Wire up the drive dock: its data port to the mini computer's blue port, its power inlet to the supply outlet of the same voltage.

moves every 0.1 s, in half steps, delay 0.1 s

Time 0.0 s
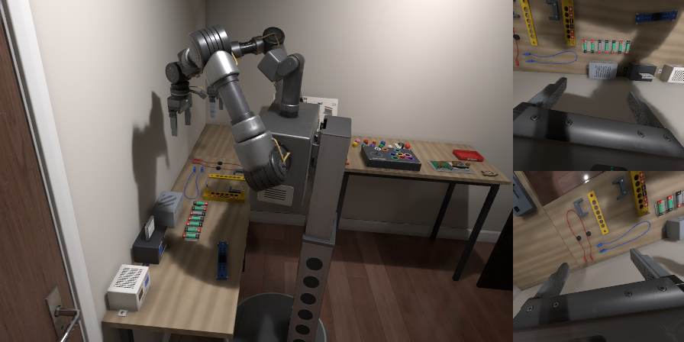C527 R457644666500600500478500403110e518561677 L434631572500600500478500403110e468543512

hold
B495500503
B483500510
B468499521
R511494494 L511494494 B455499529
B446498534
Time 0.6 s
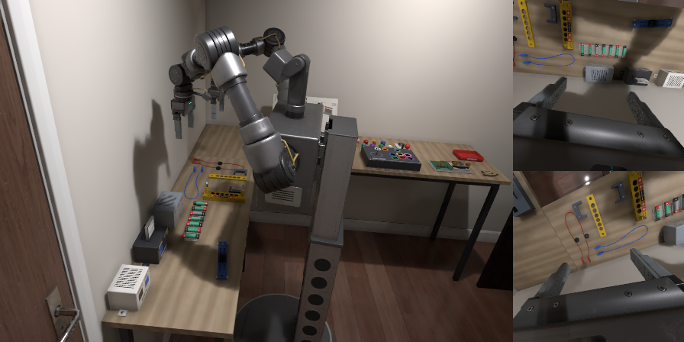C527 R460645661501600500482500402110e521561674 L440631566501600499482500402110e475543509

R508494494 B444498534
B448498532
B458499525
B472500517
R493504505 B488500507
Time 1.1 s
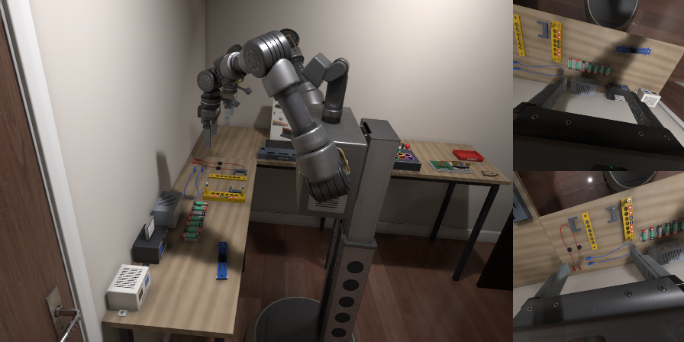C527 R475644645500600500493500400110e531561666 L466630549500600500493500400110e506543496

hold
L492504501
hold
hold
hold
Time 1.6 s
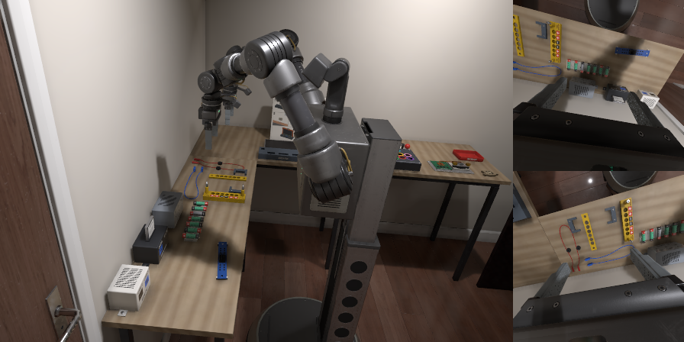C527 R474645645500600500493500400110e533561665 L465631549500600500494500400110e509543495

hold
hold
hold
hold
hold
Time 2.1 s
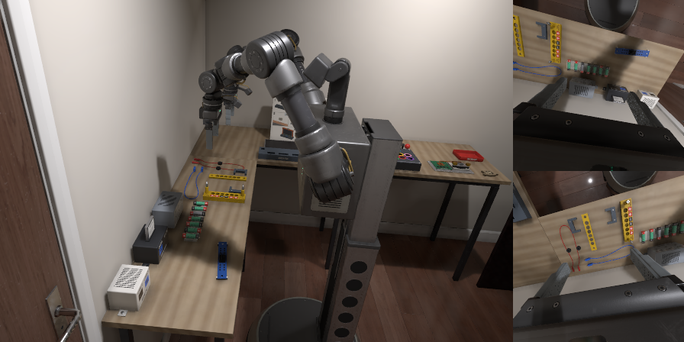C527 R474644645500600500493500400110e533561665 L466631549500600500494500400110e509543495

hold
R503498501
R503498509
R509498520499500503500
R515498531498500505500
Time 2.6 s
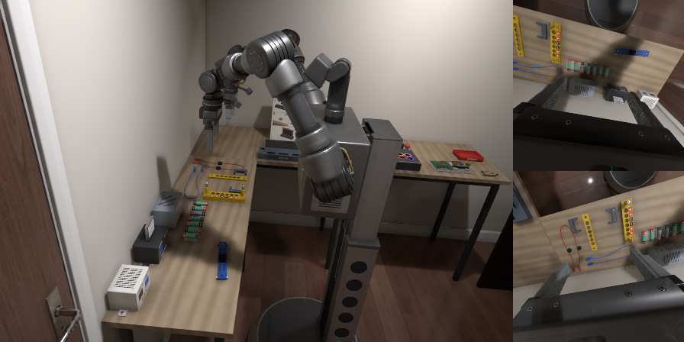C527 R475644646500600500494500400110e533561666 L466631548500600500494500400110e509543495

R523498541498498507500e545506525
R530500549496498508500e553508526
R533504554494496508500e562514532
R538510557492496509500e566526539
R542516555492494509500e569534540
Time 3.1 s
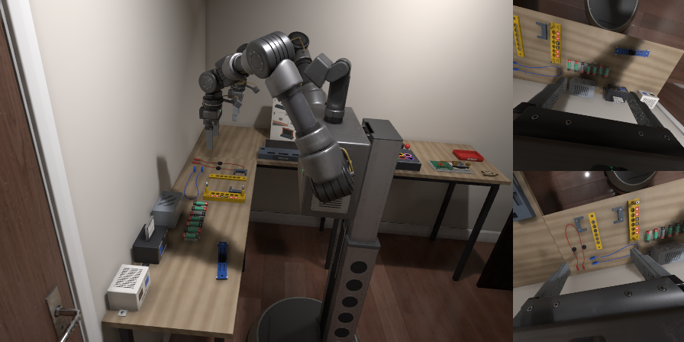C527 R481644657494600496496496400110e545563672 L466631548500600500494500400110e509543495

R545526552491490510500e572546543
R547536543489488510500e572556543
R545546533487484511500e570568544
R541556520485480512500e563578542
R532566506483476512500e552588541
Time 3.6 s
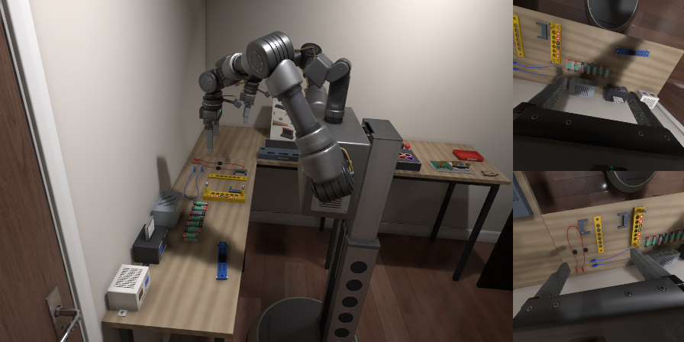C527 R492653668486598485507486401110e562576683 L466631549500600500494500400110e509543495

R522572490482472515500
R513576470482466515500
R503578453482460517500e512606528
R491574437483456519500e495606523
R482568422484452520500e479612520
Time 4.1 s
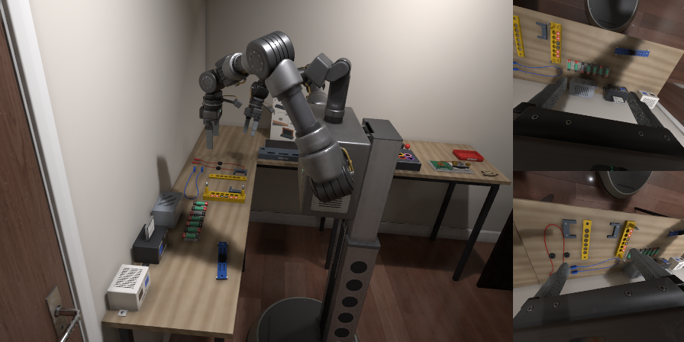C527 R496671663480592465536474410110e572599692 L466631549500600500494500400110e509543495

R474558412486450522500e462598513
R469552403489448523500e449592505
R467542399491446524500e441578499
R467532399493446523500e428566495
R467522399496446525500e423548491
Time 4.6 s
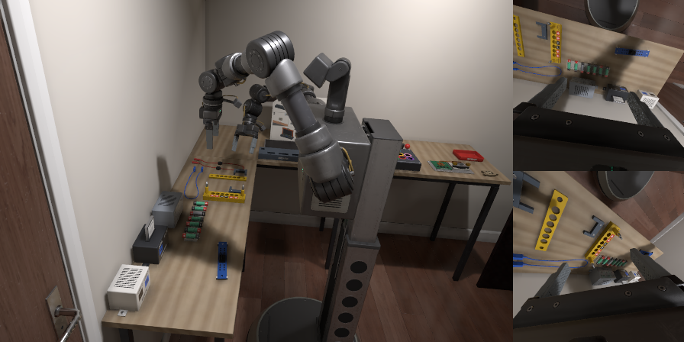C527 R489684640483584448575477438110e562623694 L466630549500600500494500400110e509543495

R471516404498446524500e421536487
R476508411500448523500e425528484
R481504420501452521500e428516482
R484502429503458520500e435508482
R488500441504462518500e441502482
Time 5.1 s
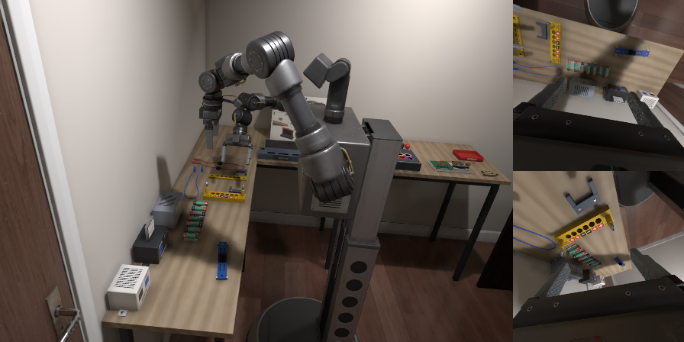C527 R483687618492581441597493477110e543632691 L466631549500600500494500400110e509543495

R491498450505466515500e447500482
R493498460505472513500e454498484
R493498468504478511500e464494487
R497498478503484508500e476494491
R498498488501490504500e485494494
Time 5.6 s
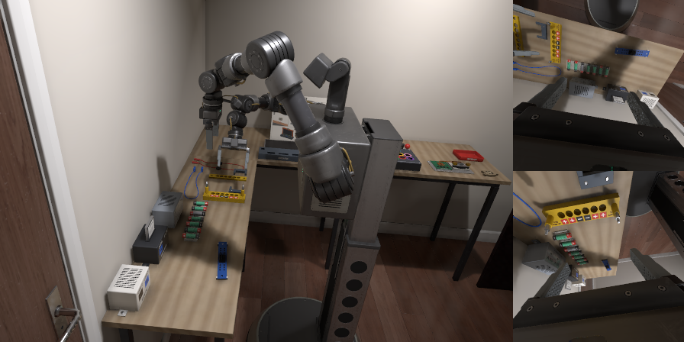C527 R481687608497582443600505502110e531632687 L466631549500600500494500400110e509543495

hold
hold
hold
hold
R494498513503500501460 L495504485501494502500
R487496530506500500460 L487508468501488504500
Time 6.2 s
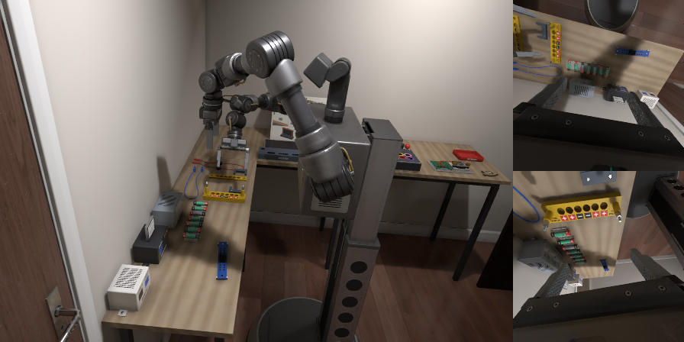C527 R481687607498582443600506505110e529631686 L466631549500600500494500400110e509543495

R475496555515500499460 L477514445505474509500
R463500578523500499500e484466497 L470518424508460512500e479496421
R452504595530500500500e477450493 L466524406513448514500e468504395
R445508606534500499461e469442490 L462526397516442516500e460514376
R443516604535502498500e463444483 L461526393516442516500e457526369
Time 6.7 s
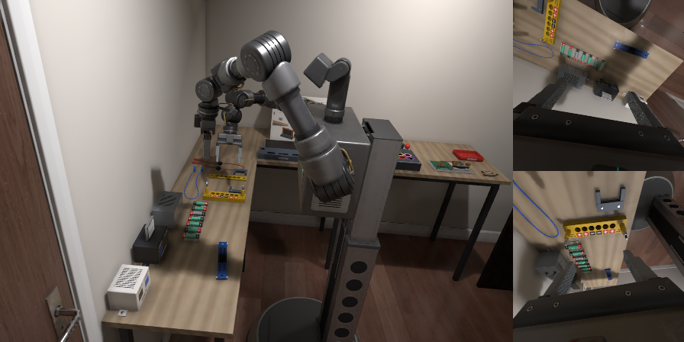C527 R475687619498588452600505506087e527625686 L461634537493600503514504401110e505542481

R442524607535502498500e459446478 L460526389518442515500e460536366
R439534606534500499500e455450473 L458528385520444514500e466548359
R438538602532500500500e451454468 L460528383520446514500e481548365
R436544598532500502500e445462462 L460530383521446512500e487560365
R438550595534500501500e441482457 L460528383523448511500e498564370
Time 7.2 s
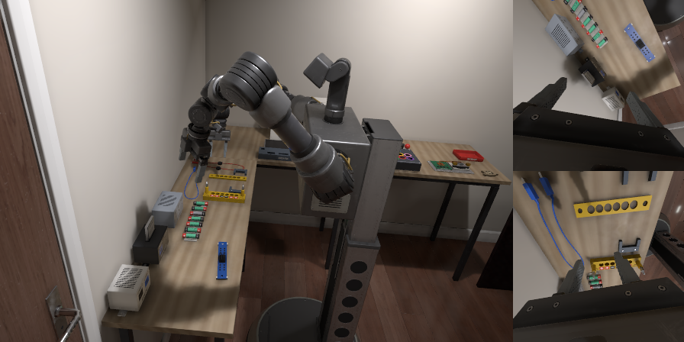C527 R461692644499597477600502507055e516613680 L452640510477597512557523421110e497551447

R439558588532500500500e438506454 L458528385524450509500e507570373
R438564583530502500500 L456528384526450508500e516580374
R441566573526502502500 L455528387528452507500e523584382
R446566563522500501500 L452528385529452509500e529594387
R457558548 L450526386530452509500e538594394
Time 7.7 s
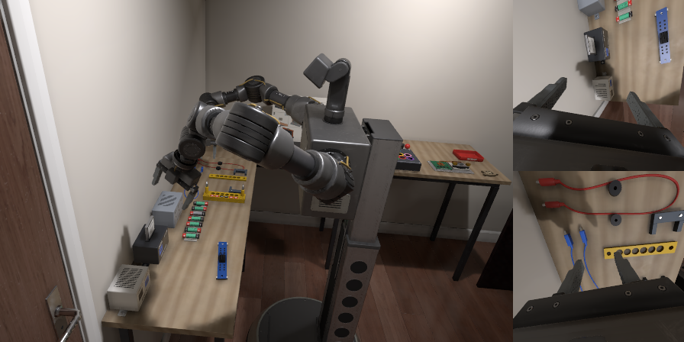C527 R445707668500600503600500506055e501614669 L440648479462590519583543463110e499569416

R466550537507500502500 L448528387532452506500
R478534522 L445526388535452505500
R487522513503500501500 L442524393536454507500
R494510506 L439522396536456507500
L434522400535458505500
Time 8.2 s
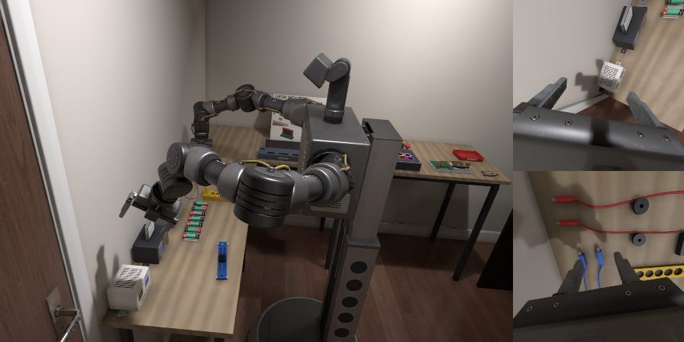C527 R437717676499600509600500506055e493622660 L427655452448582525586550512110e509591394

L432522407528468503500e514538480
L434520419520478502500
L448514442
L467508465503496501500
L476506479
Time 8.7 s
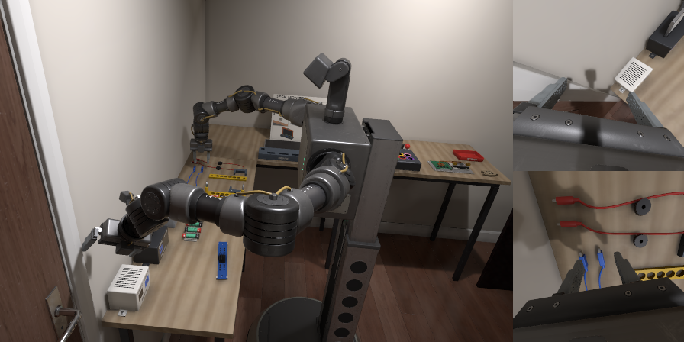C527 R437718676499600510600500506055e493623660 L412659431440575529578546541107e512600389

hold
L476506481
hold
hold
hold
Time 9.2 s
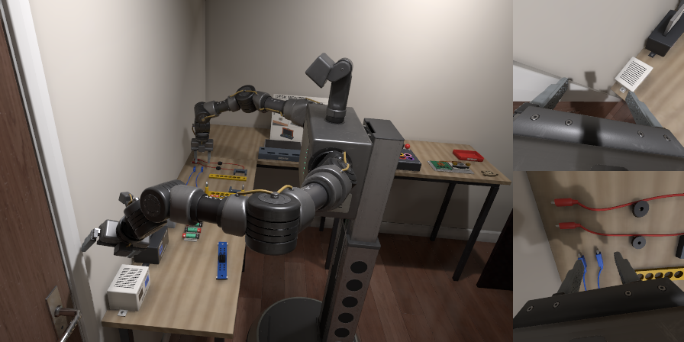C527 R438718677499600509600501506055e493623660 L412659431441575530579547540106e511601389

hold
hold
R491502492
R488502489
R488502489
hold
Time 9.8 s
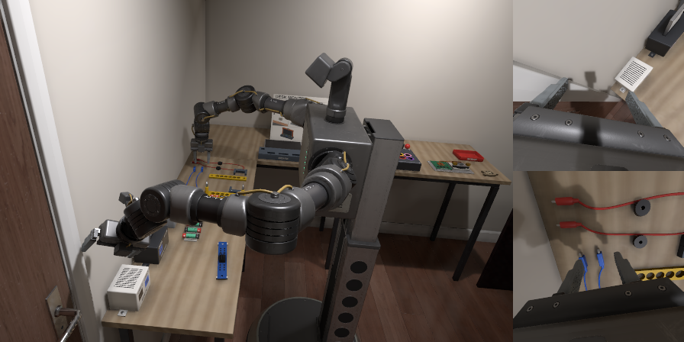C527 R437718676498600509600501506055e492623659 L412659431441575530579547539106e511601389

hold
R494504496501500497476
R494508496
R494514496
R497522497
R497534497
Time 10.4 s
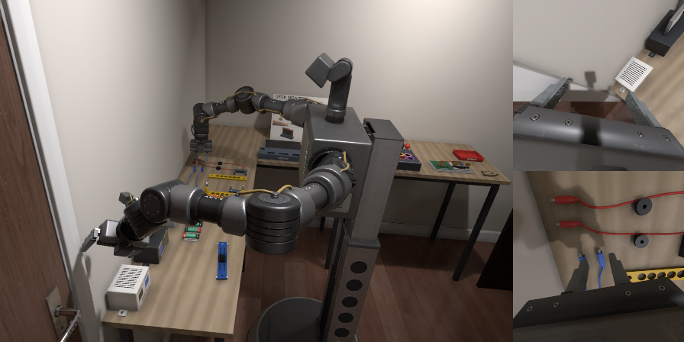C527 R437719676499600510600500506031e491624658 L412659431441575530579547539106e511601389

R495542498
R493542498
R493538498
R492528496
R494518496
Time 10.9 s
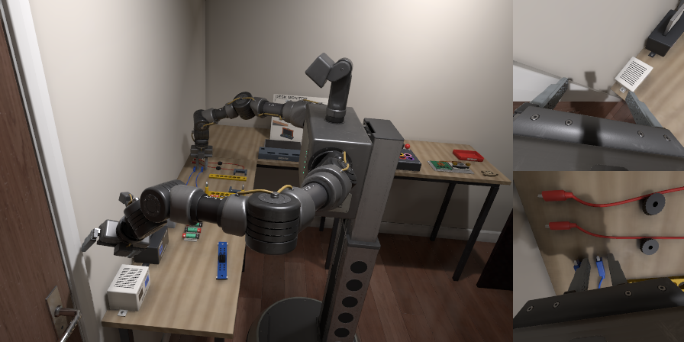C527 R437728677499600510600500506031e490631656 L412659431441575530579547539106e511601389

R494512496501500497468
hold
hold
hold
hold
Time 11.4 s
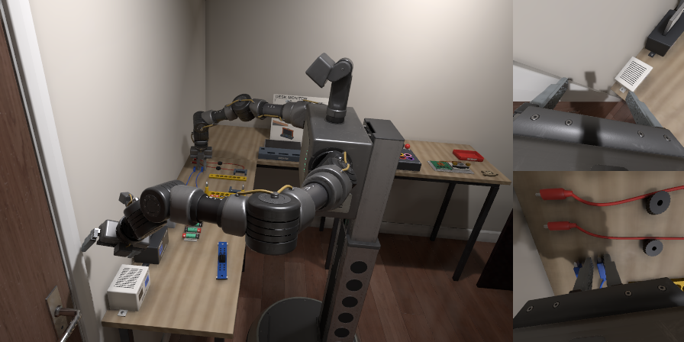C527 R437729677499600510600500506013e489632654 L412659431441575530579547539106e511600389

hold
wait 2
R499504496
R496496495
R496476493
R492452490500498500500
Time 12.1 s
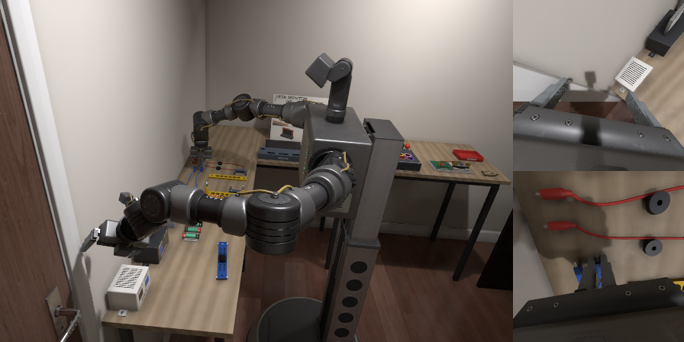C527 R437728677500600510600500506010e490632655 L412659431441575530579547539106e511601389

R492428484496494506500
R496416482489490512500
R499402477479482520500
R499392473472474529500
R498382469469470534500
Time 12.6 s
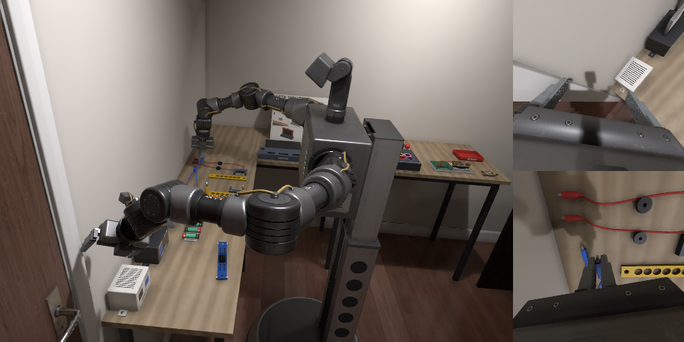C527 R437711674491600503599508513010e499619666 L412659431441575530579547539106e511601389

R497374467471470538500
R497374467473472537500
R497372467474472536500
R498372469478474535500
R496370470480478534500e569478527
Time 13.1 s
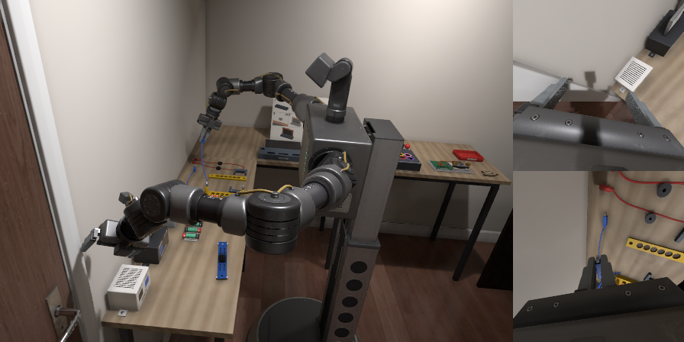C527 R438681668464590475586542530010e523610684 L412659431441575530579547539106e511601389

R496370470481480532500
R495370472483480531500
R495372474485482530500
R493370475488484532500
R494370477487486530500
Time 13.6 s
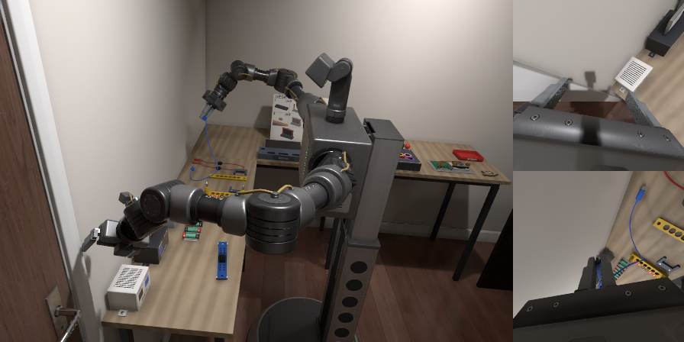C527 R440649663447572455564569535010e538606689 L412659431441575530579547539106e511601389

R492370477489488529500
R491370480489488529500
R491372480490488527500e513478500
R492370482490490527500e508476497
R492368482490492527500e502474495
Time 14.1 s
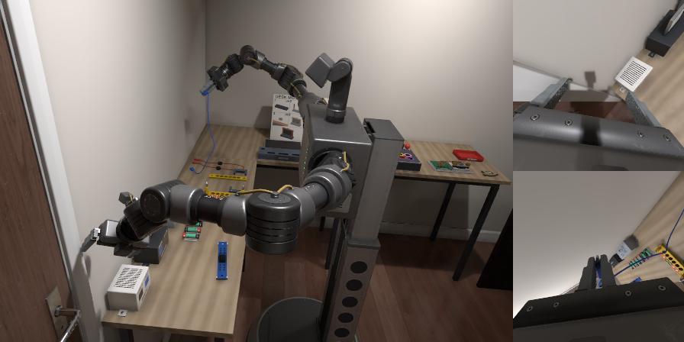C527 R440617659437552442540585533010e543603690 L412659431441575530579547540106e511601389

R490372484492492526500e500474494
R490376484491492524500
R488384485493494522500
R489390487493496522500
R490406489496496518500
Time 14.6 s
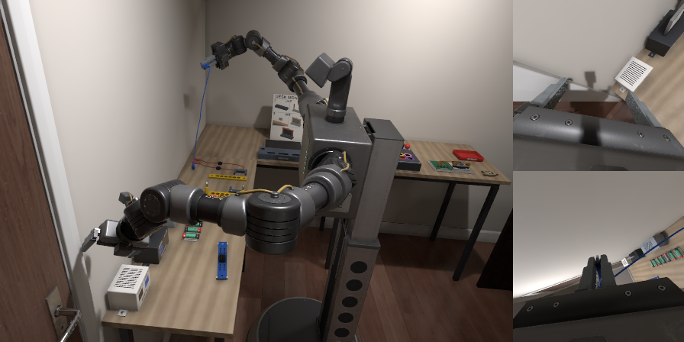C527 R441585657432533435518594528010e542595688 L412659431441575530579547539106e511601389

R490416489495496516500
R488428489496498512500
R487436487497498510500
R491448480499498509500
R493460468498500507500
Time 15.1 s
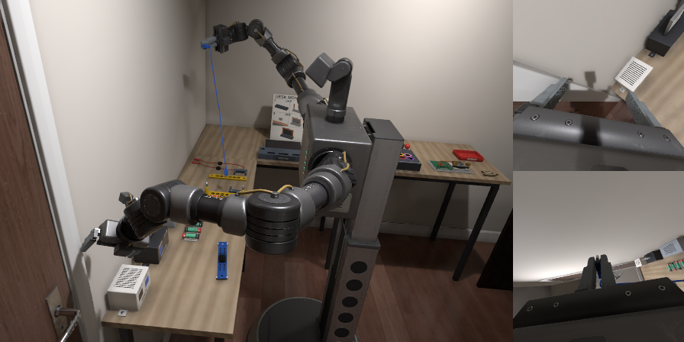C527 R441566657430521432506597524010e539588685 L412659431441575530579547539106e511601389

R498478456
R500490445
R502494432500498500500
R502496421e508510506
R504496408503496501500e505504502
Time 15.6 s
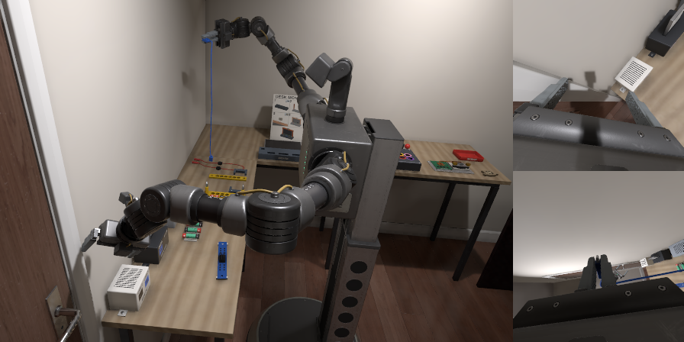C527 R443559648429517431501597523010e539589685 L412659431441575530579547539106e511601389

R507494396506492504500
R507494384509486508500
R507496373510482509500
R507496366512480511500
R506496365512480511500
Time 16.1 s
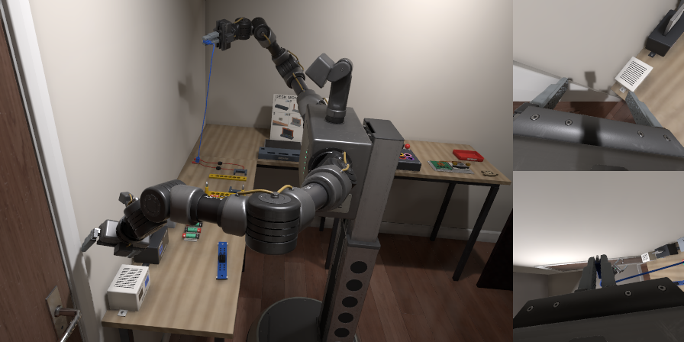C527 R448557624434517427495596527010e538590685 L412659431441575530579547539106e511601389

R504496363511480513500e464474476
R503498361510480511500
R501498362508480512500
R500500365508480512500
R499502363509480514500
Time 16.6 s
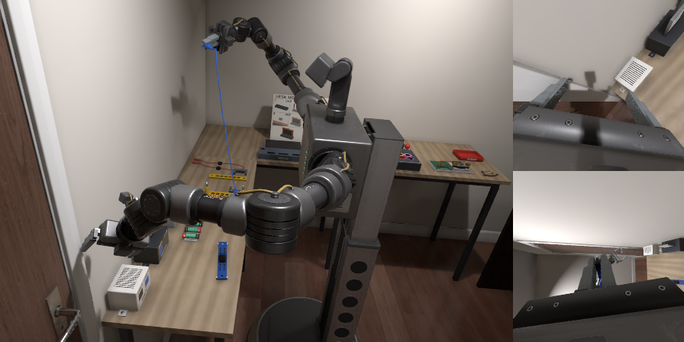C527 R451555596444518419481592533010e528584679 L412659431441575530579547539106e511601389

R499502363509480514500
R497502363507480514500e443470446
R497504362506480513500e444470441
R497508363506482513500e444470435
R496510364507482514500e442476429
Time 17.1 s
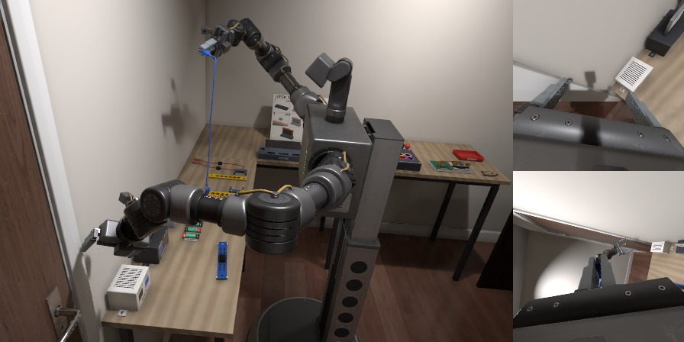C527 R454555561458517411463586535010e514577666 L412659431441575530579547539106e511601389

R496510364505480515500e442478423
R494510365505480515500
R494512365505480515500
R494516365503480516500
R494520365503480516500
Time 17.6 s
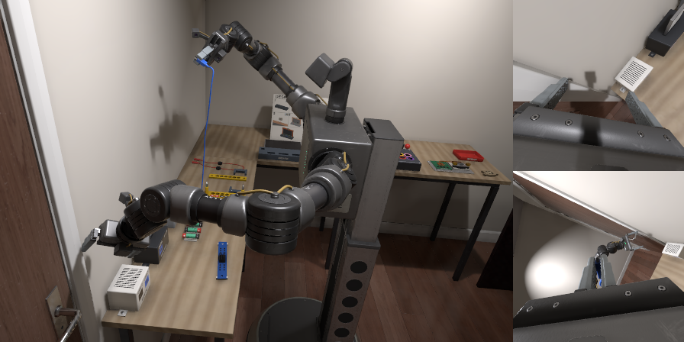C527 R456557530470517406446578531010e500571647 L412659431441575530579547539106e511601389

R492522367503480516500
R492526367502478518500e457500400
R492530367500478519500
R491536370501476521500
R490542372501476521500
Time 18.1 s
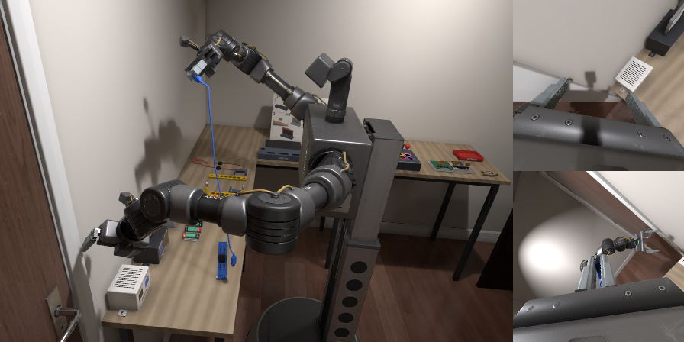C527 R457561499486516402430568521010e488571622 L412659431441575530579547539106e511601389

R490550379499474522500
R491554387497474522500
R490560402497474522500
R488564417497476522500
R489564436496478520500
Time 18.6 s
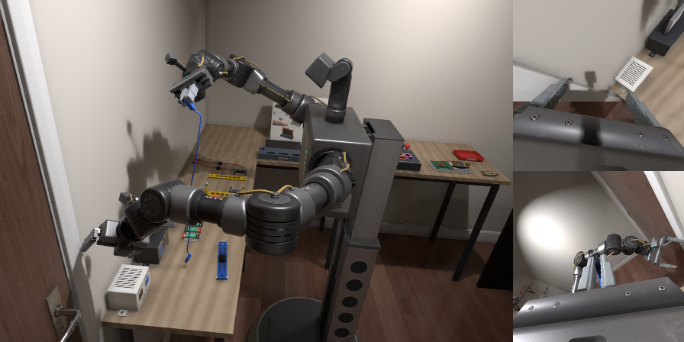C527 R457572472505514401415553504010e481579597 L412659431441575530579547539106e511601389

R489562451496480518500
R488560466496482514500
R490554476496484512500
R488542485497488510500
R490528489
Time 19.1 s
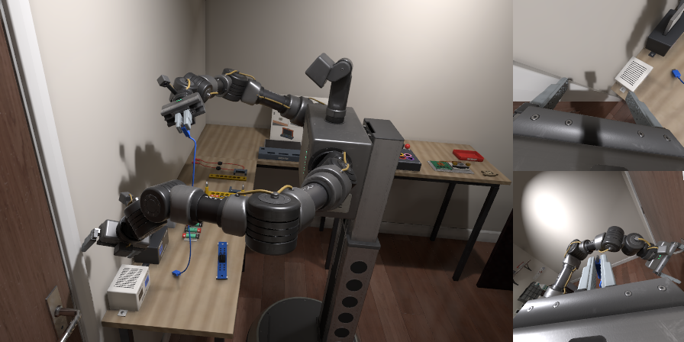C527 R457585463518512402409540488010e478589585 L412659431441575530579547539106e511601389

R489516491501496502500
hold
hold
hold
hold
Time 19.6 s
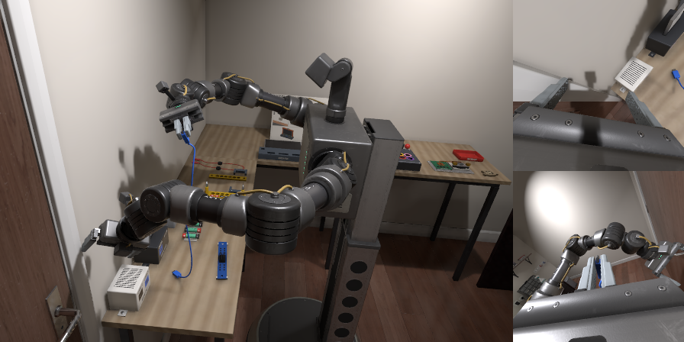C527 R457589462522512403408536483010e477592584 L412659431441575530579547539106e511601389

hold
R486508490
R486510490
R486510490
hold
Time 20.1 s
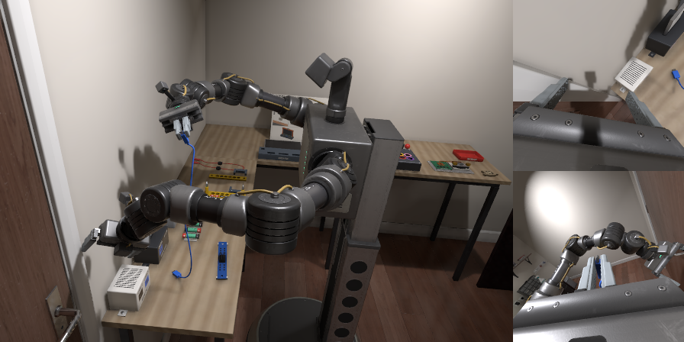C527 R457589462522512403408536483010e477592583 L412659431441575530579547539106e511601389

hold
hold
hold
hold
hold
R490512501504502494500
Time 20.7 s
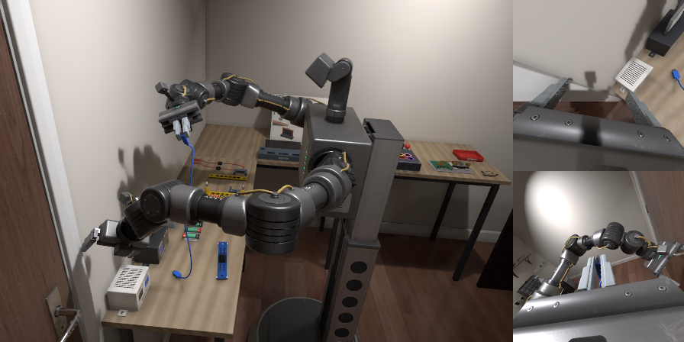C527 R457589462522512403408536483010e477592583 L412659431441575530579547539106e511601389

R492522513508506487500
R492536532514512474500
R495550546521516463500e496492567
R496562556527520455500
R497572560527522450500
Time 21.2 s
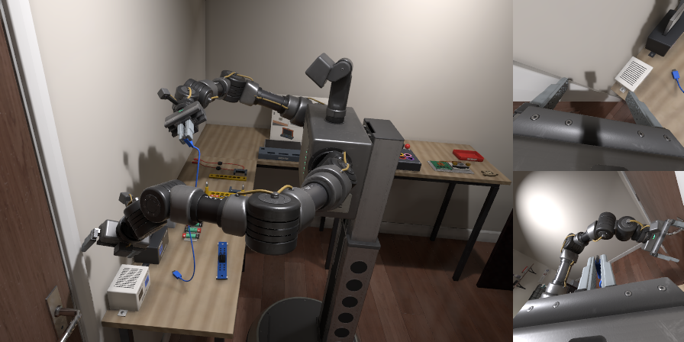C527 R458596470517518403416554496010e476592592 L412659431441575530579547539106e511601389

R499586564527526449500
R498594568527528449500
R499598572525528451500
R499600572524528452500
R501602571520530455500e505528570
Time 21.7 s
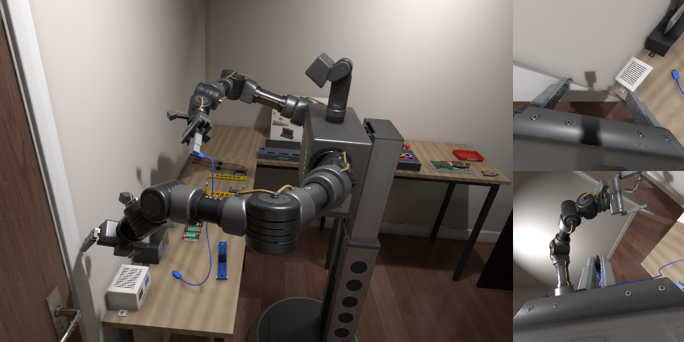C527 R460616488506534406447581526010e475595611 L412659431441575530579547539106e511601389

R499604572520532455500e508526565
R499606572519532457500e509530564
R499606570517532458500e510534560
R501606570515534459500
R501604570515536457500 L478506484502492499460
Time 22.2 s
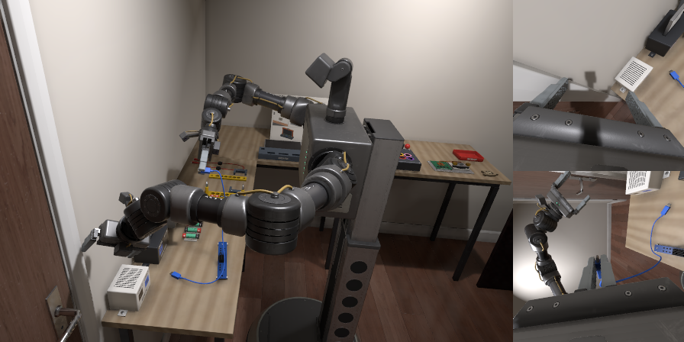C527 R462641507495547412489587547010e477603628 L412659431441575530579547539106e511601389

R501606571515540457500 L487508492503490497460
R499604570513542458500 L502510506506488494460
R500598568512542460500e516532541 L533514540515488482460
R507590570510544461500 L562506570521486474460
R511580570509544463500 L579500594526484466461e496484506
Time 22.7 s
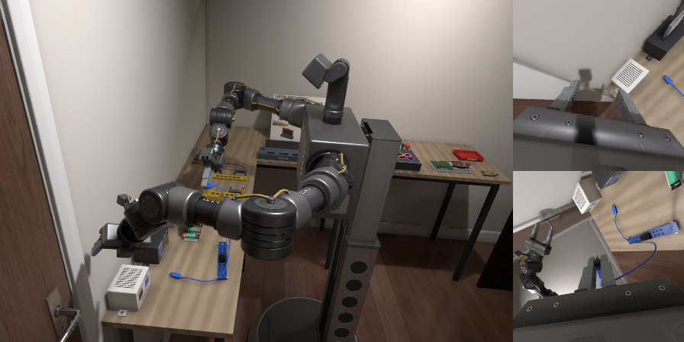C527 R462666524485559421537578551010e480613640 L414662434444577531579538548066e511601389

R509574564508540468500 L579502602529482461500
R503564552507530477500 L570508605527482457500
R499554540504520486500 L564514605525482455500
R501536527502510493500 L561510608523480456500
R502520518 L562506612521480457500e459484533
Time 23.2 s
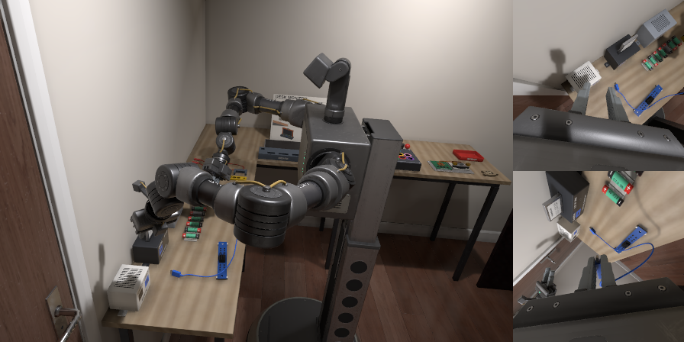C527 R464682538478567429564565541010e484620648 L432663458465584542576499565030e507598392

L560504613519482457500e454484539
R501502502500500500500 L555508612517482458500e450488545
L552510613517480456500e445494550
L549510612515480457500
L552510613512480454500
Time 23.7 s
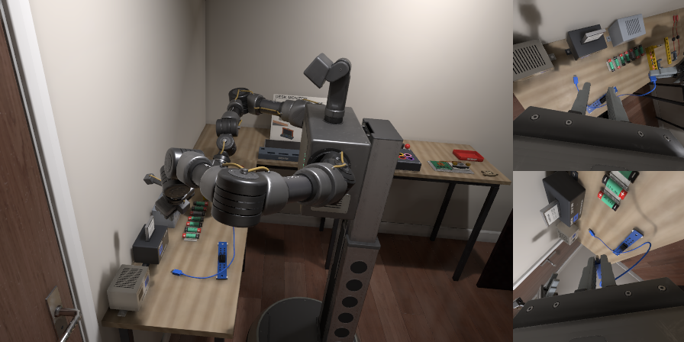C527 R464684539478567429565564541010e485623649 L446665486488585551557464574030e496595402

L552510613510480454500
L549510612507480453500
L548512610507480451500e442518573
L547514605504482456500e447520573
L541516596502486463500e454522564
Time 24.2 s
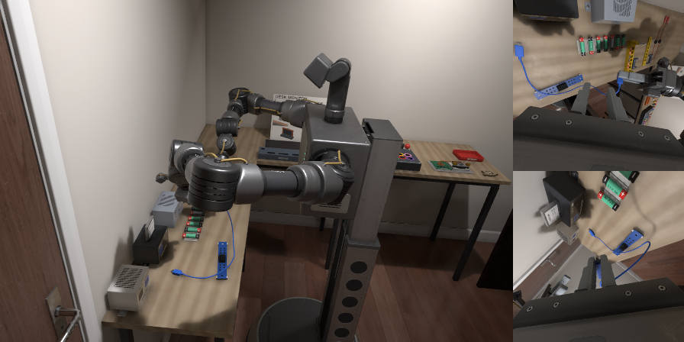C527 R464683539478567429565564541010e485622649 L458668513513582556525442578030e481597418

L536516581502492476500e464522555
L528512562502496487500
L520508540
L512506523
hold
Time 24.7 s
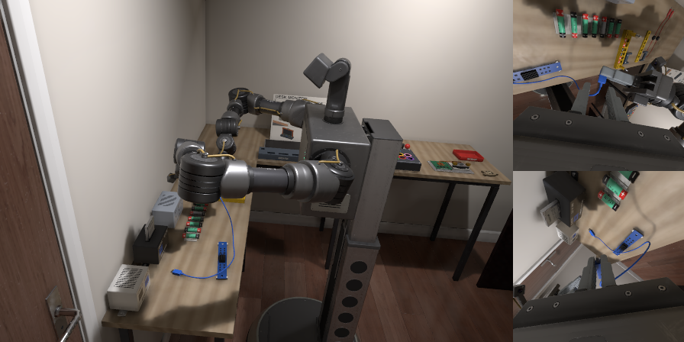C527 R464683539478567429565564541010e485622649 L465671529522579558512439578030e473601431

L501500504
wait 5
R503498501
R506496504
R508494506
R508496506
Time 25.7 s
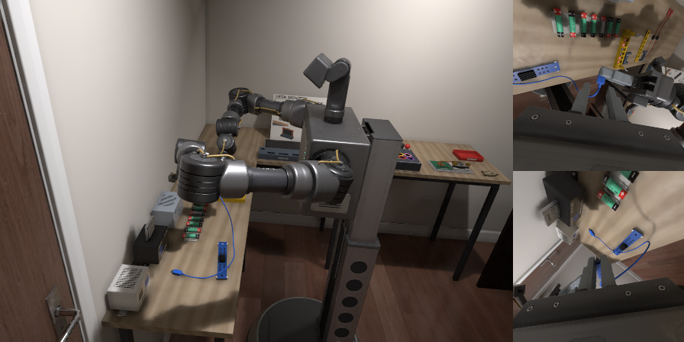C527 R465683539478567429565564541010e486622650 L465671530522578558512439578030e472602432

hold
hold
hold
L504506507502500499500
L511514513503500501500
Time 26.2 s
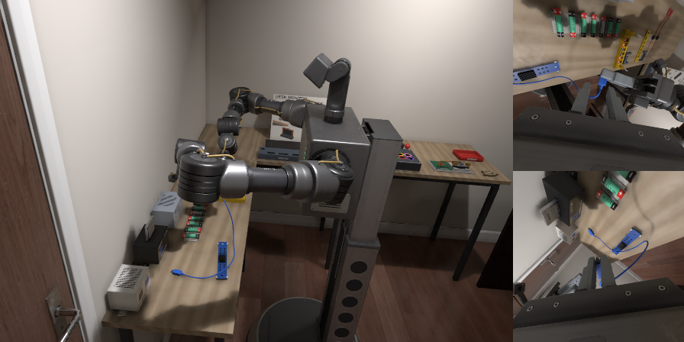C527 R465683540478567429565564541010e486622650 L465671531522578558512439578030e473602432

L519524525505502502500
L524530532
L522534533503502501500
L516532528503502501500
L509524520
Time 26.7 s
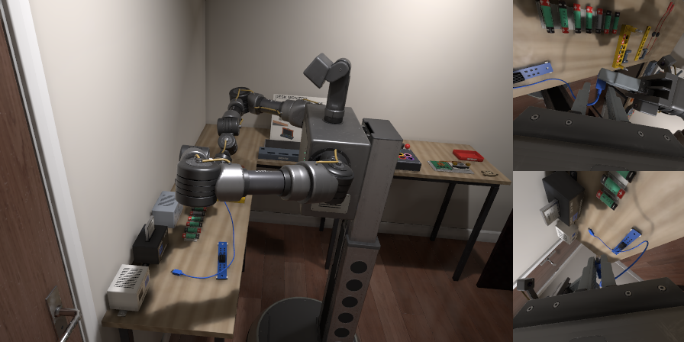C527 R465683540478567429565564541010e486622650 L470678537522577560514437576030e470607435

L505516513501500502470
L502506506
L503502501500500500500
hold
R501498502
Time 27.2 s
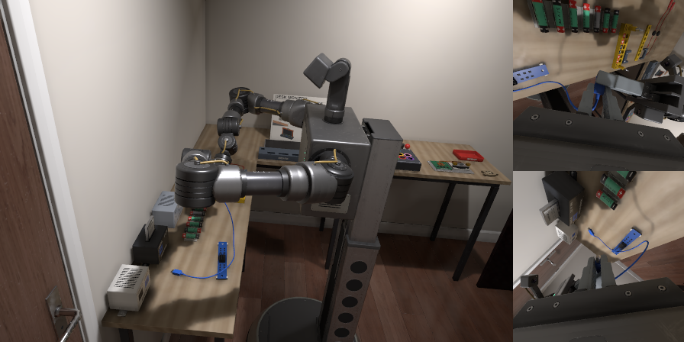C527 R466683540478567429565564541010e486622650 L471681540521577561515436576017e469610438

L499502498
R501498502500500500514
hold
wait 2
R501496502
R505484515
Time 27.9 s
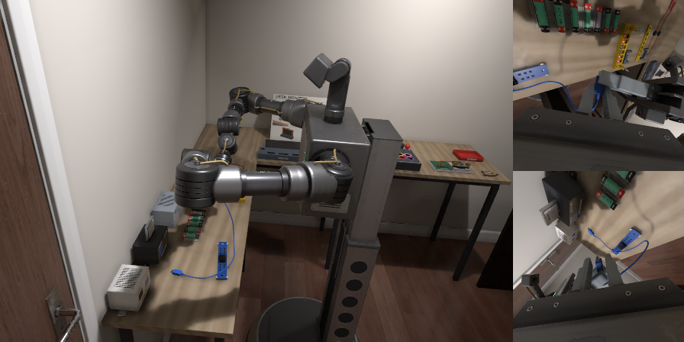C527 R466683540478567429565564541024e486622650 L471681539522577560515436576017e469610438

R510470530 L499500498
R514464540 L497508491496498506500
R513464538 L489522480489494512500
R508476525 L478542461480488522500
L468560443472484531500e500480506
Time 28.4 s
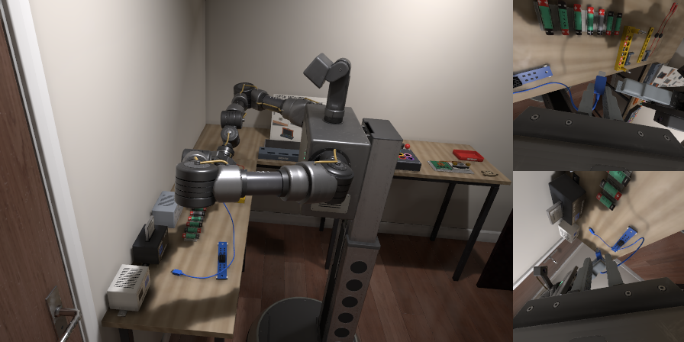C527 R468676547478567429565564540024e491617657 L470683538518579558516439578017e469609438

L462574426466480537500
L457580418461478541500
R500500500 L453584413460478543500
L449584414460478543500
L445584415462478543500
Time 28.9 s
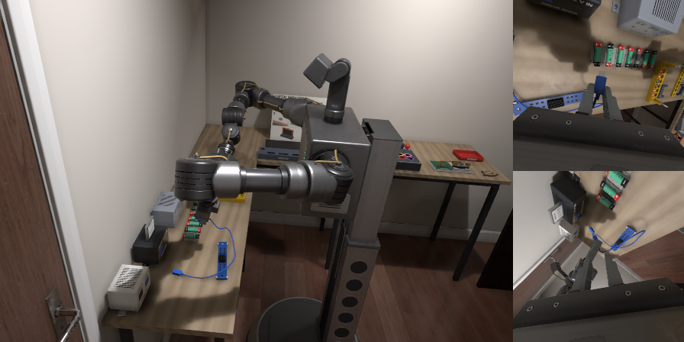C527 R468675548478567429565564541024e492616658 L460700520484593534516468593017e468608441

L442580418463480540500
L441566434471484531500e485536554
R500500500 L445554451478488522500e493546530
L452534470487494513500e497544499
L461520486496498506500e502536482
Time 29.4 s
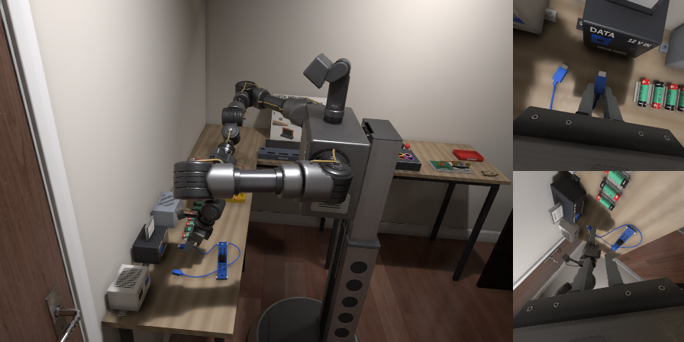C527 R468675548478567429565564541024e492616658 L447718503455589505507497600017e464617452

L470508493
L480502498
hold
hold
hold
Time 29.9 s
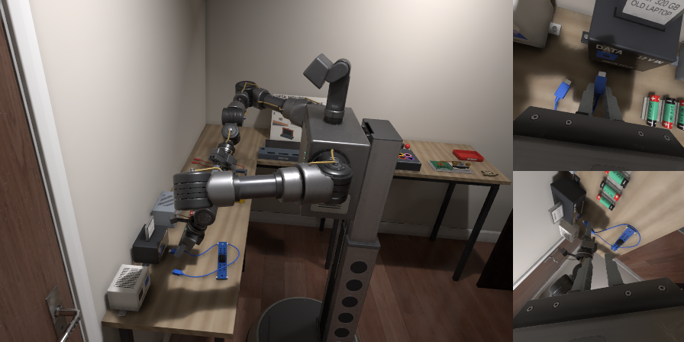C527 R468675548478567429565564541024e492616658 L440720501452588503506500600017e465622449

hold
hold
L494500502
L488498502
L478498503
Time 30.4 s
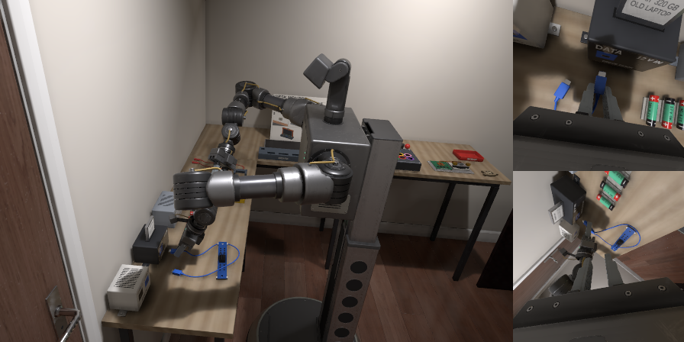C527 R468675548478567429565564541024e492616658 L440720501452588503506499600017e465622449

L469498502
L466498501
L471498502
L473498501
L475498500
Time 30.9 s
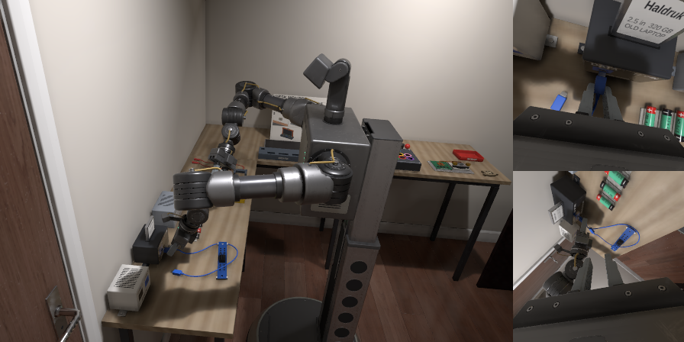C527 R468675548478567429565564541024e492616658 L434720502453588503506500600017e465622449

L473500503
L475500502
L477500501
hold
hold
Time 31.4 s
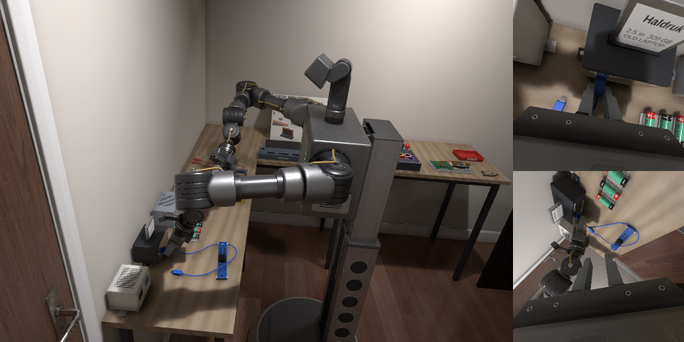C527 R469675548478567429565564541024e492616658 L431720502454589503506500600017e465622449

hold
L488500502
L494500502
L498500501
L503500501
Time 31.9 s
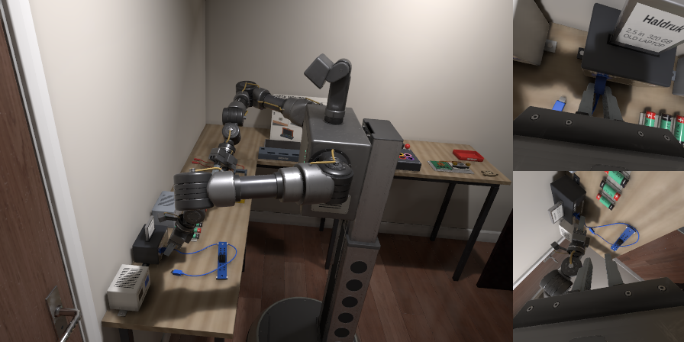C527 R468675548478567429565564541024e492616658 L431720502453588503506500600017e465622449

hold
hold
L503498503
hold
hold
L503498501500500500515
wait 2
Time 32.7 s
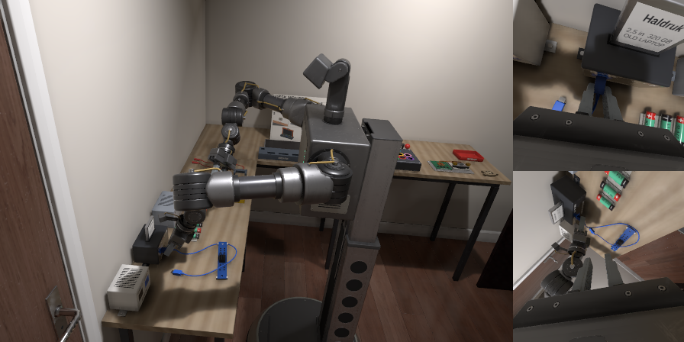C527 R468675548478567429565564541024e492616658 L431720502452588503505500600017e465622449

hold
hold
hold
R501500502 L502498499
R501498515 L506490500
R503494535e524492528 L513478500
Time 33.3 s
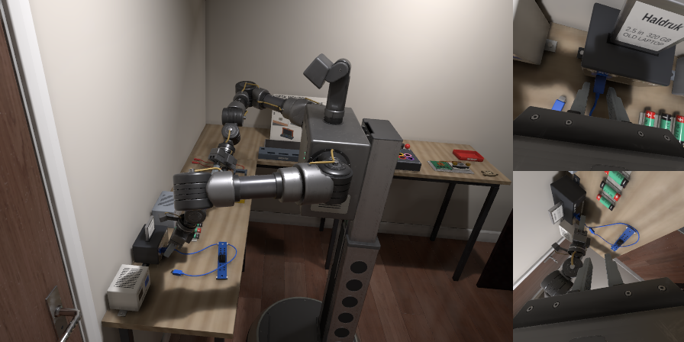C527 R468675548478567429565564541024e492616658 L432720502452588503505500600032e465622449

R507490563e548488553 L524460496500502500500
R510488590e572490573 L536448488500506500524
R512486610e592492585 L544452468500514500500
R515484618 L548468450500522500500
R513484618 L542494433500528500500
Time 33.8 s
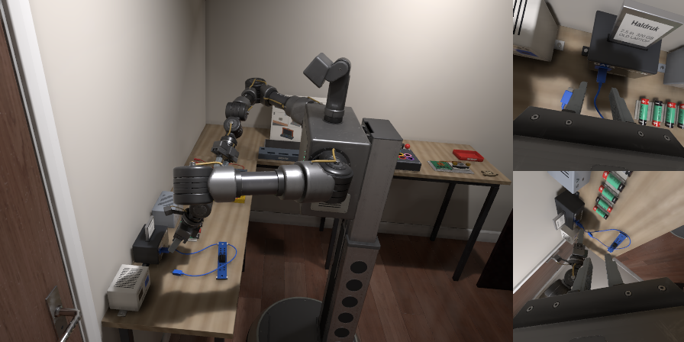C527 R469673565478567429565564540024e505615672 L438711499452588505510500600049e466615445

R512484614 L532518428500532500500
R510484615 L521532438500526500500e545528402
R512484614 L514534455500520500500
R511486612 L507526477
R510488602 L502518489
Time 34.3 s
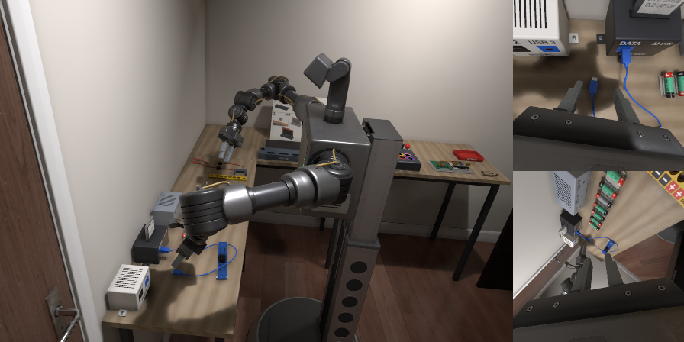C527 R473669593478567429565564540024e532615688 L445714484454588515531500595056e476618421

R506492574
R503494546
R500498519 L499500498500500500500
hold
R500500500
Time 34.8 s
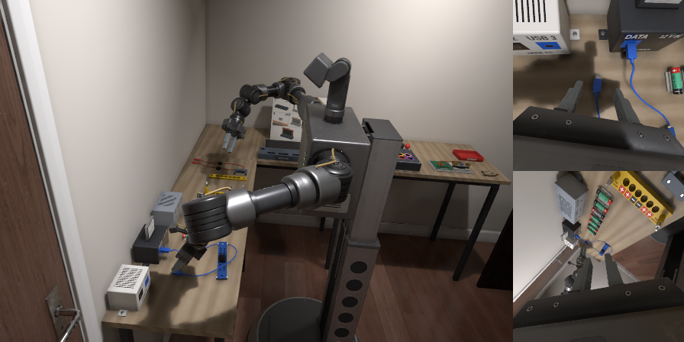C527 R474667610478567429565564540024e544616692 L446716483455588516533500594056e478620418

L500500500
hold
hold
L498510501500496500476
L496520501500492500500
L494536502500490500500
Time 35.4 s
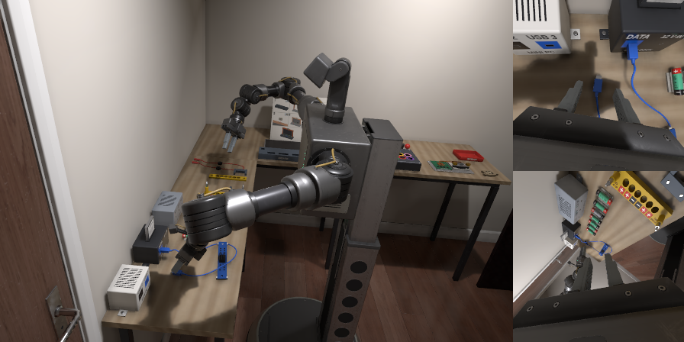C527 R474667610478567429565564541024e544616692 L445718483454588515531500595056e478621419

L493544504500488500500
L491544503
L492536503500496500500
L496524499
L497514499
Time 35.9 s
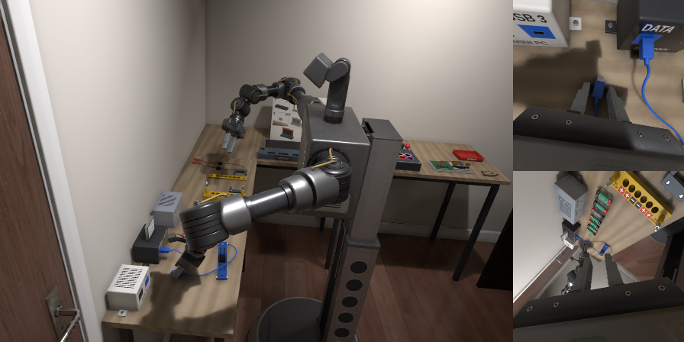C527 R474667610478567429565564541024e544616692 L443727484454588512525500597032e476628423

hold
hold
hold
L500504500500500500468
hold
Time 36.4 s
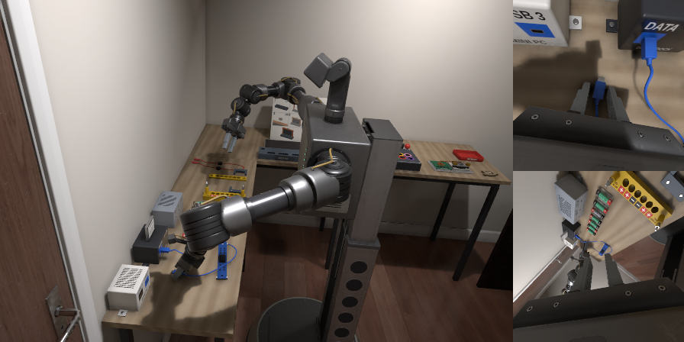C527 R474667610478567429565564541024e544616692 L443728484453588512525500597032e476629422

hold
hold
hold
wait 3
L500498500
L502488499499500498500
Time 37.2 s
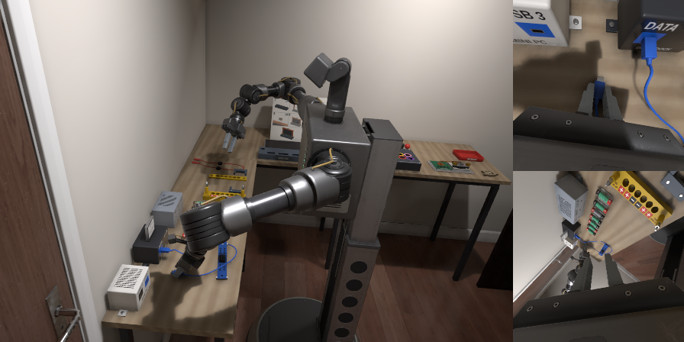C527 R474667610478567429565564541024e544616692 L443728484453587512525500597017e476629422

L506468500
L513450502501502496500e497454499
L519432506499504490500
L525422512497506486500
L530416526498508482500
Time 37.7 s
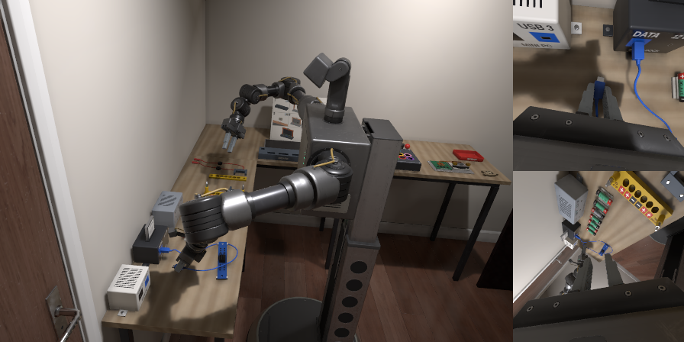C527 R474667610478567429565564541024e544616692 L445719484456589513526499597017e475622422

L535418534497508478500
L540424548497510478500
L542432560497510480500e484428563
L543440570497508480500
L541448577498506482500
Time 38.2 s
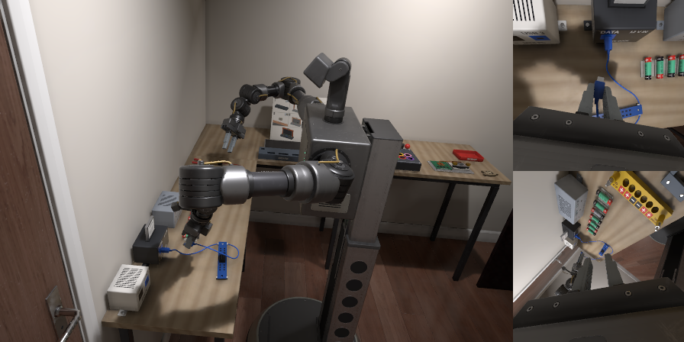C527 R474667610478567429565564541024e544616692 L454700493472595513533496594017e473604431

L542454579497506484500
L542458581498506488500
L542458581499506490500
L541458581499504492500
L539454582499502492500e501458584
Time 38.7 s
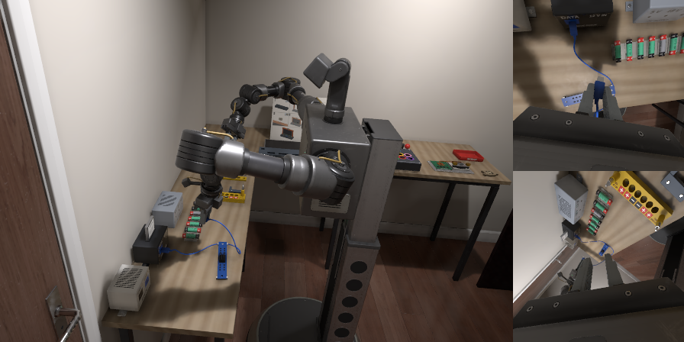C527 R474667610478567429565564541024e544616692 L464689512484598512537494593017e469592450

L536452579e508452580
L531444578e513452574
L525440574500502500500e516456566
L518434570e520454559
L509428564e525450548
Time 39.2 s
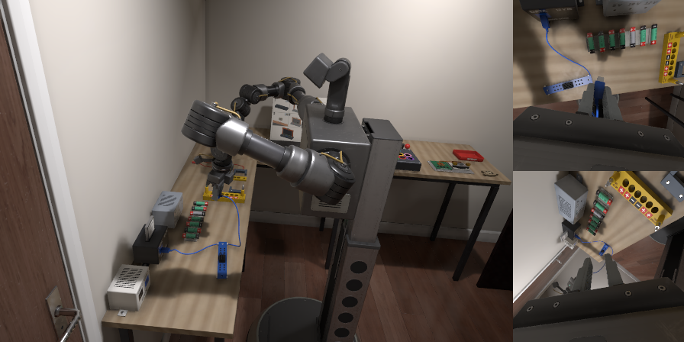C527 R474667610478567429565564541024e544616692 L472676532488599512538494592017e471581469

L498420556e529448535
L492416543e531450523
L483412525e531450504
L477414508e531452491
L471418489
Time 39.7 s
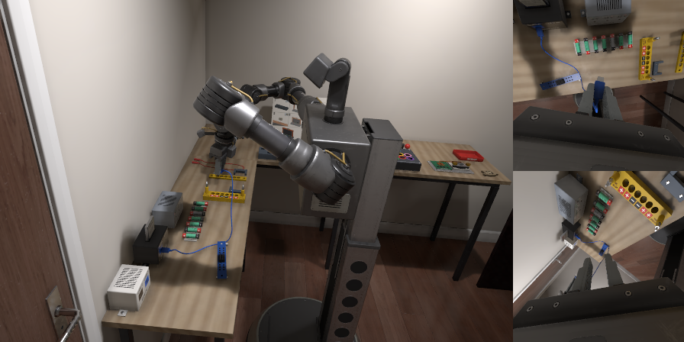C527 R474667610478567429565564541024e544616692 L472657544488599512538494592017e478569477

L471428476
L473438469
L475450471
L481466477
L488480485
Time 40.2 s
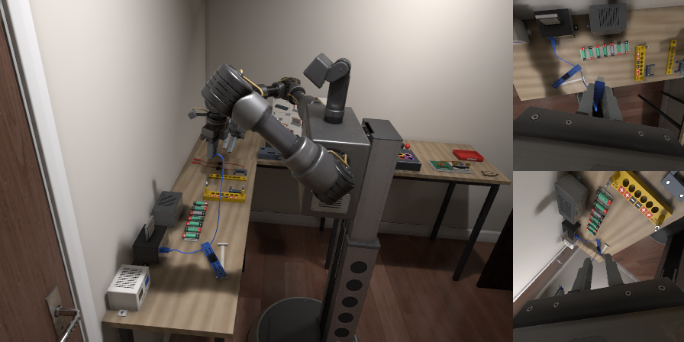C527 R474667610478567429565564541024e544616692 L465640539488598512538493592017e484561470

L495490491
hold
hold
L500500500
hold
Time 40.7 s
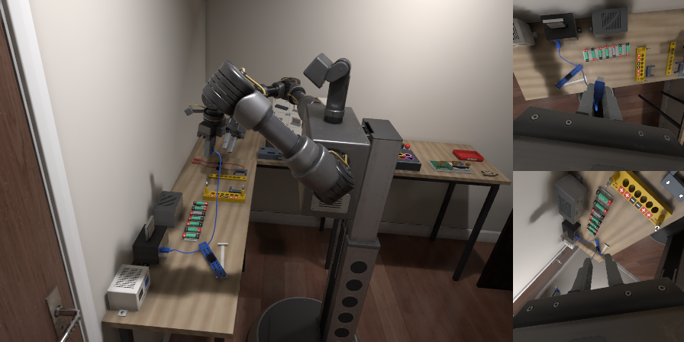C527 R474667610478567429565564541024e544616692 L464637537488599512538494592017e485559468

hold
hold
hold
R499506490504494505536 L496504499
R499516477506488511500 L488510502
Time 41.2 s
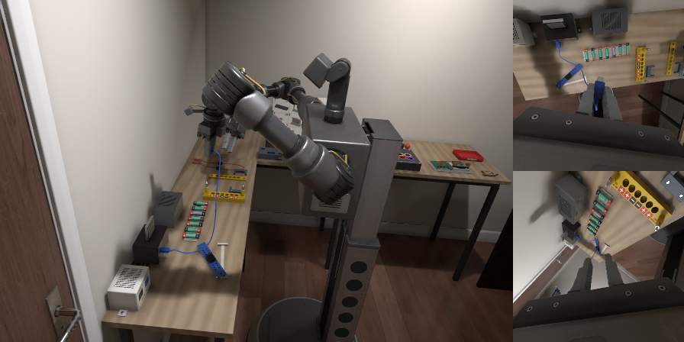C527 R474667610478567429565564541024e544616692 L464637537488599512538494592017e485559468

R498530458513476519500e459490491 L473518503501498502500
R498542444518468528500 L460524505501498504500
R497548431522460533500 L449522505501496510500
R502552427522456535500 L441516508501496515500
R506550426522454535500 L439508506502496518500
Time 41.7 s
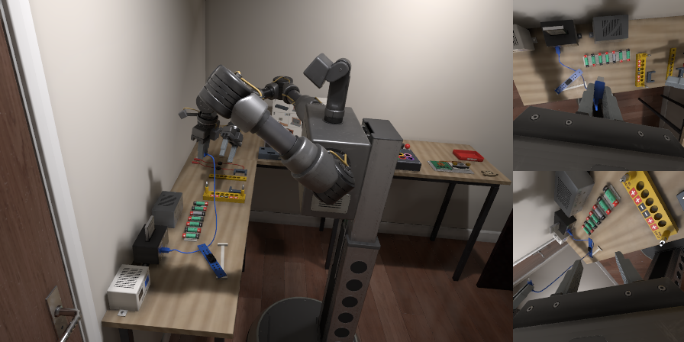C527 R474673601480571432547568557060e533615688 L458640538486598512538494592017e482563470

R509548429522454535500 L437500507504496518500
R511548428522452535500 L436496505504494518500
R516548429522452533500 L436494505504494518500e500500513
R520546428521450531500 L436496503502494518500
R525544430519450530500e418506433 L436498503502496518500
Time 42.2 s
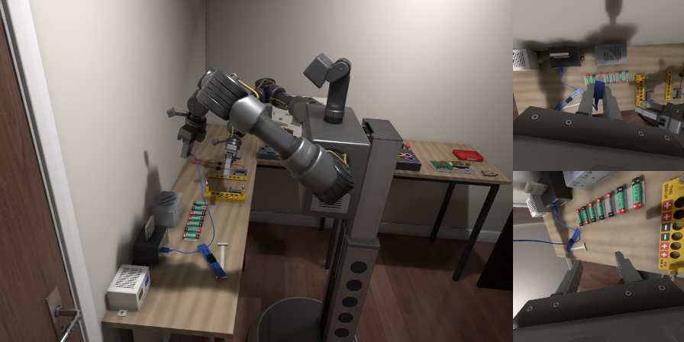C527 R476686583484578439500561579060e512617678 L443642540472595513534497594017e481565473

R527542431519448530500 L436504503502496518500
R530542435518450528500 L437506502504496518500
R534540431520448527500 L441510501503496514500
R537538430519446525500 L446510502504496511500
R537534428517446526500 L458508502
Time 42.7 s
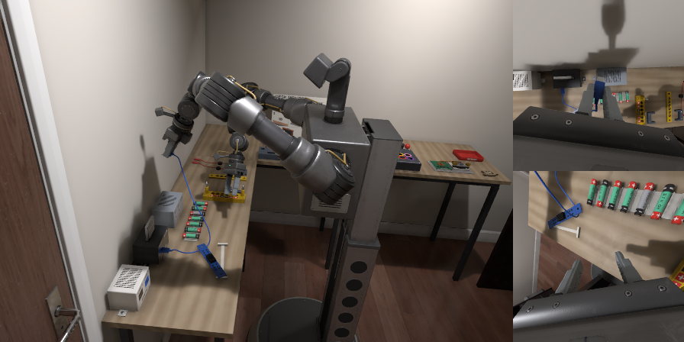C527 R483698565489585448448540575060e493620660 L425643541457589514531500595017e479568476

R539532428517446524500 L473506501
R535528424516446522500
R534526421516444522500e444500369 L498498501
R528522416515444520500e451494364
R525520413515444520500e462492359
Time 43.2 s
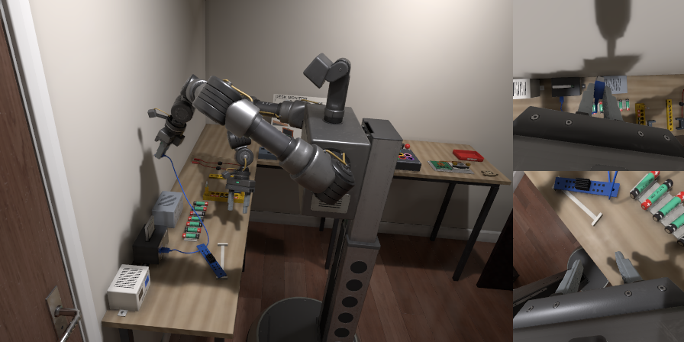C527 R491705547494590457413516546060e477622632 L419644541455588514530499596017e477570477

R517516408513442519500e473494366
R510514406513442519500
R501510404512442517500 L500500500
R493508405513442514500
R481508409511442513500
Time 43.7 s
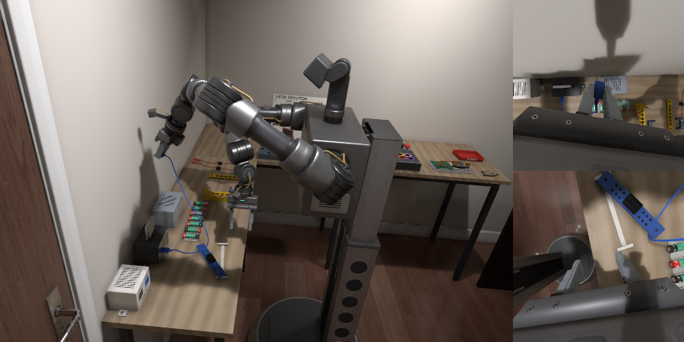C527 R495709526498594465400499504060e471621599 L419644541455588515530499596017e477570477

R471508415511444513500
R454510429508452510500
R437512441507464508500
R424514458504478505500
R421514474501488502500
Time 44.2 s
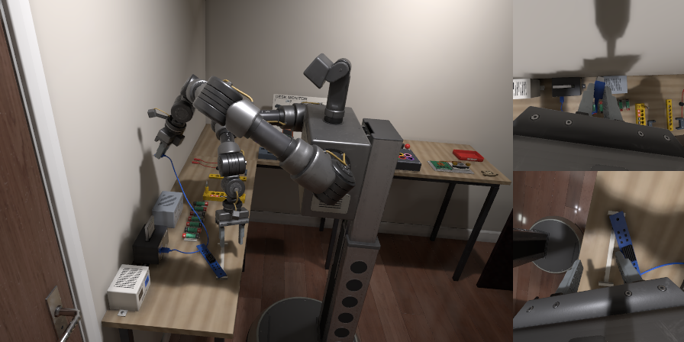C527 R486712505502597475410491457060e474618577 L419644541455588515530499596017e477570477

R427514489
R440512497
R460508499
R475506500
hold
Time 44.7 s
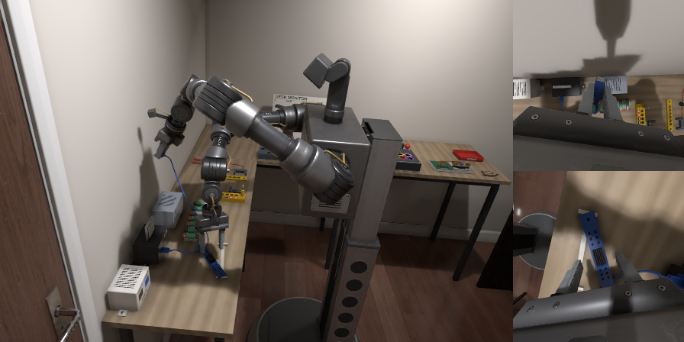C527 R470715501503597475413491452060e475620573 L419644541455588515530499596017e477570477

hold
hold
hold
hold
R500506500500500500486
R498514501502498499500
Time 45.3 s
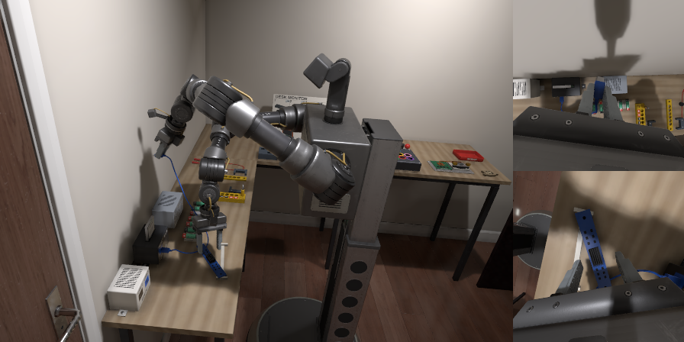C527 R469716501503597475412491453060e475621573 L419644541455588515530499596017e477570477

R499526503501496497500
R501532502503494497500
R501538502
R500538500501496497500
R500532500
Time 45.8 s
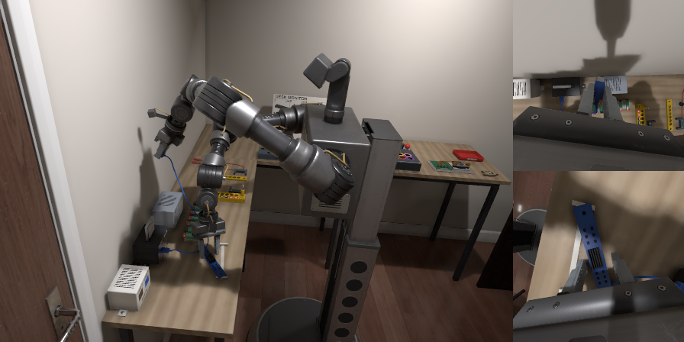C527 R469723502506597477414493450046e476625571 L419644541455588515530499596017e477570477

R500526500
R500520500
R500512500
R500506500
hold
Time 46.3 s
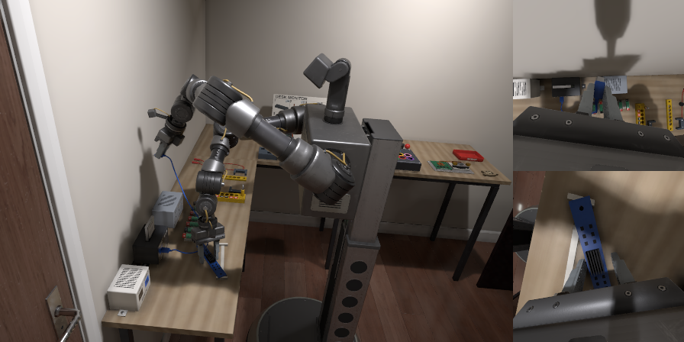C527 R469728502506597477414494449046e476629570 L419644541455588515530499596017e477570477

R502504499500500500482
hold
hold
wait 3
R497500499500500500496
R497498499
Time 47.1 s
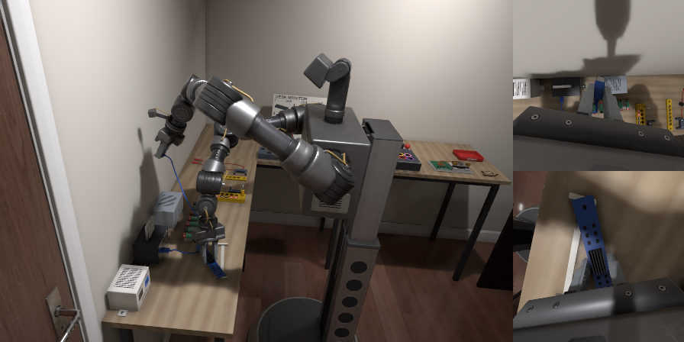C527 R469728502507597478414494449031e476629570 L419644541455588515530499596017e477570477

R501494496
R504490494500502500500
R511488488500504500500
R515490482500506500500
R518494477500506500500
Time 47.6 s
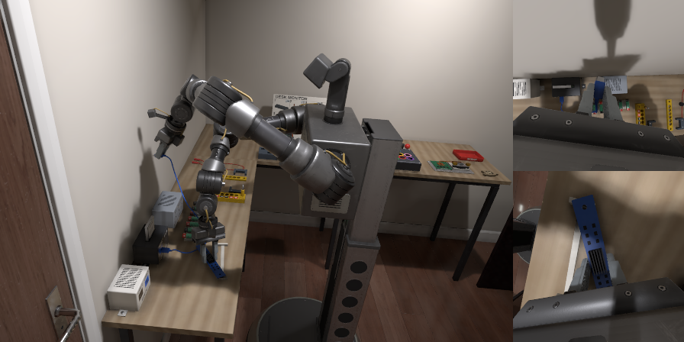C527 R469727501507597478414494450031e477628569 L419644541455588515530499596017e477570477

R517496475501508502500
R519496475500508500500
R519496475500508500500
R514498480500506500500
R510498486498504501500
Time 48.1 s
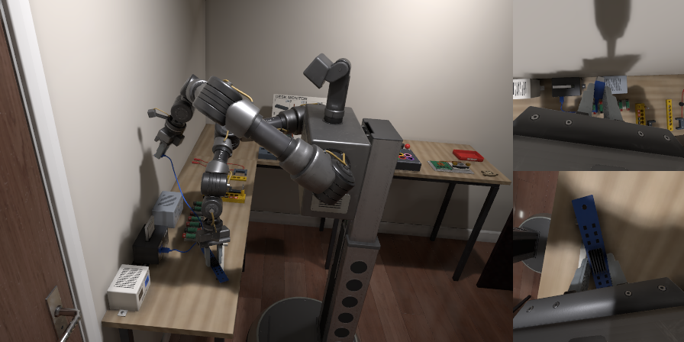C527 R474725495505597477411494455031e478629564 L419644541455588515530499596017e477570477

R508498491
R503500497500502500500
R502500499
hold
hold
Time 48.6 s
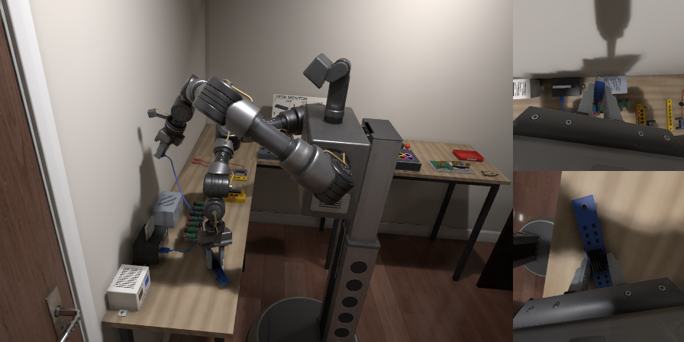C527 R475725493504597477410494458031e479629563 L419644541455588515530499596017e477570477

R501500504500504500500
R503500509500508500500
R506500517500516500500
R508500523500522500500
R509500526500526500500
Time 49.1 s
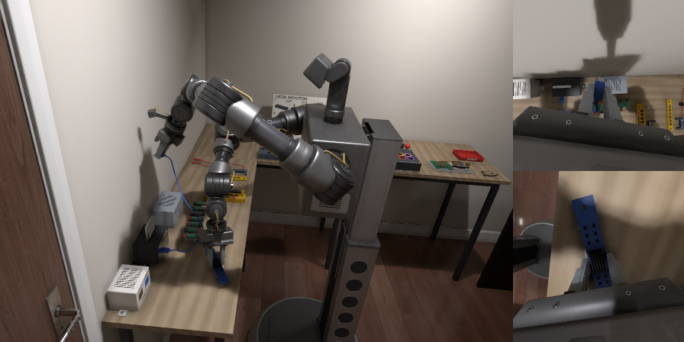C527 R476725495503597477407494464031e478629565 L419644541455588515530499596017e477570477

R510500530501530497500
R512500530501530497500
R512502528502528499500
R510504522500522500500
R506506517500516500500
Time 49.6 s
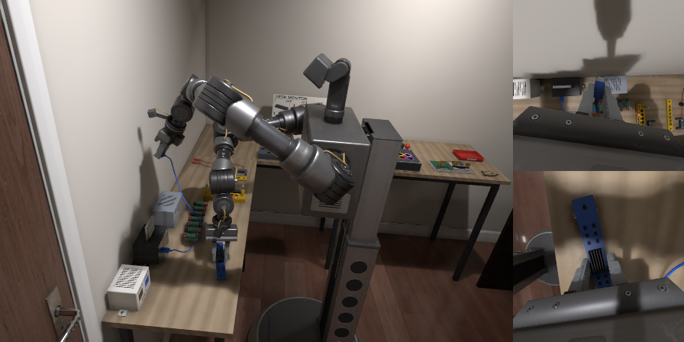C527 R479726502498597478401495488031e476631572 L419644541455588515530499596017e477570477

R503508509
R501510504
R500508500
R500506500
R500504500
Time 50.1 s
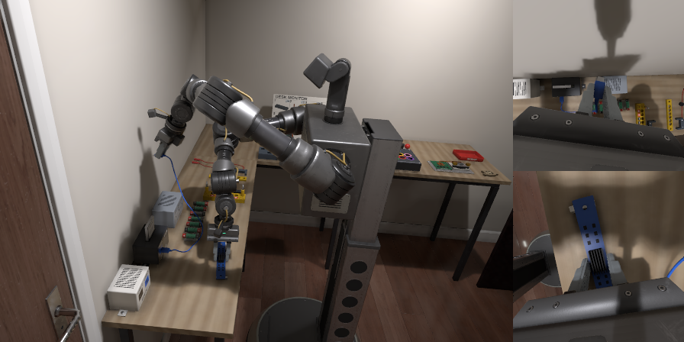C527 R479727503497597478400495493031e476633573 L419644541455588515530499596017e477570477

R500504500500502500515
hold
hold
hold
R500498500
R500488500
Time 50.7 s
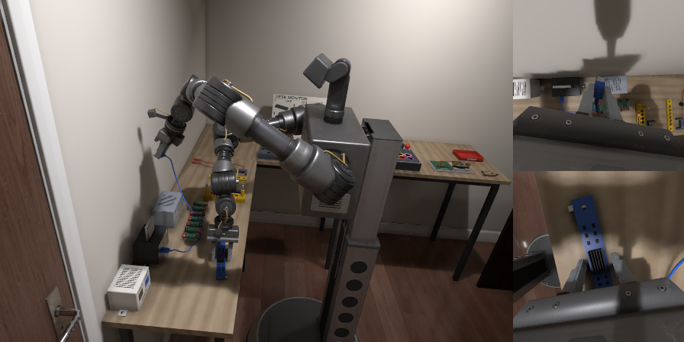C527 R479728503496597478400495493046e476633573 L419644541455588515530499596017e477570477

R500474500
R500456500
R500446500
R500450500
R502462499e498468505
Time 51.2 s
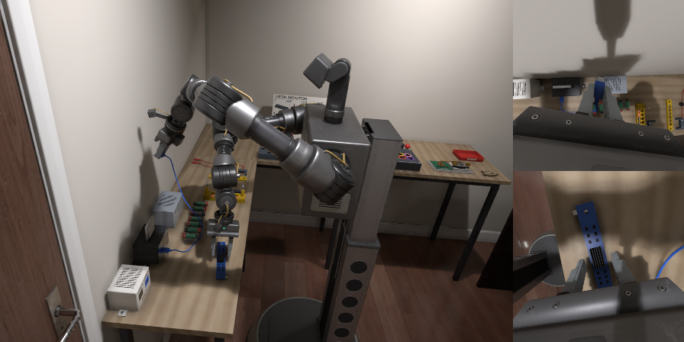C527 R479722503496597478400495493046e475628574 L419644541455588515530499596017e477570477

R502480499e499478498
R500492500
R500498500
hold
hold
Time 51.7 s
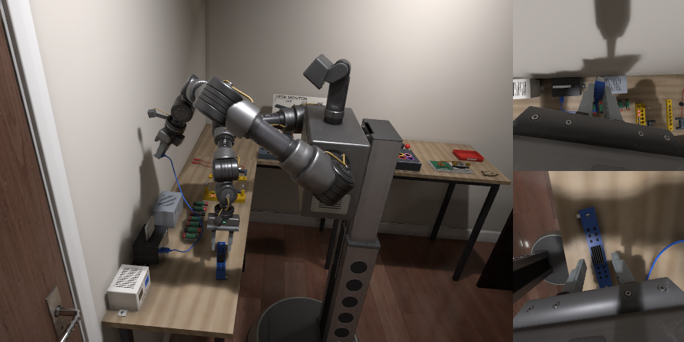C527 R479715503496597478400495493046e475623574 L419644541455588515530499596017e478570477

hold
R504498511499500498510
R509496526
R516490554
R522484577
R525478597
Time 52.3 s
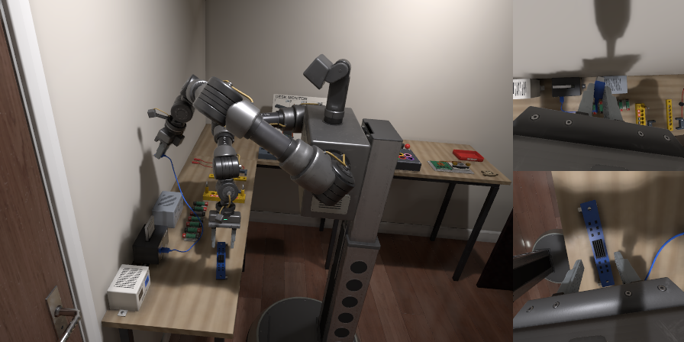C527 R480715506497597478400496493056e473623579 L419644541455588515530499596017e478570477

R525472610500502500500 L501500502498500501500
R519468616500508500500
R507464620503516501500 L502498499
R495460620504526501500 L506494492
R483456618504532499500e516450607 L511490483500498500500
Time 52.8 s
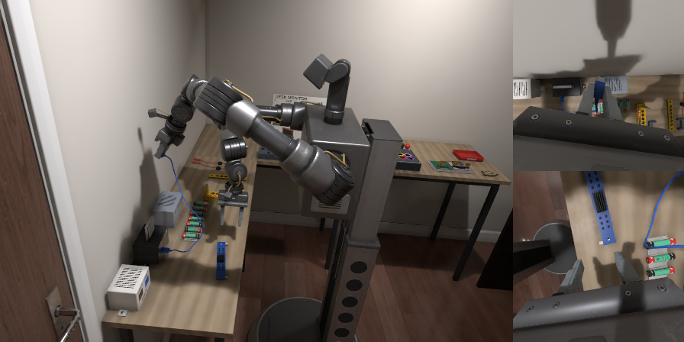C527 R485707534495597478400495498056e471617603 L419644541455588514530500596017e478570477

R473456617504536499500e523448610 L522480467
R464456616503538501500 L535470454501494497500
R457458614503538501500 L548462437501492496500
R453460609503538501500 L554460424498492494500
R449462611503538501500 L556460411498492494500e538462419
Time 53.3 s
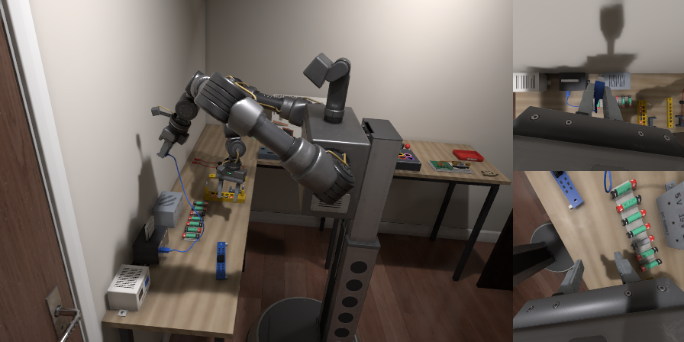C527 R478697563489598482404494528056e478606631 L425638532455588513526499596017e480565468

R448464613501538502500 L555466401498490494500e540466412
R446466614501540504500 L550474394500490494500e540476406
R448470613499540504500 L545484390497490492500
R449476615499540504500 L536494384497490492500
R451480616499538504500e563494572 L532502383498490494500
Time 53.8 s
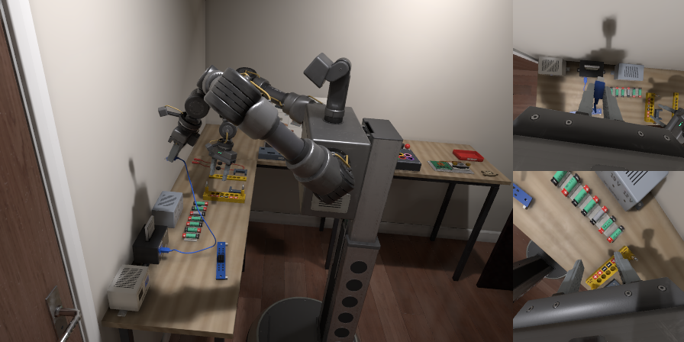C527 R466688590482597487419492558056e491601655 L438631509458590509519499598017e489558446

R454484617499538504500e563496565 L530512384499492496500
R457486621498538505500e563502561 L528520385499492496500e547512410
R463490621498538505500 L529530387499490496500e550510417
R468494623498538507500 L528536391499490496500e546520419
R471500626496540508500 L527548395499492498500e539538417
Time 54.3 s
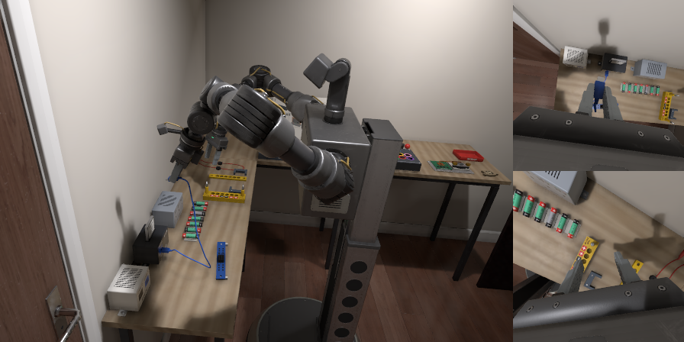C527 R455684619475596492442491581056e507601671 L445634480460592505511500599017e500561423

R473506624496538508500 L525558400497492499500
R471512624494538506500 L523570406
R472518622494536506500 L519576415498496501500
R468524623494538508500 L519586426501498502500
R465530620494538508500 L516596435
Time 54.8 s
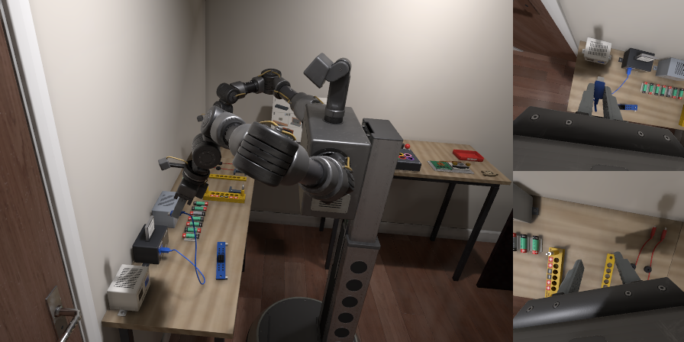C527 R448686650468595497471493595056e521607682 L451649457461592502506500600017e508574404

R461536615494538508500 L514602449499500504500
R455544609494538508500 L510608461499500504500
R450548602495534510500e483522493 L507610478500500506500
R447550592494528508500e472524486 L504614492e482590483
R451546578496518508500 L499614509500500506500
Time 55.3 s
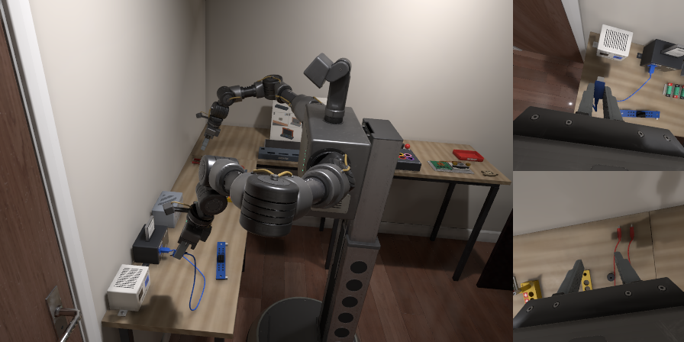C527 R439694675463593502500497600056e523614684 L454672445458591502506500600017e510593392

R456542562498510505500 L492612520500500506500
R467530541 L482608534500500506500
R478518522501502502500 L475600545502500506500
R491508510 L465592552
L458584555501502504500e434550554
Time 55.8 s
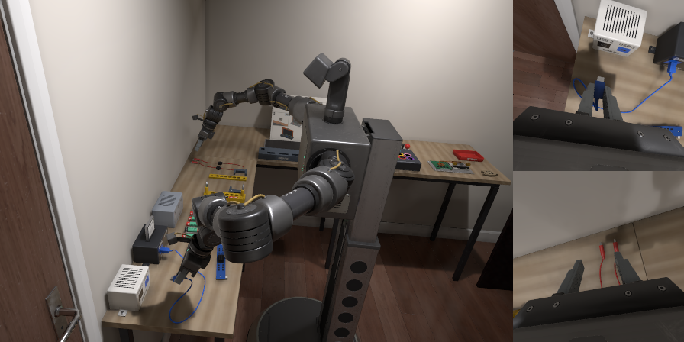C527 R429704692459591504512500599056e515619680 L452702450454589502505501600017e499611396

L451570553501502504500e437538558
R499500498 L451556549e448534552
L455534536501500502500
L462518524
L472504512
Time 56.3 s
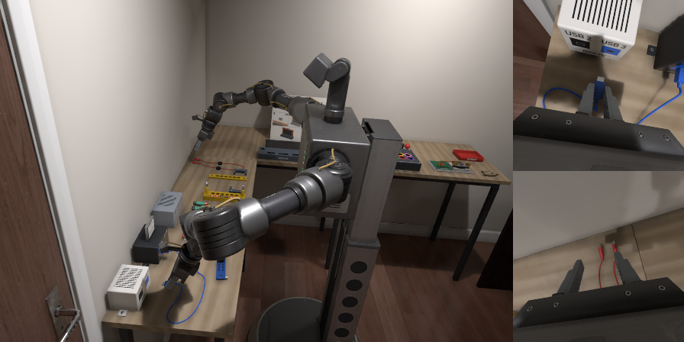C527 R428705693459591505512500599056e515620679 L441718462453588502506501600017e485621408

L480500505
hold
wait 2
L500498500
hold
hold
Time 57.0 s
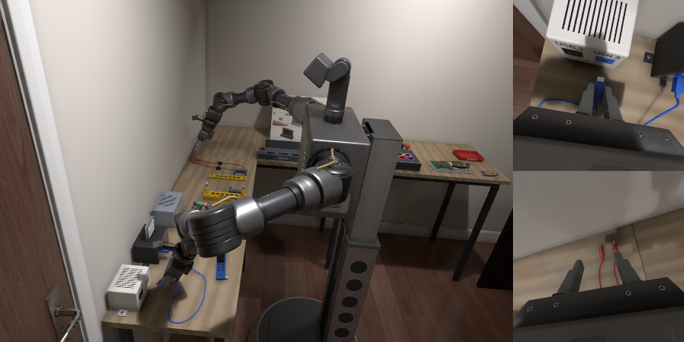C527 R428705692459591505512500599056e515620679 L437719463452588502506500600017e483622411

hold
L494500500
L487500500
L475500502
L469500502
L465500503
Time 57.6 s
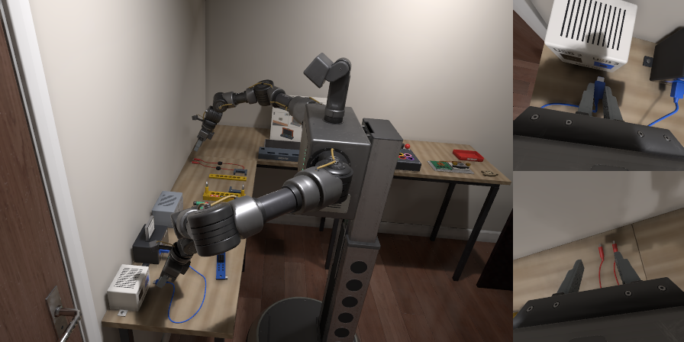C527 R428705692459591505512500599056e515620679 L433719464452588502506500600017e483622411

L469500502
L471498502
L475498500
L470498500
L466498501
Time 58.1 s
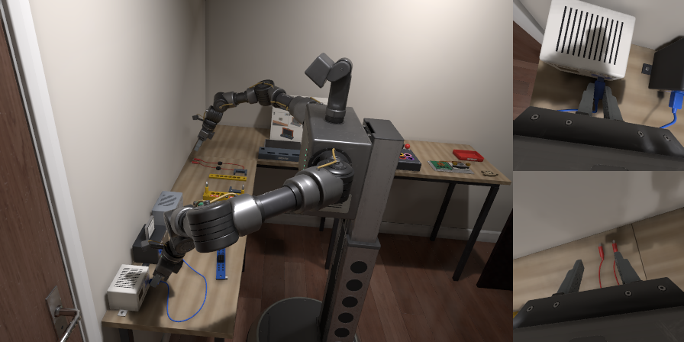C527 R429704692459591505512500599056e515620679 L429719464454589503506500600017e481622414

hold
R494504502 L466498501
hold
hold
hold
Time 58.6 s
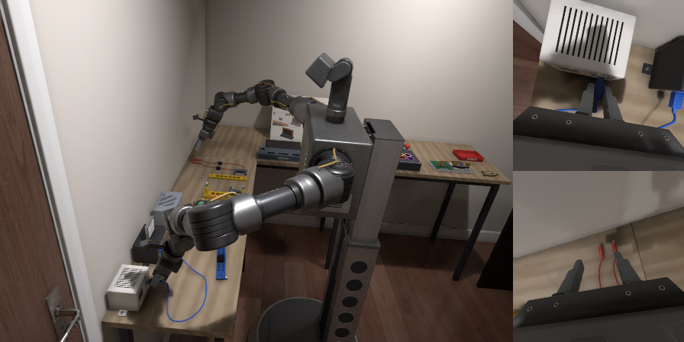C527 R429704693458591505512500599056e515620679 L429719464456590502506501600017e480622415

L473500501
L483500500
R493506498 L502500499e506498487
R493504498 L521498499e513498487
L542500498e513498483
L554500496
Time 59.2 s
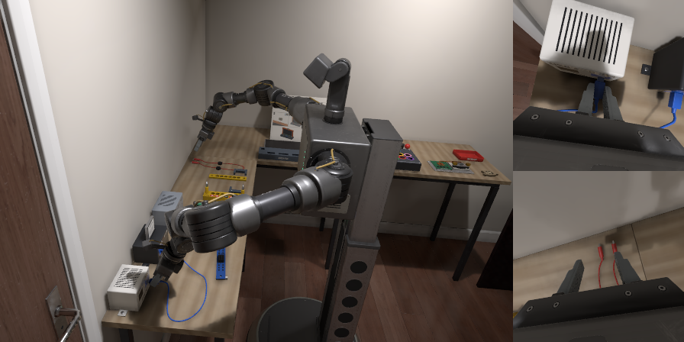C527 R429705693459591505512500599056e515620679 L429719464453588502506500600017e481622413

R503498497 L542498494
R501498496 L521500495
L503502497
L494502502
L492498503
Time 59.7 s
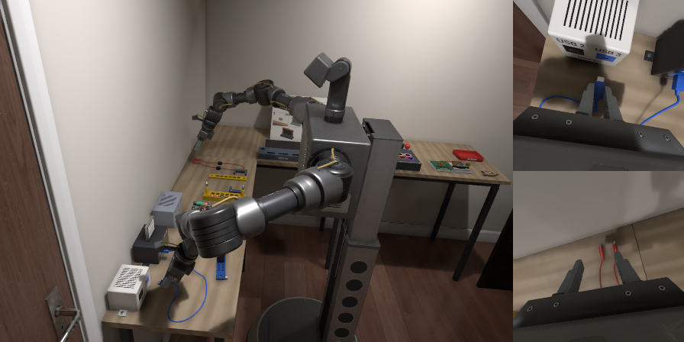C527 R428704692459591505512500599056e514619679 L438719463452588502506500600017e484622410

R503500503 L497498503
hold
L500500500
hold
hold
L496500499
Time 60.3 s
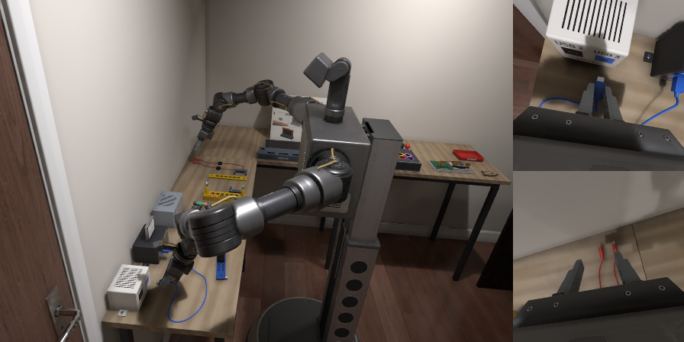C527 R428705692459591505512500599056e515620679 L437719464452588502506500600017e483622411

L491500499
L482500502
L473500503
L469500502
L471500502
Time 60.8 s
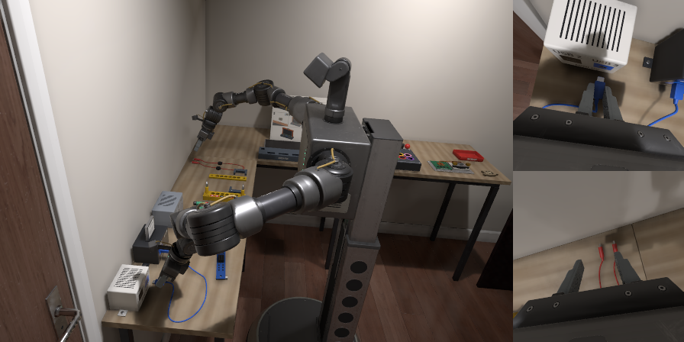C527 R428705692459591505512500599056e515620679 L433719464452588502506500600017e482622412

L473500501
L477500501
L479500501
L473498501
L468498500
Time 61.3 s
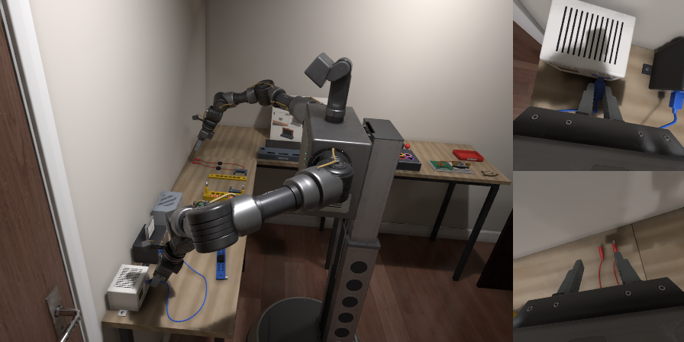C527 R429704692458591505512500599056e515620679 L429719464454589502506500600017e481622414

L466500501
R494504500 L466500501
hold
L466500501
R494506500
hold
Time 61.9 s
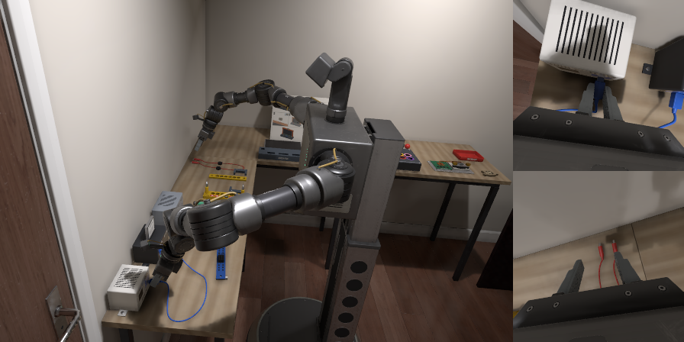C527 R429704692458591505512500599056e514620679 L429719464455590502506501600017e480622415

hold
L473500501
R491504499 L483500500
L502500499
L521500499e510498486
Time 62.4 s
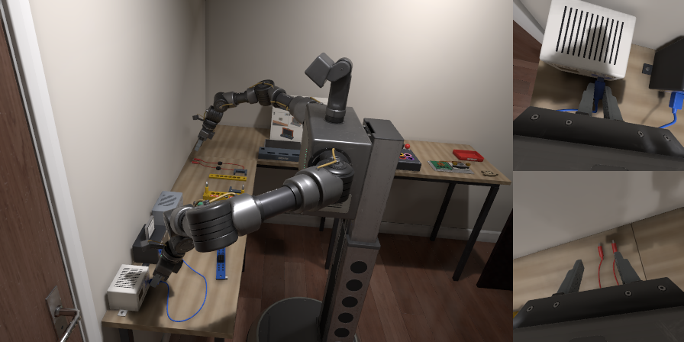C527 R429704693459591505512500599056e515620679 L429719464454589502506501600017e481622414

L542500498
R501498497 L554498496
R501498497 L542498494
L522500497
L502502499
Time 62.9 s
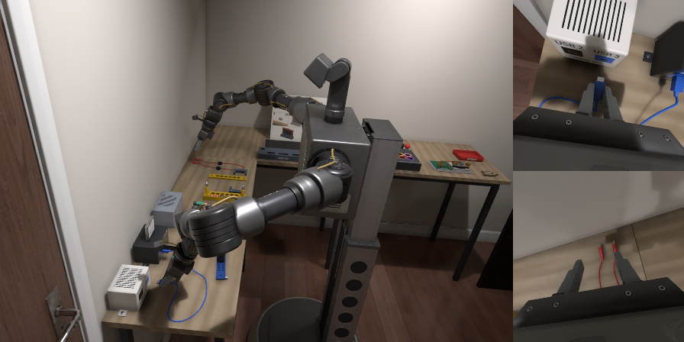C527 R429704692459591505512500599056e515620679 L438719463452588502506500600017e483622411

L492502503
R501500502
R503498503 L496498501
L500498500
hold
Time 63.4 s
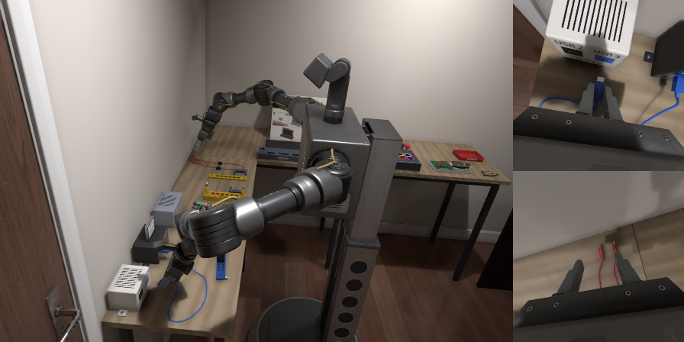C527 R428705693459591505512500599056e514620679 L437719464452588502506500600017e483622411

hold
hold
L496500499
L489498499
L481498500
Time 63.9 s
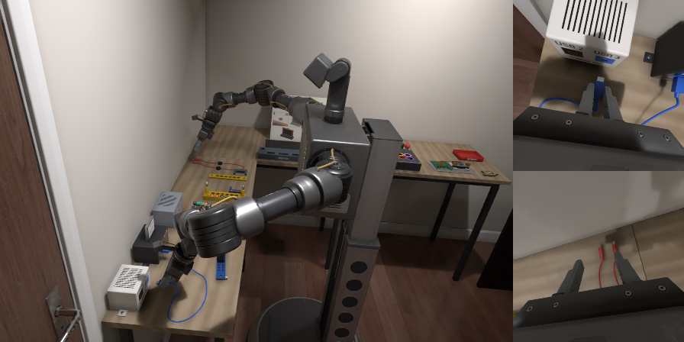C527 R428705693459591505512500599056e515620679 L436719463452588502506500600017e483622411

L473498503
L469498502
L469498502
L473498501
L477500501
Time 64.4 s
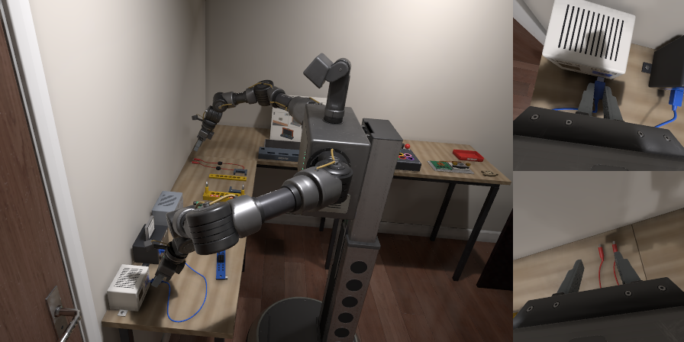C527 R428705693459591505512500599056e515620679 L430718464452588502506500600017e482622413

L479500501
L477502501
R497502499 L475502500
L473502501
hold
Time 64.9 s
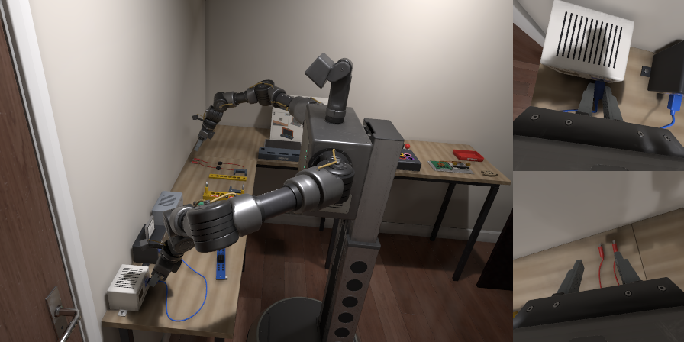C527 R429704692458591505512500599056e514620679 L428718464454589503506500600017e481622414

R496504501 L473502501
hold
hold
hold
L467502503e491494510
L461502503e491498510
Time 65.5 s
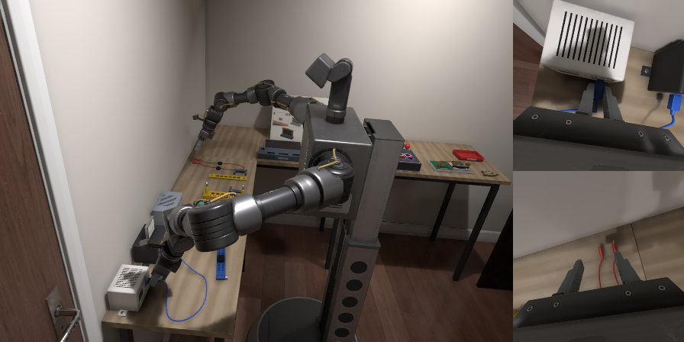C527 R429704693458591505512500599056e515620679 L428718464454589502506500600017e481622414

R493504498 L460502501e494502508
Le498504505
L465500502
hold
hold
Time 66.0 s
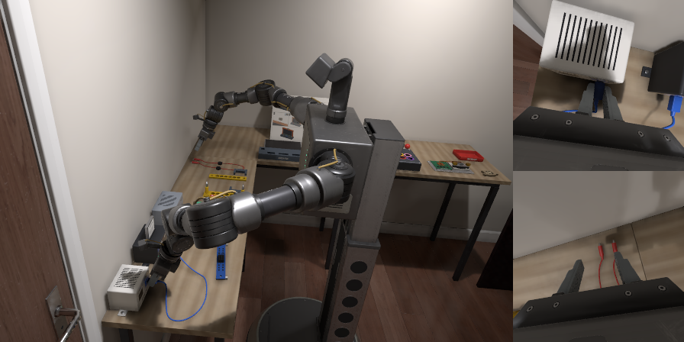C527 R429704692458591505512500599056e515620679 L427718464455589503506500600017e480621416

R492506501
hold
L469500502
L479500501
L487500500
L496500501
L501500502
L501500502
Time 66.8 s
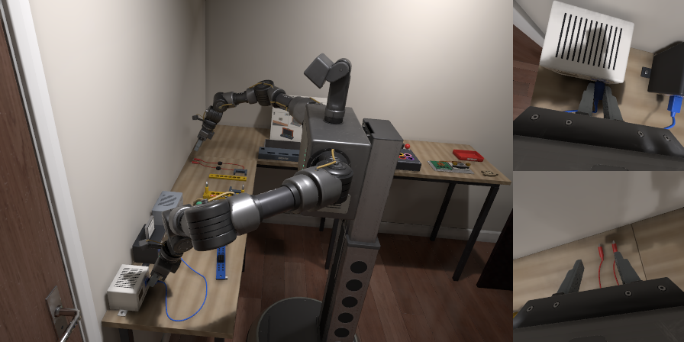C527 R429704693459591505512500599056e515620679 L427719464453588503506500600017e480622414

R499500498 L502500499
hold
hold
hold
L496498499
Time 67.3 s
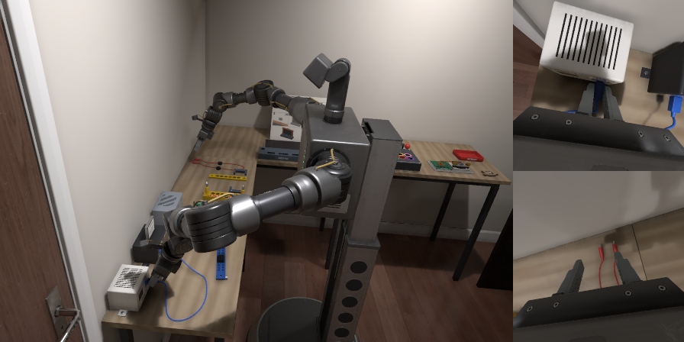C527 R428705692459591505512500599056e515620679 L427719464452588503506500600017e481622414

L489498499
L479498501
R501500502 L469500502
L463500502
L458500502
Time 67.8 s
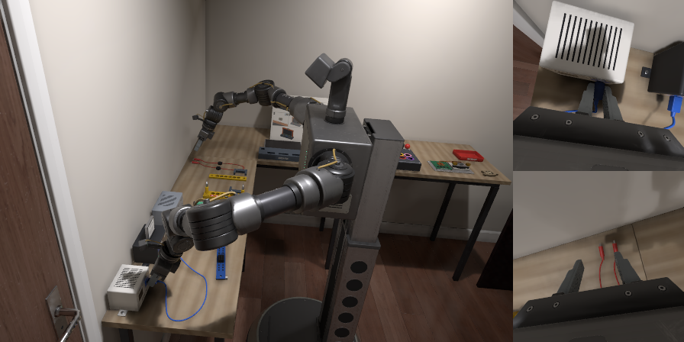C527 R429704692458591505512500599056e515620679 L427719464454589503506500600017e480622415

R494506500 L458500502
L458500502
R492508503
L456500502
R492506501
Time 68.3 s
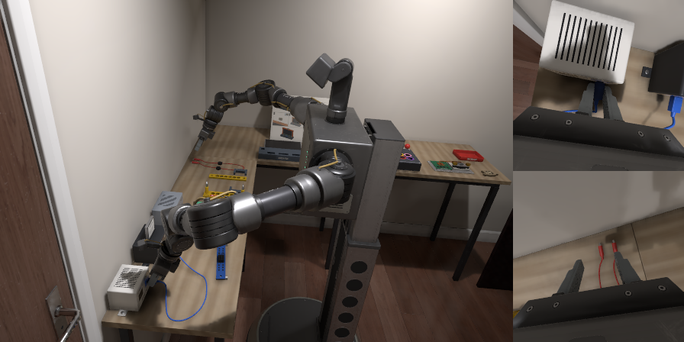C527 R430704692458591505512500599056e515620679 L427719464456590502506501600017e480622416

hold
hold
L456500502502498512500
L456500502501498515500
R489506498 L458500502501500516500
L461500503501500516500
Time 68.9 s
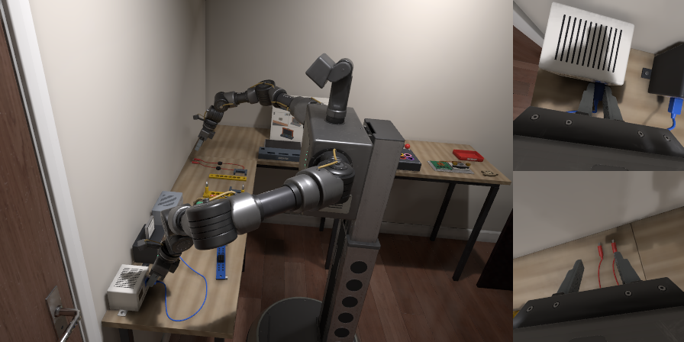C527 R430704693458591505512500599056e515620679 L426719464454589502506501600017e480622416

L461500503501498516500
hold
hold
L463498502503500509500
hold
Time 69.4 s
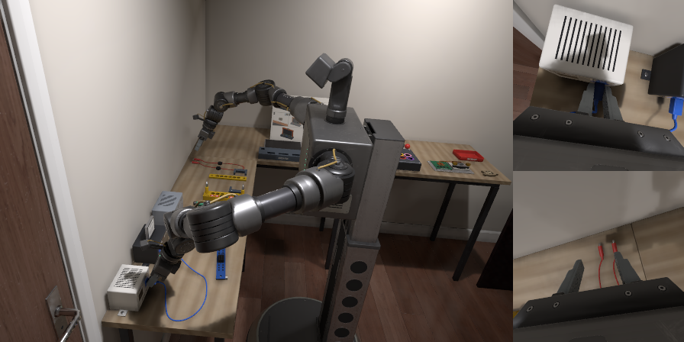C527 R429704692458591505512500599056e515620679 L426719464450587502506501600017e480623415

hold
hold
L467498503
L473498501500500506500
R494506500 L484498501
L492498501501500502500
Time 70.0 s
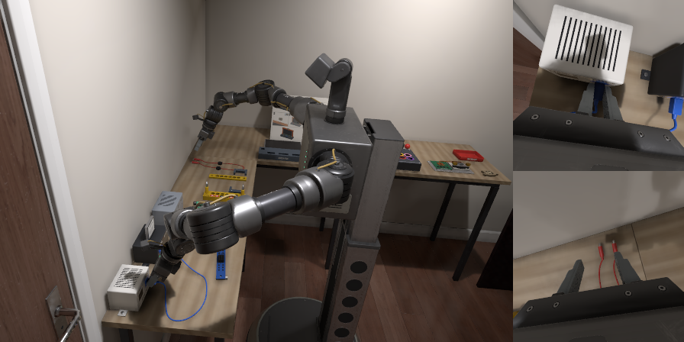C527 R429704692458591505512500599056e515620679 L426719464450586502506501600017e481623414

L498498501
L503498501
L503498501
R499500498 L504498501500500500500
hold
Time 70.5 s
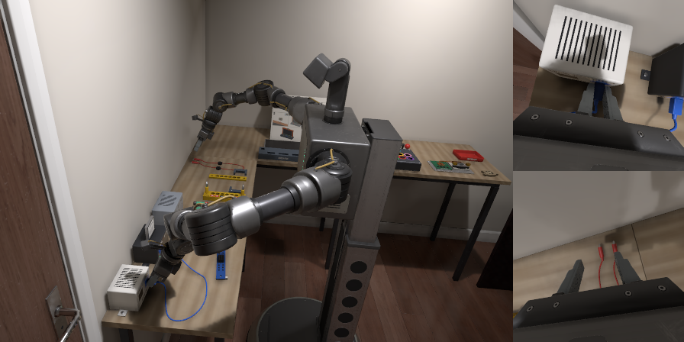C527 R428705693459591505512500599056e515620679 L426719464449586502506501600017e481623413

hold
hold
hold
L504498499500500500515
R503498501 L504498501
hold
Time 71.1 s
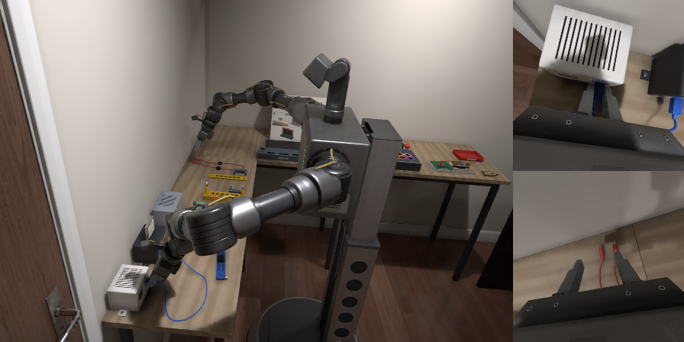C527 R428705692459591505512500599056e514620679 L426719464449586502506501600017e481623413

hold
hold
hold
R503508501 L506488500
R505522502499500498500 L518468498e508476491
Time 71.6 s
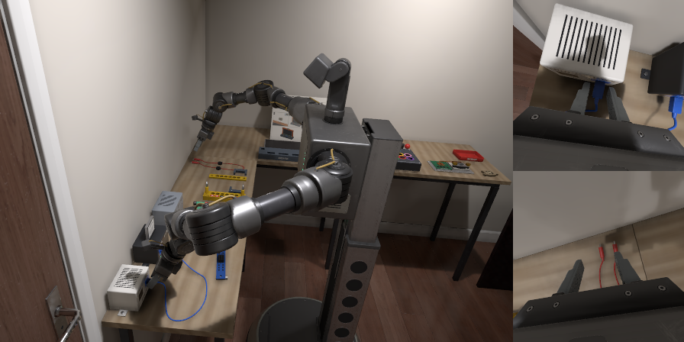C527 R428705692459591505512500599056e515620679 L427719464449586502506501600032e481623413

R503540503 L529450498e508462487
R495552504 L533444497
R491552503500502500500 L525456500
R490536501 L513478500
R492518501
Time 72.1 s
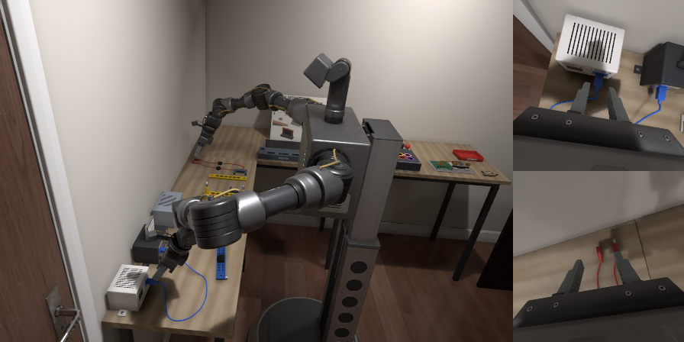C527 R428714693460591505512500599056e512625677 L433709464449586502506501600032e484616410

R496506501
hold
hold
hold
R500500500
hold
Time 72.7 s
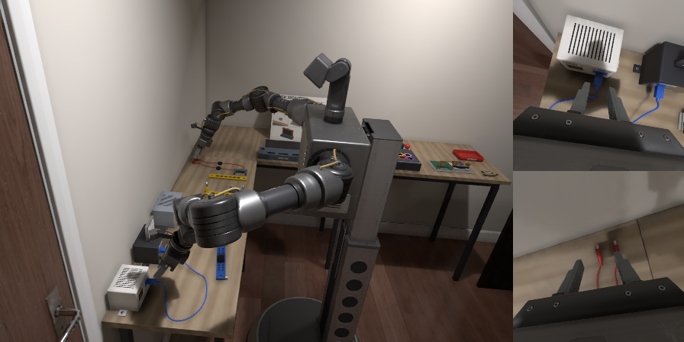C527 R427716693460591505513500599056e510627676 L433708464449586502506501600032e484616410

hold
R500502500500500500476
R500506500
R498514501
R496522499
R494532500
R492538501
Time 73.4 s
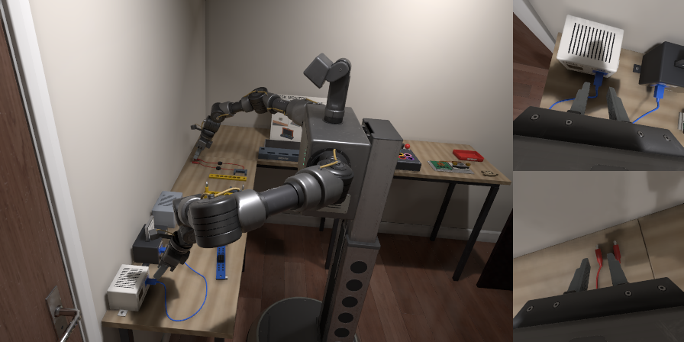C527 R426719693460591505513500599032e509628675 L433708464449586502506501600032e484616410

R492540501
R492536501
R496526501
R498514501
R498504501
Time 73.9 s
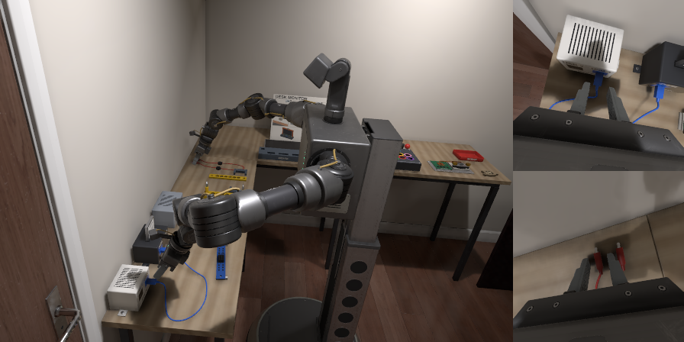C527 R425728694460591505513500599032e505635671 L433708464449586502506501600032e484616410

hold
L500500500
R500504500500500500468
hold
hold
hold
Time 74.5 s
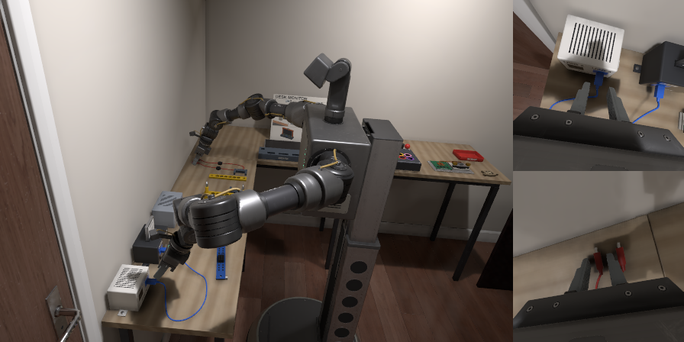C527 R425728694460591505513500599023e505635671 L433708463449586502506501600032e484616410

hold
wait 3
R500498500
R502488499
R510470499
R521450499500502500500
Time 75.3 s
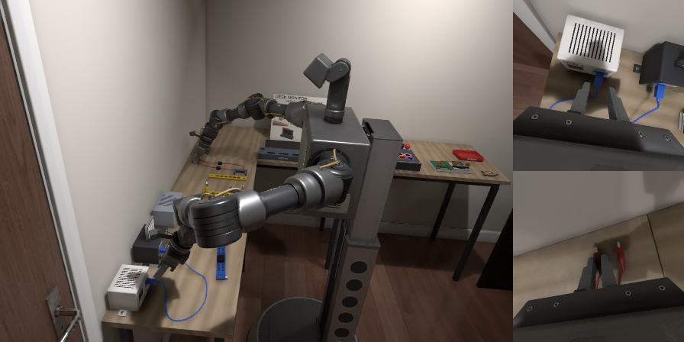C527 R425727694460591505513500599011e506635671 L433708464449586502506501600032e484616410

R534432501499504504500
R541418503498508511500
R550410504494512519500
R557402506492516526500e624460565
R561394506489518529500
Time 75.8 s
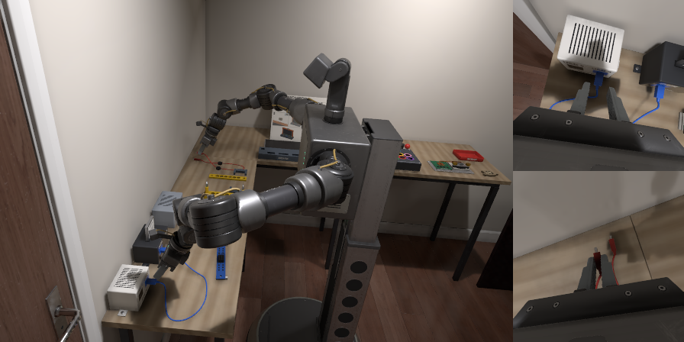C527 R433711694454588507518502598011e522624683 L433708464449586502506501600032e484616410

R563388506490520531500
R560388509489518529500
R556386510489516529500
R553386512488514527500
R550384510488514525500
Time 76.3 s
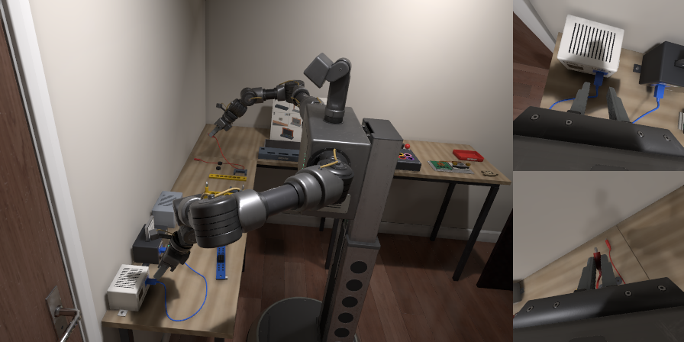C527 R448684696434575508531516594011e554620694 L433708464449586502506501600032e484615410

R544380510488512525500
R539378510488512525500
R533376510487512524500e553512494
R527374510487510524500e539514495
R520372510489510523500e522512497
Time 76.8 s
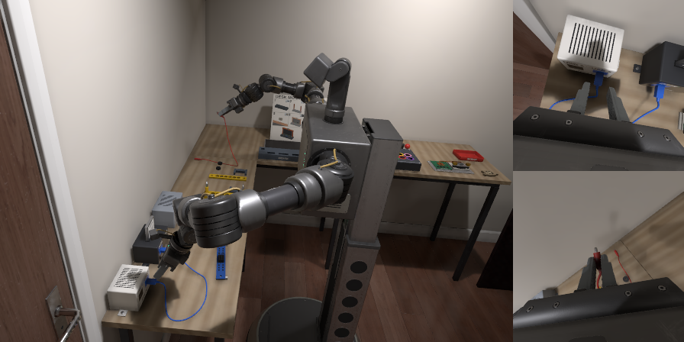C527 R459655698421560510536533587011e575622694 L433708464449586502506501600032e484615410

R513372508489508523500
R507370508489508523500
R501370508488508521500
R494370508488508521500
R488368508488506521500
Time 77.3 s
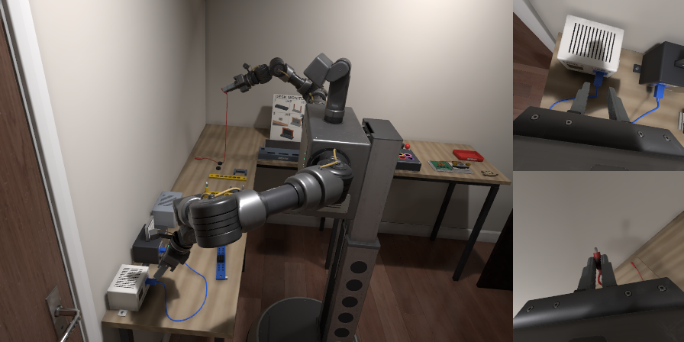C527 R462623701411545510534548581011e577622694 L433708464449586502506501600032e484615410

R481372507488506519500
R477372506489504518500
R472376505489504518500
R470380504491504518500
R467390503491504516500
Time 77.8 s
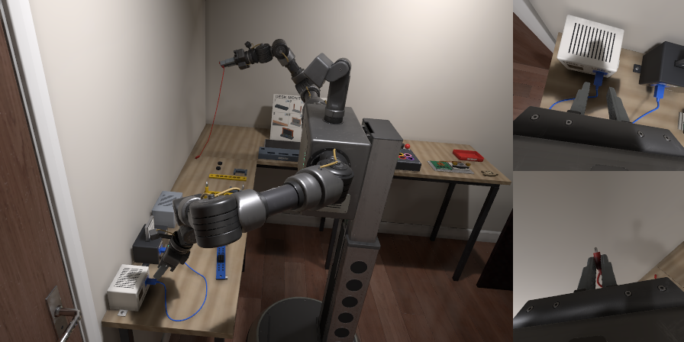C527 R457592703406531510528561574011e565613694 L433708464449586502506501600032e484615410

R467400503492504513500e450452490
R470414504493504511500e460452488
R473426503495502510500
R477438500495502510500
R478444497496502508500
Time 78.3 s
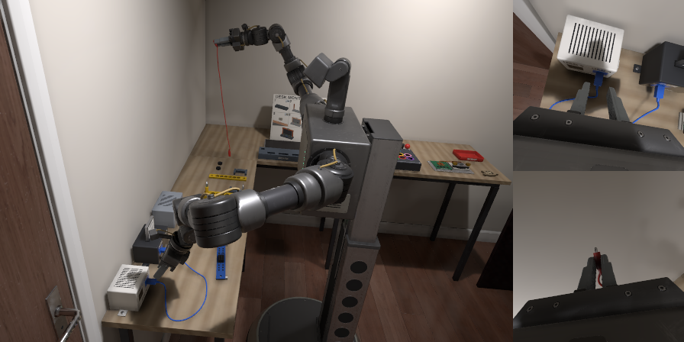C527 R450569703403522511523568569011e554601692 L433708464449586502506501600032e484615410

R485456486498502505500
R493468473498500505500
R503480459
R509488446
R511494435
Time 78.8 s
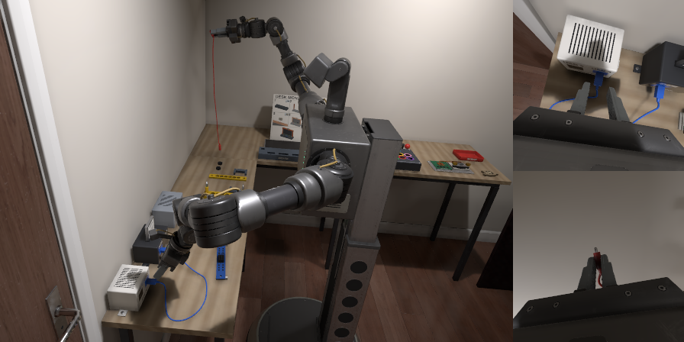C527 R447559699402517511520571567011e549596690 L433708464449586502506501600032e484615410

R512496424
R513494409499492498500
R513492396497486497500
R513494384497480497500e495476491
R514494375495476498500e501472491
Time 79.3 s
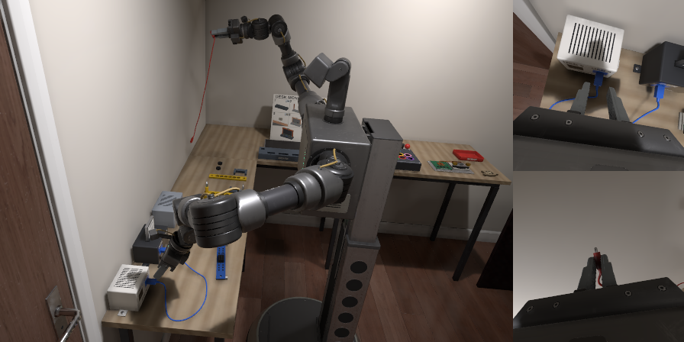C527 R450557679402518507518572567011e548594689 L433708464449586502506501600032e484615410

R514492368494472496500e499470490
R511492367494470496500
R509494366496472495500
R507496366495472498500
R504496365495472498500
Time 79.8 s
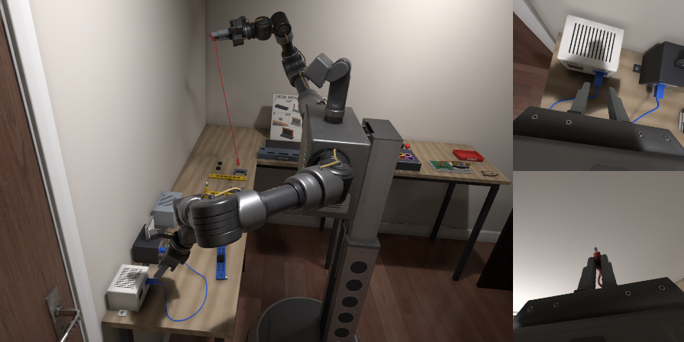C527 R453556648403520485505574567011e545588686 L433708464449586502506501600032e484615410

R505496367494472496500
R505498367494472496500e464468474
R503500368495474498500e463470473
R501500367495474498500e457470468
R501502367495474498500e450472464
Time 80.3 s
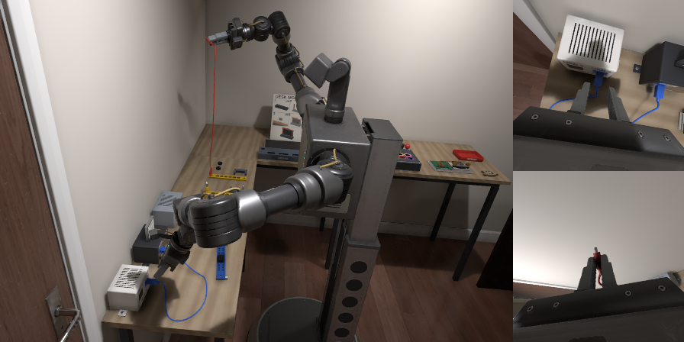C527 R454555615409522463493577563011e536581681 L433708464449586502506501600032e484615410

R501504368495472498500
R499504369495472498500
R498506370494472496500
R498506370495474498500
R498510370495474498500
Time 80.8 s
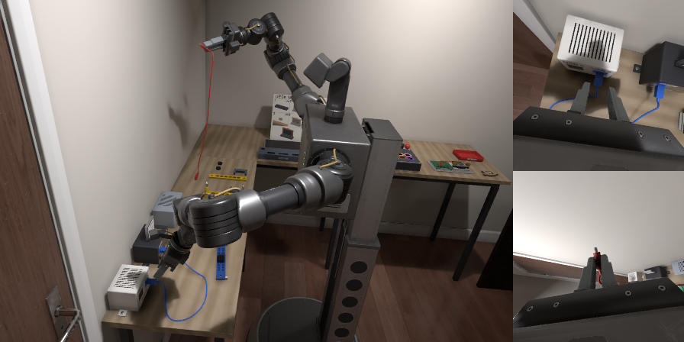C527 R453556586419522445482579558011e523574670 L433708464449586502506501600032e484615410

R498512370495472498500
R495516368494470496500
R492518372494470496500
R492522372492470496500
R491526374492468496500e432522432
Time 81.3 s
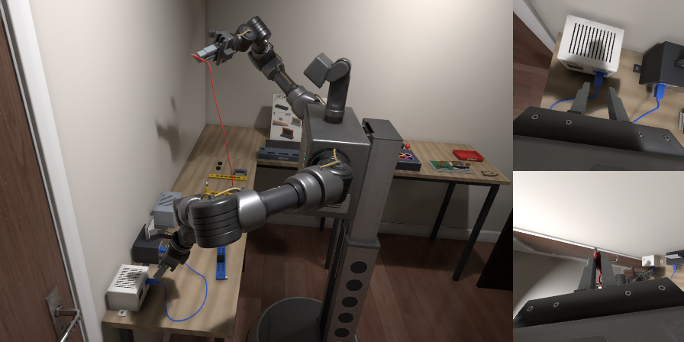C527 R452559550437522425471583548011e505573655 L433708464449586502506501600032e484615410

R491532376492466496500
R491538381492466496500
R488544386492464496500
R485550395492462496500
R485554412492462496500
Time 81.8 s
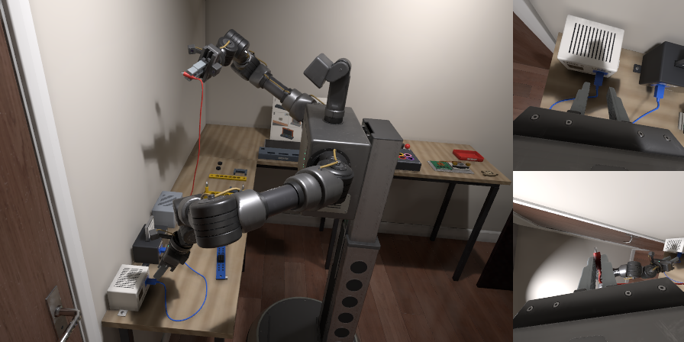C527 R450568520461519410463586534011e488582638 L433708463449586502506501600032e484615410

R486558429492466496500
R488556447492468496500
R491554461492472496500 L501498502
R492550475495474498500
R493544486497480497500
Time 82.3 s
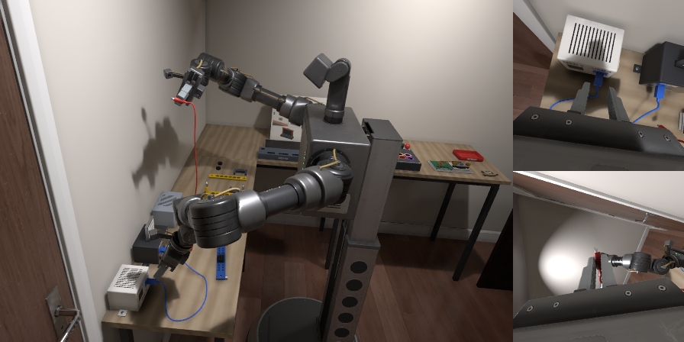C527 R447580504487515402458589519011e477597625 L433708463449586502506501600032e484615410

R494534494497486499500
R497522497497490499500
hold
hold
hold
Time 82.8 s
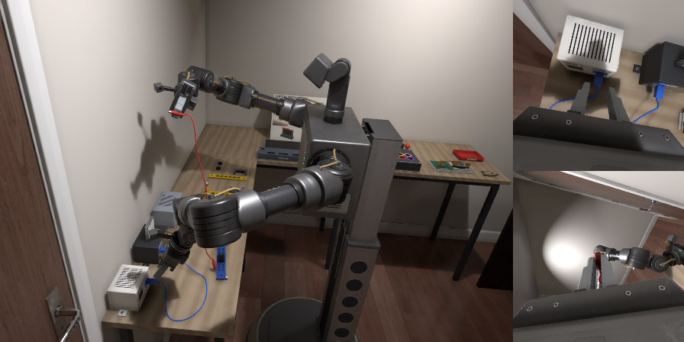C527 R445589501502512401458590510011e475604621 L433708464449586502506501600032e484615410

hold
hold
hold
hold
hold
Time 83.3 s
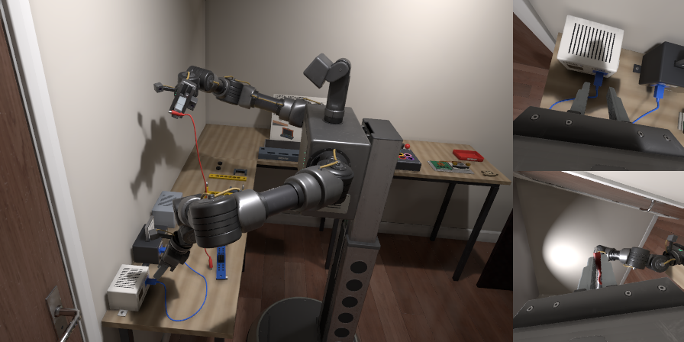C527 R445589501502512401458590510011e475604621 L433708464449586502506501600032e484615410

hold
hold
hold
hold
hold
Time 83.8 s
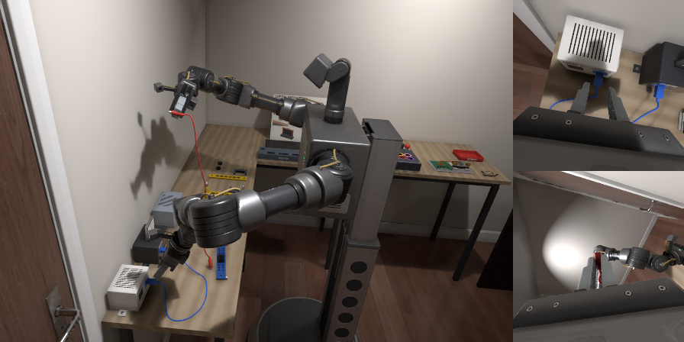C527 R445589501502512401458590510011e475604621 L433708464449586502506501600032e484615410

hold
hold
R496500508
R494500519
R488498538
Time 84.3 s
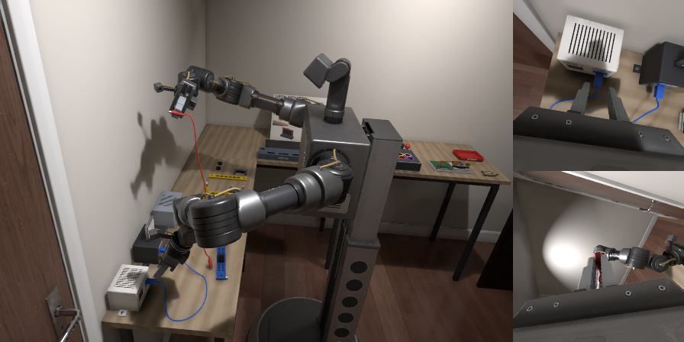C527 R445589501502512401458590510011e475604622 L433708464449586502506501600032e484615410

R483498556
R482500576
R488508589
R499520596e529512579
R510534598e534526586
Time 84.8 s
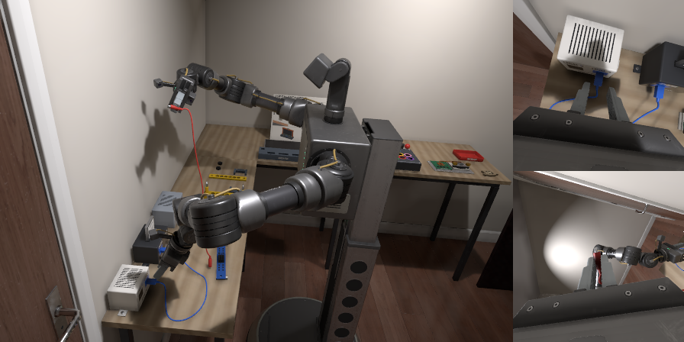C527 R441589513501512401458590510011e478606632 L433708464449586502506501600032e484615410

R521548592
R530560587
R536568579
R537574572
R538580567
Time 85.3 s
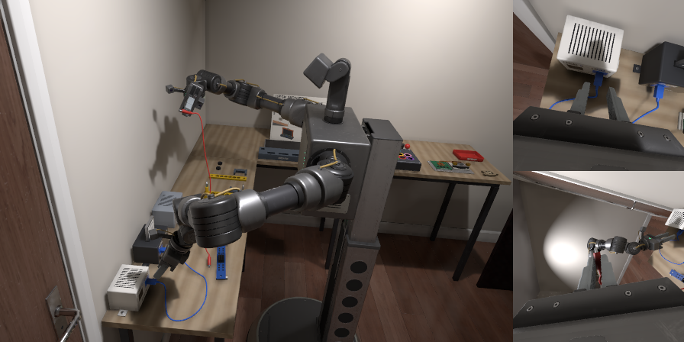C527 R446601538501512401458590510011e487615652 L433708464449586502506501600032e484615410

R535584566
R533588565504500501500
R532590563508502499500
R532592561516506499500
R531594559525512500500e555492551
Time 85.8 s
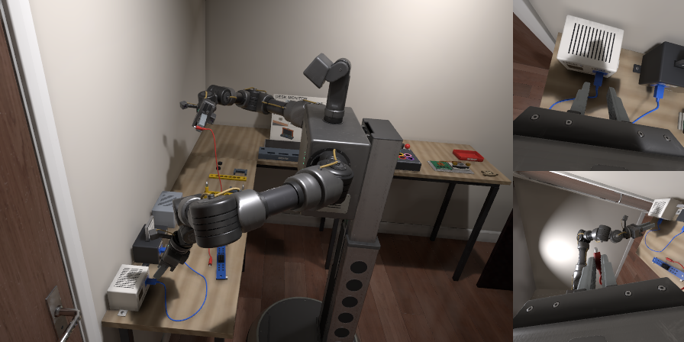C527 R454620552501513401458590512011e501627668 L433708464449586502506501600032e484615410

R532594561536516500500e556480546
R534596562544520500500e552470541
R535598564548522498500
R532600563548522498500
R532602561546522499500
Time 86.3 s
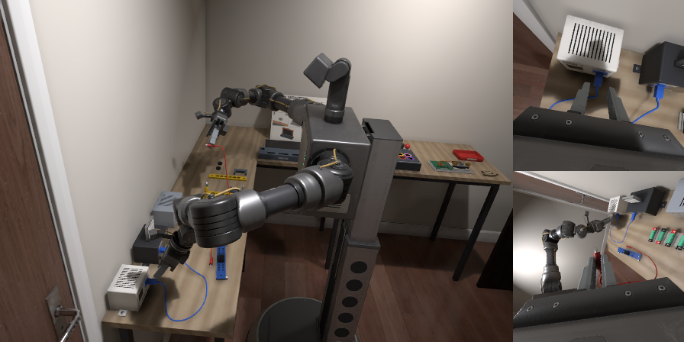C527 R462643567489539408462583540011e514623679 L433708464449586502506501600032e484615410

R526604557546524499500
R521608550547524501500
R514610542547524501500
R506614530547522501500e452506470
R496614518544524500500e429508453
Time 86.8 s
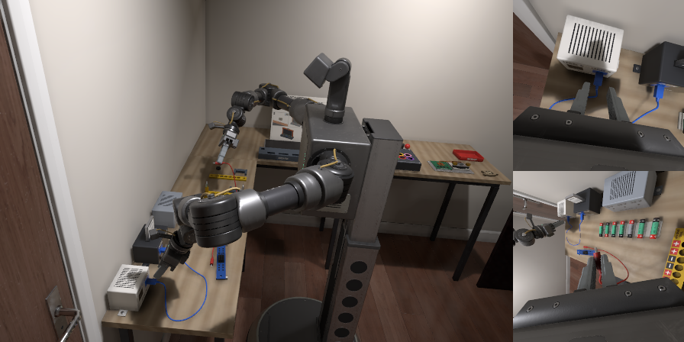C527 R468669581473570434473561575011e517623681 L433708464449586502506501600032e484615410

R487614506544524500500
R479610495543524502500
R468604481543522502500
R461598473541522503500e382504352
R449588469539520502500e393486342
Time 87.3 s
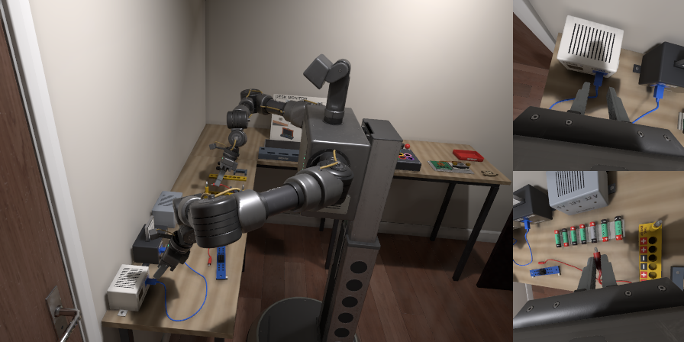C527 R465699584463589473491526596011e495627662 L433708464449586502506501600032e484616410

R439578470535520503500e413486346
R433564477526514502500e446506385
R435548482515510501500e471516428
R442532490
R452518495
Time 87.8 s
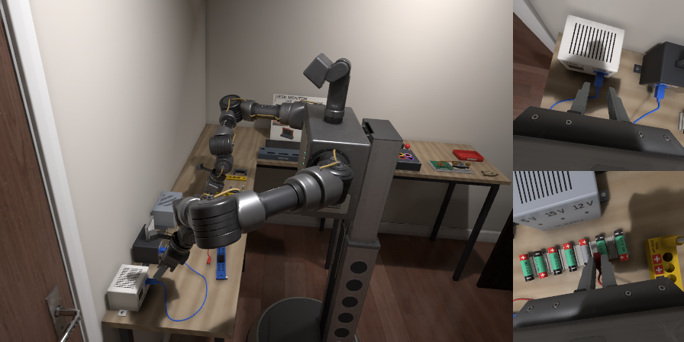C527 R452716578460592501504501600011e477628632 L433708463449586502506501600032e484615410

R466506499
R478500499
hold
hold
hold
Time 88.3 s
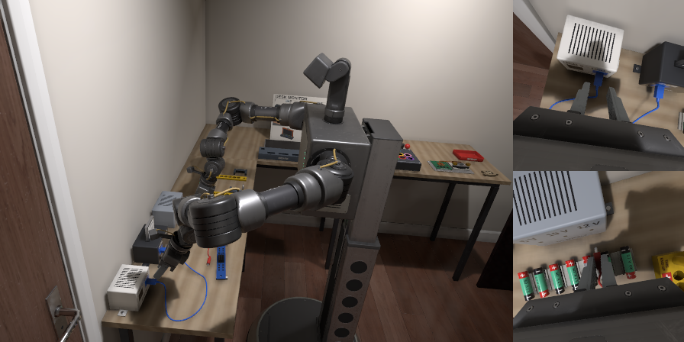C527 R443719577460592502505500600011e477629630 L433708464449586502506501600032e484615410

hold
hold
R496500499
R490500501
R482498502
R473498503
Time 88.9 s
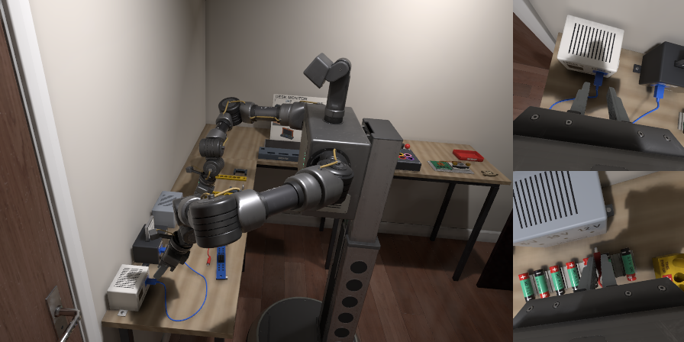C527 R442719577460592502505500600011e477629630 L433708464449586502506501600032e484615410

R469498502501500502500
R470500500
R473500501
R475500500
R477500501501500502500
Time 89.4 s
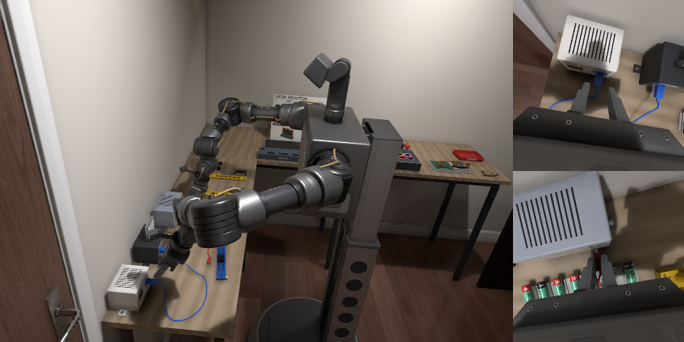C527 R435719577460591502505500600011e476629629 L433708464449586502506501600032e484615410

R473500503499500504500
R473502503499500504500
R475502502
hold
hold
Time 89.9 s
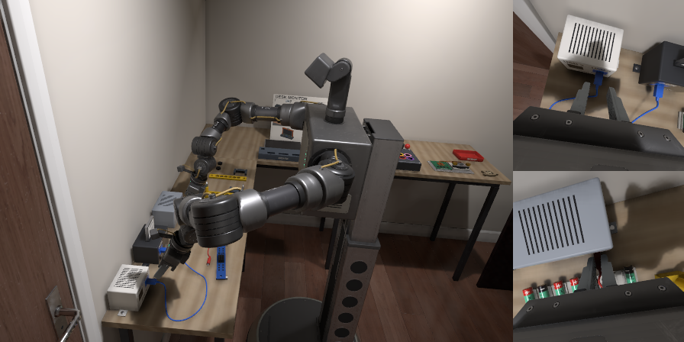C527 R433719577460592502505500600011e476629629 L434707464449586502506501600032e484615410

hold
R487502500
R492502501
R498502501501500502500
R504500501500500500500
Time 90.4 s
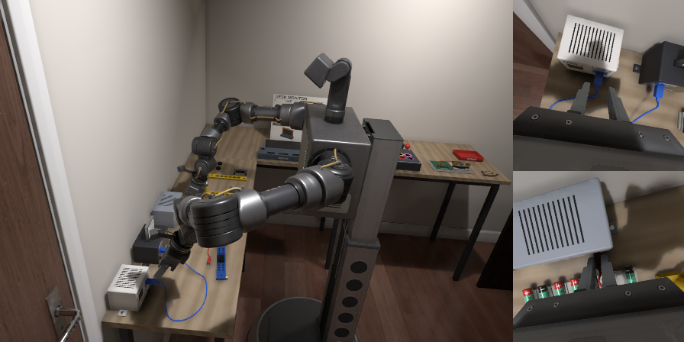C527 R433719577459591502505500600011e476629629 L433708464449586502506501600032e484615410

hold
hold
hold
R504500499500500500521
hold
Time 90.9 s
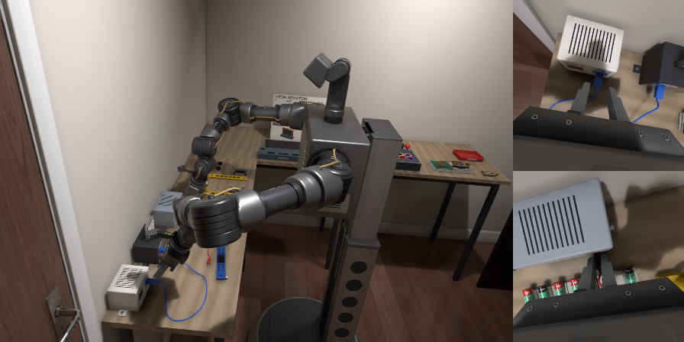C527 R433719577459591502505500600011e476629629 L433708464449586502506501600032e484615410

hold
R503500501
hold
hold
R502496499 L503500501502500499524
R510478499 L509496508503494497500
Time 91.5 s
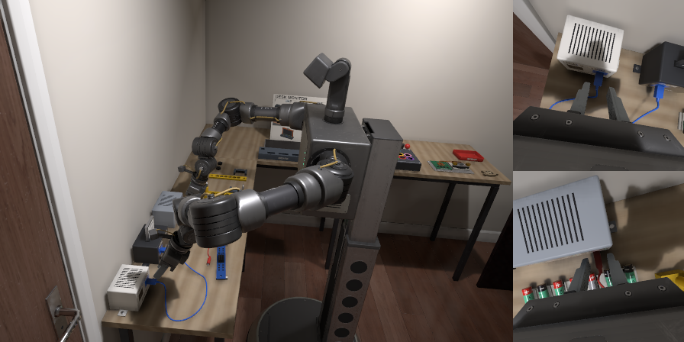C527 R434719577459591503505500600032e476629629 L433708464449586502506501600032e484615410

R519456500 L519490512502486495500
R525442500 L532482525506470492500
R525446500 L542480536506456487500
R516464499 L547480543507446485500
L548484547507440485500e448466600
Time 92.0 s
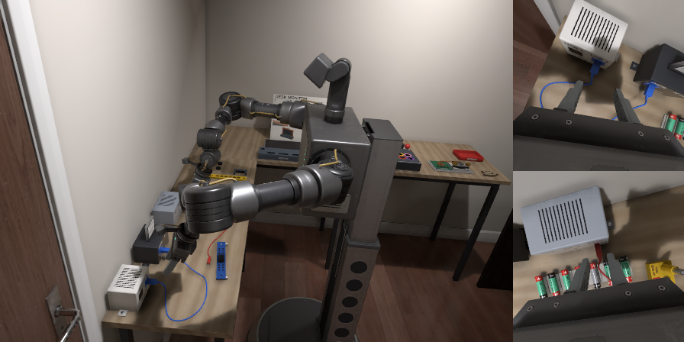C527 R438708577459591502505500600032e476623631 L440705469455589496483496599056e479612417

Re499490498 L547490551506438487500e451464610
L547492556504436488500e455454628
L547498558502436489500e463462627
L548502560501434491500e472464628
L547508556500436494500e480484621
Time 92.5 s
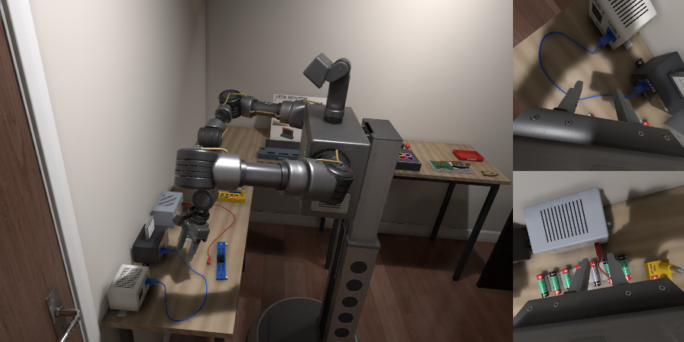C527 R439708577459591503505500600032e476621630 L452703482471594481436496577056e468603444

L542512555496436495500e487490621
L542520553495436498500e492498611
R500500500 L541524551493436498500e495514603
L540530548494438500500e501518595
L536536543492442501500e502526586
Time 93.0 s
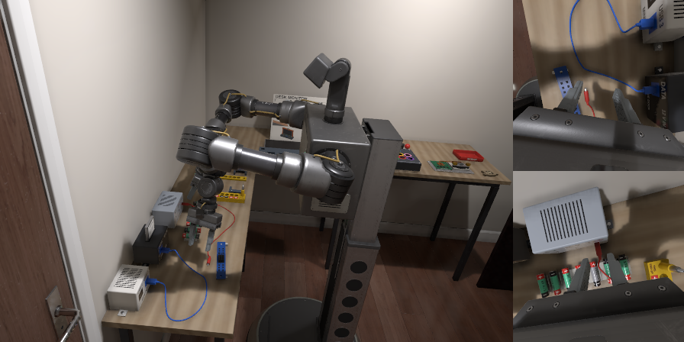C527 R439708577459591503505500600032e476621630 L462707495488593466405500532056e465601472

L531538534492456503500
L527538529494470502500
L517530519498486501500
L510522511
L506510504500500500500
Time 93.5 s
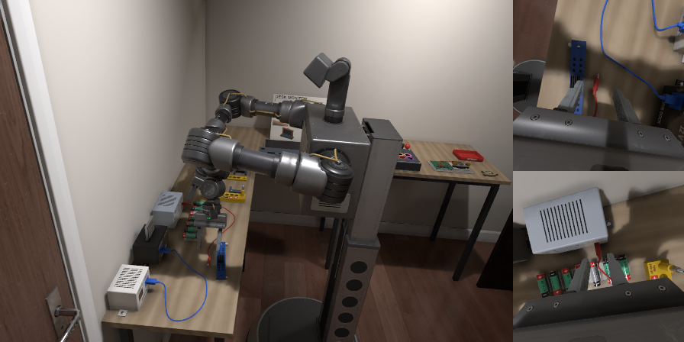C527 R439708577459591503505500600032e476621630 L468716502498591459400500504056e465609487

L503504501
hold
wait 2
L499500498500500500464
L500502500
L500506500
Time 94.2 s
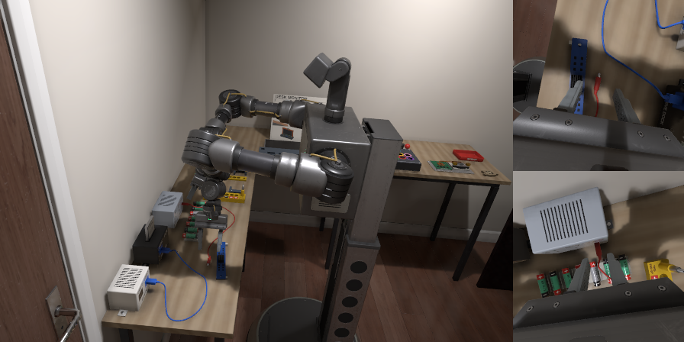C527 R439708577459591503505500600032e476621630 L468717503498591459400500504056e465611488

L501510497
L501514496
L501522496
L500530494
L502538493
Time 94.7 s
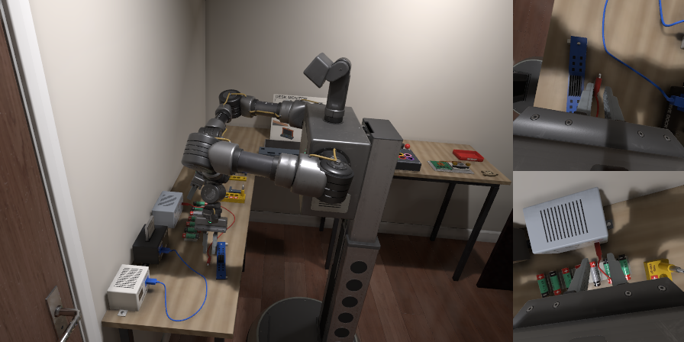C527 R439708577459591503505500600032e476621630 L469720502498591459400500504020e465613488

L499538492
L500534494
L501522496
L501512497
hold
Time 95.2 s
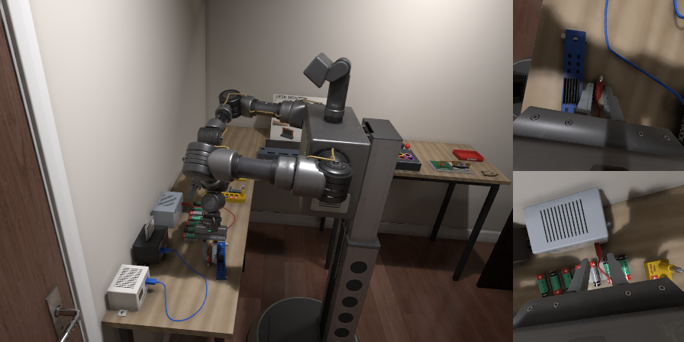C527 R439708577459591503505500600032e476621630 L469728501498591459400500504020e465620488

L500504500501500497480
hold
L500504500500500500500
hold
hold
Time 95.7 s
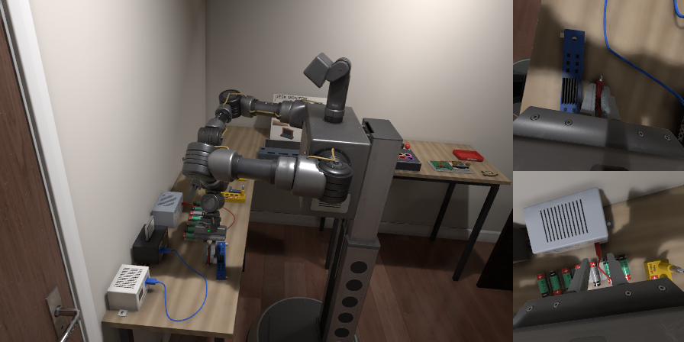C527 R439708577459591503505500600032e476621630 L468728501498591459400500504011e464620488

hold
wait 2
L502496499501502497500
L499488503501504497500
L492472507504514499500
L487462513506526498500e502456499
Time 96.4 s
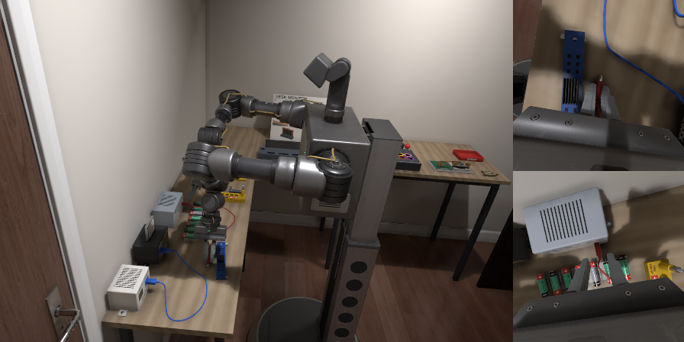C527 R439708577459591503505500600032e476621630 L468727501498591460400501506011e464620488

L482460515509542495500e502448495
L477464519509554495500
L475472519509560495500
L473480520509562497500e496486470
L471484521508564499500e495494468
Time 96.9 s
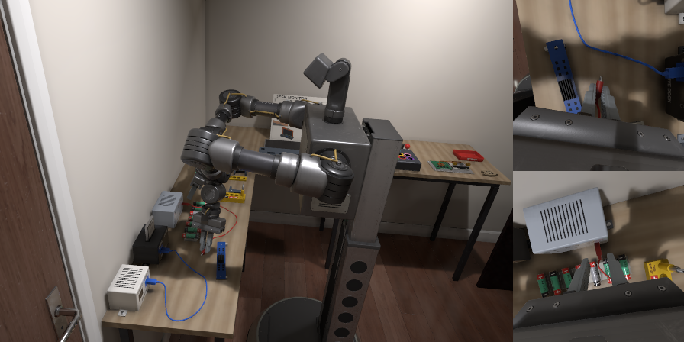C527 R439707577459591502505500600032e476621630 L464719504490594467407502536011e465609486

L471488521506564500500e497494472
L469492521505564502500e496508470
L470494523503564503500e496512470
L468498524502566506500e497504473
L468502524501566508500e499500479
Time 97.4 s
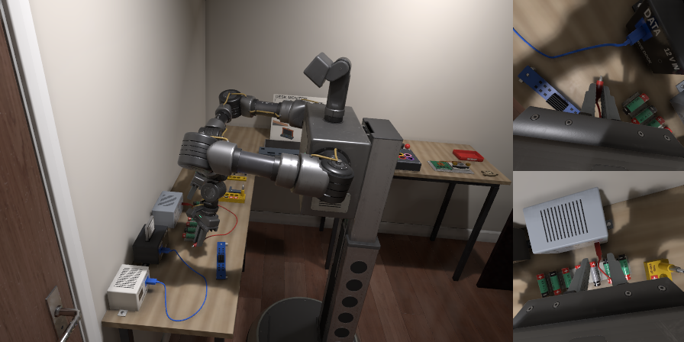C527 R439708577459591502505500600032e476620630 L456716510475595483443500582011e464609478

L467504522497564510500e497518472
L467506520496562512500e496524470
L464512519496554512500e497520473
L459512516497542510500e498516482
L458510514498528505500
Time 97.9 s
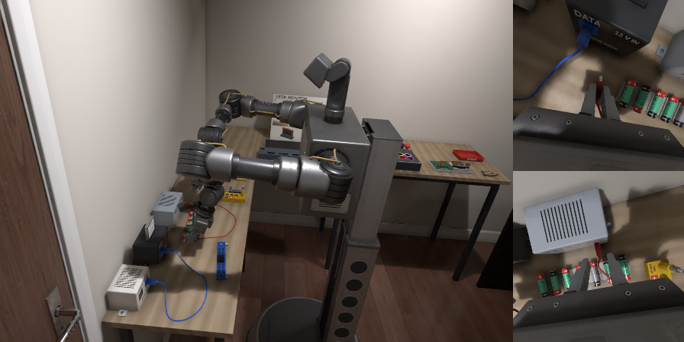C527 R439708577459591503505500600032e476621630 L448717515462592498492499600011e463612472

L462508511499514503500e499520484
L470504506e499522484
L481502500e499518485
L491500499e499510492
hold
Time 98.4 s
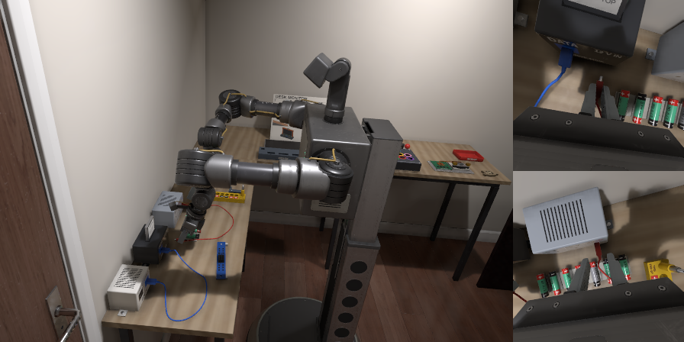C527 R439708577459591503505500600032e476621630 L440719517460592501505500600011e463617469

hold
hold
hold
L494500500
L488500502
L475500502
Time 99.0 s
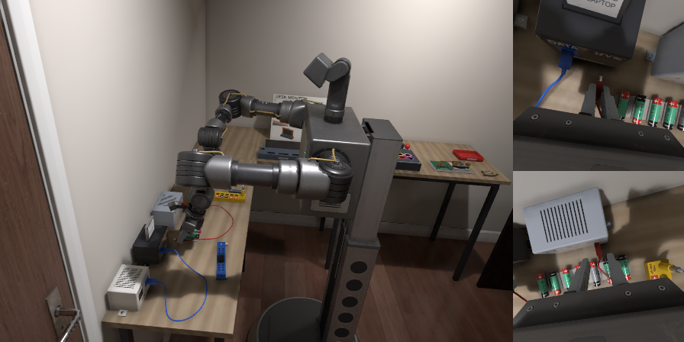C527 R439708577459591503505500600032e476621630 L439719517460591501505500600011e463617468

L470500504
L467500503
L469500502501502502500
L471500502
L473500501501500504500
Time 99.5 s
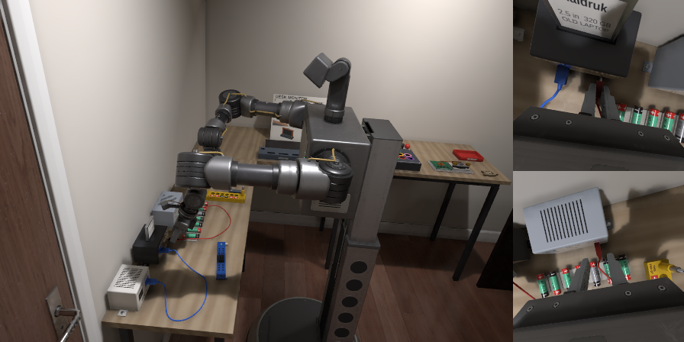C527 R439708577459591503505500600032e476621630 L433719518460592501505500600011e463618468

L469500502
L473502501
L475502502
L481502500500500506500
hold
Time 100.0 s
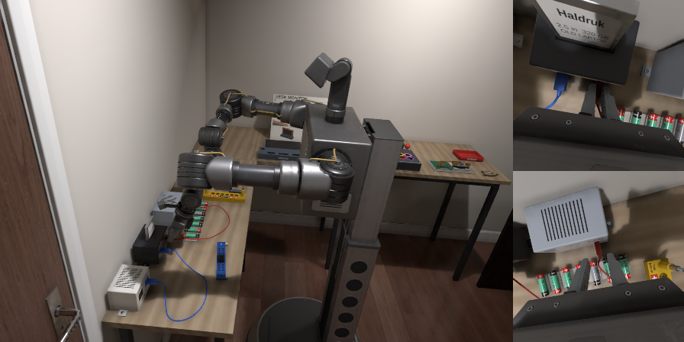C527 R439707577459591503505500600032e476621630 L430719518460592502505500600011e463618468

hold
hold
L485502501501498504500
L492502501501498502500
L498502501
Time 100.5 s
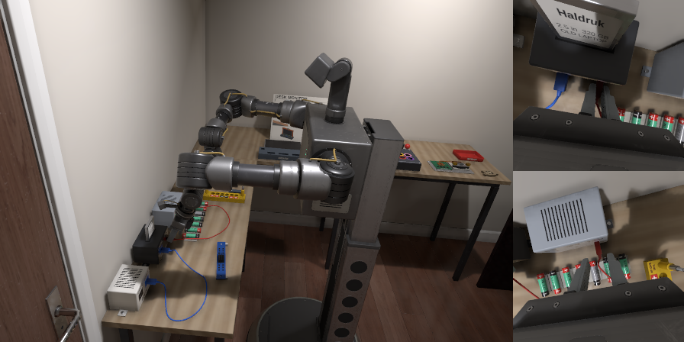C527 R439707577459591503505500600032e476621630 L430719518459591502505500600011e463618468

L504500501500500500500
hold
hold
hold
L504500501500500500521
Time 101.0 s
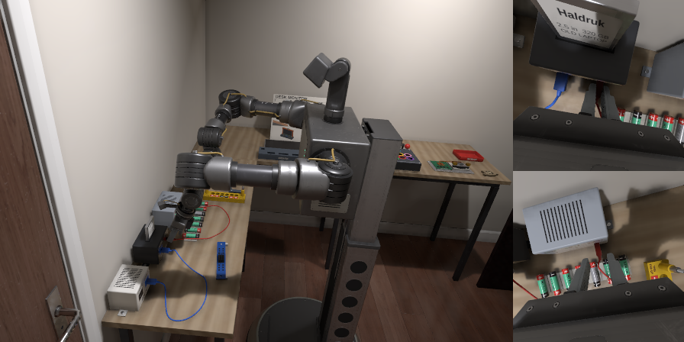C527 R438708577459591503506500600032e476621630 L430719518459591502505501600011e463618468

hold
hold
hold
R502496499500500500540
R508482499500500500540e499474496 L504490501
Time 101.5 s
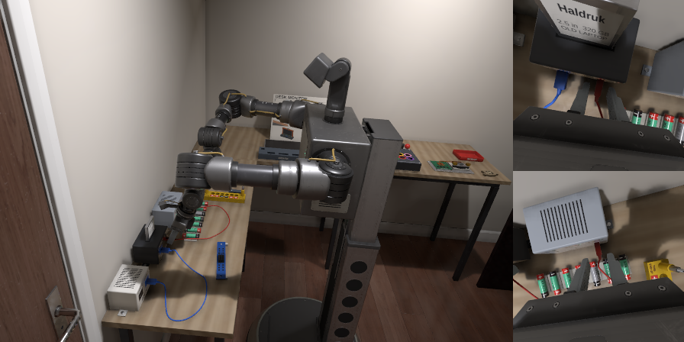C527 R439708577459591503505500600032e476621630 L431719518459591502505501600032e463618468

R519460500500500500540e501446497 L511478501
R533434497500500500533e503416490 L521456499
R543418496e508404493 L529438498500500500540
R540424499e512408492 L537420498500500500540
R530442500e513420489 L542412498500500500540
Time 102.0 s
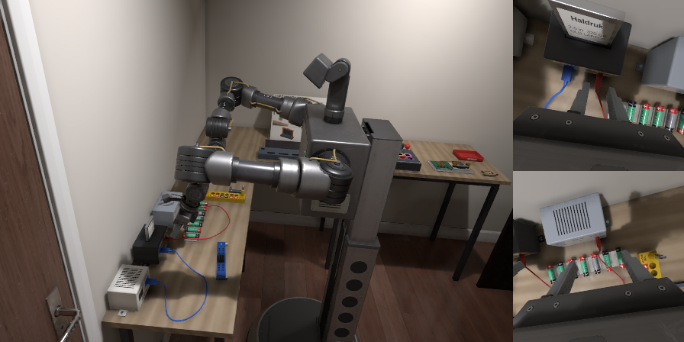C527 R444697576459591502505500600080e477607629 L434712518459591502505500600032e463612467

R515470501e509450489 L544412498499500498537
R506488500e504478492 L540418499
L531436498
L521456499
L512480498500500500500
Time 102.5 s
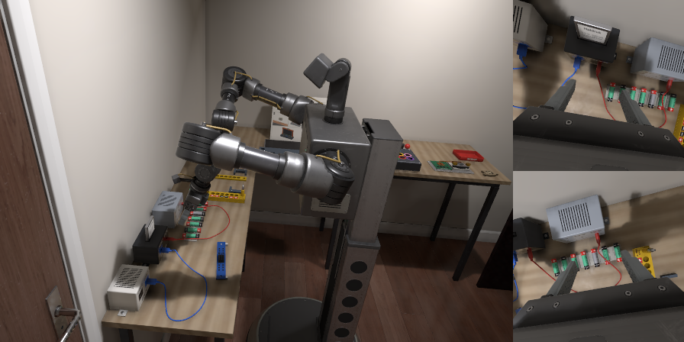C527 R448689577459591502506500600080e479596627 L444691517459591502505500600080e466596465

L504492499
hold
hold
hold
hold
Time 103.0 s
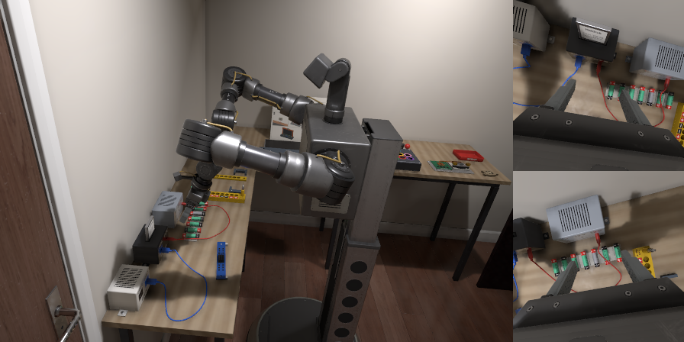C527 R448689576459591502506500600080e479596627 L445689517459591502505500600080e467594465

hold
hold
hold
hold
hold
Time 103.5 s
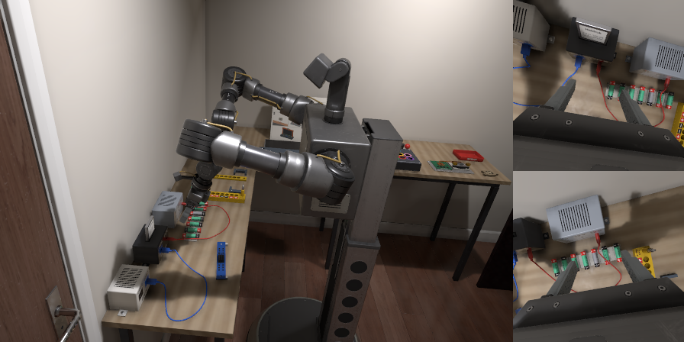C527 R448689576459591502506500600080e479596627 L445689517459591502505500600080e467594465

done
